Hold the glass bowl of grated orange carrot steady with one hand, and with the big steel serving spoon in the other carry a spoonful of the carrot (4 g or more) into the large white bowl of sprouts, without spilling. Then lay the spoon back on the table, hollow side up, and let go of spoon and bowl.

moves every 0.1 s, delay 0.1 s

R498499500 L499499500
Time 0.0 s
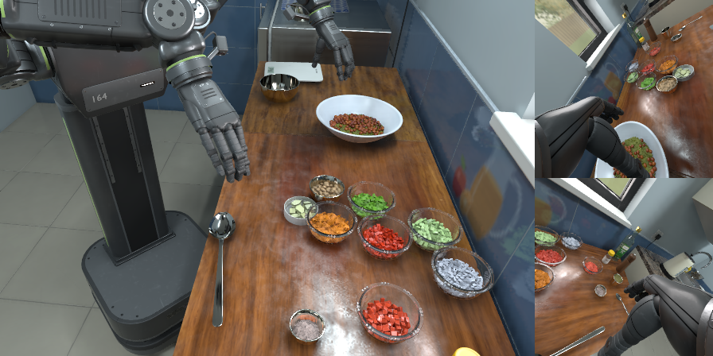C539 R483589369500600500563500423081t513490603i518589604m503590605r489590602l476588586e393538375 L540603486500600500437500577081t513510603i518411604m503410605r489410602l476412586e483549565

R498497500 L499496500
R499490500e501491500 L499490500e501491500
R499480500e501482500 L498480500e500482500
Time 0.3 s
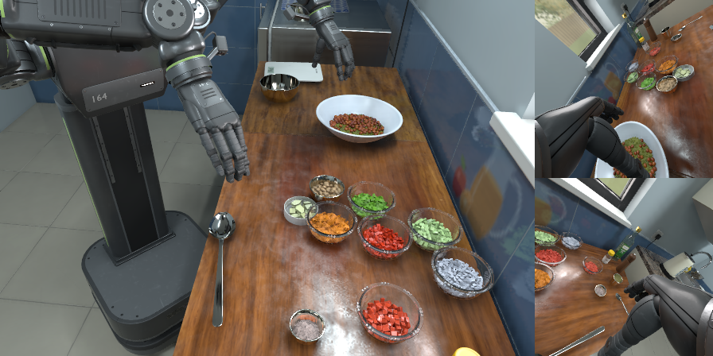C539 R483589369500600500563500423081t513490603i518589604m503590605r489590602l476588586e393538375 L540603486500600500437500577081t513510603i518411604m503410605r489410602l476412586e483549565

R499471501e501474501 L498471501e500474500
R498467501e500471501 L498467501e500472500
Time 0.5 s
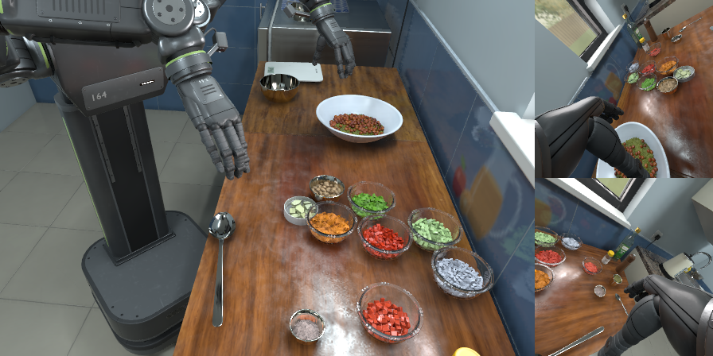C539 R483586369500600500563500423081t513490603i518589604m503590605r489590602l476588586e393536375 L540601486500600500437500577081t513510603i518411604m503410605r489410602l476412586e483547565

R498467501e500471501 L498467501e500472500
R498470500e501472500 L499470500e501472500
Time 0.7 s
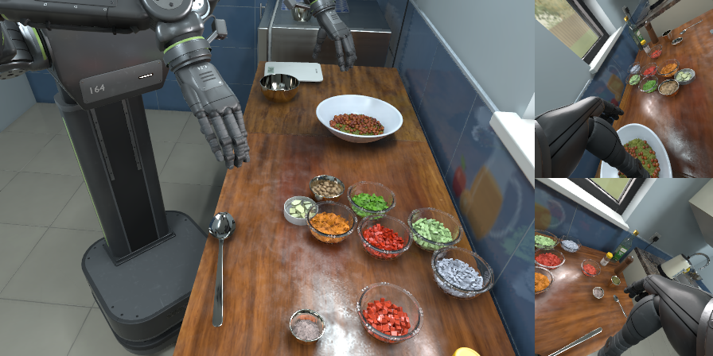C539 R483581370500600500563500423081t513490603i518589604m503590605r489590602l476588586e393532376 L539596486500600500437500577081t513510603i518411604m503410605r489410602l476412586e482543565

R499478500e501474499 L499477500e502473499
hold
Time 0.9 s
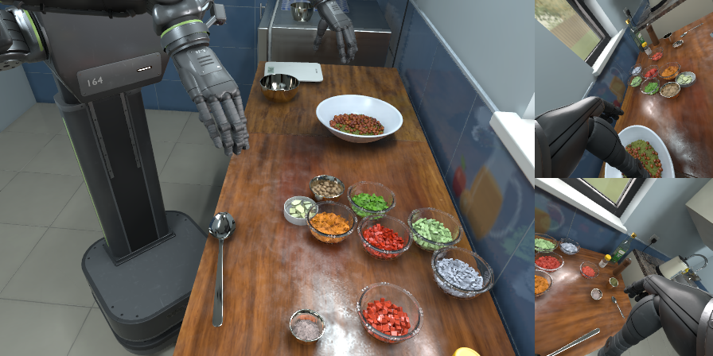C539 R483576370500600500563500423081t513490603i518589604m503590605r489590602l476588586e393527376 L539591486500600500437500577081t513510603i518411604m503410605r489410602l476412586e482539565

hold
R498498500
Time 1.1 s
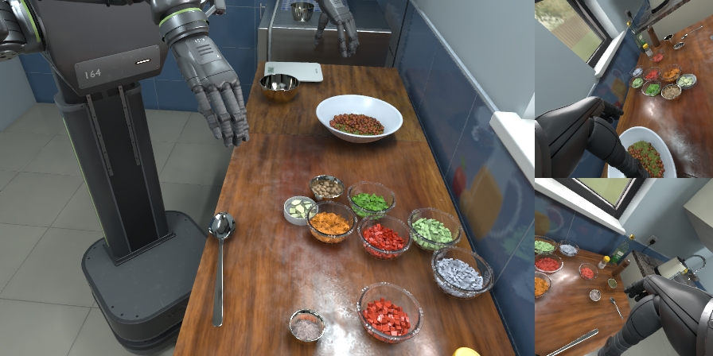C539 R483573370500600500563500423081t513490603i518589604m503590605r489590602l476588586e393523375 L540588486500600500437500577081t513510603i518411604m503410605r489410602l476412586e483534565

hold
hold
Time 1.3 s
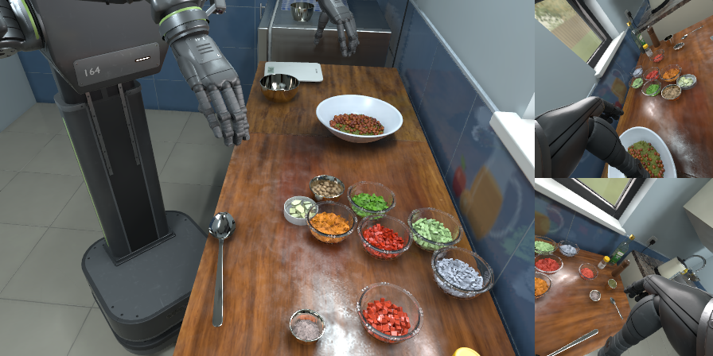C539 R483573370500600500563500423081t513490603i518589604m503590605r489590602l476588586e393523375 L540588486500600500437500577081t513510603i518411604m503410605r489410602l476412586e483534565

hold
Ri499500500m500492500r500497501
Ri497500500m500471494r500480500l501490505
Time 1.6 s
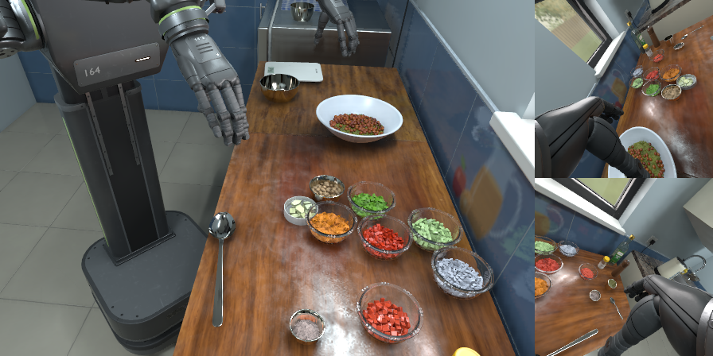C539 R483573369500600500563500423081t513490603i518589604m503590605r489590602l476588586e393523375 L540588486500600500437500577081t513510603i518411604m503410605r489410602l476412586e483534565

Ri496500500m501454476r501451484l504464503
Ri496500500m502459464r502450462l506447484
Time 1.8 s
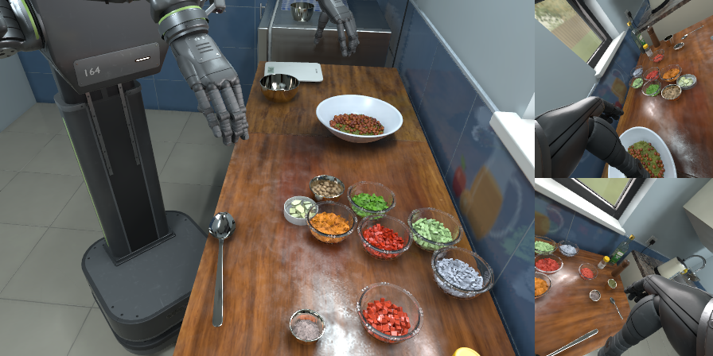C539 R483573369500600500563500423081t513490603i517589604m503578605r489583603l477586587e393523375 L540588486500600500437500577081t513510603i518411604m503410605r489410602l476412586e483534565

Rm502478468r502469457l505459461
Rr501491473l502483463
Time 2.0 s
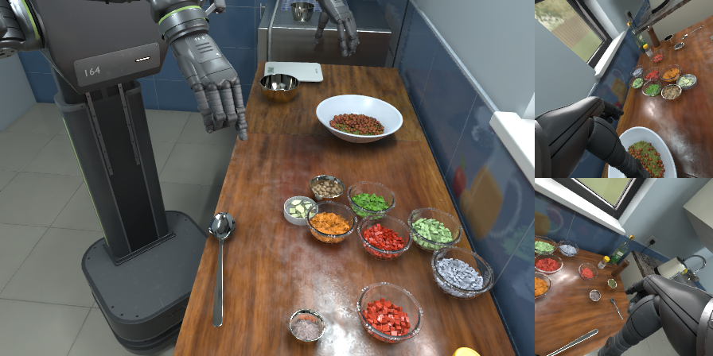C539 R483573369500600500563500423064t513490603i514589604m504543583r490542586l480550588e393523375 L540588486500600500437500577081t513510603i518411604m503410605r489410602l476412586e483534565

Rm500498494l501498482
Rm500499495
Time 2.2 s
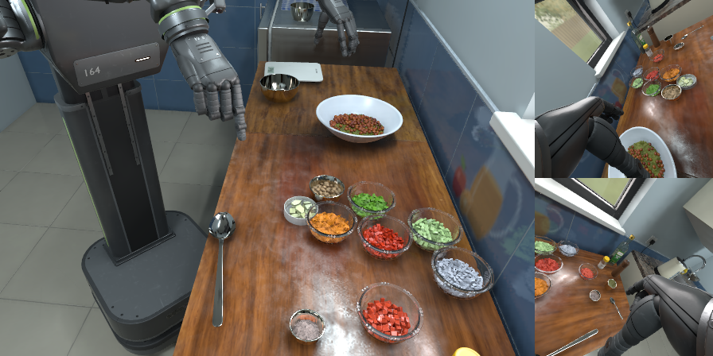C539 R483573369500600500563500423061t513489603i513589604m505537567r491534561l482532556e393523375 L540588486500600500437500577081t513510603i518411604m503410605r489410602l476412586e483534565

R497501499t500503501i500492501r500501496l500500497 L497500497t500497501i500504501m500504500r500504500l500503502
R491504496500498499500t500509501i500486501 L494503491499498503500t500491501i500509501m500509500r500510500l500507504
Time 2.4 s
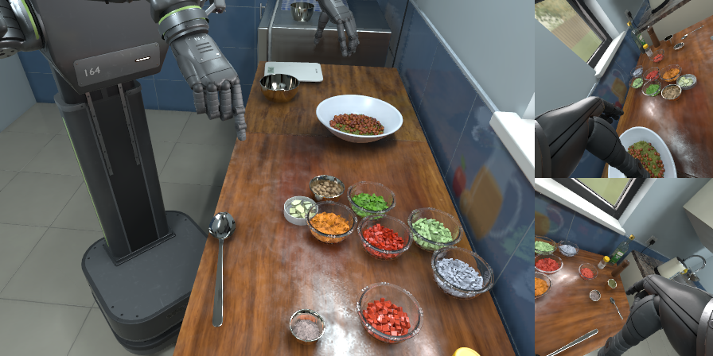C539 R483573369500600500563500423061t513489603i513589604m505536565r491533559l482532553e393523375 L540588486500600500437500577081t513510603i518411604m503410605r489410602l476412586e483534565

R482508491499496498500t500511501i500485501 L490507481499496507500t500488501i500512501m500512500r500512500l500509504
R473513485499494496500t500512500i500487500r500500499 L485511470498493511500t500488500i500512500m500512500r500512500l501510504
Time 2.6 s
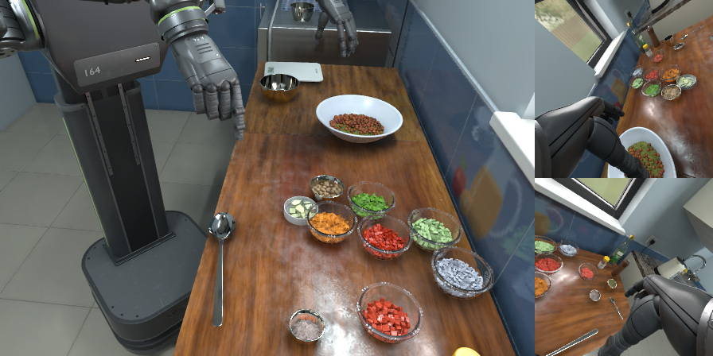C539 R483574369500600500564500423053t513493604i513580605m505536562r491534556l482532551e392523375 L539588486499600500436500577079t513507604i518416605m503415605r490415602l476415588e483534565

R465517479499492495500t500511500i500487500 L481515460498490514500t500489500i500511500m500512500r500512500l501509502
R458521475499490495500t500512500i500495500 L478518453498488517500t500489500i500511500m500512500r500512500l500510501
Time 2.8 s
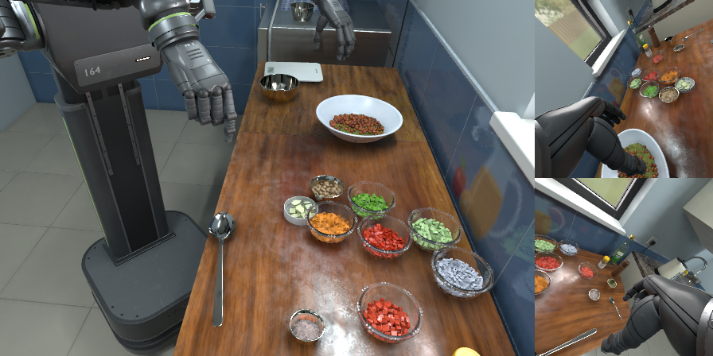C539 R479575367502600499566498425041t513501605i513572605m505536562r491534556l482533550e388524373 L537590482494600499434497575062t513498605i518424606m503423605r490423602l477422590e486534563

R453524473499489495500t500512500i500495500 L475521448498487519500t500487500i500511500m500512500r500512500l500513500
R450525472499488495500t500505500i500494500 L474523445498487519500t500489500i500510500m500511500r500510500l500511500
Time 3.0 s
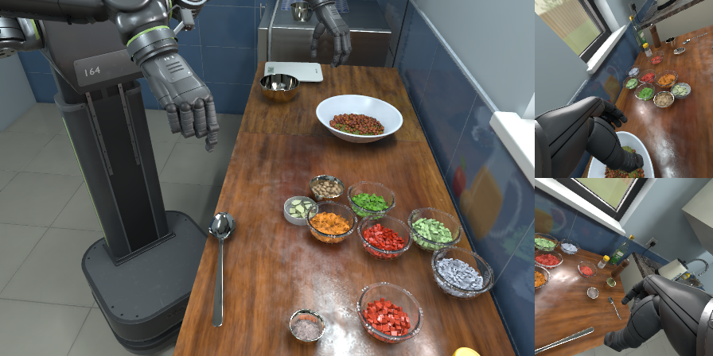C539 R473578363505600499569496428030t513508605i513565605m505536562r491534555l482533550e380527369 L534592475485599498430491571049t513492605i518431606m503430605r490431602l477428592e493535560

R450526472499488494500t500498500i500499500 L473524443499487519500t500492500i500506500m500505500r500505500l500506500
R453524474499489494500t500501500i500499500e441527493 L473524443500487519500t500497500i500504500m500504500r500503500l500503500e555607453
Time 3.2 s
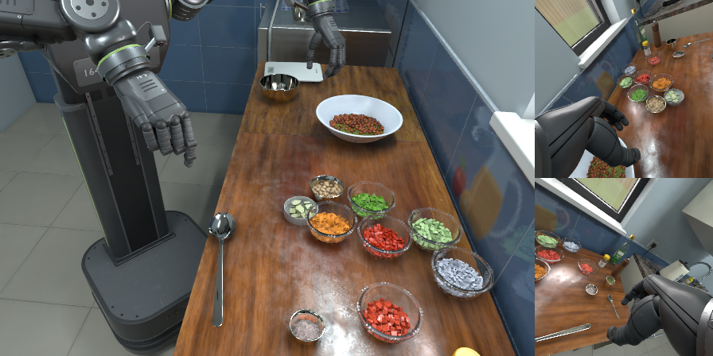C539 R466583359508600498574493433023t513514605i513563605m505536562r491534555l482533550e370531366 L530596466475597496427484566034t513484605i518438606m503438605r490438602l477437591e501541555

R458522477499490495500t500509499i501491499 L474524444502487519500m500501500r500502500l500501500e547610443
R467517482499492496500t500501500i500499500 L475523446503488517500t501490498i500507499m500504499e536580438
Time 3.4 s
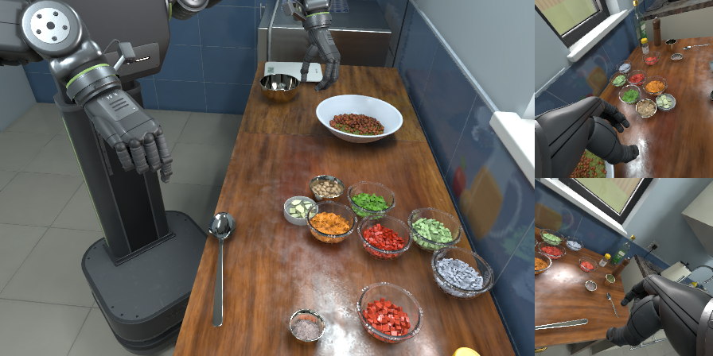C539 R458587354511599498578490438025t513512605i513563605m505536562r491534555l482533550e360536365 L525600457465594494425476561028t513481605i518441606m503440605r490440602l477439591e510554549

R474512486499494497500t500502500 L474521446505490515500t500499500i500500499m500501500e529539437
R482508491 L473521445507491514500i500499500e525513436
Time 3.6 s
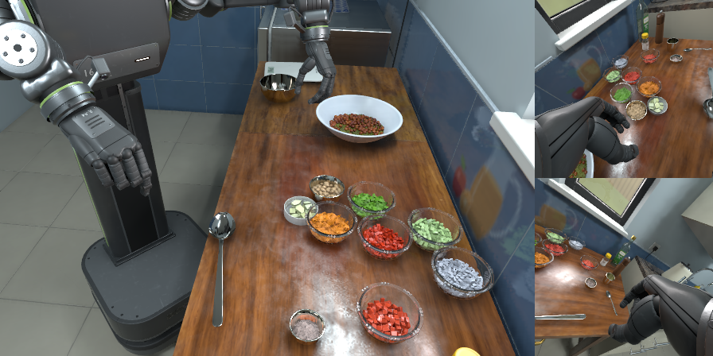C539 R453590351514599498580487442017t513517604i513558605m505536562r491534555l482533550e352539365 L521604448456589492423467555025t513479604i518443605m503441605r490441602l477439591e516571540

R489504495 L472521444508491513500e522502435
R495501498500499500500 L472523443509491512500e518499432
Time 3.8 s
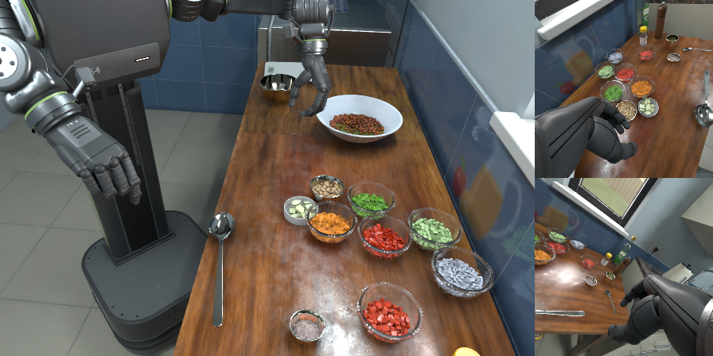C539 R449591349516599498582486444020t513516605i513561605m505536562r491534555l482533550e348541365 L517607439449586493424459550023t513478604i518443605m503442605r490441602l477439591e520574530

L472524442509490511500e513498429
L472524441510490510500e509493429
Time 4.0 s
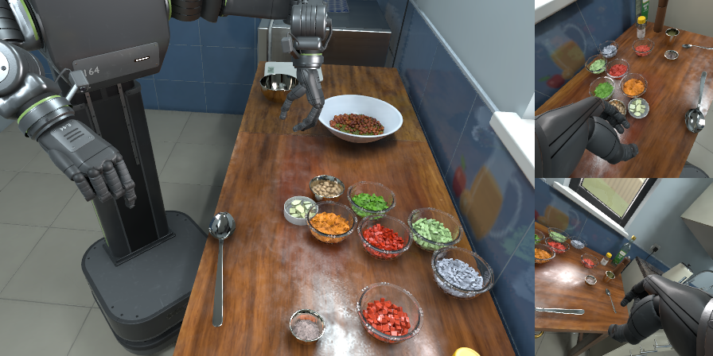C539 R448592349516599498582486444020t513517605i513562605m505536562r491534555l482533550e347541365 L512611430443582494425451544025t513480605i518442605m503442605r490441602l477439591e524575519

L471524441510490508500e503490425
L471524441510490506500e498484425
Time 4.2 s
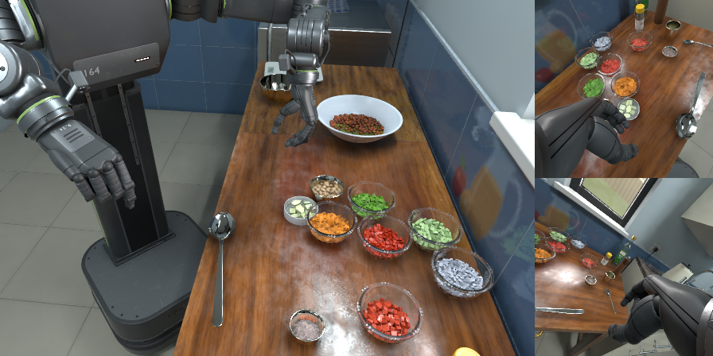C539 R448592349515599498582486445020t513517605i513562605m505536562r491534555l482533550e347541365 L508615421438579496426444537025t513480605i518442605m503442605r490441602l477439591e525574507

L471524442510490504500e492479425
L471524442509489503500e485479423
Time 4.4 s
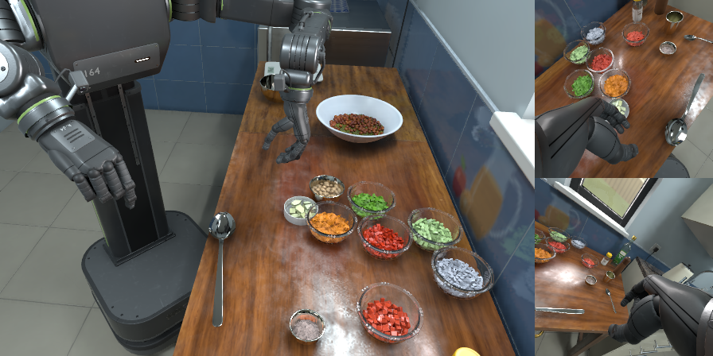C539 R449592349515599498582486445020t513517605i513562605m505536562r491534555l482533550e347541365 L503618411435576497427439529025t513480605i518442605m503442605r490441602l477439591e525572495

L471524442508489501500e478478423
L472524442507489499500e471482424
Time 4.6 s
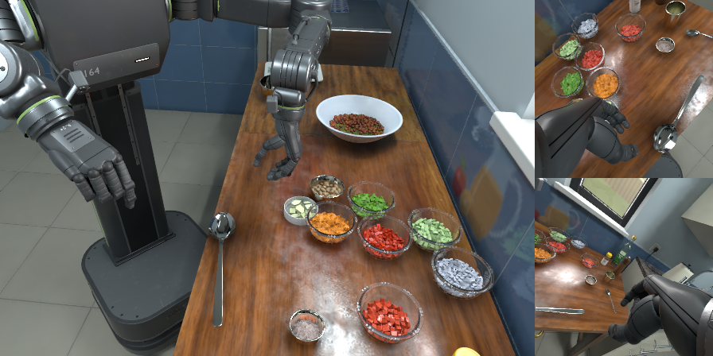C539 R448592349515599498582486445020t513517605i513562605m505536562r491534555l482533550e347541365 L498622402434575498427435521025t513480605i518442605m503442605r490441602l477439591e524568483

L471524442506489497500e464485425
L472523445505489496500e460493431
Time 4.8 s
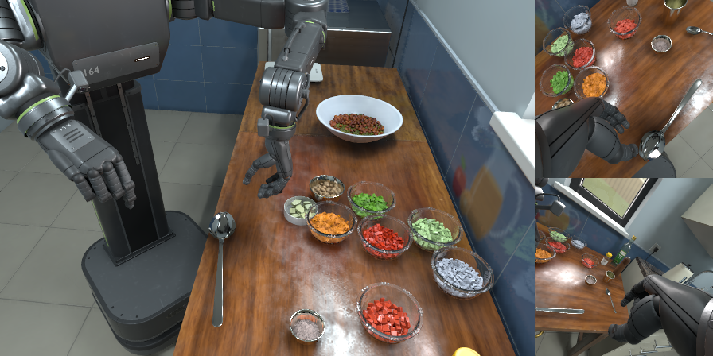C539 R448592349515599498582486445020t513517605i513562605m505536562r491534555l482533550e347541365 L494626393434575498426434514025t513480605i518442605m503442605r490441602l477439591e520565471

L473520448504489496500e456502438
L477517456503491496500
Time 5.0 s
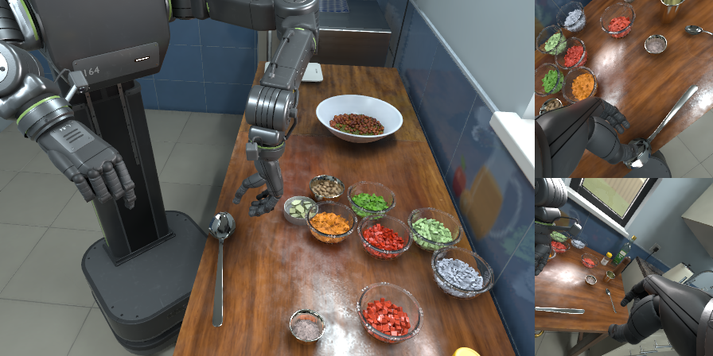C539 R448592348515599498582486445020t513517605i513562605m505536562r491534555l482533550e347541365 L489630384435576497424435507025t513480605i518442605m503442605r490441602l477439591e513563460

L481514464503492497500
L487510477
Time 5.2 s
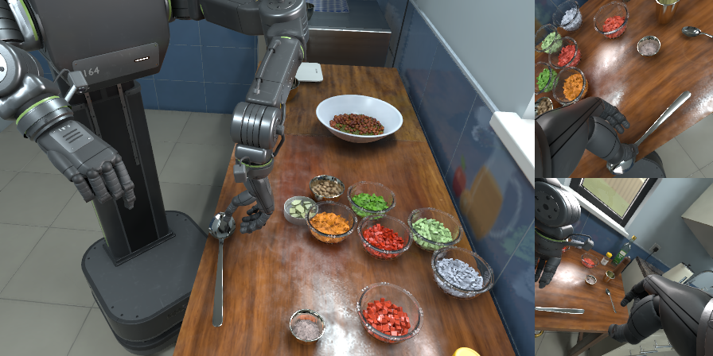C539 R448592348516599498582486445020t513517605i513562605m505536562r491534555l482533550e347541365 L485633376437578496422437501025t513480605i518442605m503442605r490441602l477439591e507564451

L493506488
hold
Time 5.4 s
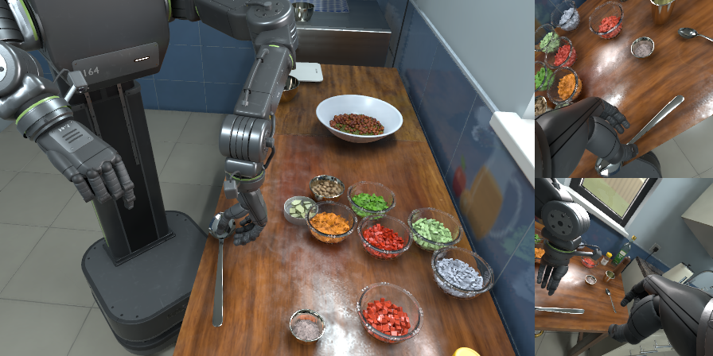C539 R448592348516599498582486445020t513517605i513562605m505536562r491534555l482533550e347541365 L483635371439579496421439497025t513480605i518442605m503442605r490441602l477439591e501566446

hold
hold
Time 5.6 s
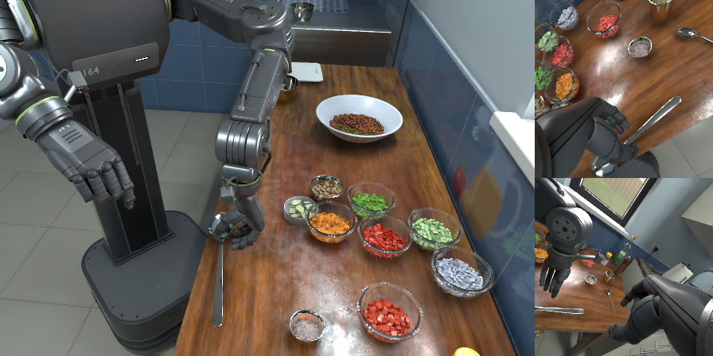C539 R448592348516599498582486445020t513517605i513562605m505536562r491534555l482533550e347541365 L482636369439579495421439497025t513480605i518442605m503442605r490441602l477439591e500566445

hold
hold
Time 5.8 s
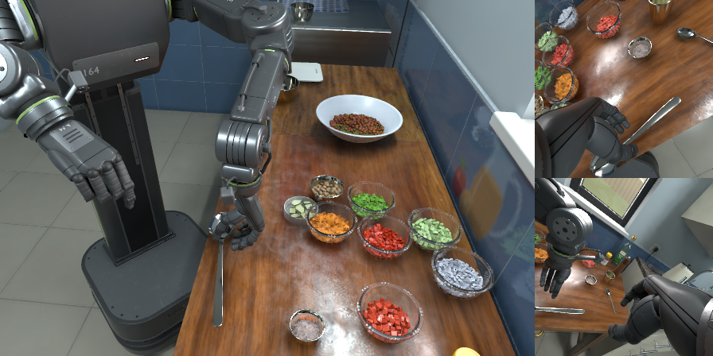C539 R448592348516599498582486445020t513517605i513562605m505536562r491534555l482533550e347541365 L482636369439579495421439497025t513480605i518442605m503442605r490441602l477439591e500566445

hold
R500499503 L500499503
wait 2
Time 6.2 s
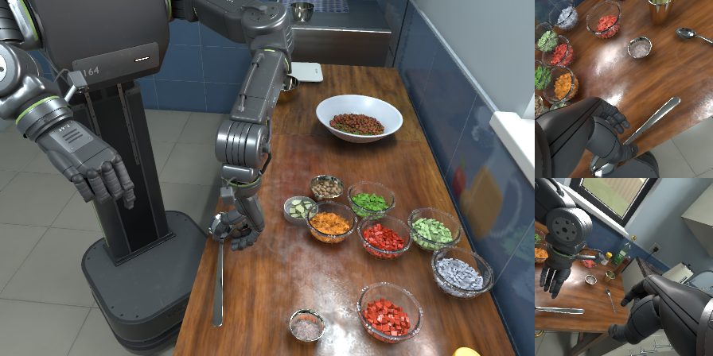C539 R448592348516599498582486445020t513517605i513562605m505536562r491534555l482533550e347541365 L482636369439579495421439497025t513480605i518442605m503442605r490441602l477439591e500566445

hold
hold
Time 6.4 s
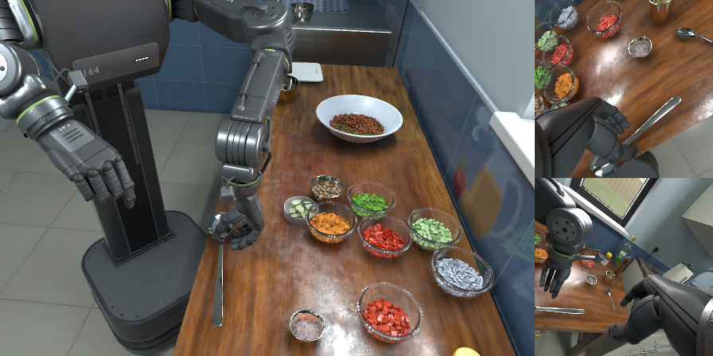C539 R448592349516599498582486445020t513517605i513562605m505536562r491534555l482533550e347541365 L482636370439579495421439497025t513480605i518442605m503442605r490441602l477439591e500566445

L499505501
L498511501
L496519501
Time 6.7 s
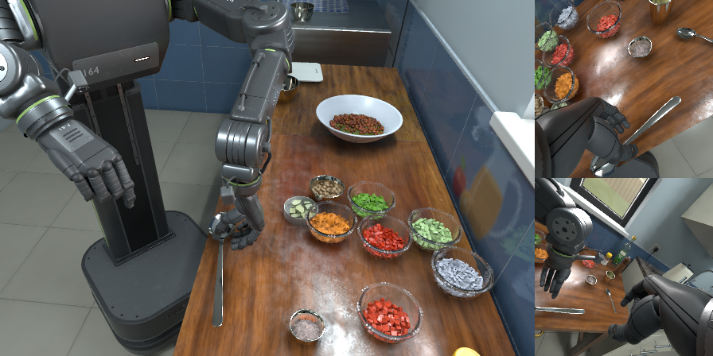C539 R448592349516599498582486445020t513517605i513562605m505536562r491534555l482533550e347541365 L482636370439579495421439497025t513480605i518442605m503442605r490441602l477439591e500566445

L494524501
L494528501
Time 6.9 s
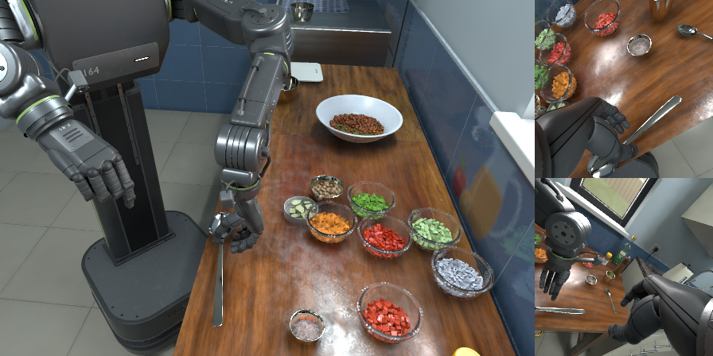C539 R448592349516599498582486445020t513517605i513562605m505536562r491534555l482533550e347541365 L482639369439579495421438497025t513480605i518442605m503442605r490441602l477439591e500568444

L494529500
L494526500
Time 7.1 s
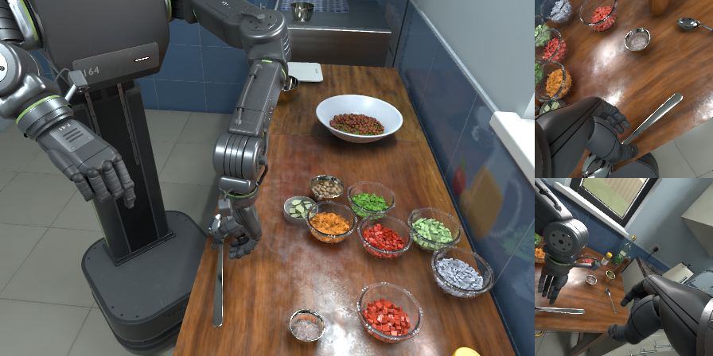C539 R448592349516599498582486445020t513517605i513562605m505536562r491534555l482533550e347541365 L481643369439579495421438497025t513480605i518442605m503442605r490441602l477439591e498571444

L494523501
L496517501
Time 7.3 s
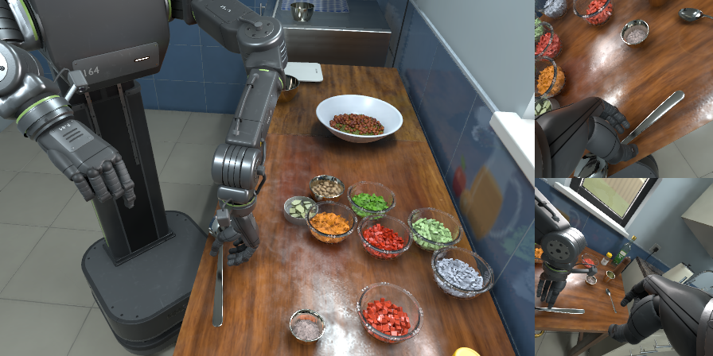C539 R448592349516599498582486445020t513517605i513562605m505536562r491534555l482533550e347541365 L480648369439579495421438497025t513480605i518442605m503442605r490441602l477439591e497574443

L497512502
L498507501
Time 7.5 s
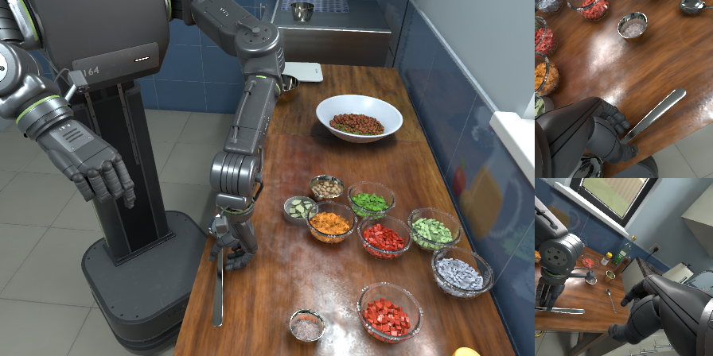C539 R448592349516599498582486445020t513517605i513562605m505536562r491534555l482533550e347541365 L479651369439579495421438497025t513480605i518442605m503442605r490441602l477439591e496576443

hold
Lm500499500
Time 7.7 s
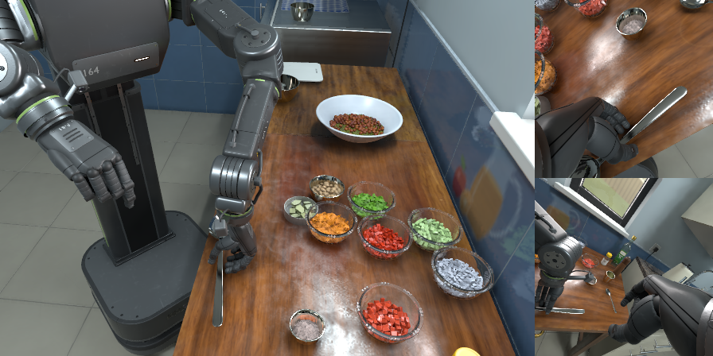C539 R448592349516599498582486445020t513517605i513562605m505536562r491534555l482533550e347541365 L479653369439579495421438497025t513480605i518442605m503442605r490441602l477439591e495577442

hold
hold
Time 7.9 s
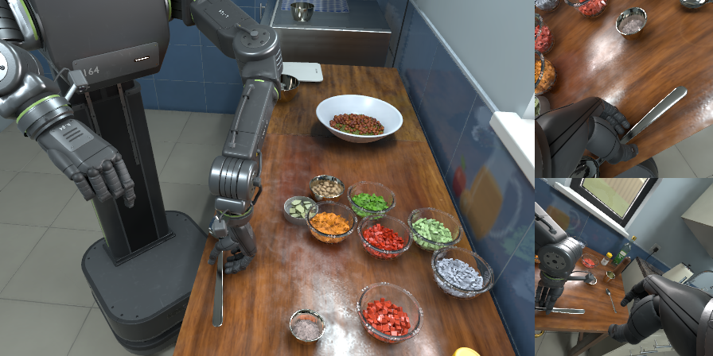C539 R448592349516599498582486445020t513517605i513562605m505536562r491534555l482533550e347541365 L479653369439579495421439497025t513480605i518442605m503443605r490441602l477439591e495577442

L499502501m500497501
L499503501t500496500i500503500m500501501r500503500l500503500
Lt500494500i500505500m500503501r500505500l500505500
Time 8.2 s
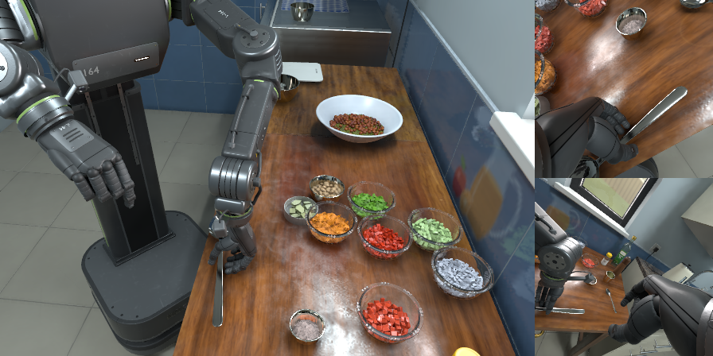C539 R448592349516599498582486445020t513517605i513562605m505536562r491534555l482533550e347541365 L479653369439579495421439497025t513480605i518442605m503443605r490441602l477439591e495577442

Li500506500m500504501r500505500l500505500
Lt500495500i500506500m500504501r500505500l500505500
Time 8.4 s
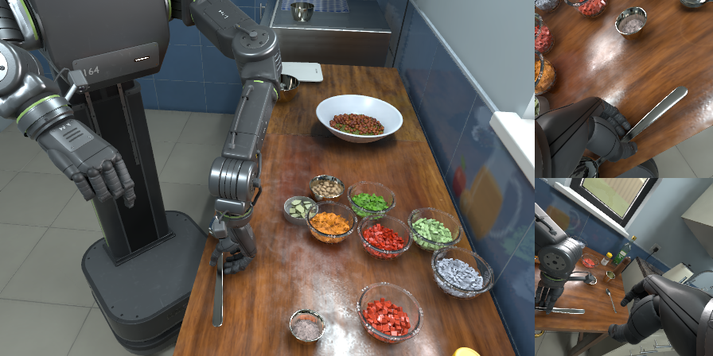C539 R448592349516599498582486445020t513517605i513562605m505536562r491534555l482533550e347541365 L479653369439579495421439497017t513476605i518445606m503447605r490445602l477443592e495577442

Lt500495500i500506500m500504501r500505500l500505500
Lt500495500i500506500m500505500r500505500l500505500
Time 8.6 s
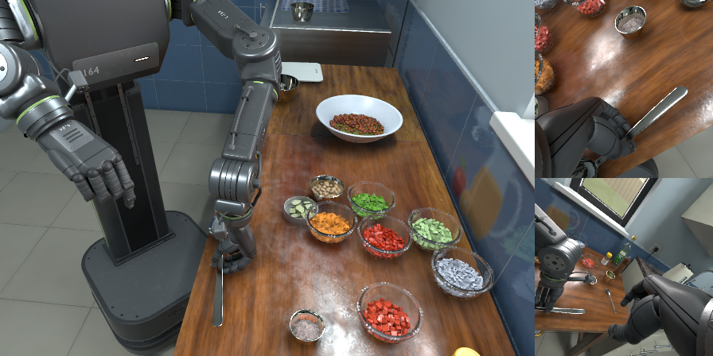C539 R448592349516599498582486445020t513517605i513562605m505536562r491534555l482533550e347541365 L479654369439579495421439497011t513473605i518449606m503450605r490448602l477446592e495578442

Lt500495500i500506500m500505500r500505500l500505500
Lt500495500i500506500m500506500r500505500l500505500
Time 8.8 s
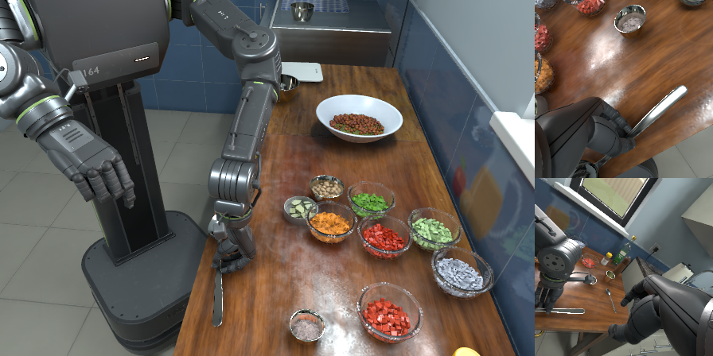C539 R448592349516599498582486445020t513517605i513562605m505536562r491534555l482533550e347541365 L478654369439579495421439497005t513470605i518452606m503453605r490451602l477449592e495578442

Lt500492497i500505498m500502499r500507500l500507500
Lt502477490i499512494m500504497r500506500l500506500
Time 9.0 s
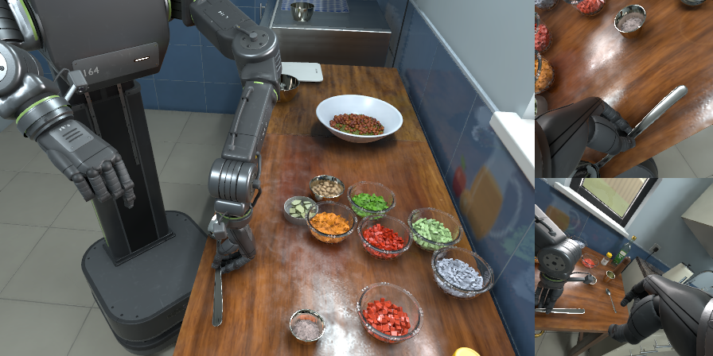C539 R448592349516599498582486445020t513517605i513562605m505536562r491534555l482533550e347541365 L478654369439579495421439497002t513470605i518454606m503456606r489454602l476452592e495578442

Lt505465478i498519489m501508494
Lt506464476i498521488m501509494
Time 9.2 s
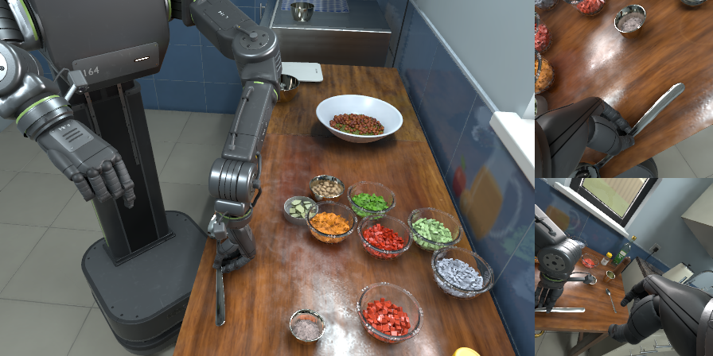C539 R448592349516599498582486445020t513517605i513562605m505536562r491534555l482533550e347541365 L478654369439579495421438497000t513466604i518455605m503456605r489457603l476456592e495578442

Lt505465477i498523487m501510494r501507496l501502500
Lt504467479m500511494r502508496
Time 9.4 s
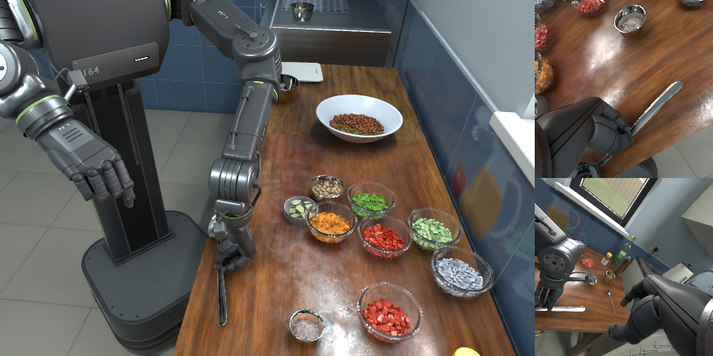C539 R448592349516599498582486445020t513517605i513562605m505536562r491534555l482533550e347541365 L478653369439579495421438497000t514464603i518454605m505456604r489457603l476457592e495578442

Lt504468479
Lt504467478
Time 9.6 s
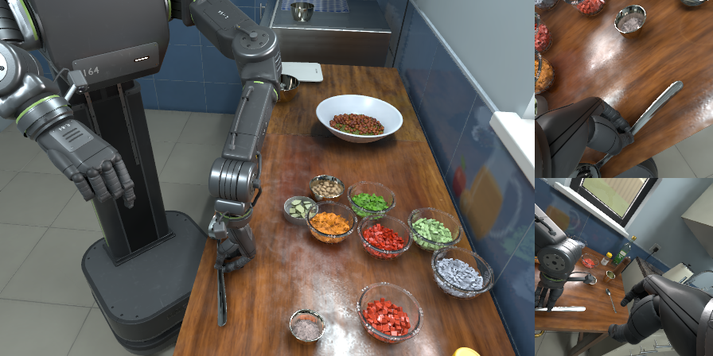C539 R448592349516599498582486445020t513517605i513562605m505536562r491534555l482533550e347541365 L478654369439579494421438497000t514465603i518455605m507456604r490458602l477459592e495578442

hold
hold
L500491502
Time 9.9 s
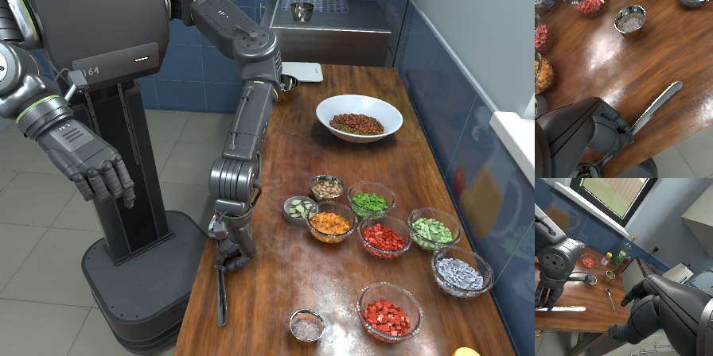C539 R448592349516599498582486445020t513517605i513562605m505536562r491534555l482533550e347541365 L478653369439579494421438497000t514465603i518455605m506456604r490458602l477459592e495578442

L500481502e504486500
L503467503497498500500
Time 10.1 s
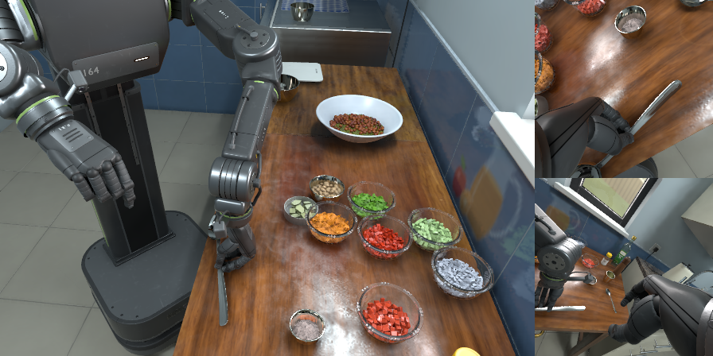C539 R448592349516599498582486445020t513517605i513562605m505536562r491534555l482533550e347541365 L478653369439579494421438497000t515464603i518455605m506456604r490459602l477459592e495577442

L506457505493495501500
L512451508488492502500
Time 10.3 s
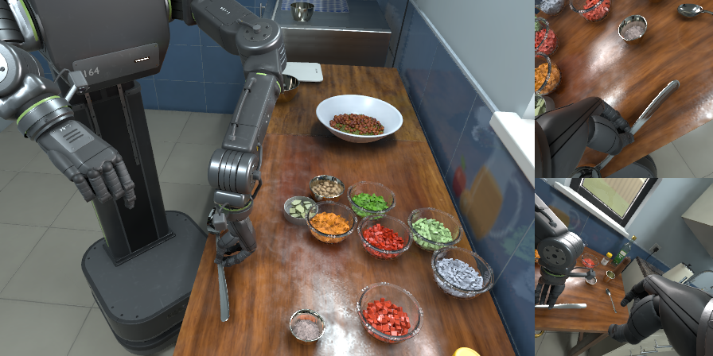C539 R448592349516599498582486445020t513517605i513562605m505536562r491534555l482533550e347541365 L479648369439579493421439497000t515464603i518455605m506457604r490459602l477459592e497574443

L517451510484489503500
L521455512481487504500
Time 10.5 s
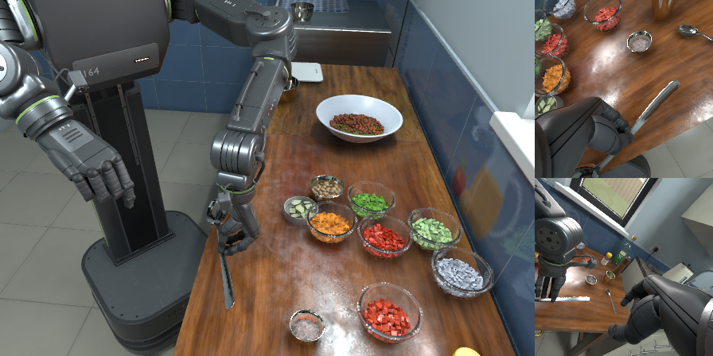C539 R448592349516599498582486445020t513517605i513562605m505536562r491534555l482533550e347541365 L481640370439578484422438498000t515464603i518455605m506457604r490459602l477459592e502569446

L522458512480486504500e533478541
L523462513479486504500t503468479e530480543
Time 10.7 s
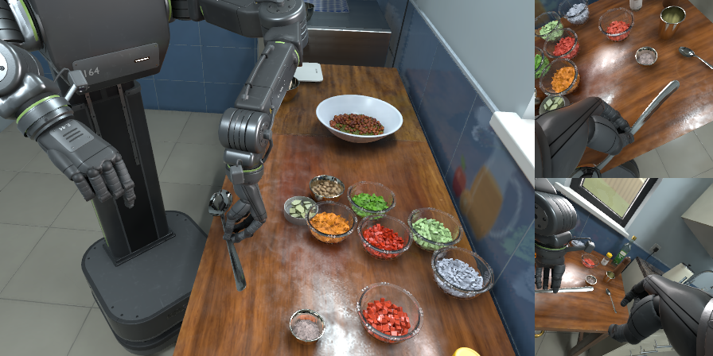C539 R448592349516599498582486445020t513517605i513562605m505536562r491534555l482533550e347541365 L484633371439574472423436499000t515464603i518455605m506457604r490459602l477459592e508565453

R501500502 L524464513479486503500
R508503506500497499500 L526468514478487502500
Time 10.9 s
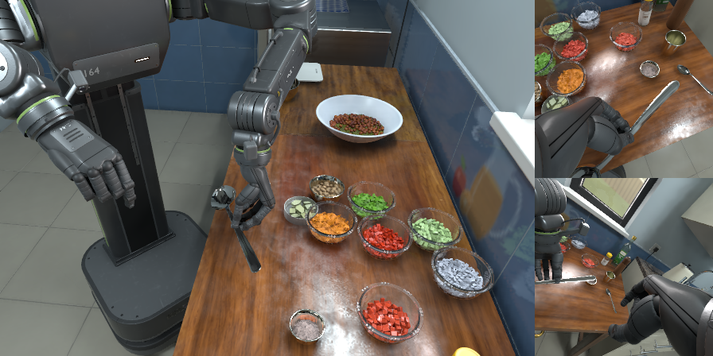C539 R448592349516599498582486445020t513517605i513562605m505536562r491534555l482533550e347541365 L488627372441569459424435500000t515465603i518455605m506457604r490460602l477459592e513561460

R516508511499494497500 L528470515478487500500
R527514518498490495500 L530472515478487499500
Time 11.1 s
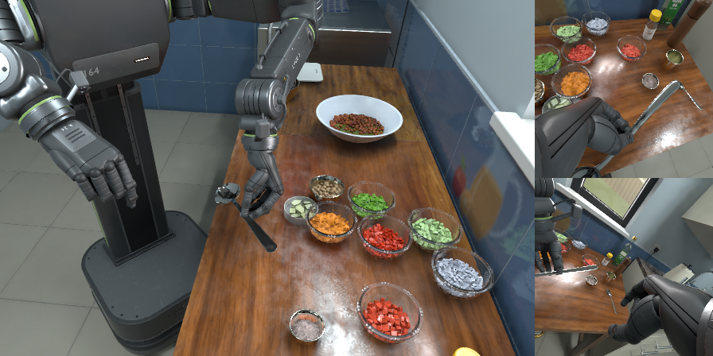C539 R449592349516599499583486446020t513517605i513562605m505536562r491534555l482533550e347541365 L492621374444563446425434502000t515465603i517455605m506457604r490460602l477459592e517559467

R536519523498487493500 L531474515478488498500
R544524528498484492500 L532476515478488496500
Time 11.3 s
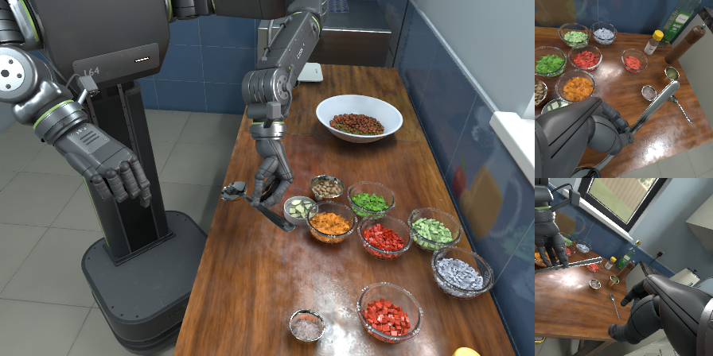C539 R454595352519598498585483450020t513517605i513562605m505536562r491534555l482533550e350542364 L497617375449556435424435505000t515465603i517455605m506457604r490460602l477459592e520558474

R549527531498483491500 L533478516478489495500
R552529532497482490500 L535480516478488493500
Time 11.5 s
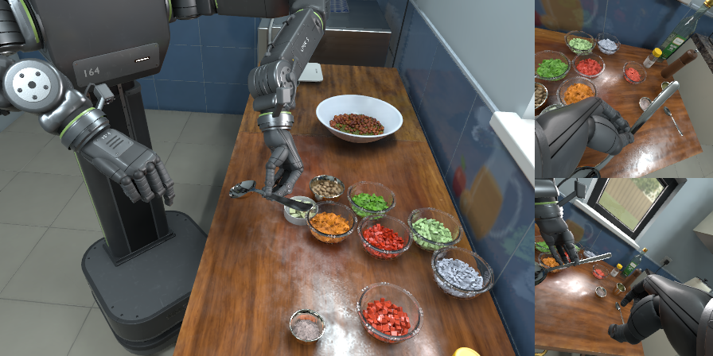C539 R461598356523597499588479458020t513517605i513562605m505536562r491534555l482533550e355544363 L503613377454549426422438507000t515465603i517455605m506457604r490460602l477459592e523559480

R553530534497481490500 L537482517478489492500e506539542
R553530533497480489500 L539483517479489490500e503547540
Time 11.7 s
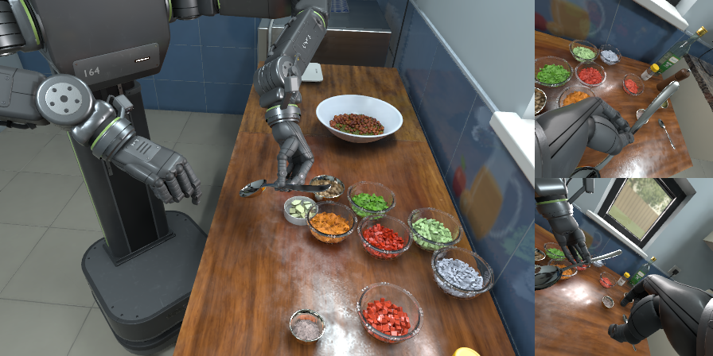C539 R470603361527596500591474467020t513517605i513562605m505536562r491534555l482533550e362547361 L509609379461541417419442510000t515465603i517455605m506457604r491460602l477459592e525561487

R553530533498480489500 L541486517480489488500e499551537
R554530533498481489500 L543488518480489487500e496544534
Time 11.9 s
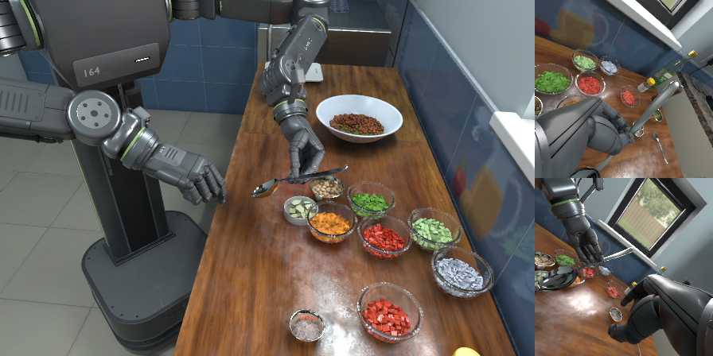C539 R478608366532595502592469478020t513517605i513562605m505536562r491534555l482533550e369551360 L515607381467533411416447511000t515465603i517455605m506457604r491460602l477459592e526568493

R553530533498481490500 L544490517481489485500e493542529
R553530533497481490500 L545493518482489484500t502468479i498523487r500506496e490543526
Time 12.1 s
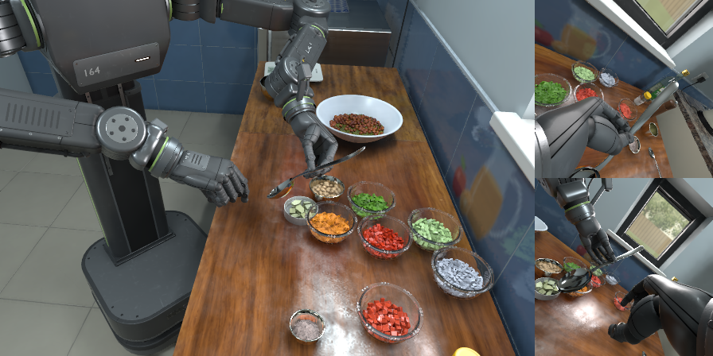C539 R487613371537593505593464488020t513517605i513562605m505536562r491534555l482533550e377556360 L522605384475525407412455512000t515465603i517455605m506457604r491460602l477459592e525575499

R553529533497481489500 L546495518483490483500e486547522
R553530533497481489500 L545498518485490482500e483548519
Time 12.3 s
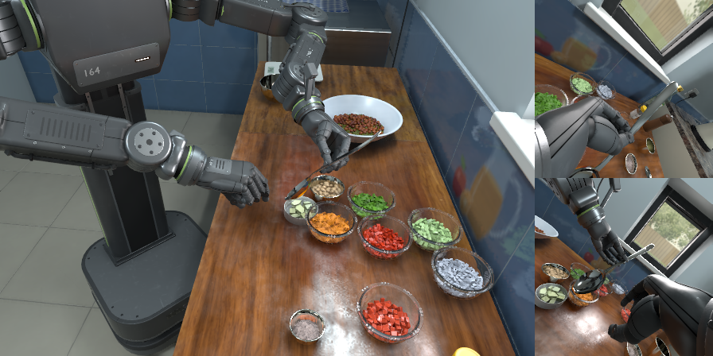C539 R496617376541591508591459498020t513517605i513562605m505536562r491534555l482533550e385561361 L529603386482518403407464510000t515465603i518455605m506457604r490461601l477459592e524581504

R553529532497481489500 L543500517487491483500e481546514
R549527530497482490500 L536501514489492485500e482540508
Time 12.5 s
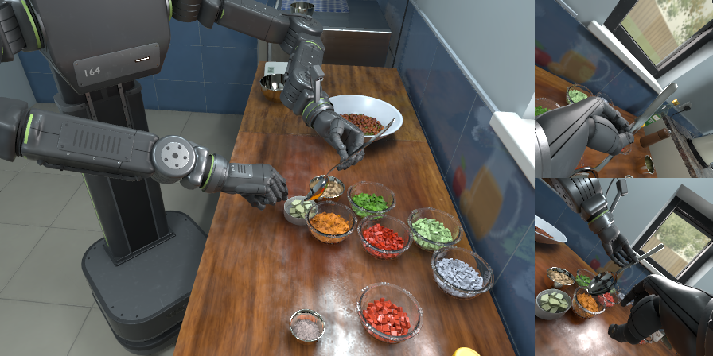C539 R505622381545589511589454508020t513517605i513562605m505536562r491534555l482533550e394565363 L537602389488511401404473509000t515465603i518455605m506457604r489461601l477459592e522588508

R544524526498484491500 L528502511492493488500e484533504
R535519522498487493500 L517502507e489523500
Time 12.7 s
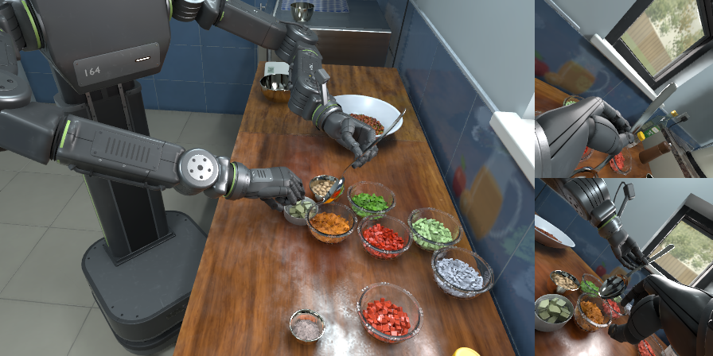C539 R513627386548587514585450518020t513517605i513562605m505536562r491534555l482533550e403568368 L543602391493506400402482506000t515465603i518455605m506457604r489462601l477459592e519595510

R527514516498490494500 L508501504497497496500e493514499
R516507510
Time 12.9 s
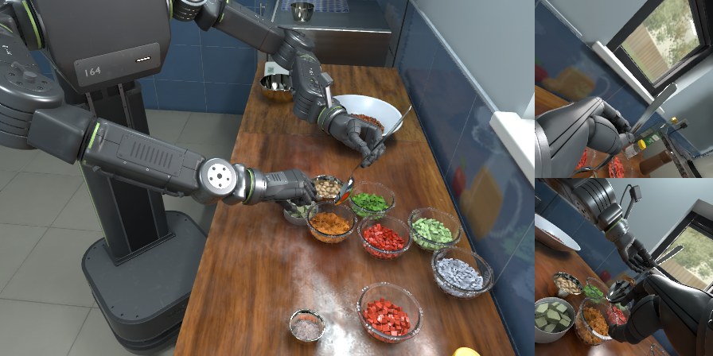C539 R519630390550585517582447524020t513517605i513562605m505536562r491534555l482533550e411571373 L546603392495504400401486504000t515465603i518455605m506457604r489462600l477459592e517599510

R507503505
hold
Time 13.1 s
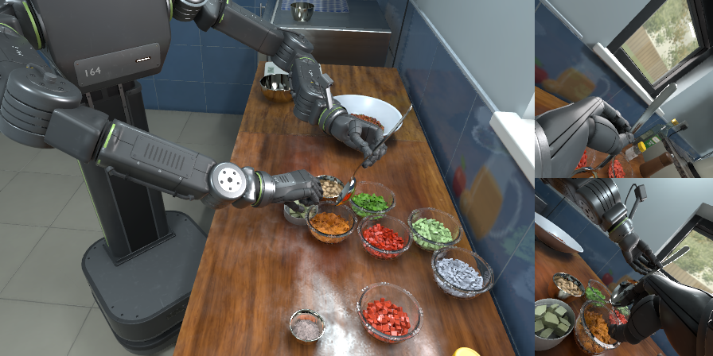C539 R522631391551584518580446527020t513517605i513562605m505536562r491534555l482533550e415573376 L547603392496503400401487504000t515465603i518455605m506457604r489462600l477459592e516600510

hold
hold
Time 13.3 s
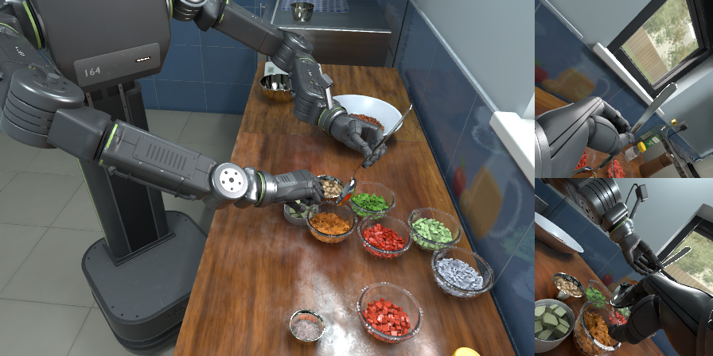C539 R522631391551584518579446528020t513517605i513562605m505536562r491534555l482533550e416573377 L547603392496503400401487503000t515465603i518455605m506457604r489462600l477459592e516601510

hold
Lt501468480r502505498
R498500499 L497498499
hold
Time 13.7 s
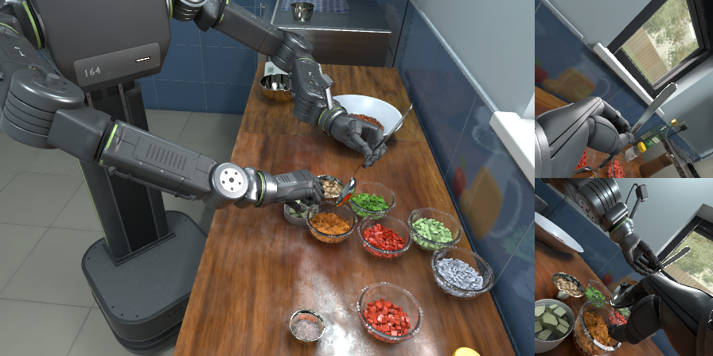C539 R522632391551584518579446528020t513517605i513562605m505536562r491534555l482533550e416573377 L547603392496503400401487503000t515465603i518455605m506457604r489462601l477459592e516601510

hold
R498499500
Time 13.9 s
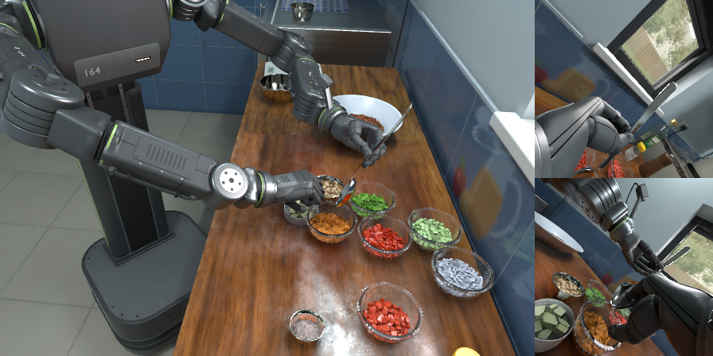C539 R522632391551584518579446528020t513517605i513562605m505536562r491534555l482533550e416573377 L547603392496503400401487503000t515465603i518455605m506458604r490462601l477459592e516601510

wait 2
R498504500
R498510499
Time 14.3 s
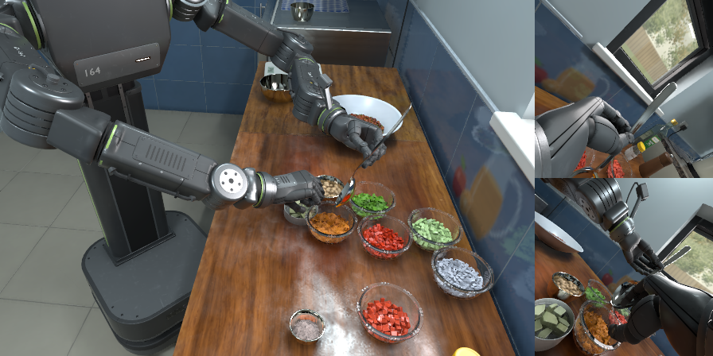C539 R522632391551584518579446528020t513517605i513562605m505536562r491534555l482533550e416573377 L546602392496503400401487503000t515465603i518455605m506458604r490462601l477459592e516601510

R498518498
R498523498
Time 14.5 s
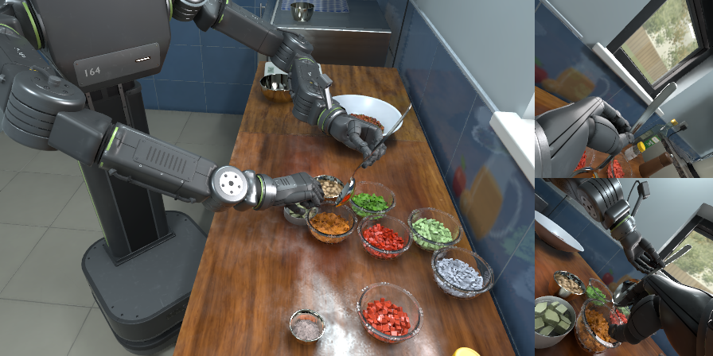C539 R522634391551584518579446528020t513517605i513562605m505536562r491534555l482533550e416574377 L546602392496503400401487503000t515465603i518455605m506458604r490462601l477459592e516601510

R498526499
R498526500
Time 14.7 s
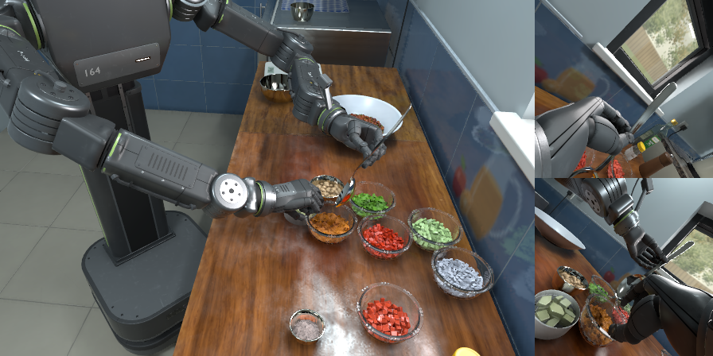C539 R522637390551584518579446528020t513517605i513562605m505536562r491534555l482533550e417577378 L546603392496503400401487503000t515465603i518455605m506458604r490462601l477459592e516601510

R498522500
R498517500
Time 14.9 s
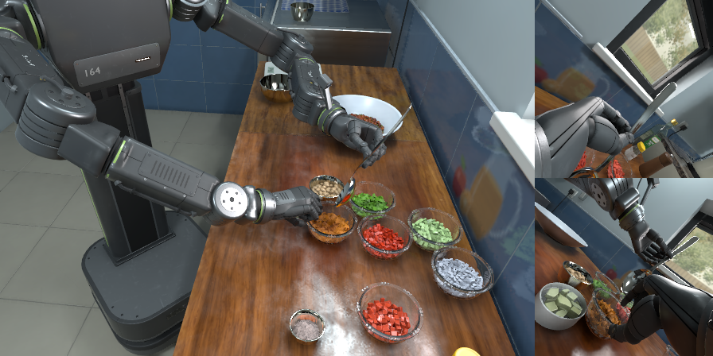C539 R522642390551584518579446528020t513517605i513562605m505536562r491534555l482533550e418580380 L546603392496503400401487503000t515465603i518455605m506458604r490462601l477459592e516601510

hold
hold
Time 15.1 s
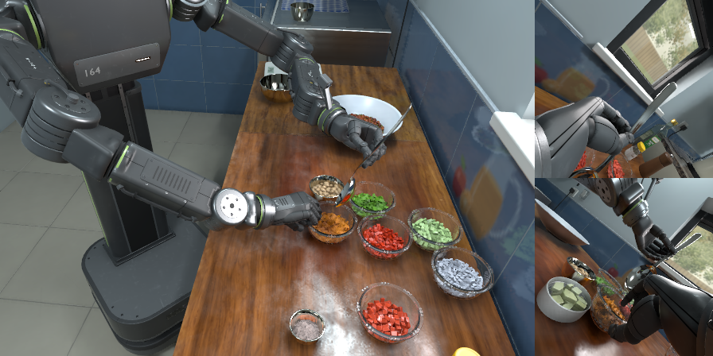C539 R522645390551584518579446528020t513517605i513562605m505536562r491534555l482533550e418583381 L546603392496503400401487503000t515465603i518455605m506458604r490462601l477459592e516601510

R498501501
Rt500503500i500498500
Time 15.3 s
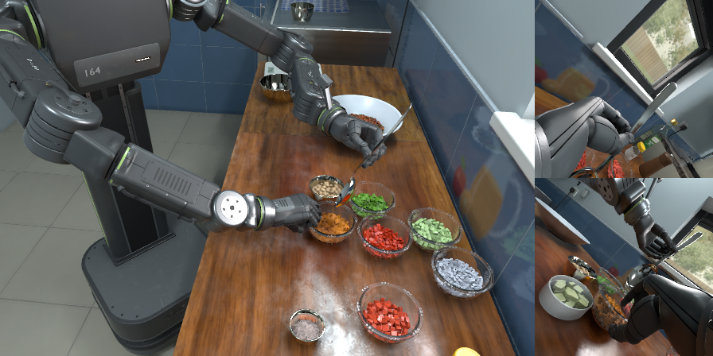C539 R522645390551584518579446528020t513517605i513562605m505536562r491534555l482533550e418583381 L546603392496503400401487503000t515465603i518455605m506458604r490462601l477459592e516601510

Rt500505500i500495500
R498499500
Rt500505500i500495500 Lt500468479i497524486m498509495
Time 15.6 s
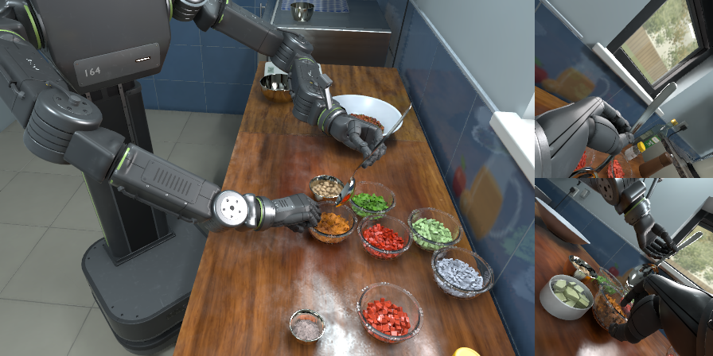C539 R522645390551584518579446528016t513519605i513560605m505536562r491534555l482533550e418584382 L546603392496503400401487503000t515465603i518455605m506458604r490462601l477459592e516601510

Rt500504500i500495500
Rt500504500i500495500 Lt500468480m499507497
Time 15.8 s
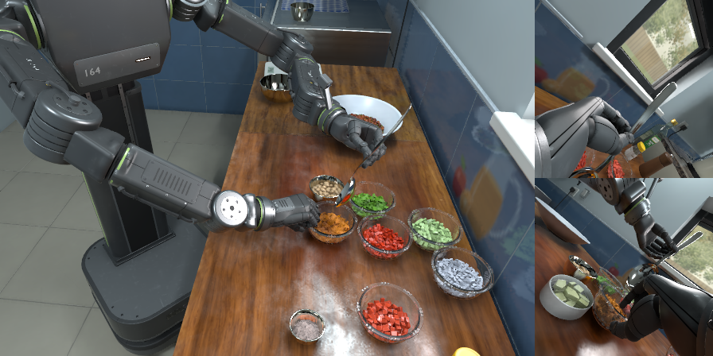C539 R522645390551584518579446528012t513522605i513557605m505536562r491534555l482533550e418584381 L546603392496503400401487503000t514465603i518455605m505458604r490462601l477459592e516601510

Rt500504500i500495500 Lm501501500
Rt499504500i500495500
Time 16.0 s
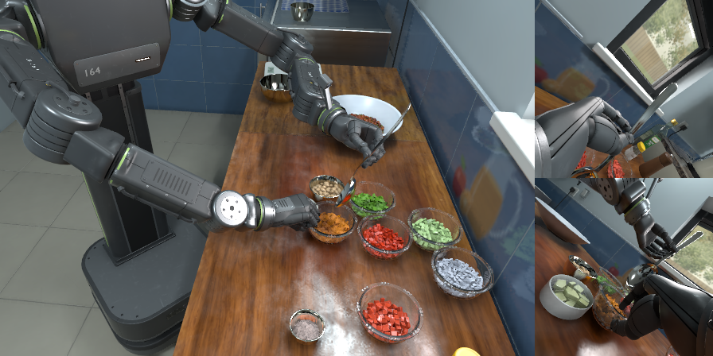C539 R522645390551584518579446528008t513524605i513554605m505536562r491534555l482533550e418584381 L546603392496503400401487503000t514465603i518455605m502458604r490461601l477459592e516601510

Rt499504500i500495500
Rt500505500i501494500 Li497523487m501505498r501506496
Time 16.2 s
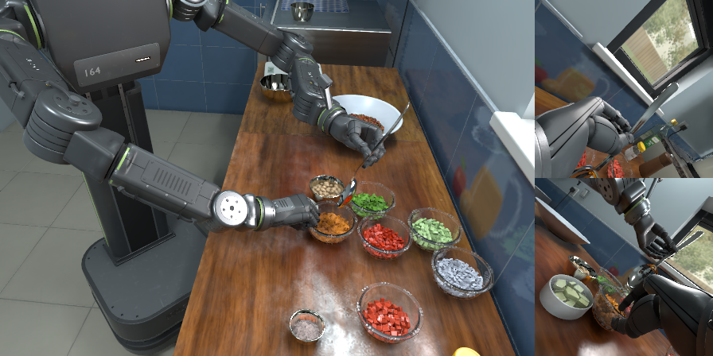C539 R522645390551584518579446528004t513527605i513551606m505536562r491534555l482533550e418584381 L546603392496503400401487503000t514465603i518455605m503457604r490461602l477459592e516601510

Rt500505500i501494500
Rt500501499i500498499
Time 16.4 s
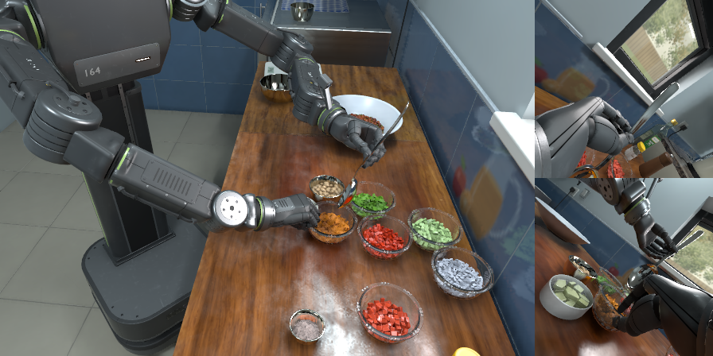C539 R522645390551584518579446528001t512529605i513548606m505536562r491534555l482533550e418584381 L546603392496503400401487503000t514465603i518455605m503457605r490461601l477459592e516601510

Rt501506498i501493497r500500499
Rt501511496i502488495m500500498r500500497l501500498 Lt500468480i497524486m500506497r502507497
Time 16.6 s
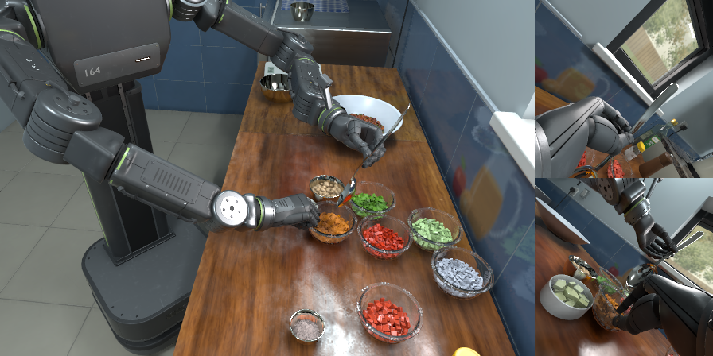C539 R522645390551584518579446528000t512529605i514548606m505536562r491534555l482533550e418584381 L546603392496503400401487503000t514465603i518455605m504457605r489461601l477459592e516601510

Rt502514495i503487495m500500497
Ri502488495l501500498
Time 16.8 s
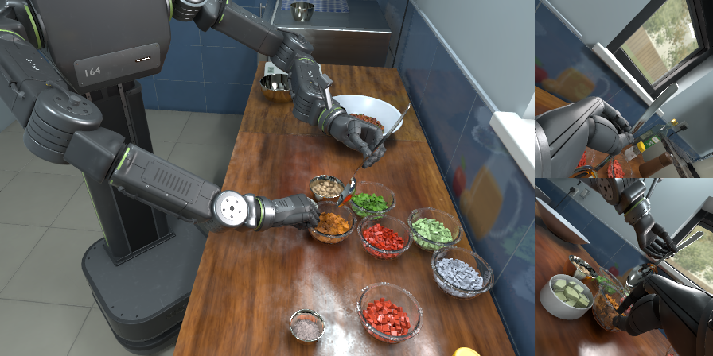C539 R522645390551584518579446528000t513530604i514546605m505536562r491534554l482533549e418584382 L547603392496503400401487503000t514465603i518455605m504458605r489461601l477459592e516601510

Ri501488495m500500497r500500498l501500498
Ri501487495r500500498 Lm500504497r502505497
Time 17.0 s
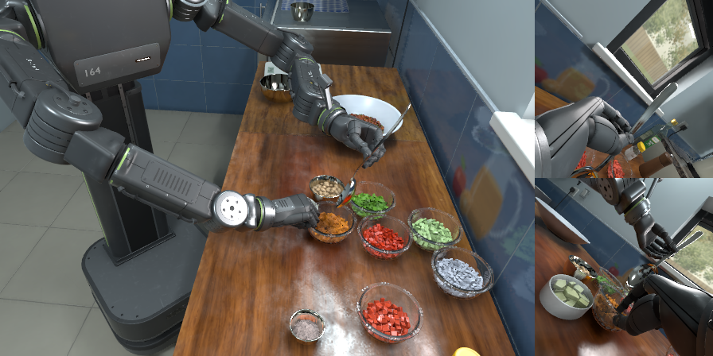C539 R522645390551584518579446528000t513531604i515546605m505536559r492534553l483533548e418584382 L546603392496503400401487503000t514465603i518455605m504458605r489462601l477459592e516601510

Ri502488495m500500497r500500498l500500498
hold
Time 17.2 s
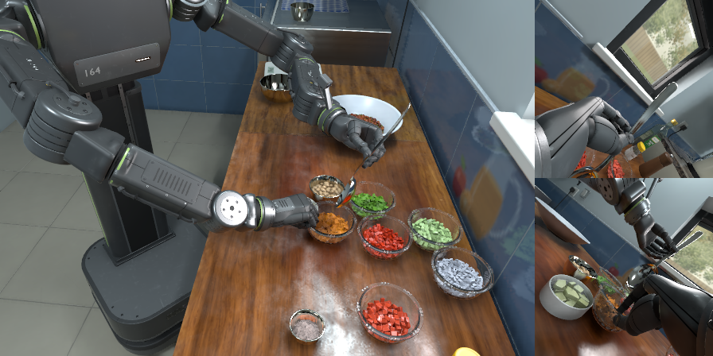C539 R522645390551584518579446528000t513531604i514546605m505536558r492534552l483533547e418584381 L546603392496503400401487503000t514465603i518455605m503458604r489462601l477459592e516601510

Rm500500497r500500498l500500498 Lt499468480m501504498r502507496
hold
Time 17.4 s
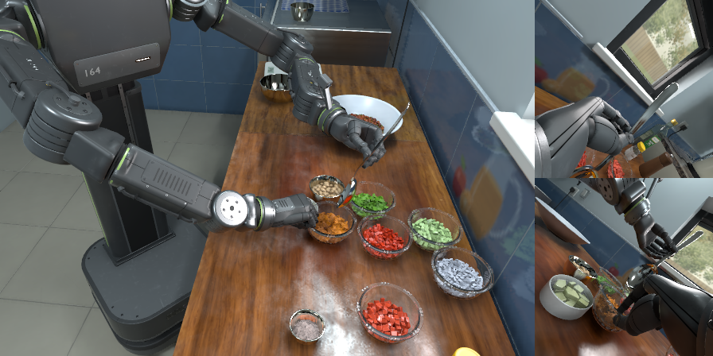C539 R522645390551584518579446528000t513531604i514545605m505536556r492534551l482533546e418584381 L546603392496503400401487503000t514465603i518455605m503457604r490461602l477459592e516601510

Lr501505497
Rm500501498r500501498l500501499 Lm500505497r499503498
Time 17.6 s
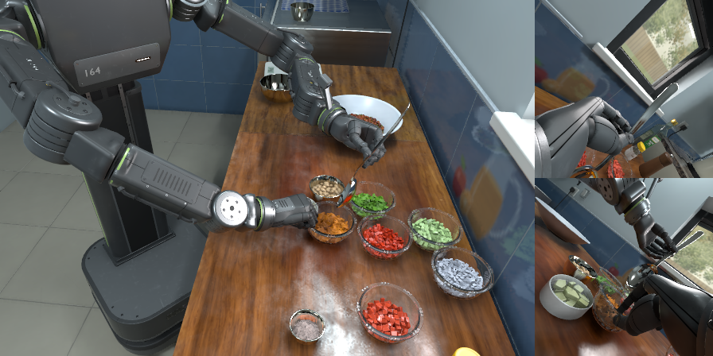C539 R522645390551584518579446528000t513531604i514545605m505536555r492533550l482533545e418584381 L546603392496503400401487503000t514465603i518455605m504457604r492461602l477459592e516601510

L498499500
L497502499498500499500r500505497
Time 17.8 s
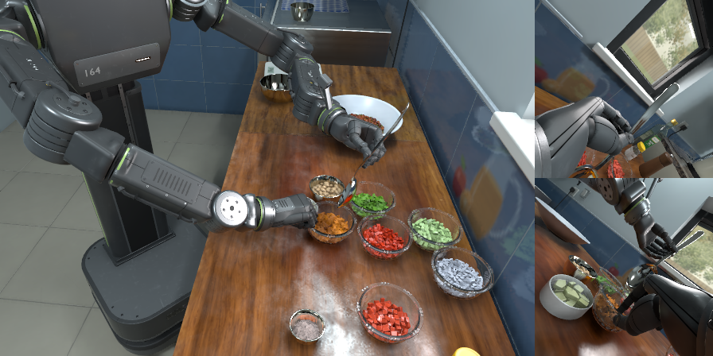C539 R522645390551584518579446528000t513531604i514545605m505537554r492534549l482533544e418584381 L546603392496503400401487503000t514465603i518455605m504457604r491460602l477459592e516601510

L497505499496499498500t500469481m500505498r501507496
L497510498495499498500
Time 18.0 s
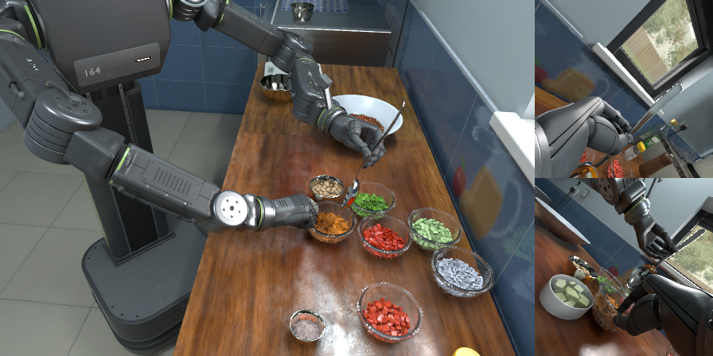C539 R522645390551584518579446528000t513531604i514545605m505537553r492534548l482534544e418584381 L546603392496502400401487503000t513465603i518455605m503457604r490459602l477459592e516601510

L497515499495498498500
L498519499496498498500e474536492
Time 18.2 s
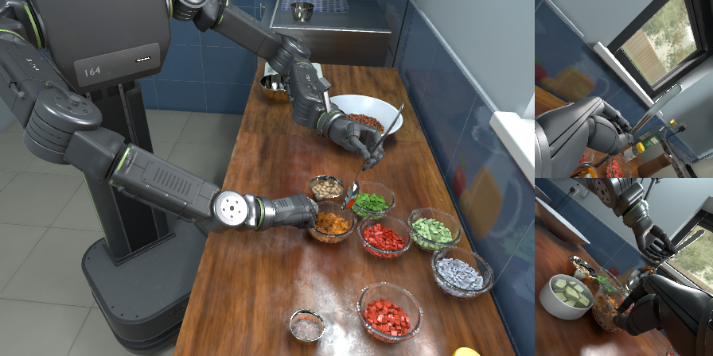C539 R522645390551584518579446528000t513531604i514545605m505538553r492534548l482534544e418584381 L546604392497500400401488503000t513465603i518455605m502457605r490460602l477459592e514604509

L499520500e474534492
L500520500499499500500e477527492
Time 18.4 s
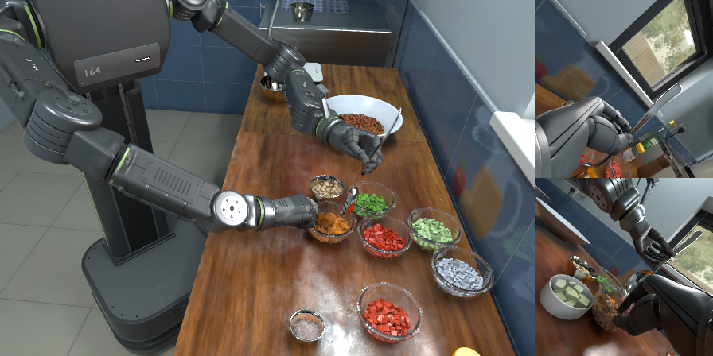C539 R522645390551584518579446528000t513531604i514545605m505538553r492534548l482534544e418584381 L546607391498497400401489503000t513465603i518455605m502457605r490460602l477459592e511610508

L501519500500499502500e483519493
L503520500501498506500e488513493
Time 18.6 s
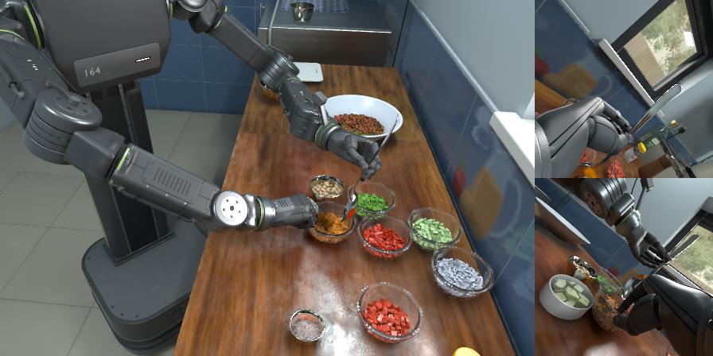C539 R522645390551584518579446528000t513531604i514545605m505538553r492534548l482534544e418584381 L546610391498496400401490502000t513465603i518455605m502457605r490460601l477459592e507615507

L506520500503497510500e493508492
L509520500504496515500e497503492
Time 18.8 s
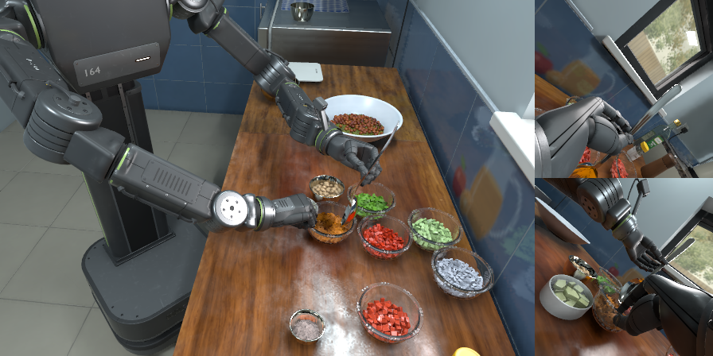C539 R522645390551584518579446528000t513531604i514545605m505538553r492534548l482534544e418584382 L547613391499497400401488502000t513465603i518455605m502457605r490460601l477459592e504617507

L510519500505495518500e501500492
L509517500505494520500e502499491
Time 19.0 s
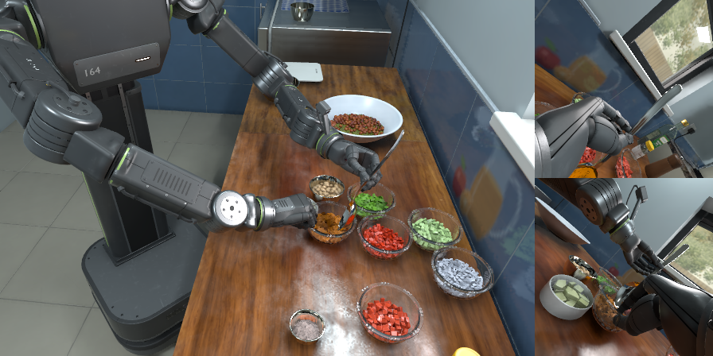C539 R522645390551584518579446528000t513531604i514545605m505538553r492534548l482534544e418584382 L548617391501499400402481499000t513465603i518455605m502457605r490460601l477459592e503618506

L508516501505494521500e502499491
L508515501505495521500e500500490
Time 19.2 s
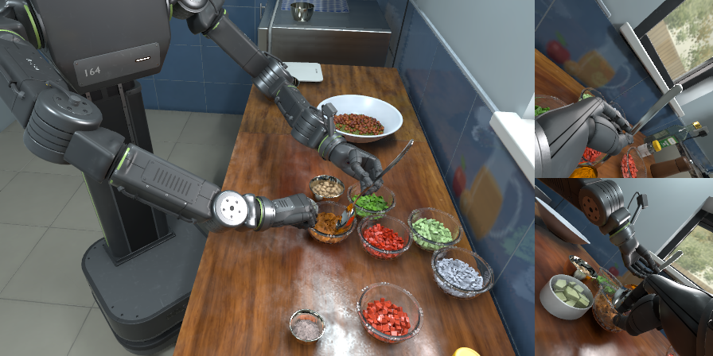C539 R522645390551584518579446528000t513531604i514545605m505538553r492534548l482534544e418584382 L550620391504501400405471496000t513465603i518455605m502457605r490460602l477459592e504618505

L507514502504495522500e499501489
L506513501504495522500e498502488
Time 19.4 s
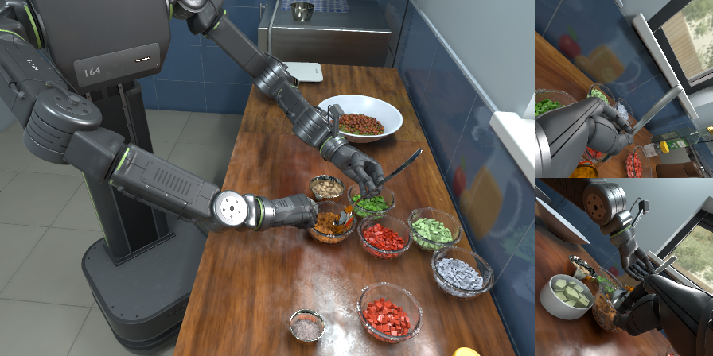C539 R522645390551584518579446528000t513531604i514545605m505538553r492534548l482534544e418584382 L552623391507505400409460492000t513465603i518455605m502457605r490460602l477459592e504618503

L505512501503495522500
L506512502503495522500
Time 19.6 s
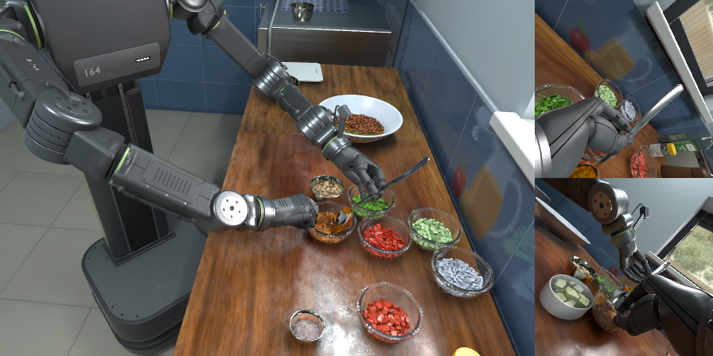C539 R522645390551584518579446528000t513531604i514545605m505538553r492534548l482534544e418584382 L553625391509508401415449489000t513465603i518455605m502457605r490459602l477459592e503618502

L506512502502495522500
L506511503502495521500
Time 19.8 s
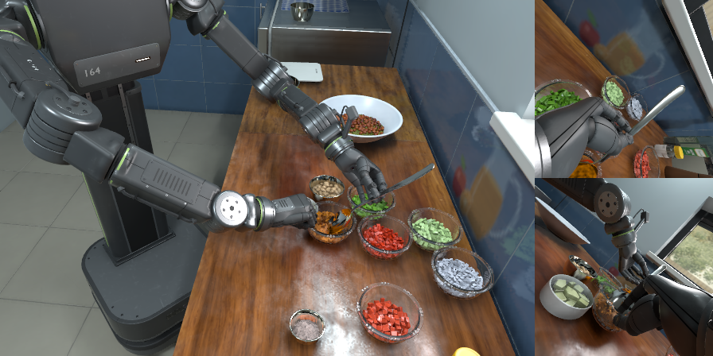C539 R522645390551584518579446528000t513531604i514545605m505538553r492534548l482534544e418584381 L555627392510510401422440486000t513465603i518456605m502457605r490459602l477459592e504618500

L505509502502495520500
L504507502502496518500
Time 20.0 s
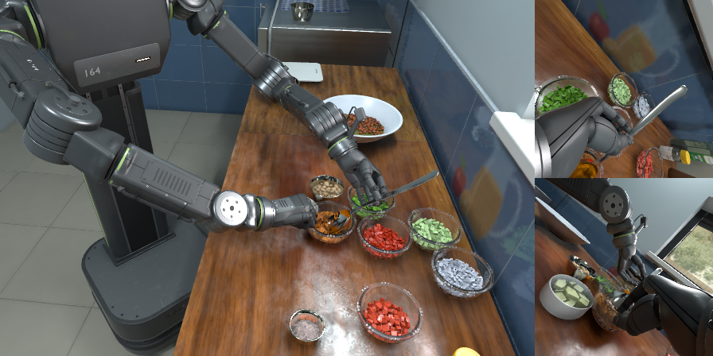C539 R522645390551584518579446528000t513531604i514545605m505538553r492534548l482534544e418584381 L556629392512513401430431483000t513465603i518456605m502457605r490458602l477459592e504617499

L504505501501497515500
L502502501500498510500
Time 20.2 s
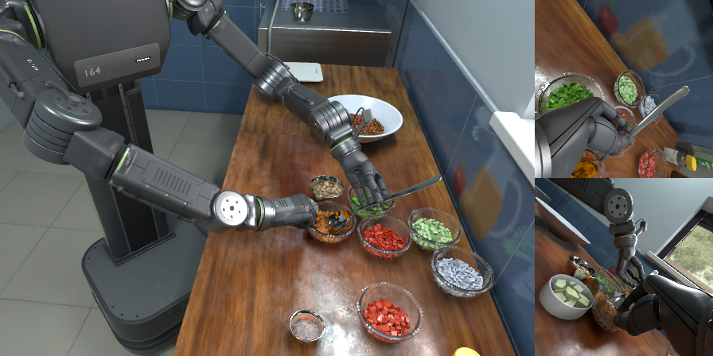C539 R522645390551584518579446528000t513531604i514545605m505538553r492534548l482534544e418584381 L557631392513515402438424480000t512466603i518456605m502457605r490458602l477459592e505616498

hold
L499499501
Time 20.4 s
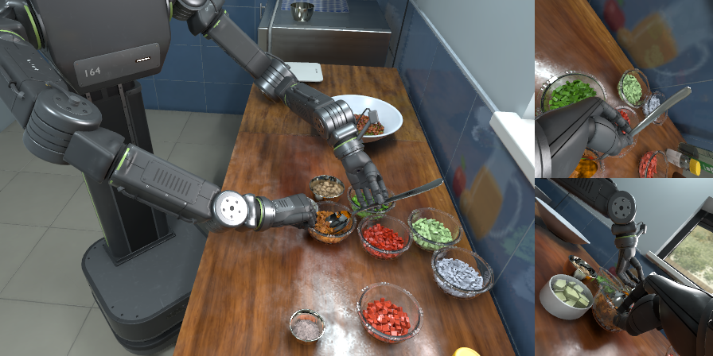C539 R522645390551584518579446528000t513531604i514545605m505538553r492534548l482534544e418584381 L558632392513516402444420479000t512466603i518456605m502457605r489458602l477459592e505616497

hold
hold
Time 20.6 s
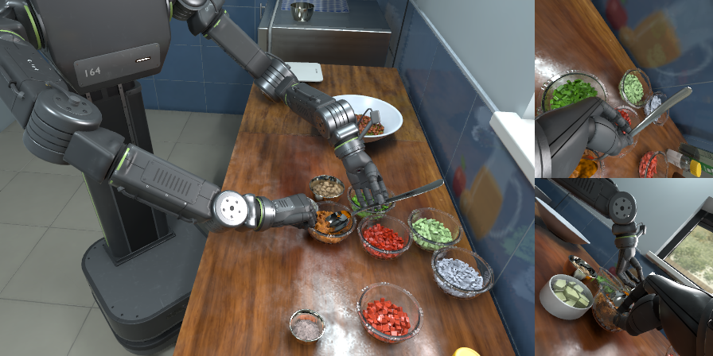C539 R522645390551584518579446528000t513531604i514545605m505538553r492534548l482534544e418584381 L558632393513516402445419479000t512466603i518457605m502457605r489457602l477459592e506616497

hold
hold
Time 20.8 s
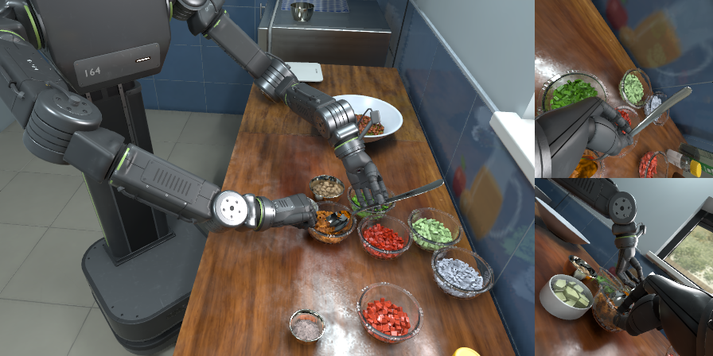C539 R522645390551584518579446528000t513531604i514545605m505538553r492534548l482534544e418584381 L558632393513516402445419479000t512466603i518456605m502457605r489457602l477459592e506616497

Lm502506497r502510495
hold
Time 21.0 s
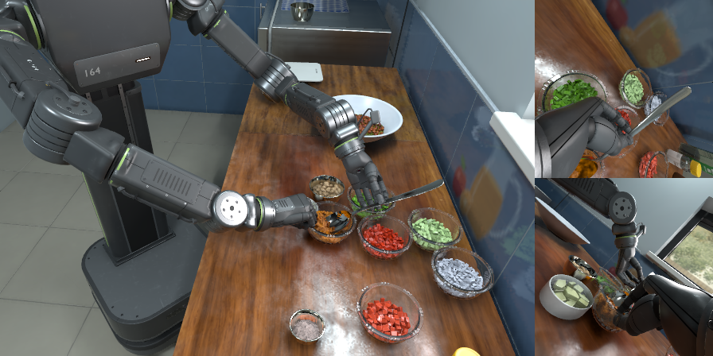C539 R522645390551584518579446528000t513531604i514545605m505538553r492534548l482534544e418584381 L558632393513516402445419479000t512466603i518456605m502457605r489457602l477459592e506616497

hold
L499500500499502503500i497522487m500508496r501509495
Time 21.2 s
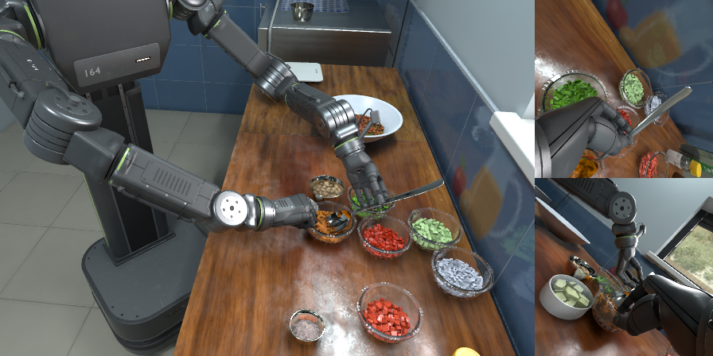C539 R522645390551584518579446528000t513531604i514545605m505538553r492534548l482534544e418584381 L558632393513516402445419479000t512466603i518456605m504456605r490457602l477459592e506616497

L499500500497503506500
L501501501496503510500
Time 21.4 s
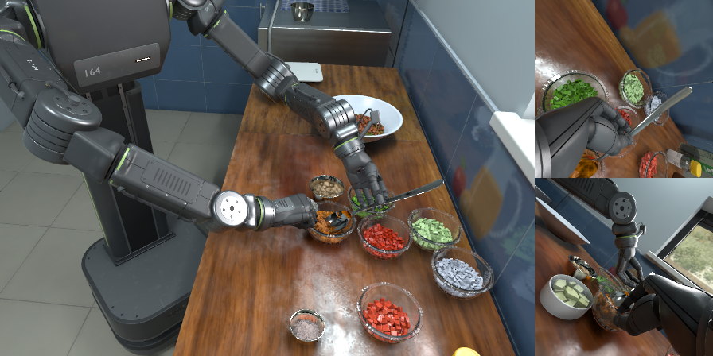C539 R522645390551584518579446528000t513531604i514545605m505538553r492534548l482534544e418584381 L558632393513516402445419480000t512466603i518456605m504456605r490457602l477459592e506616497

L503501502496502514500
L507501503498500516500t502468481m501507496
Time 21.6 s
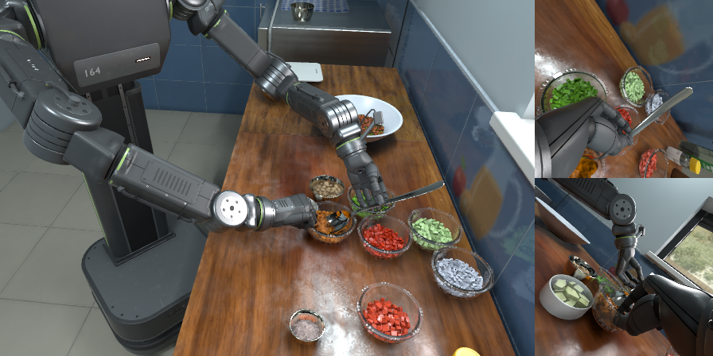C539 R522645390551584518579446528000t513531604i514545605m505538553r492534548l482534544e418584381 L558633392510515402449416482000t512466603i518457605m503457605r490457602l477459592e506615497

L509501503500498517500
L510500503501496517500
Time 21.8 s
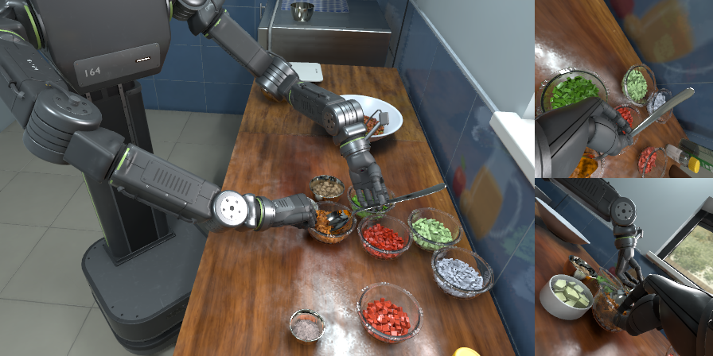C539 R522645390551584518579446528000t513531604i514545605m505538553r492534548l482534544e418584381 L559633393508514401456412484000t512466604i518457605m502457605r490457602l477459592e507614497

L510499504501496518500
L510499504501495518500e508488488
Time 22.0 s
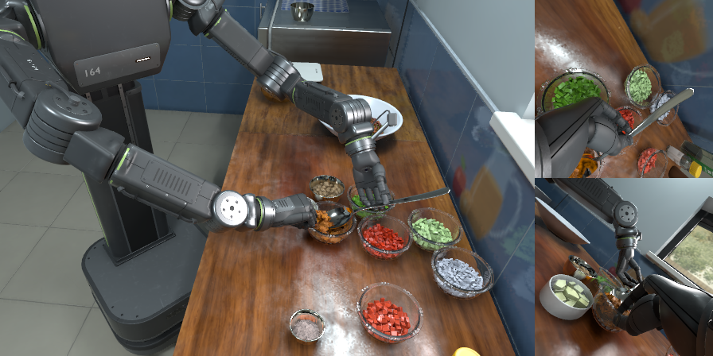C539 R522645390551584518579446528000t513531604i514545605m505538553r492534548l482534544e418584381 L561633393509515401465408483000t512466604i518457605m502457605r490457602l477459592e508613495

L510498505501496519500
L509497505501496520500
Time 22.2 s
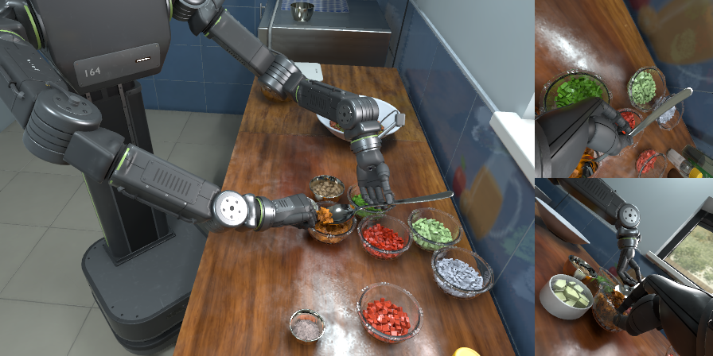C539 R522645390551584518579446528000t513531604i514545605m505538553r492534548l482534544e418584381 L563633394509516402475405482000t512466604i518457605m502457605r490457602l477459592e509611494

L508495504500496521500
L505492503500497521500
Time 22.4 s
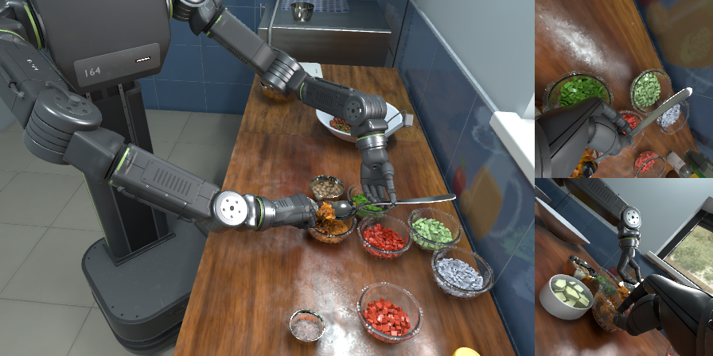C539 R522645390551584518579446528000t513531604i514545605m505538553r492534548l482534544e418584381 L565633395510518402485403481000t512466604i518457605m502457605r490457602l477459592e510609492

L503489502500498522500
L501487502500499521500
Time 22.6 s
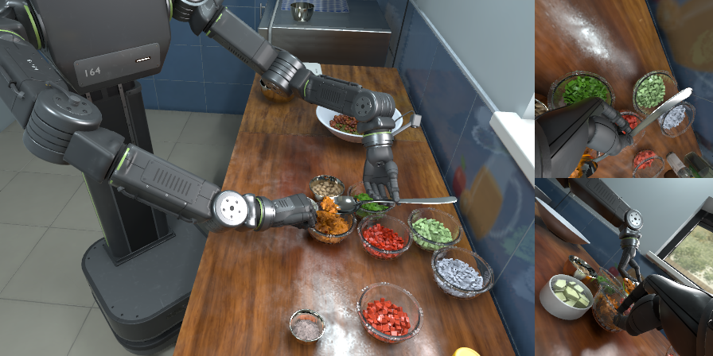C539 R522645390551584518579446528000t513531604i514545605m505538553r492534548l482534544e418584381 L566633395510519402497402481000t512466604i518457605m502457605r490457602l477459592e511608490

L500486501500499519500
L499488501500500516500
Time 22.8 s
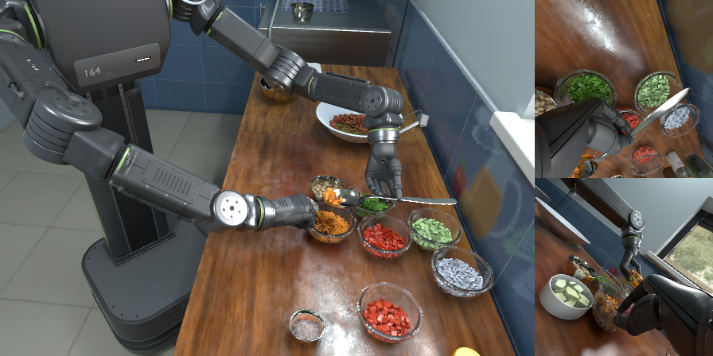C539 R522645390551584518579446528000t513531604i514545605m505538553r492534548l482534544e418584381 L566631395508520402509402481000t512466604i518457605m502457605r490457602l477459592e512605488

L498490500500500512500e506486490
L498493500500500508500
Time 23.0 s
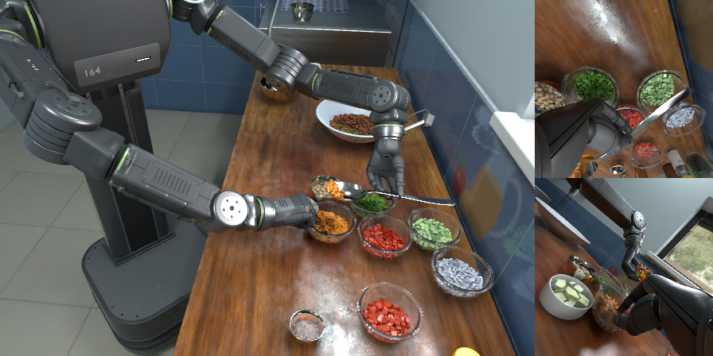C539 R522645390551584518579446528000t513531604i514545605m505538553r492534548l482534544e418584381 L567629395507521402518404481000t512466604i518457605m502457605r490457602l477459592e513603486

hold
hold
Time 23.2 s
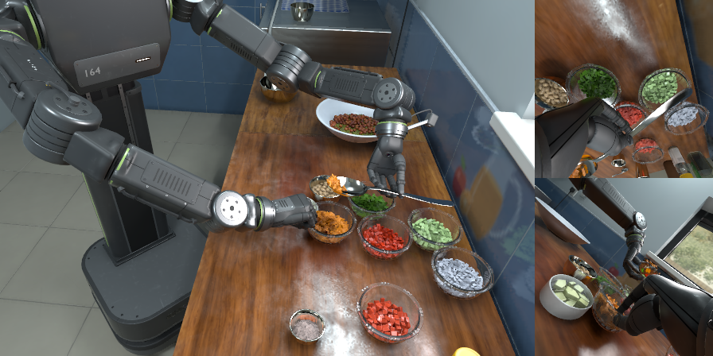C539 R522645390551584518579446528000t513531604i514545605m505538553r492534548l482534544e418584381 L566628395505521402524405481000t512466604i518457605m502457605r490457602l477459592e514601485

Lt503468481r501510494
hold
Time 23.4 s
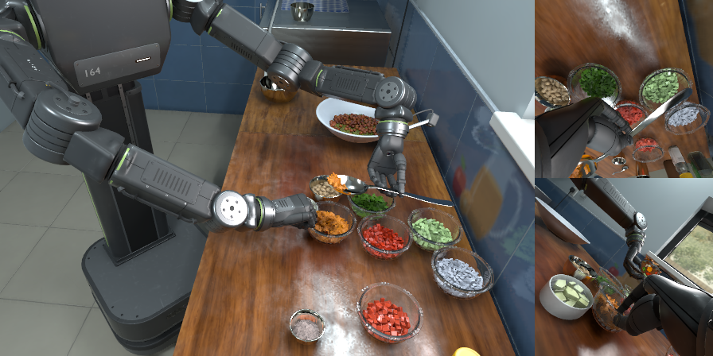C539 R522645390551584518579446528000t513531604i514545605m505538553r492534548l482534544e418584381 L566628395505521402525405481000t512466604i518457605m502457605r490457602l477459592e514601485

hold
Lr504510495
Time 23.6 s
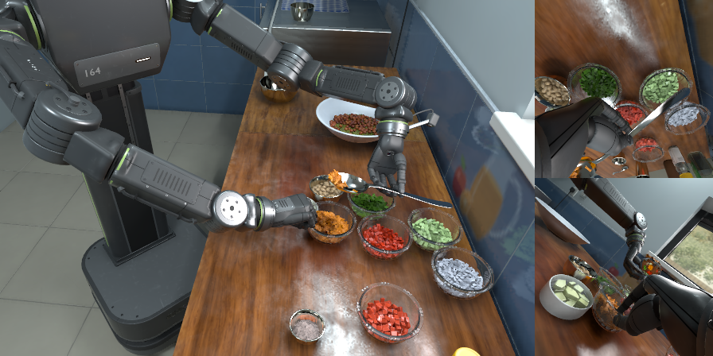C539 R522645390551584518579446528000t513531604i514545605m505538553r492534548l482534544e418584381 L566628395505521402525405481000t512466604i518457605m502457604r487459601l477459592e514601485

hold
hold
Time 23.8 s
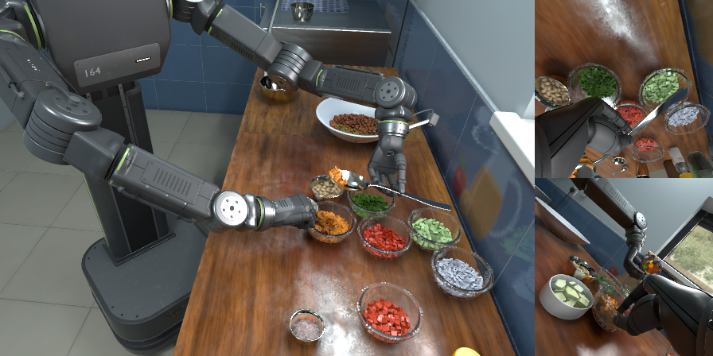C539 R522645390551584518579446528000t513531604i514545605m505538553r492534548l482534544e418584381 L566628395505521402525405481000t512466604i518457605m502458604r487460601l477459592e514601485

hold
hold
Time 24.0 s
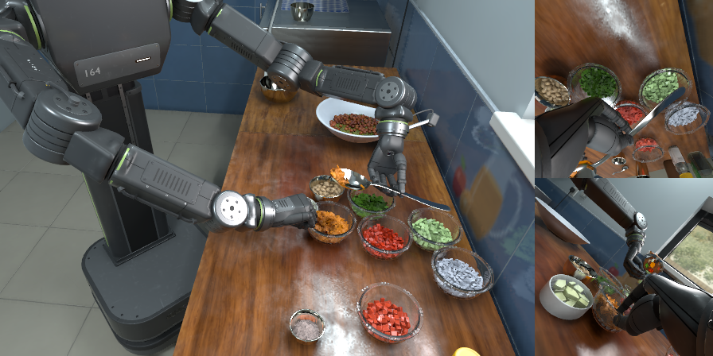C539 R522645390551584518579446528000t513531604i514545605m505538553r492534548l482534544e418584381 L566628395505521402525405481000t512466604i518457605m502458604r488461601l477459592e514601485

hold
hold
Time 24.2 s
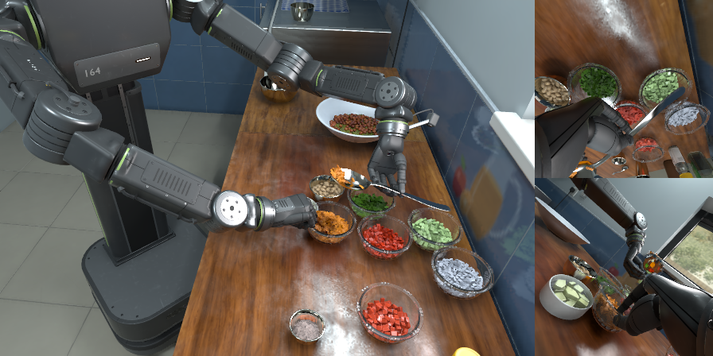C539 R522645390551584518579446528000t513531604i514545605m505538553r492534548l482534544e418584381 L566628395505521402525405481000t513466604i518457605m502458604r488461601l477459592e514601485

hold
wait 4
L500497506499499501500
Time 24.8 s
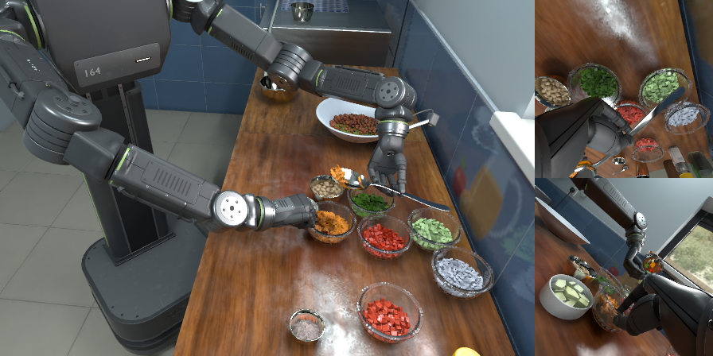C539 R522645390551584518579446528000t513531604i514545605m505538553r492534548l482534544e418584381 L566628395505521402525405481000t513466604i518457605m502458604r488461601l477459592e514601485

L502495511498497502500e503499511
L504492519497494504500e505499520
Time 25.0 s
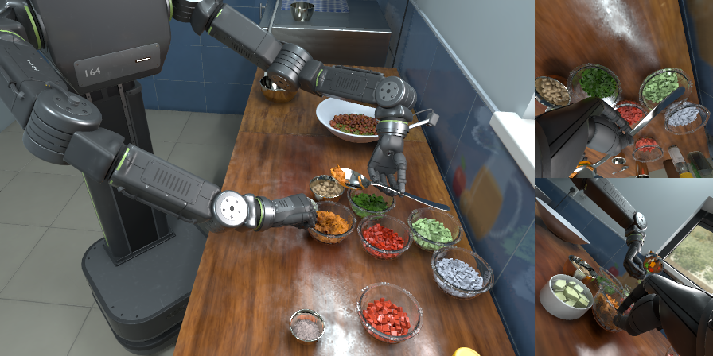C539 R522645390551584518579446528000t513531604i514545605m505538553r492534548l482534544e418584381 L567628396505521402526405481000t513466604i518457605m502458604r488461601l477459592e514601485

L506489526496492506500e505500527
L507489536496490506500
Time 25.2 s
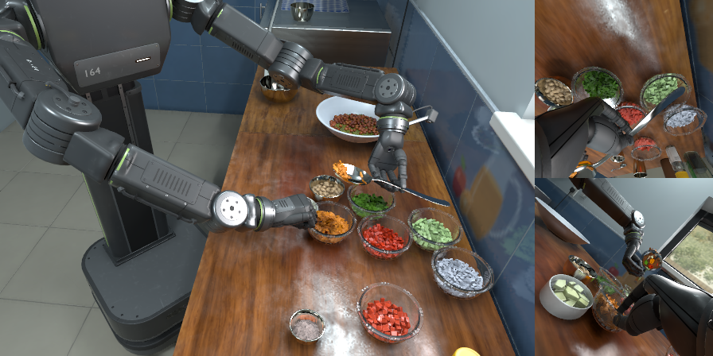C539 R522645390551584518579446528000t513531604i514545605m505538553r492534548l482534544e418584381 L568627399508519402528405484000t513466604i518457605m502458604r488461601l477459592e515601488

L509488545496489506500
L510490556497489504500
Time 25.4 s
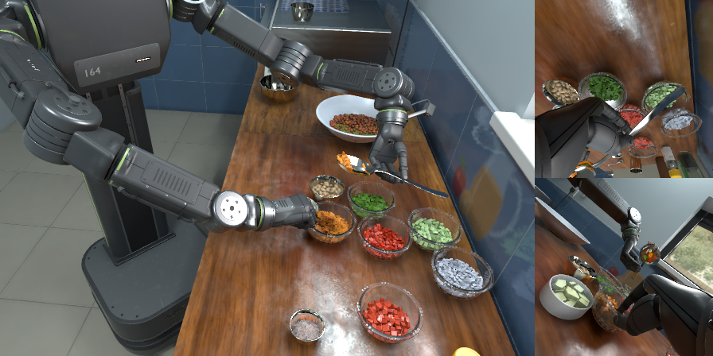C539 R522645390551584518579446528000t513531604i514545605m505538553r492534548l482534544e418584381 L569625404513518402532406488000t513466604i518457605m502458604r488461601l477459592e516601493

L511491564498489502500
L511494570499490501500
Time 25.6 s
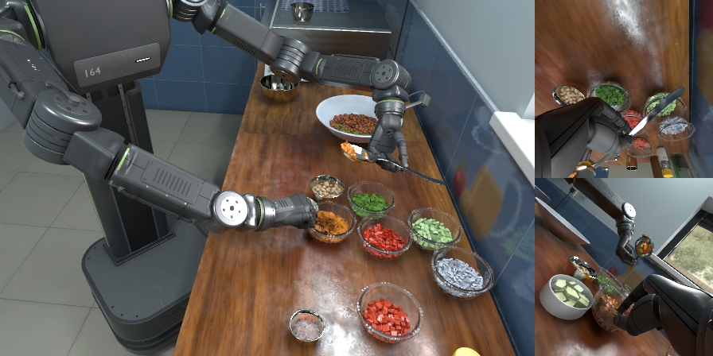C539 R522645390551584518579446528000t513531604i514545605m505538553r492534548l482534544e418584381 L571623413519516403535407491000t513466604i518457605m503458604r488461601l477459592e516603501

L512495572499490500500
L511496573499490499500t502467480i498523486m501505497r504509495
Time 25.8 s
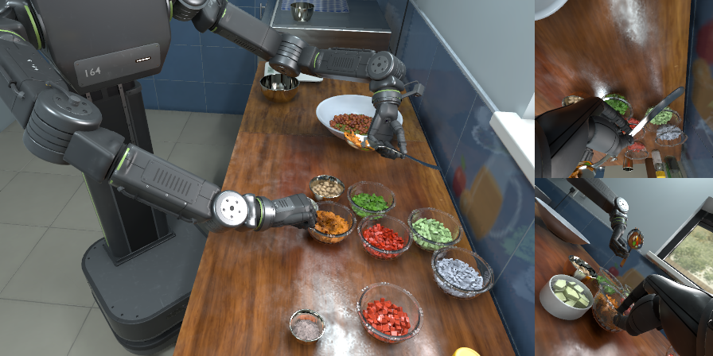C539 R522645390551584518579446528000t513531604i514545605m505538553r492534548l482534544e418584381 L574623424525516404536407494000t513466604i518457605m503458604r488461601l477459592e515603511

L512496574500490498500
L511496574500491498500
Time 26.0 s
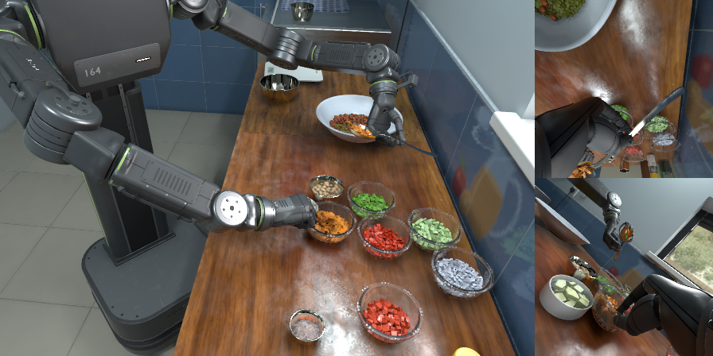C539 R522645390551584518579446528000t513531604i514545605m505538553r492534548l482534544e418584381 L576622436530515406536407496000t513466604i517457605m503458604r488461601l477459592e513602520

L511496575501491497500
L511497574501491497500
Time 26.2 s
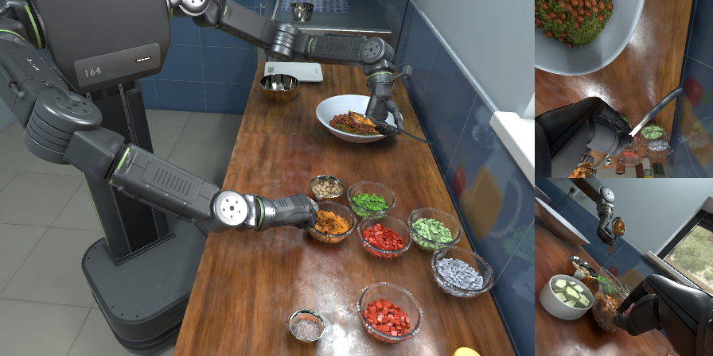C539 R522645390551584518579446528000t513531604i514545605m505538553r492534548l482534544e418584381 L578622448535515408535406498000t513466604i517457605m503458604r489461601l477459592e511600530

L511497574501491497500
L511497574501491497500
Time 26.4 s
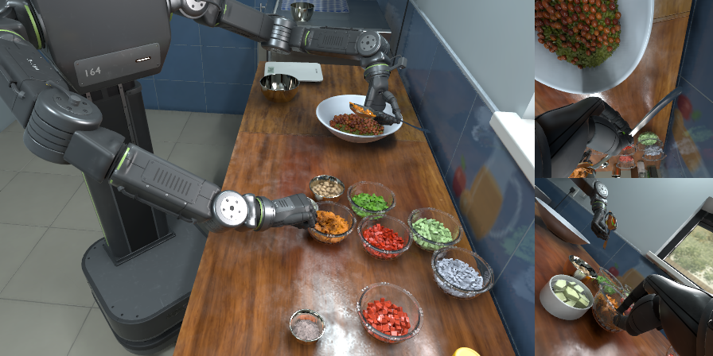C539 R522645390551584518579446528000t513531604i514545605m505538553r492534548l482534544e418584381 L580621460540515410533406499000t513466604i517457605m503458604r489461601l477459592e508598538

L512497575502491496500r502508496
L512496575503491493500
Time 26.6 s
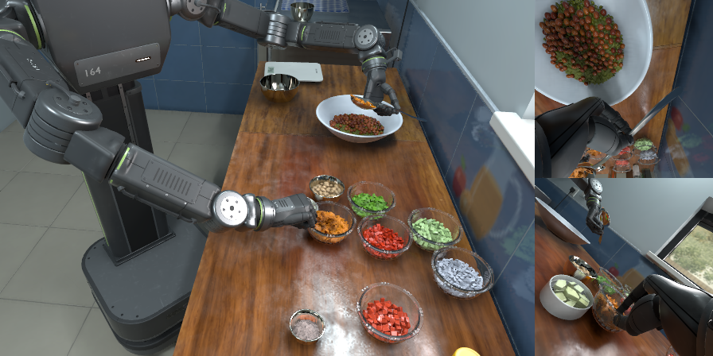C539 R522645390551584518579446528000t513531604i514545605m505538553r492534548l482534544e418584381 L583621471545515412532405500000t513466604i517457605m503458604r489461601l477459592e505597544

L513494574505491490500
L513491569508492485500
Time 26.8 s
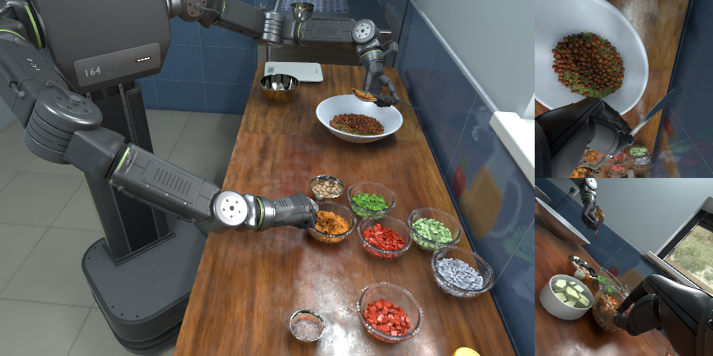C539 R522645390551584518579446528000t513531604i514545605m505538553r492534548l482534544e418584381 L585621483549514414528404500000t513466604i517457605m503458604r488461601l477459592e501597548

L512489563510493481500
L510488553512495478500
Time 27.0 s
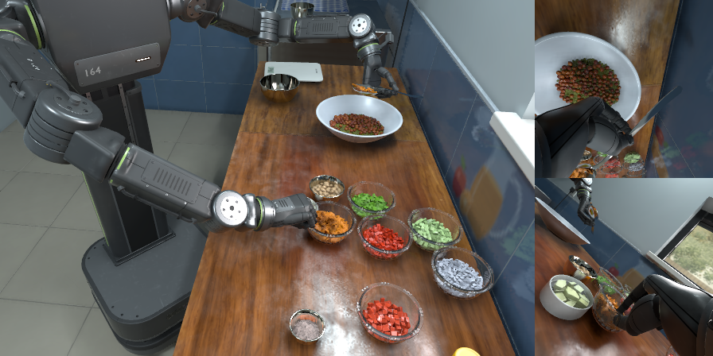C539 R522645390551584518579446528000t513531604i514545605m505538553r492534548l482534544e418584381 L587619494554514417521402497000t513466604i517457605m503458604r488461601l477459592e498598551

L508487543513496477500
L506487533513498477500
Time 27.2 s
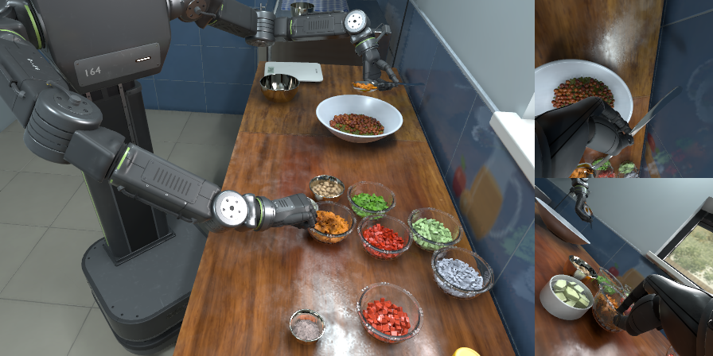C539 R522645390551584518579446528000t513531604i514545605m505538553r492534548l482534544e418584381 L589617502557512419509401492000t513466604i517457605m503458604r488461601l477459592e494599554

L504487524512500477500
L501488516512502477500e484506507
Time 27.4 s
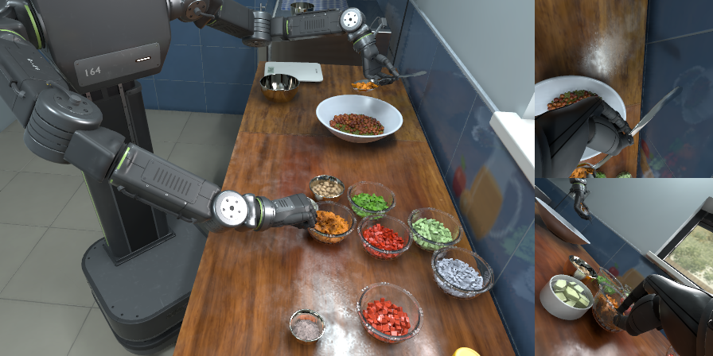C539 R522645390551584518579446528000t513531604i514545605m505538553r492534548l482534544e418584382 L591615507559510420497401485000t513466604i517457605m503458604r488461601l477459592e492600556

L498487508512503476500e485507506
L494488501512504476500e484508505
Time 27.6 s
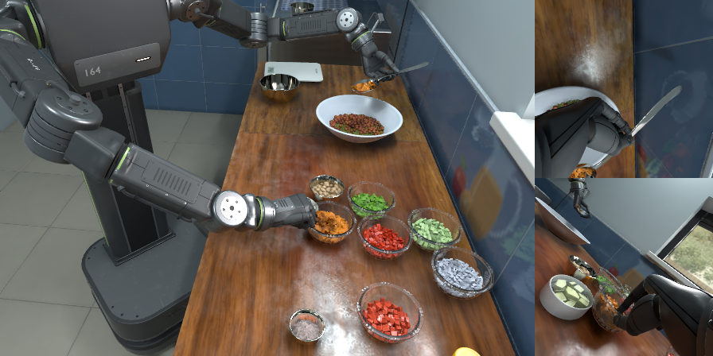C539 R522645390551584518579446528000t513531604i514545605m505538553r492534548l482534544e418584382 L591614510559508420484404478000t513466604i517457605m503458604r488461601l477459592e489601557

L491488496511505476500e484510503
L488489493511506477500
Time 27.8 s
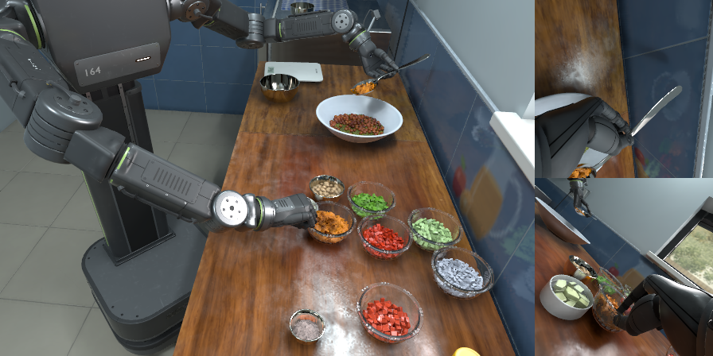C539 R522645390551584518579446528000t513531604i514545605m505538553r492534548l482534544e418584382 L590612510558506419471408473000t513466604i517457605m503458604r488461601l477459592e487602558

L486490491510506477500
L483490490510505476500
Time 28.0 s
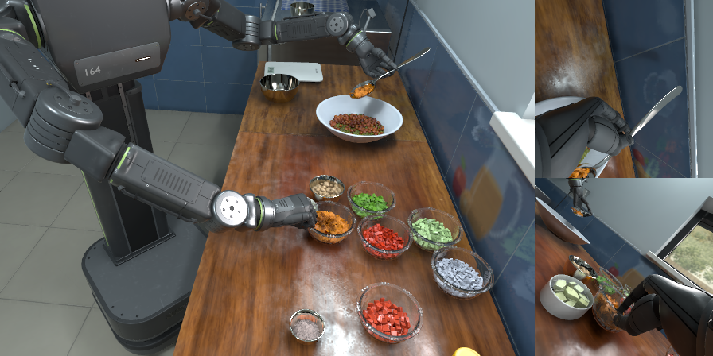C539 R522645390551584518579446528000t513531604i514545605m505538553r492534548l482534544e418584382 L589610508556503417459415468000t513466604i517457605m503458604r488461601l477459592e484604558

L481491489510505476500t501467480
L478492489509505476500
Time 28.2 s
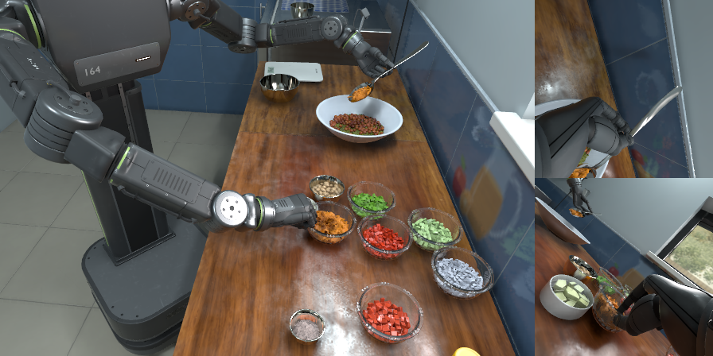C539 R522645390551584518579446528000t513531604i514545605m505538553r492534548l482534544e418584382 L586609507554501416447423465000t513466604i517457605m503458604r488461601l477459592e481606558

L477493489509505476500
L476494489509505476500
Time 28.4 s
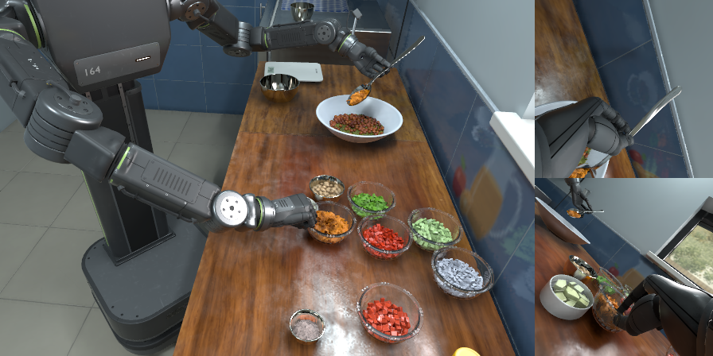C539 R522645390551584518579446528000t513531604i514545605m505538553r492534548l482534544e418584382 L583607505552498415436432463000t512466604i517457605m503458604r488462601l477459592e477609558

L475494488509505475500
L474494488508505475500e476509501
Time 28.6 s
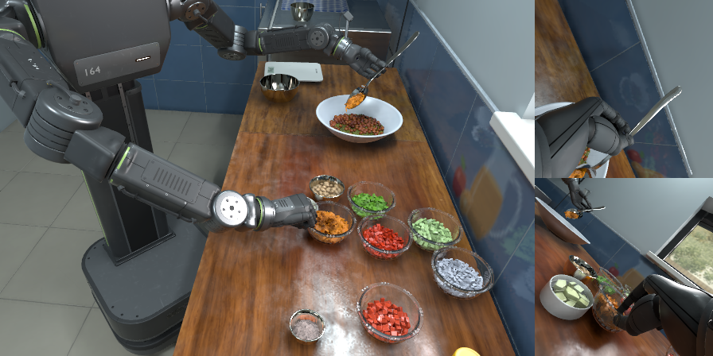C539 R522645390551584518579446528000t513531604i514545605m505538553r492534548l482534544e418584382 L579607503549496413427443461000t512466604i517457605m503458604r488462601l477459592e473611558

L473494488508505475500e476506503
L472494489508504475500e477504503
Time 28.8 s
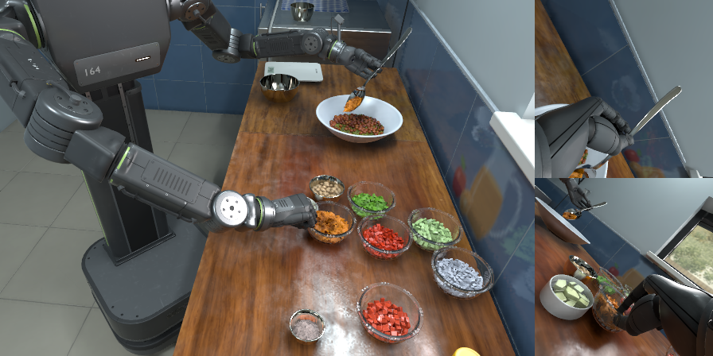C539 R522645390551584518579446528000t513531604i514545605m505538553r492534548l482534544e418584382 L575606501546494412419456461000t512466604i517457605m503458604r488462601l477459592e468613558

L472495489508504475500
L472496489508503476500
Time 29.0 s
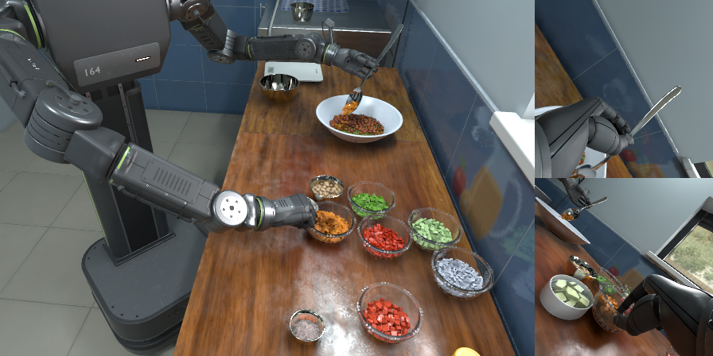C539 R522645390551584518579446528000t513531604i514545605m505538553r492534548l482534544e418584382 L571605499543492410413469461000t512466604i517457605m503458604r488462601l477459592e465614558

L471498489508503476500
L472499491507502478500
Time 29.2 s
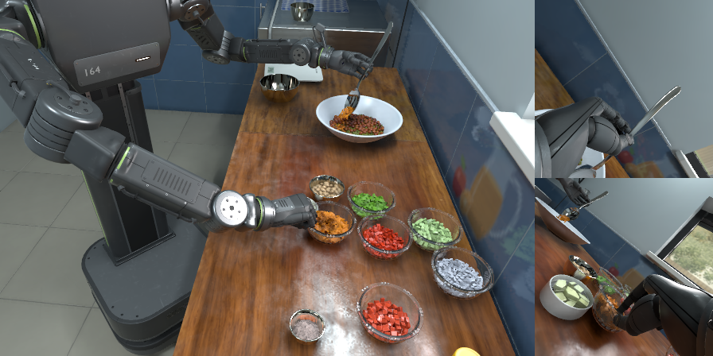C539 R522645390551584518579446528000t513531604i514545605m505538553r492534548l482534544e419584382 L567604498541490409409483461000t512466604i517457605m503458604r488462601l477459592e461615559

L474500492506501480500t500467480i499524485m501504498
L477500494505501483500
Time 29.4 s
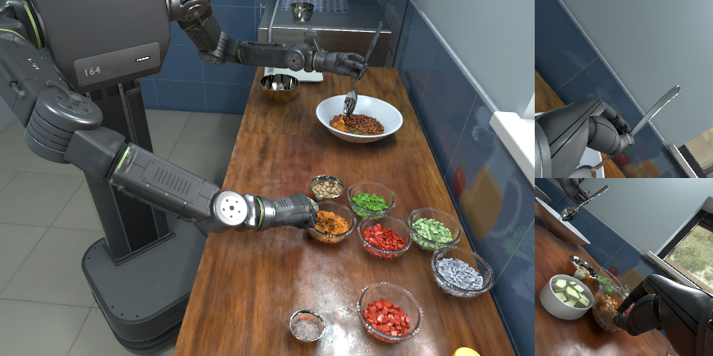C539 R522645390551584518579446528000t513531604i514545605m505538553r492534548l482534544e419584382 L562604496539489408408496462000t512466604i517457605m503458604r488462601l477459592e458615559

L481500495504500486500
L486500496502500490500
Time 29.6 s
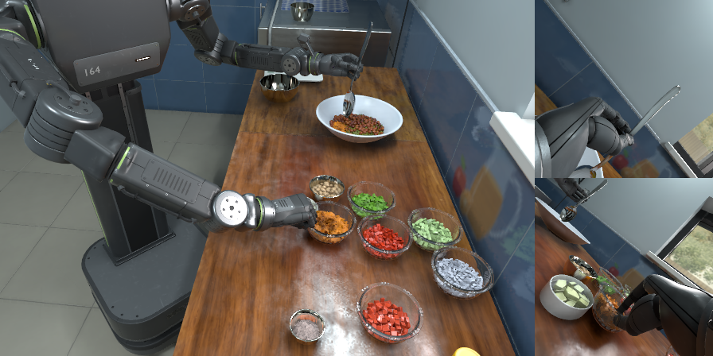C539 R522645390551584518579446528000t513531604i514545605m505538553r492534548l482534544e419584382 L559605495537488408408505462000t512466604i517457605m503458604r488462601l477459592e455616559

hold
hold
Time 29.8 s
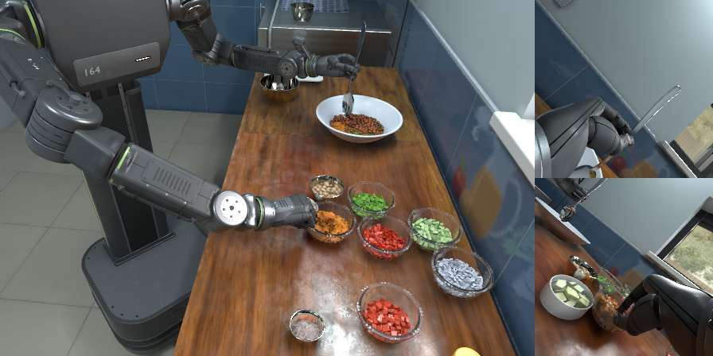C539 R522645390551584518579446528000t513531604i514545605m505538553r492534548l482534544e419584382 L557605495537487408408511462000t512466604i517457605m503458604r488462601l477459592e453616558

L498499500500501499500
hold
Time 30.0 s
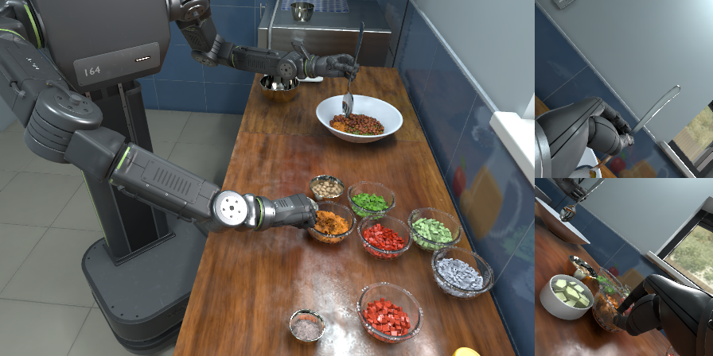C539 R522645390551584518579446528000t513531604i514545605m505538553r492534548l482534544e419584382 L557605494537487408408512462000t512466604i517457605m503458604r488462601l477459592e453616558

hold
hold
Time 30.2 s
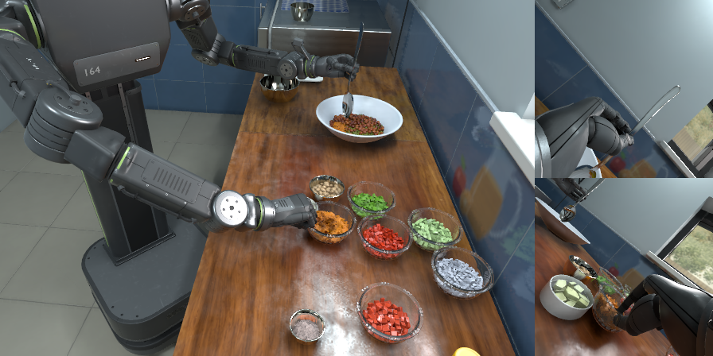C539 R522645390551584518579446528000t513531604i514545605m505538553r492534548l482534544e419584382 L557605494536487408408512462000t512466604i517457605m503458604r488462601l477459592e453616559

L502498500499500503500
L505498501498501507500
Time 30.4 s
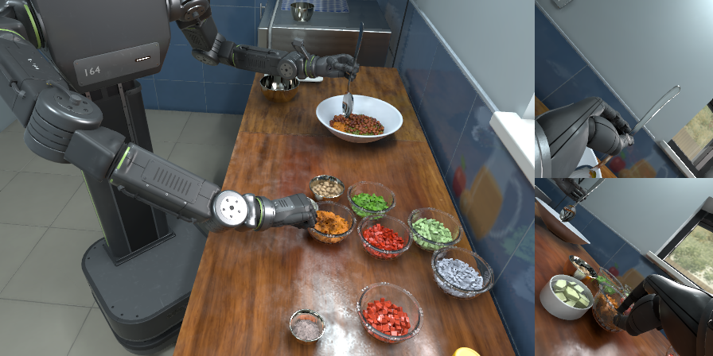C539 R522645390551584518579446528000t513531604i514545605m505538553r492534548l482534544e419584382 L557605494536487408408512462000t512466604i517457605m503458604r488462601l477459592e453616559

L509497502497502511500
L511497503496503514500
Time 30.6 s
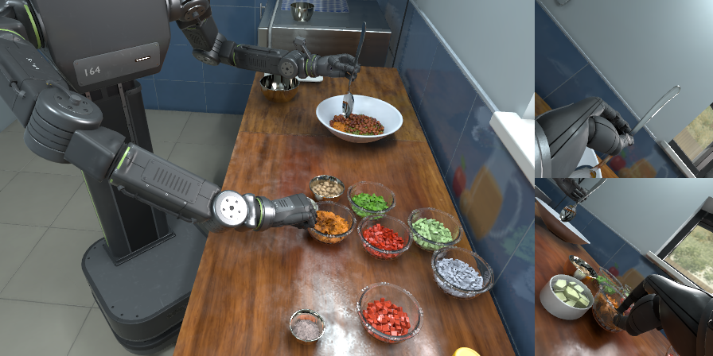C539 R522645390551584518579446528000t513531604i514545605m505538553r492534548l482534544e419584382 L558605494536487408408508463000t512466604i517457605m503458604r488462601l477459592e454616559

L514496503495503518500
L516496503495503521500
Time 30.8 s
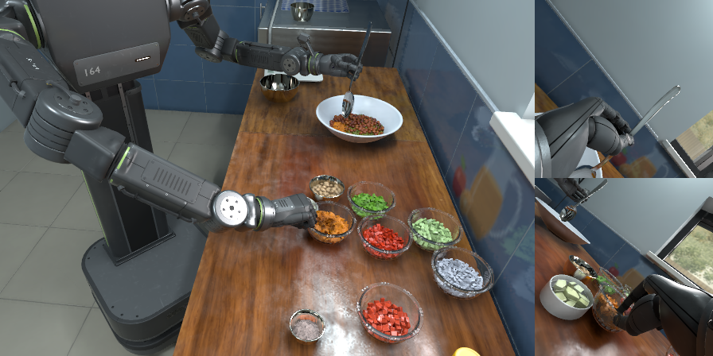C539 R522645390551584518579446528000t513531604i514545605m505538553r492534548l482534544e419584382 L560604495535488407407500464000t512466604i517457605m503458604r488462601l477459592e456614560

L518495504494504523500
L519495504494504524500
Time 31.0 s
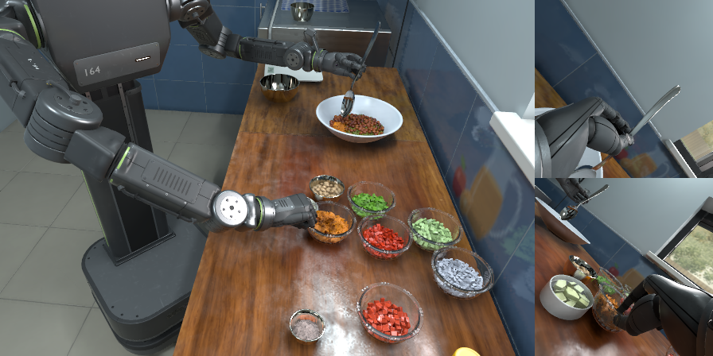C539 R522645390551584518579446528000t513531604i514545605m505538553r492534548l482534544e419584382 L563604495535489407407488466000t512466604i517457605m503458604r488462601l477459592e459612562

L518495503494504524500
L515496501495504524500
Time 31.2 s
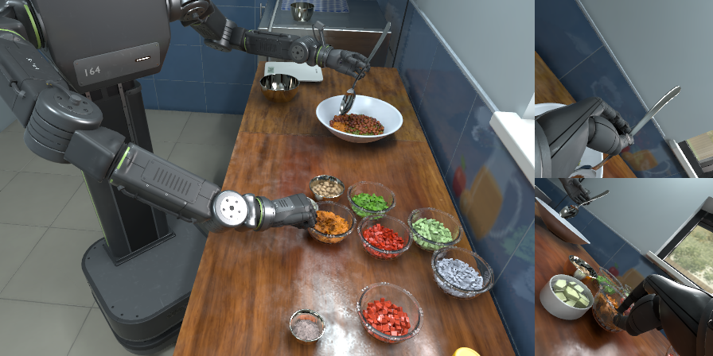C539 R522645390551584518579446528000t513531604i514545605m505538553r492534548l482534544e419584382 L566604496534491406408474469000t512466604i517457605m503458604r488462601l477459592e463607564

L510497498496504525500e523476508
L505499495498504525500e518490500
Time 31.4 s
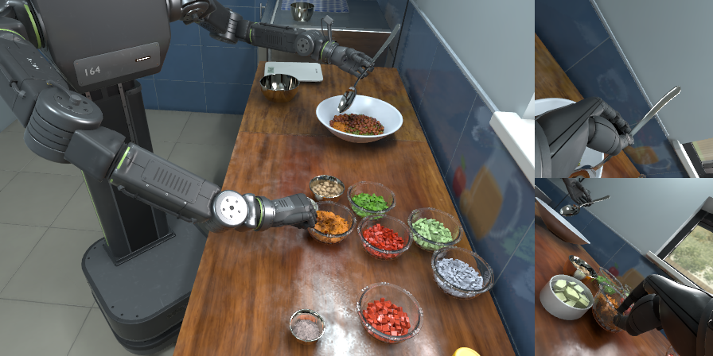C539 R522645390551584518579446528000t513531604i514545605m505538553r492534548l482534544e418584382 L569603496533493406412461472000t512466604i517457605m503458604r488462601l477459592e467602567

L497500490500505525500e514504493
L490501486502505525500e513504493
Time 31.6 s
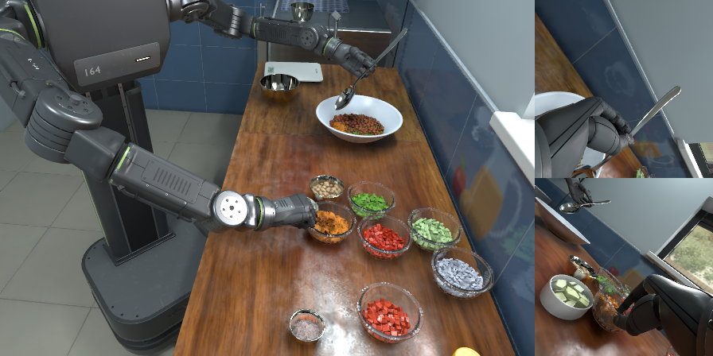C539 R522645390551584518579446528000t513531604i514545605m505538553r492534548l482534544e418584382 L569603495532496405418449475000t512466604i517457605m503458604r488462601l477459592e470599568

L482503481504506524500
L475505476506506524500e513496498
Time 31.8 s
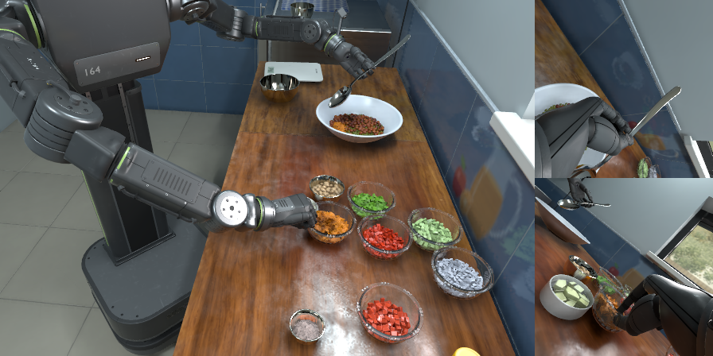C539 R522645390551584518579446528000t513531604i514545605m505538553r492534548l482534544e418584382 L568604493529501404425438477000t512466604i517457605m503458604r488462601l477459592e472600566

L466507471508506523500e513496497
L459508467510507522500
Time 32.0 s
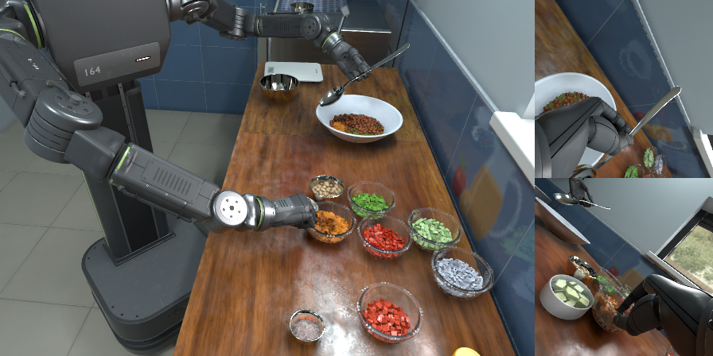C539 R522645390551584518579446528000t513531604i514545605m505538553r492534548l482534544e418584382 L564605489525508404433430477000t512466604i517457605m503458604r488462601l477459592e474599566

L453510464512507521500
L449513462514508521500e521489497
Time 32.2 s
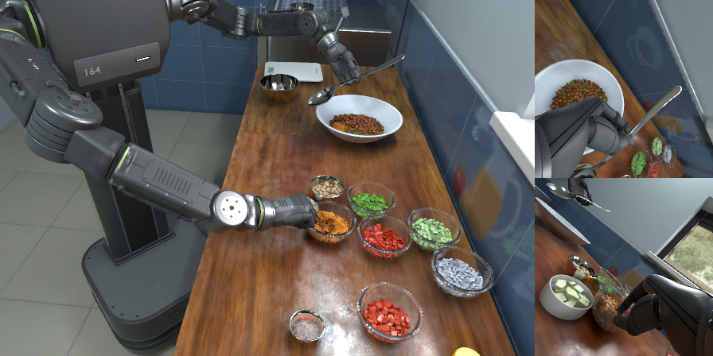C539 R522645390551584518579446528000t513531604i514545605m505538553r492534548l482534544e418584382 L558607484521516403441423475000t512466604i517457605m503458604r488462601l477459592e475599566

L448515461515508520500e526491493
L449518461516509519500
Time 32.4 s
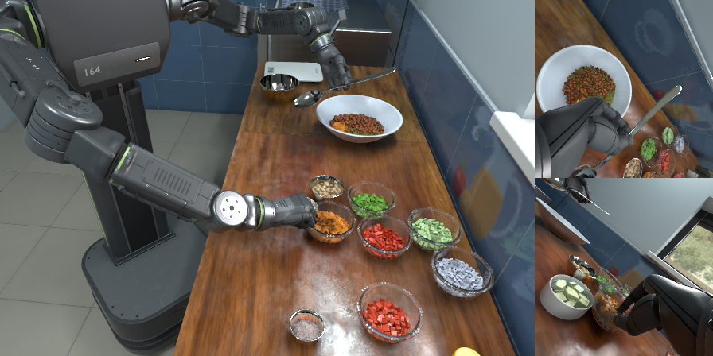C539 R522645390551584518579446528000t513531604i514545605m505538553r492534548l482534544e418584382 L549610478515525404449419471000t512466604i517457605m503458604r488462601l477459592e478597566

L452521463517509518500
L454524465518509517500
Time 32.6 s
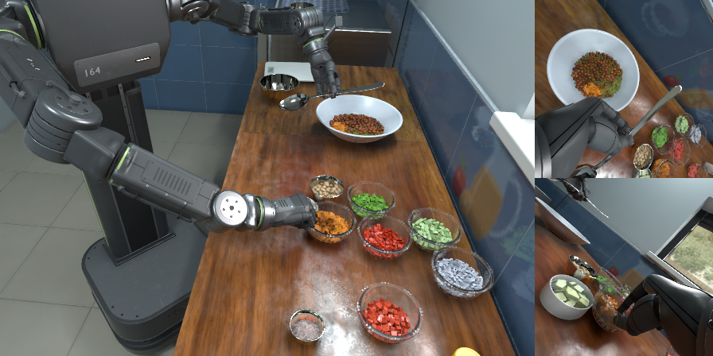C539 R522645390551584518579446528000t513531604i514545605m505538553r492534548l482534544e418584382 L541613472507534406456417466000t512466604i517457605m503458604r488462601l477459592e482596564

L458529468519509515500
L462533470520510513500
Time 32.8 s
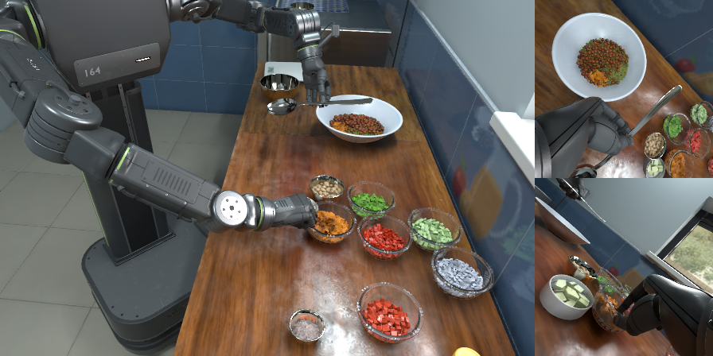C539 R522645390551584518579446528000t513531604i514545605m505538553r492534548l482534544e418584382 L534617466500543410462417460000t512466604i517457605m503458604r488462601l477459592e488592562

L466539473520510511500e557444467
L470544476520510510500e560429456
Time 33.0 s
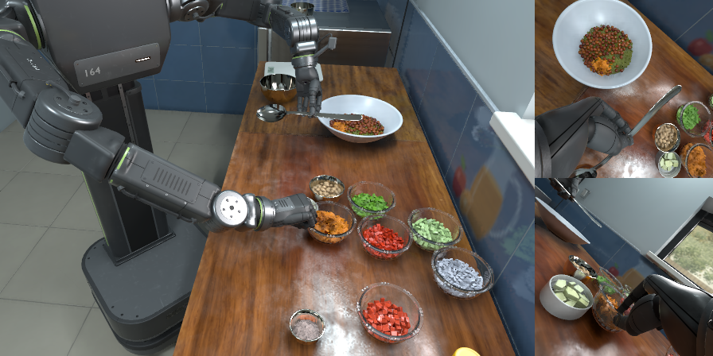C539 R522645390551584518579446528000t513531604i514545605m505538553r492534548l482534544e418584382 L528623461492553415465419453000t512466604i517457605m503458604r488462601l477459592e496586559

L477547484516508508500e554428450
L484546490512505505500e544436448
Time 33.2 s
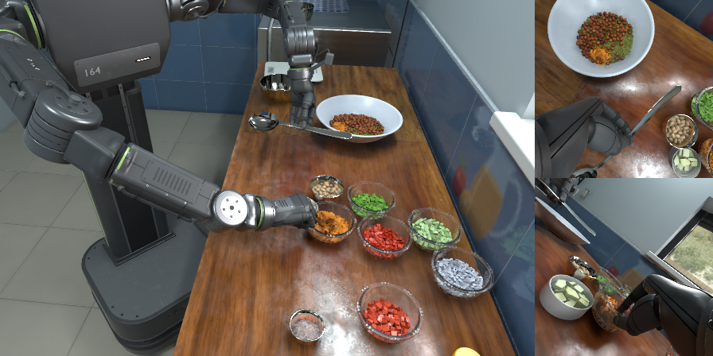C539 R522645390551584518579446528000t513531604i514545605m505538553r492534548l482534544e418584382 L523630457484560422467422446000t512466604i517457605m503458604r488462601l477459592e505577553

L491540496507503503500e530456456
L495532499e520474465
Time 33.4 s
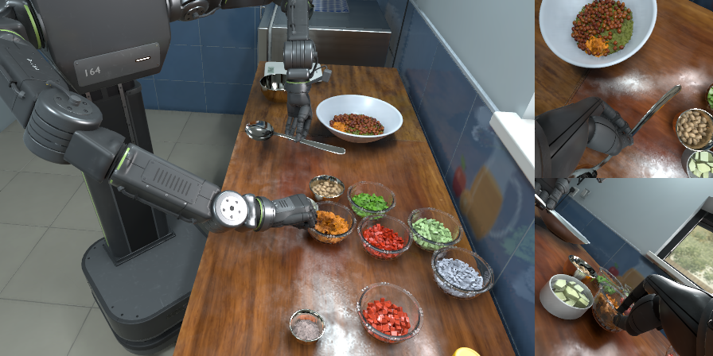C539 R522645390551584518579446528000t513531604i514545605m505538553r492534548l482534544e418584382 L521638456481565426468425442000t512466604i517457605m503458604r488462601l477459592e513565545

L497520500e511487479
Le506493488
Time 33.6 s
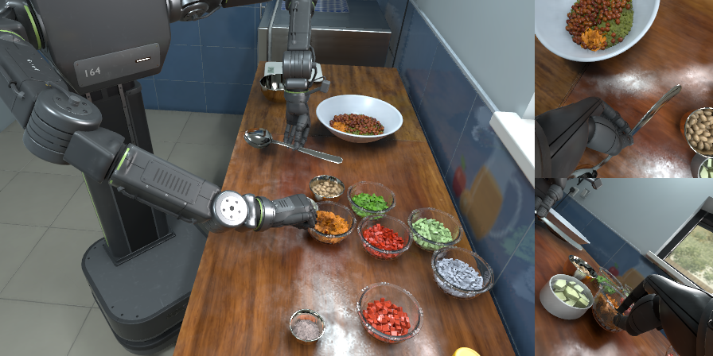C539 R522645390551584518579446528000t513531604i514545605m505538553r492534548l482534544e418584381 L520643456480566428468426441000t512466604i517457605m503458604r488462601l477459592e517560539

L498503501
hold
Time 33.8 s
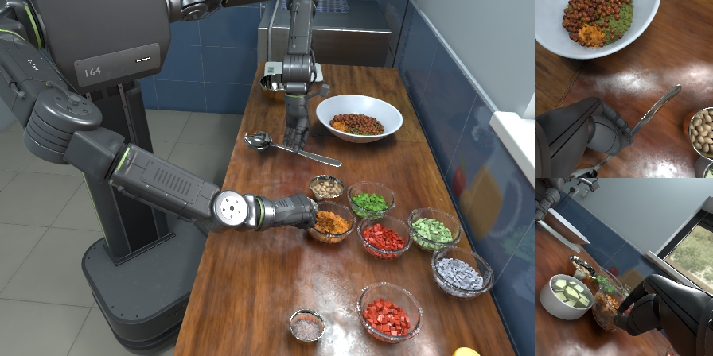C539 R522645390551584518579446528000t513531604i514545605m505538553r492534548l482534544e418584381 L520645456479566428468426441000t512466604i517457605m503458604r488462601l477459592e518559537

hold
hold
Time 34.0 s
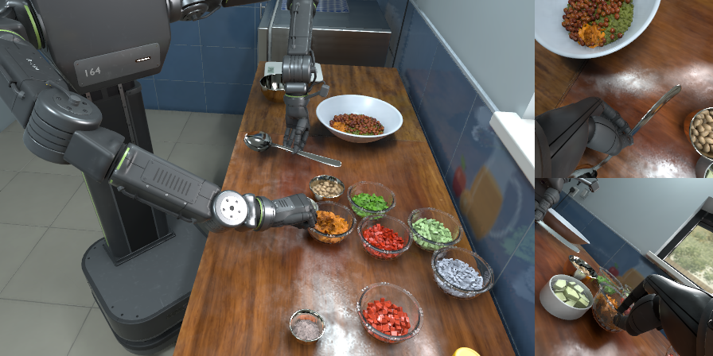C539 R522645390551584518579446528000t513531604i514545605m505538553r492534548l482534544e418584381 L520645456479566428468426441000t512466604i517457605m503458604r488462601l477459592e518559537

hold
hold
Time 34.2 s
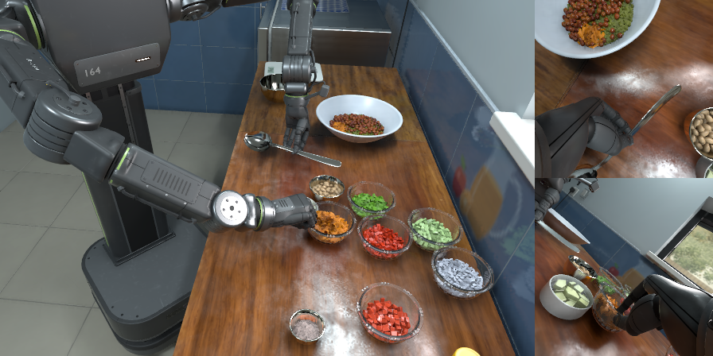C539 R522645390551584518579446528000t513531604i514545605m505538553r492534548l482534544e418584381 L520645456479566428468426441000t512466604i517457605m503458604r488462601l477459592e518559537

L499505500t500466479m501503498
L499511500499500499500
L499515500
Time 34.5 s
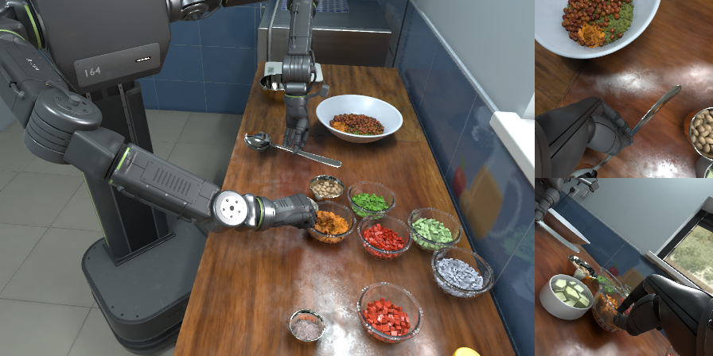C539 R522645390551584518579446528000t513531604i514545605m505538553r492534548l482534544e418584381 L520645456479566428468426441000t512466604i517457605m503458604r488462601l477459592e518559536

L498516501
L498513501
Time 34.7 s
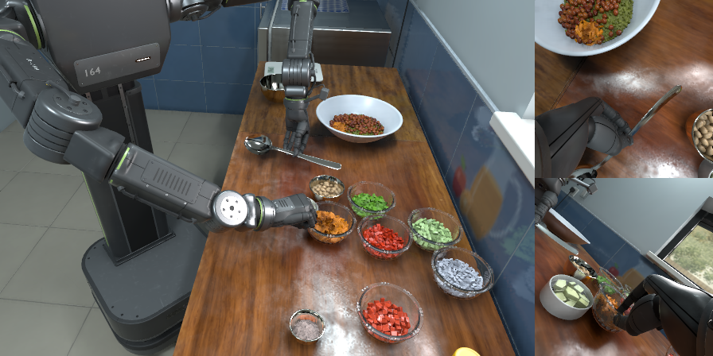C539 R522645390551584518579446528000t513531604i514545605m505538553r492534548l482534544e418584381 L520648456480566427467426442000t512466604i517457605m504457604r488461601l477459592e519558535

L498510501m500505498e503504494
L499506501e502504496
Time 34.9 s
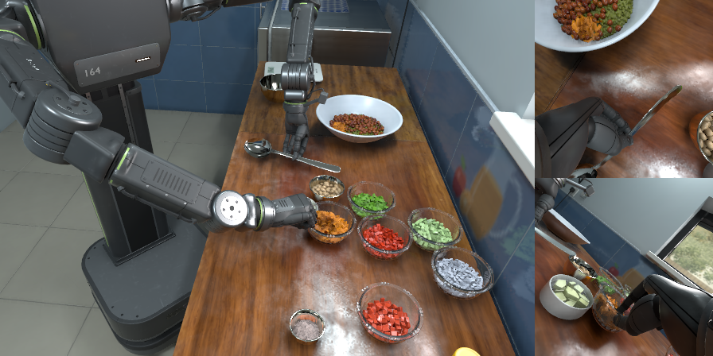C539 R522645390551584518579446528000t513531604i514545605m505538553r492534548l482534544e418584381 L520650456480565427467425442000t512466604i517457605m504457604r488461601l477459592e520558533

L499504501e501504498
Le501502497
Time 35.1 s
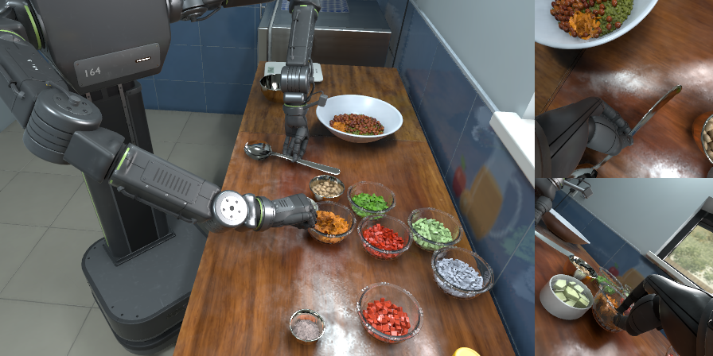C539 R522645390551584518579446528000t513531604i514545605m505538553r492534548l482534544e418584381 L520652456480566427467425442000t512466604i517457605m504458604r488461601l477459592e520559532

hold
L498499500
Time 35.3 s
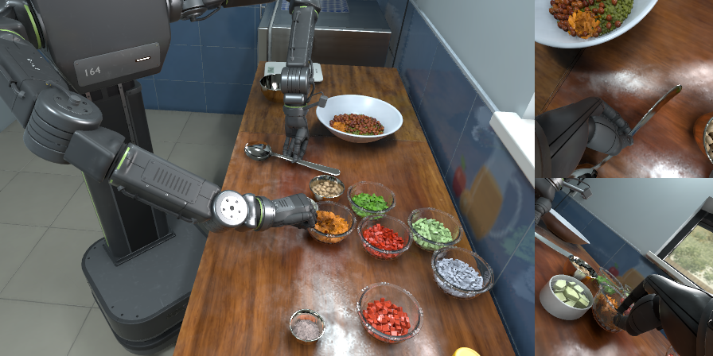C539 R522645390551584518579446528000t513531604i514545605m505538553r492534548l482534544e418584382 L520652456480566427467426442000t512466604i517457605m504458604r488461601l477459592e520560532

hold
L498499500
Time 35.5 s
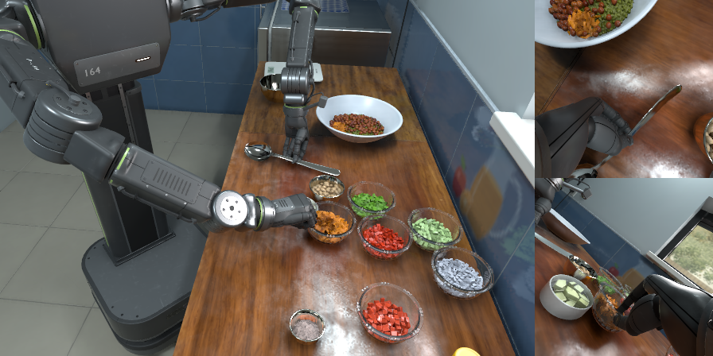C539 R522645390551584518579446528000t513531604i514545605m505538553r492534548l482534544e418584382 L520652456480566427467426442000t512466604i517457605m504458604r488461601l477459592e520560532

hold
Rt501506498i501494498 Lt499481492i500513494m500502499r502504498
Rt501500500i500499500 L499499500t500501500i500501500m500501500r500501500
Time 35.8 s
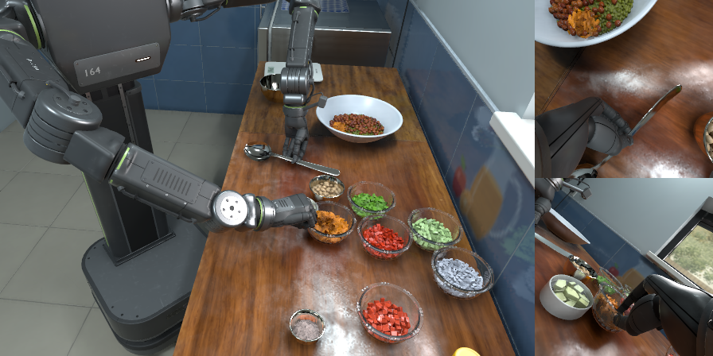C539 R522645390551584518579446528000t513531604i514545605m505538553r492534548l482534544e418584382 L520652456480566427467426442000t512466604i517457605m504458604r488461601l477459592e520560532

Rt500499500i500501500 Li501499500m500499500r500499500l500499500
Rt500499500i500502500 Lt501501500i503498500m500498500r500498500l500498500
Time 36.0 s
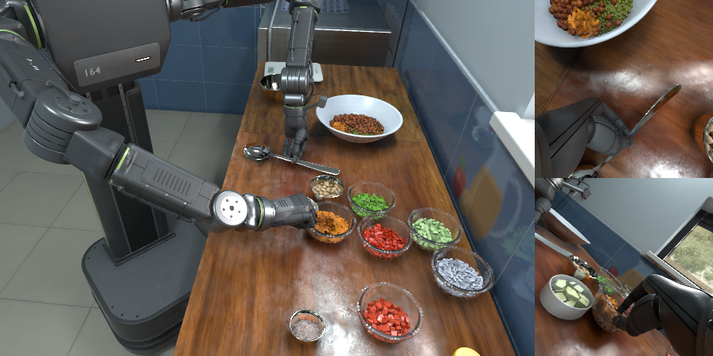C539 R522645390551584518579446528000t513529604i514546605m505538553r492534548l482534544e418584381 L520652456480566427467426442000t511469604i515456605m504457605r488461602l477459592e520560532

Rt500499500i500502500 Lt500500499i501498500m500497500r500498499l500497500
Rt500498500i499503500 Lt500502500i500497500m500497500r500497499l500496500
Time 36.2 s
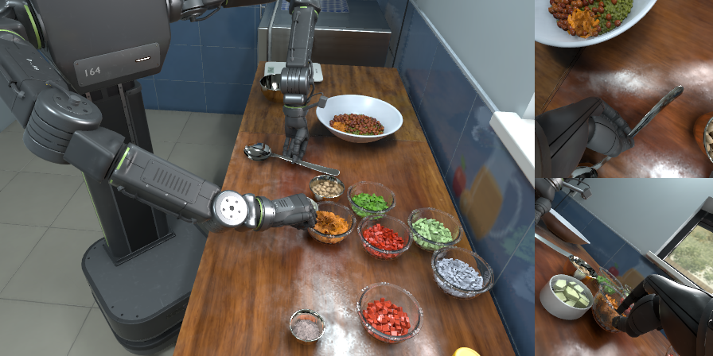C539 R522645390551584518579446528002t513528604i514547605m505538553r492534548l482534544e418584382 L520653456480566427467426442002t512469604i517454605m504456605r488459602l477458592e520560532

Rt500491500i499510500m500500502r500500502l500500501 Lt500506500i500493500m500492500r500487501l500489500
Rt500488500i499512500m500499506r500499503l500499504 Lr501486500
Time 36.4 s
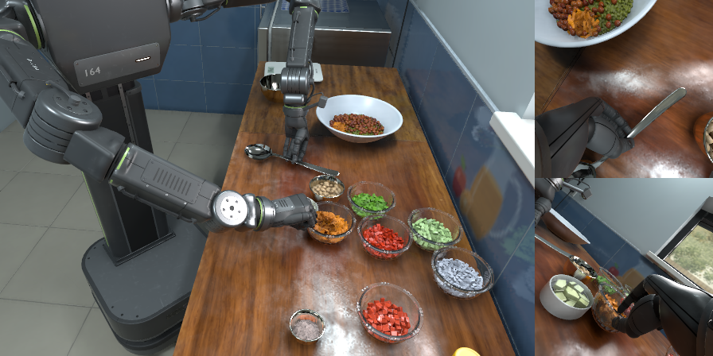C539 R522645390551584518579446528004t513526604i513549605m505537553r492534548l482534544e418584382 L520652456480566427467426442005t512470604i517453605m504454605r487457601l477455592e520560532

Rt500491500m500500505r500499503 Lt501503500i501495500r502490500l500492500
Rt500497500m500500502r500500505 Lm500497501r502498500
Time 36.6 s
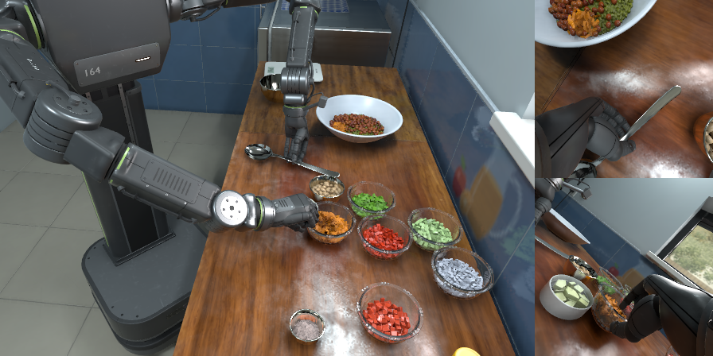C539 R522645390551584518579446528016t513519605i513557605m505537557r492534550l482533546e418584382 L520652456480566427467425442013t512474604i517447605m504450604r488447602l477447592e520560532

Rt500501500m500500502 Lm500497501
Rm500500502l500500501 Lm499497501
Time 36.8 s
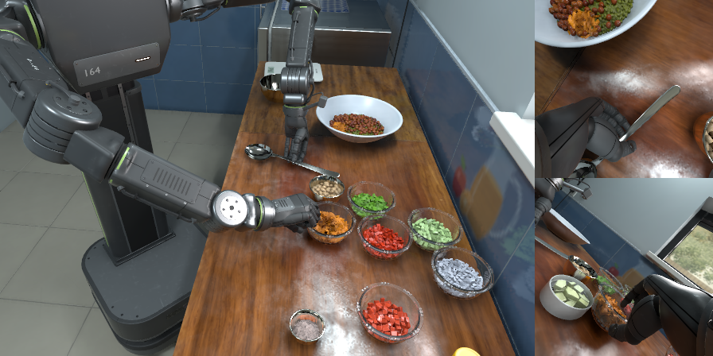C539 R522645390551584518579446528019t513517604i513560605m505537558r492533553l482533548e418584382 L520652456480566427467426442014t513475604i518446605m504449605r489446602l477445592e520560532

Rr500500502l500500501 Lm499496501
Rm500500502l501500501
Rm500500502l501500501 Li500501500m500495501
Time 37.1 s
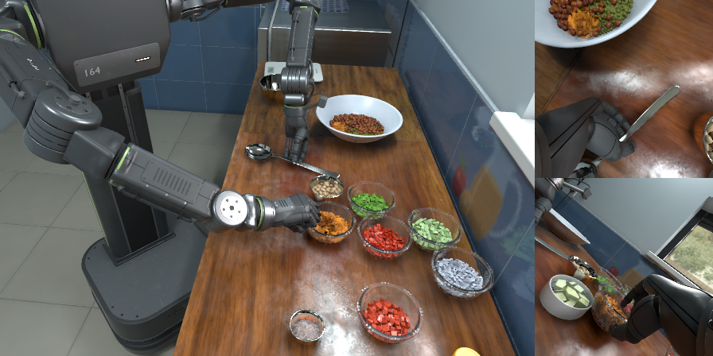C539 R522645390551584518579446528018t513518605i513560605m505537560r492534555l482533548e418584382 L520652456480566427467426442015t513475604i518446605m503449605r489446602l477445592e520560532

Rl500500501
Rm500500502l500500501
Rm500500501 Lm500495502
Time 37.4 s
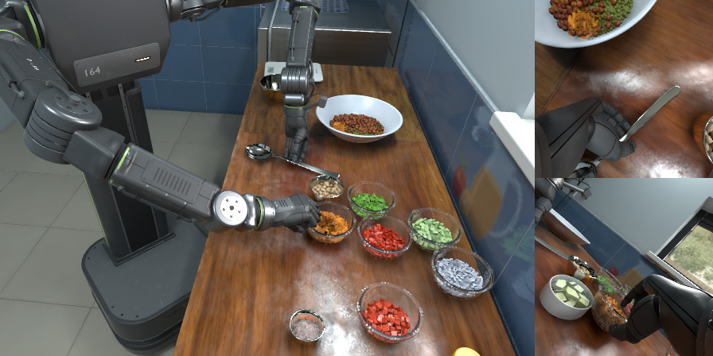C539 R522645390551584518579446528018t513518605i513560605m505537561r492534556l482533549e418584382 L520652456480566427467426442015t513475604i518446605m503449604r489446602l477445592e520560532

L500498503t500504500i500496500m500490502r500496500l500496500
L501494507i500496500m500489502
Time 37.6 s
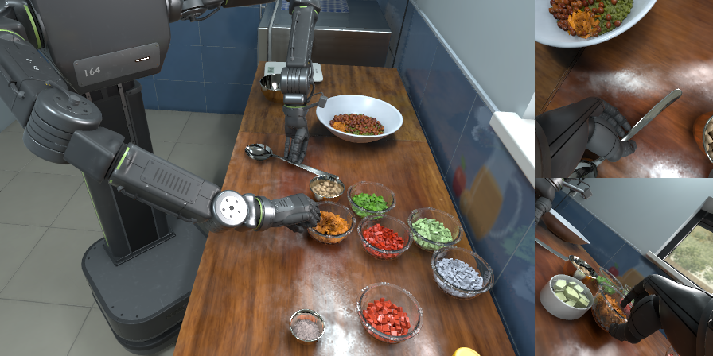C539 R522645390551584518579446528018t513518605i513560605m505537562r492534556l482533550e418584382 L520652456480566427467426442014t513475604i518447605m504449604r489446602l477445592e520560532

R499494500e501501500 L503487513500500499500i500497500m499489501r500497500e489505523
R499486501e497493495 L504480519m499490501e479518541
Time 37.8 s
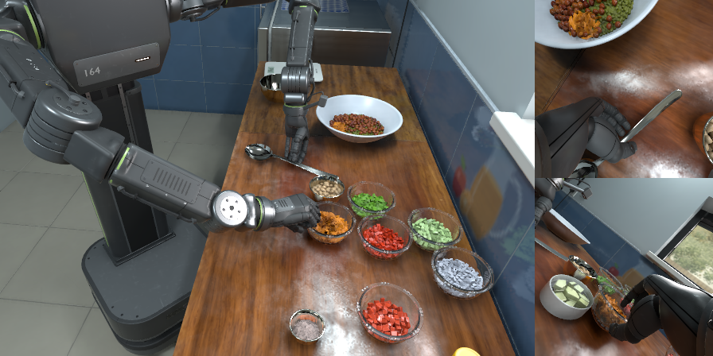C539 R522645390551584518579446528018t513518605i513560605m505537562r492534556l482533550e418584382 L520652456480566427467426442020t513477604i518444605m504445605r489444602l477442592e520560533

R496474500e493483488 L504471521m500496500e464542555
R492461499e488473481 L503462521m500504499
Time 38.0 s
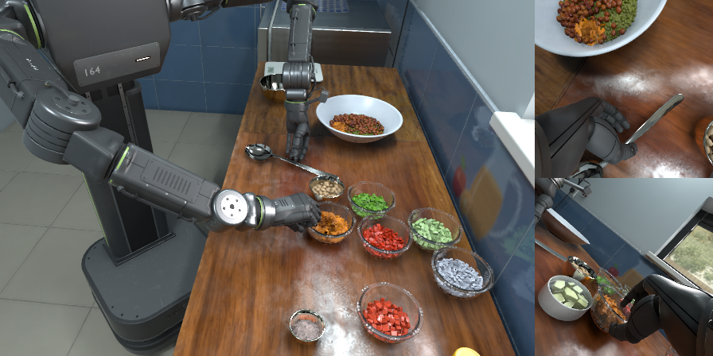C539 R522644390551584518579446528018t513518605i513560605m505537562r492534556l482533550e418583381 L522649459480566428467426442025t513478604i518443605m503438606r489443602l477441592e517561539

R484453495e482464476 L501458521m500506499
R476451492 L502457521
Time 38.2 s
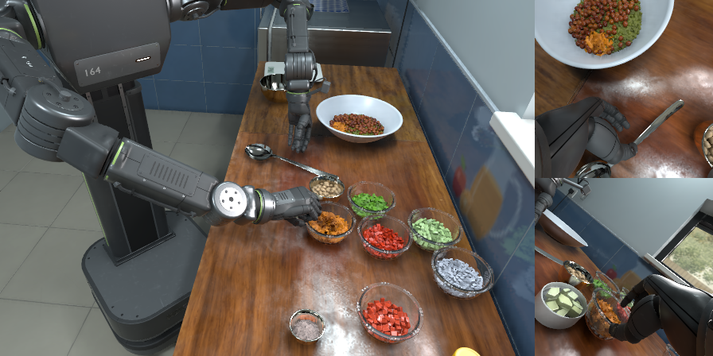C539 R521639390551584518579446528018t513518605i513560605m505537562r492534556l482533550e416580378 L522644463481566427467426442026t513478604i518443605m503438606r489443602l477441592e510570549

R472456490 L502462518m500503500
R473464490 L502469514
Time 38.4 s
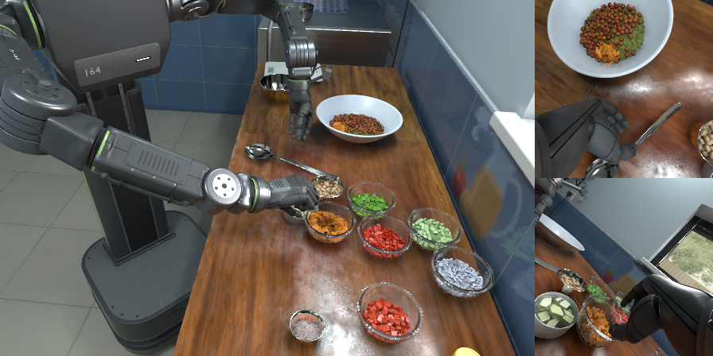C539 R518631389551584517579446528018t513518605i513560605m505537562r492534556l482533550e412574374 L523637466480566427467426442024t513478604i518443605m503442605r489443602l477441592e503578555

R479475493 L501479510
R488485496 L500488506
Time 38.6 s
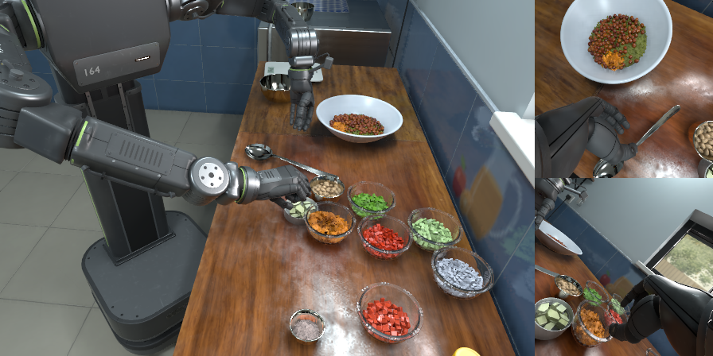C539 R514625387551584517579446527018t513518605i513560605m505537562r492534556l482533550e407568370 L523632468480566427466426442023t513478604i518443605m503443605r489443602l477441592e500582558

R494493499
hold
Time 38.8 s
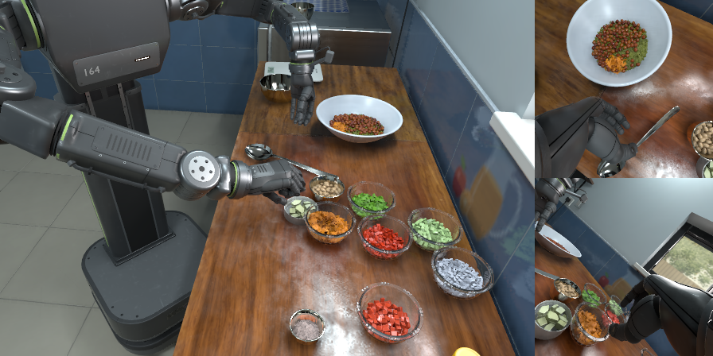C539 R512622386551584518579446528018t513518605i513560605m505537562r492534556l482533550e405566368 L524629470480566427467426442023t513478604i518443605m503443605r489443602l477441592e498583558

hold
hold
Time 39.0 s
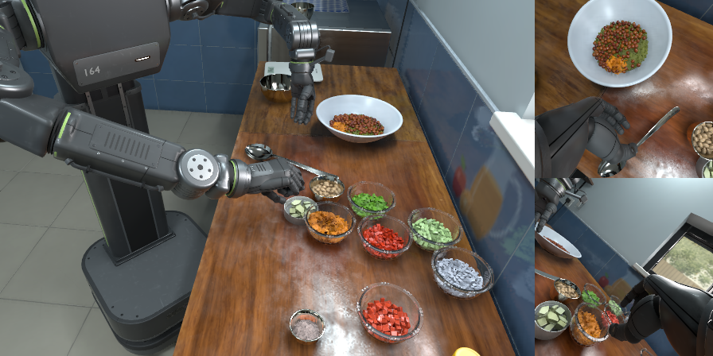C539 R511622386551584518579446528018t513518605i513560605m505537562r492534556l482533550e404565368 L524629470480566427467426442023t513478604i518443605m503443605r489443602l477441592e498583559

hold
hold
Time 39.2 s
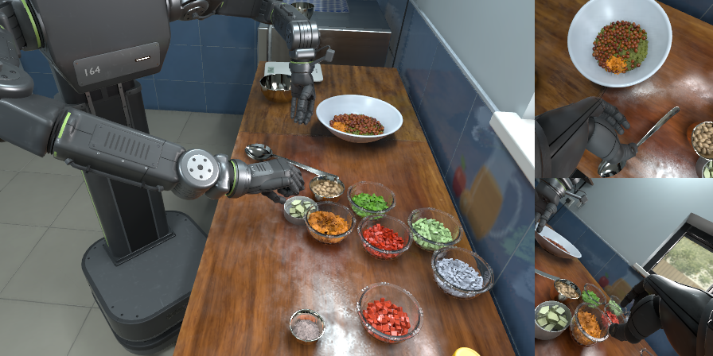C539 R511622386551584518579446528018t513518605i513560605m505537562r492534556l482533550e404565368 L524629470480566427467426442023t513478604i518443605m503443605r489443602l477441592e498583559

L499499500
hold
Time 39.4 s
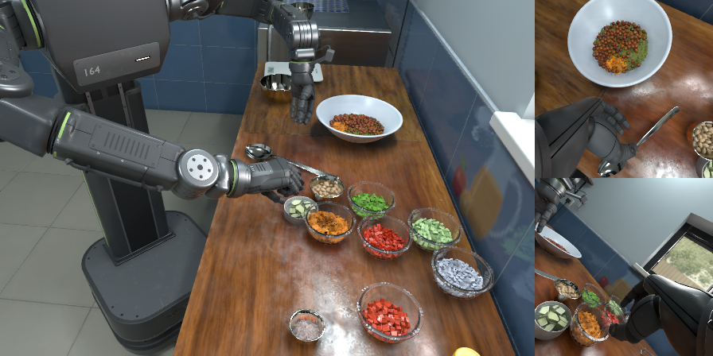C539 R511622386551584518579446528018t513518605i513560605m505537562r492534556l482533550e404565368 L524629470480566427467426442023t513478604i518443605m503443605r489443602l477441592e498583559

hold
hold
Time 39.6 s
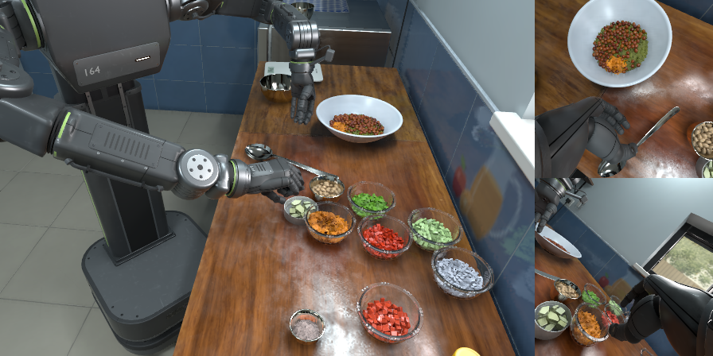C539 R511622386551584518579446528018t513518605i513560605m505537562r492534556l482533550e404565368 L524629470480566427467426442023t513478604i518443605m503443605r489443602l477441592e498583559

done
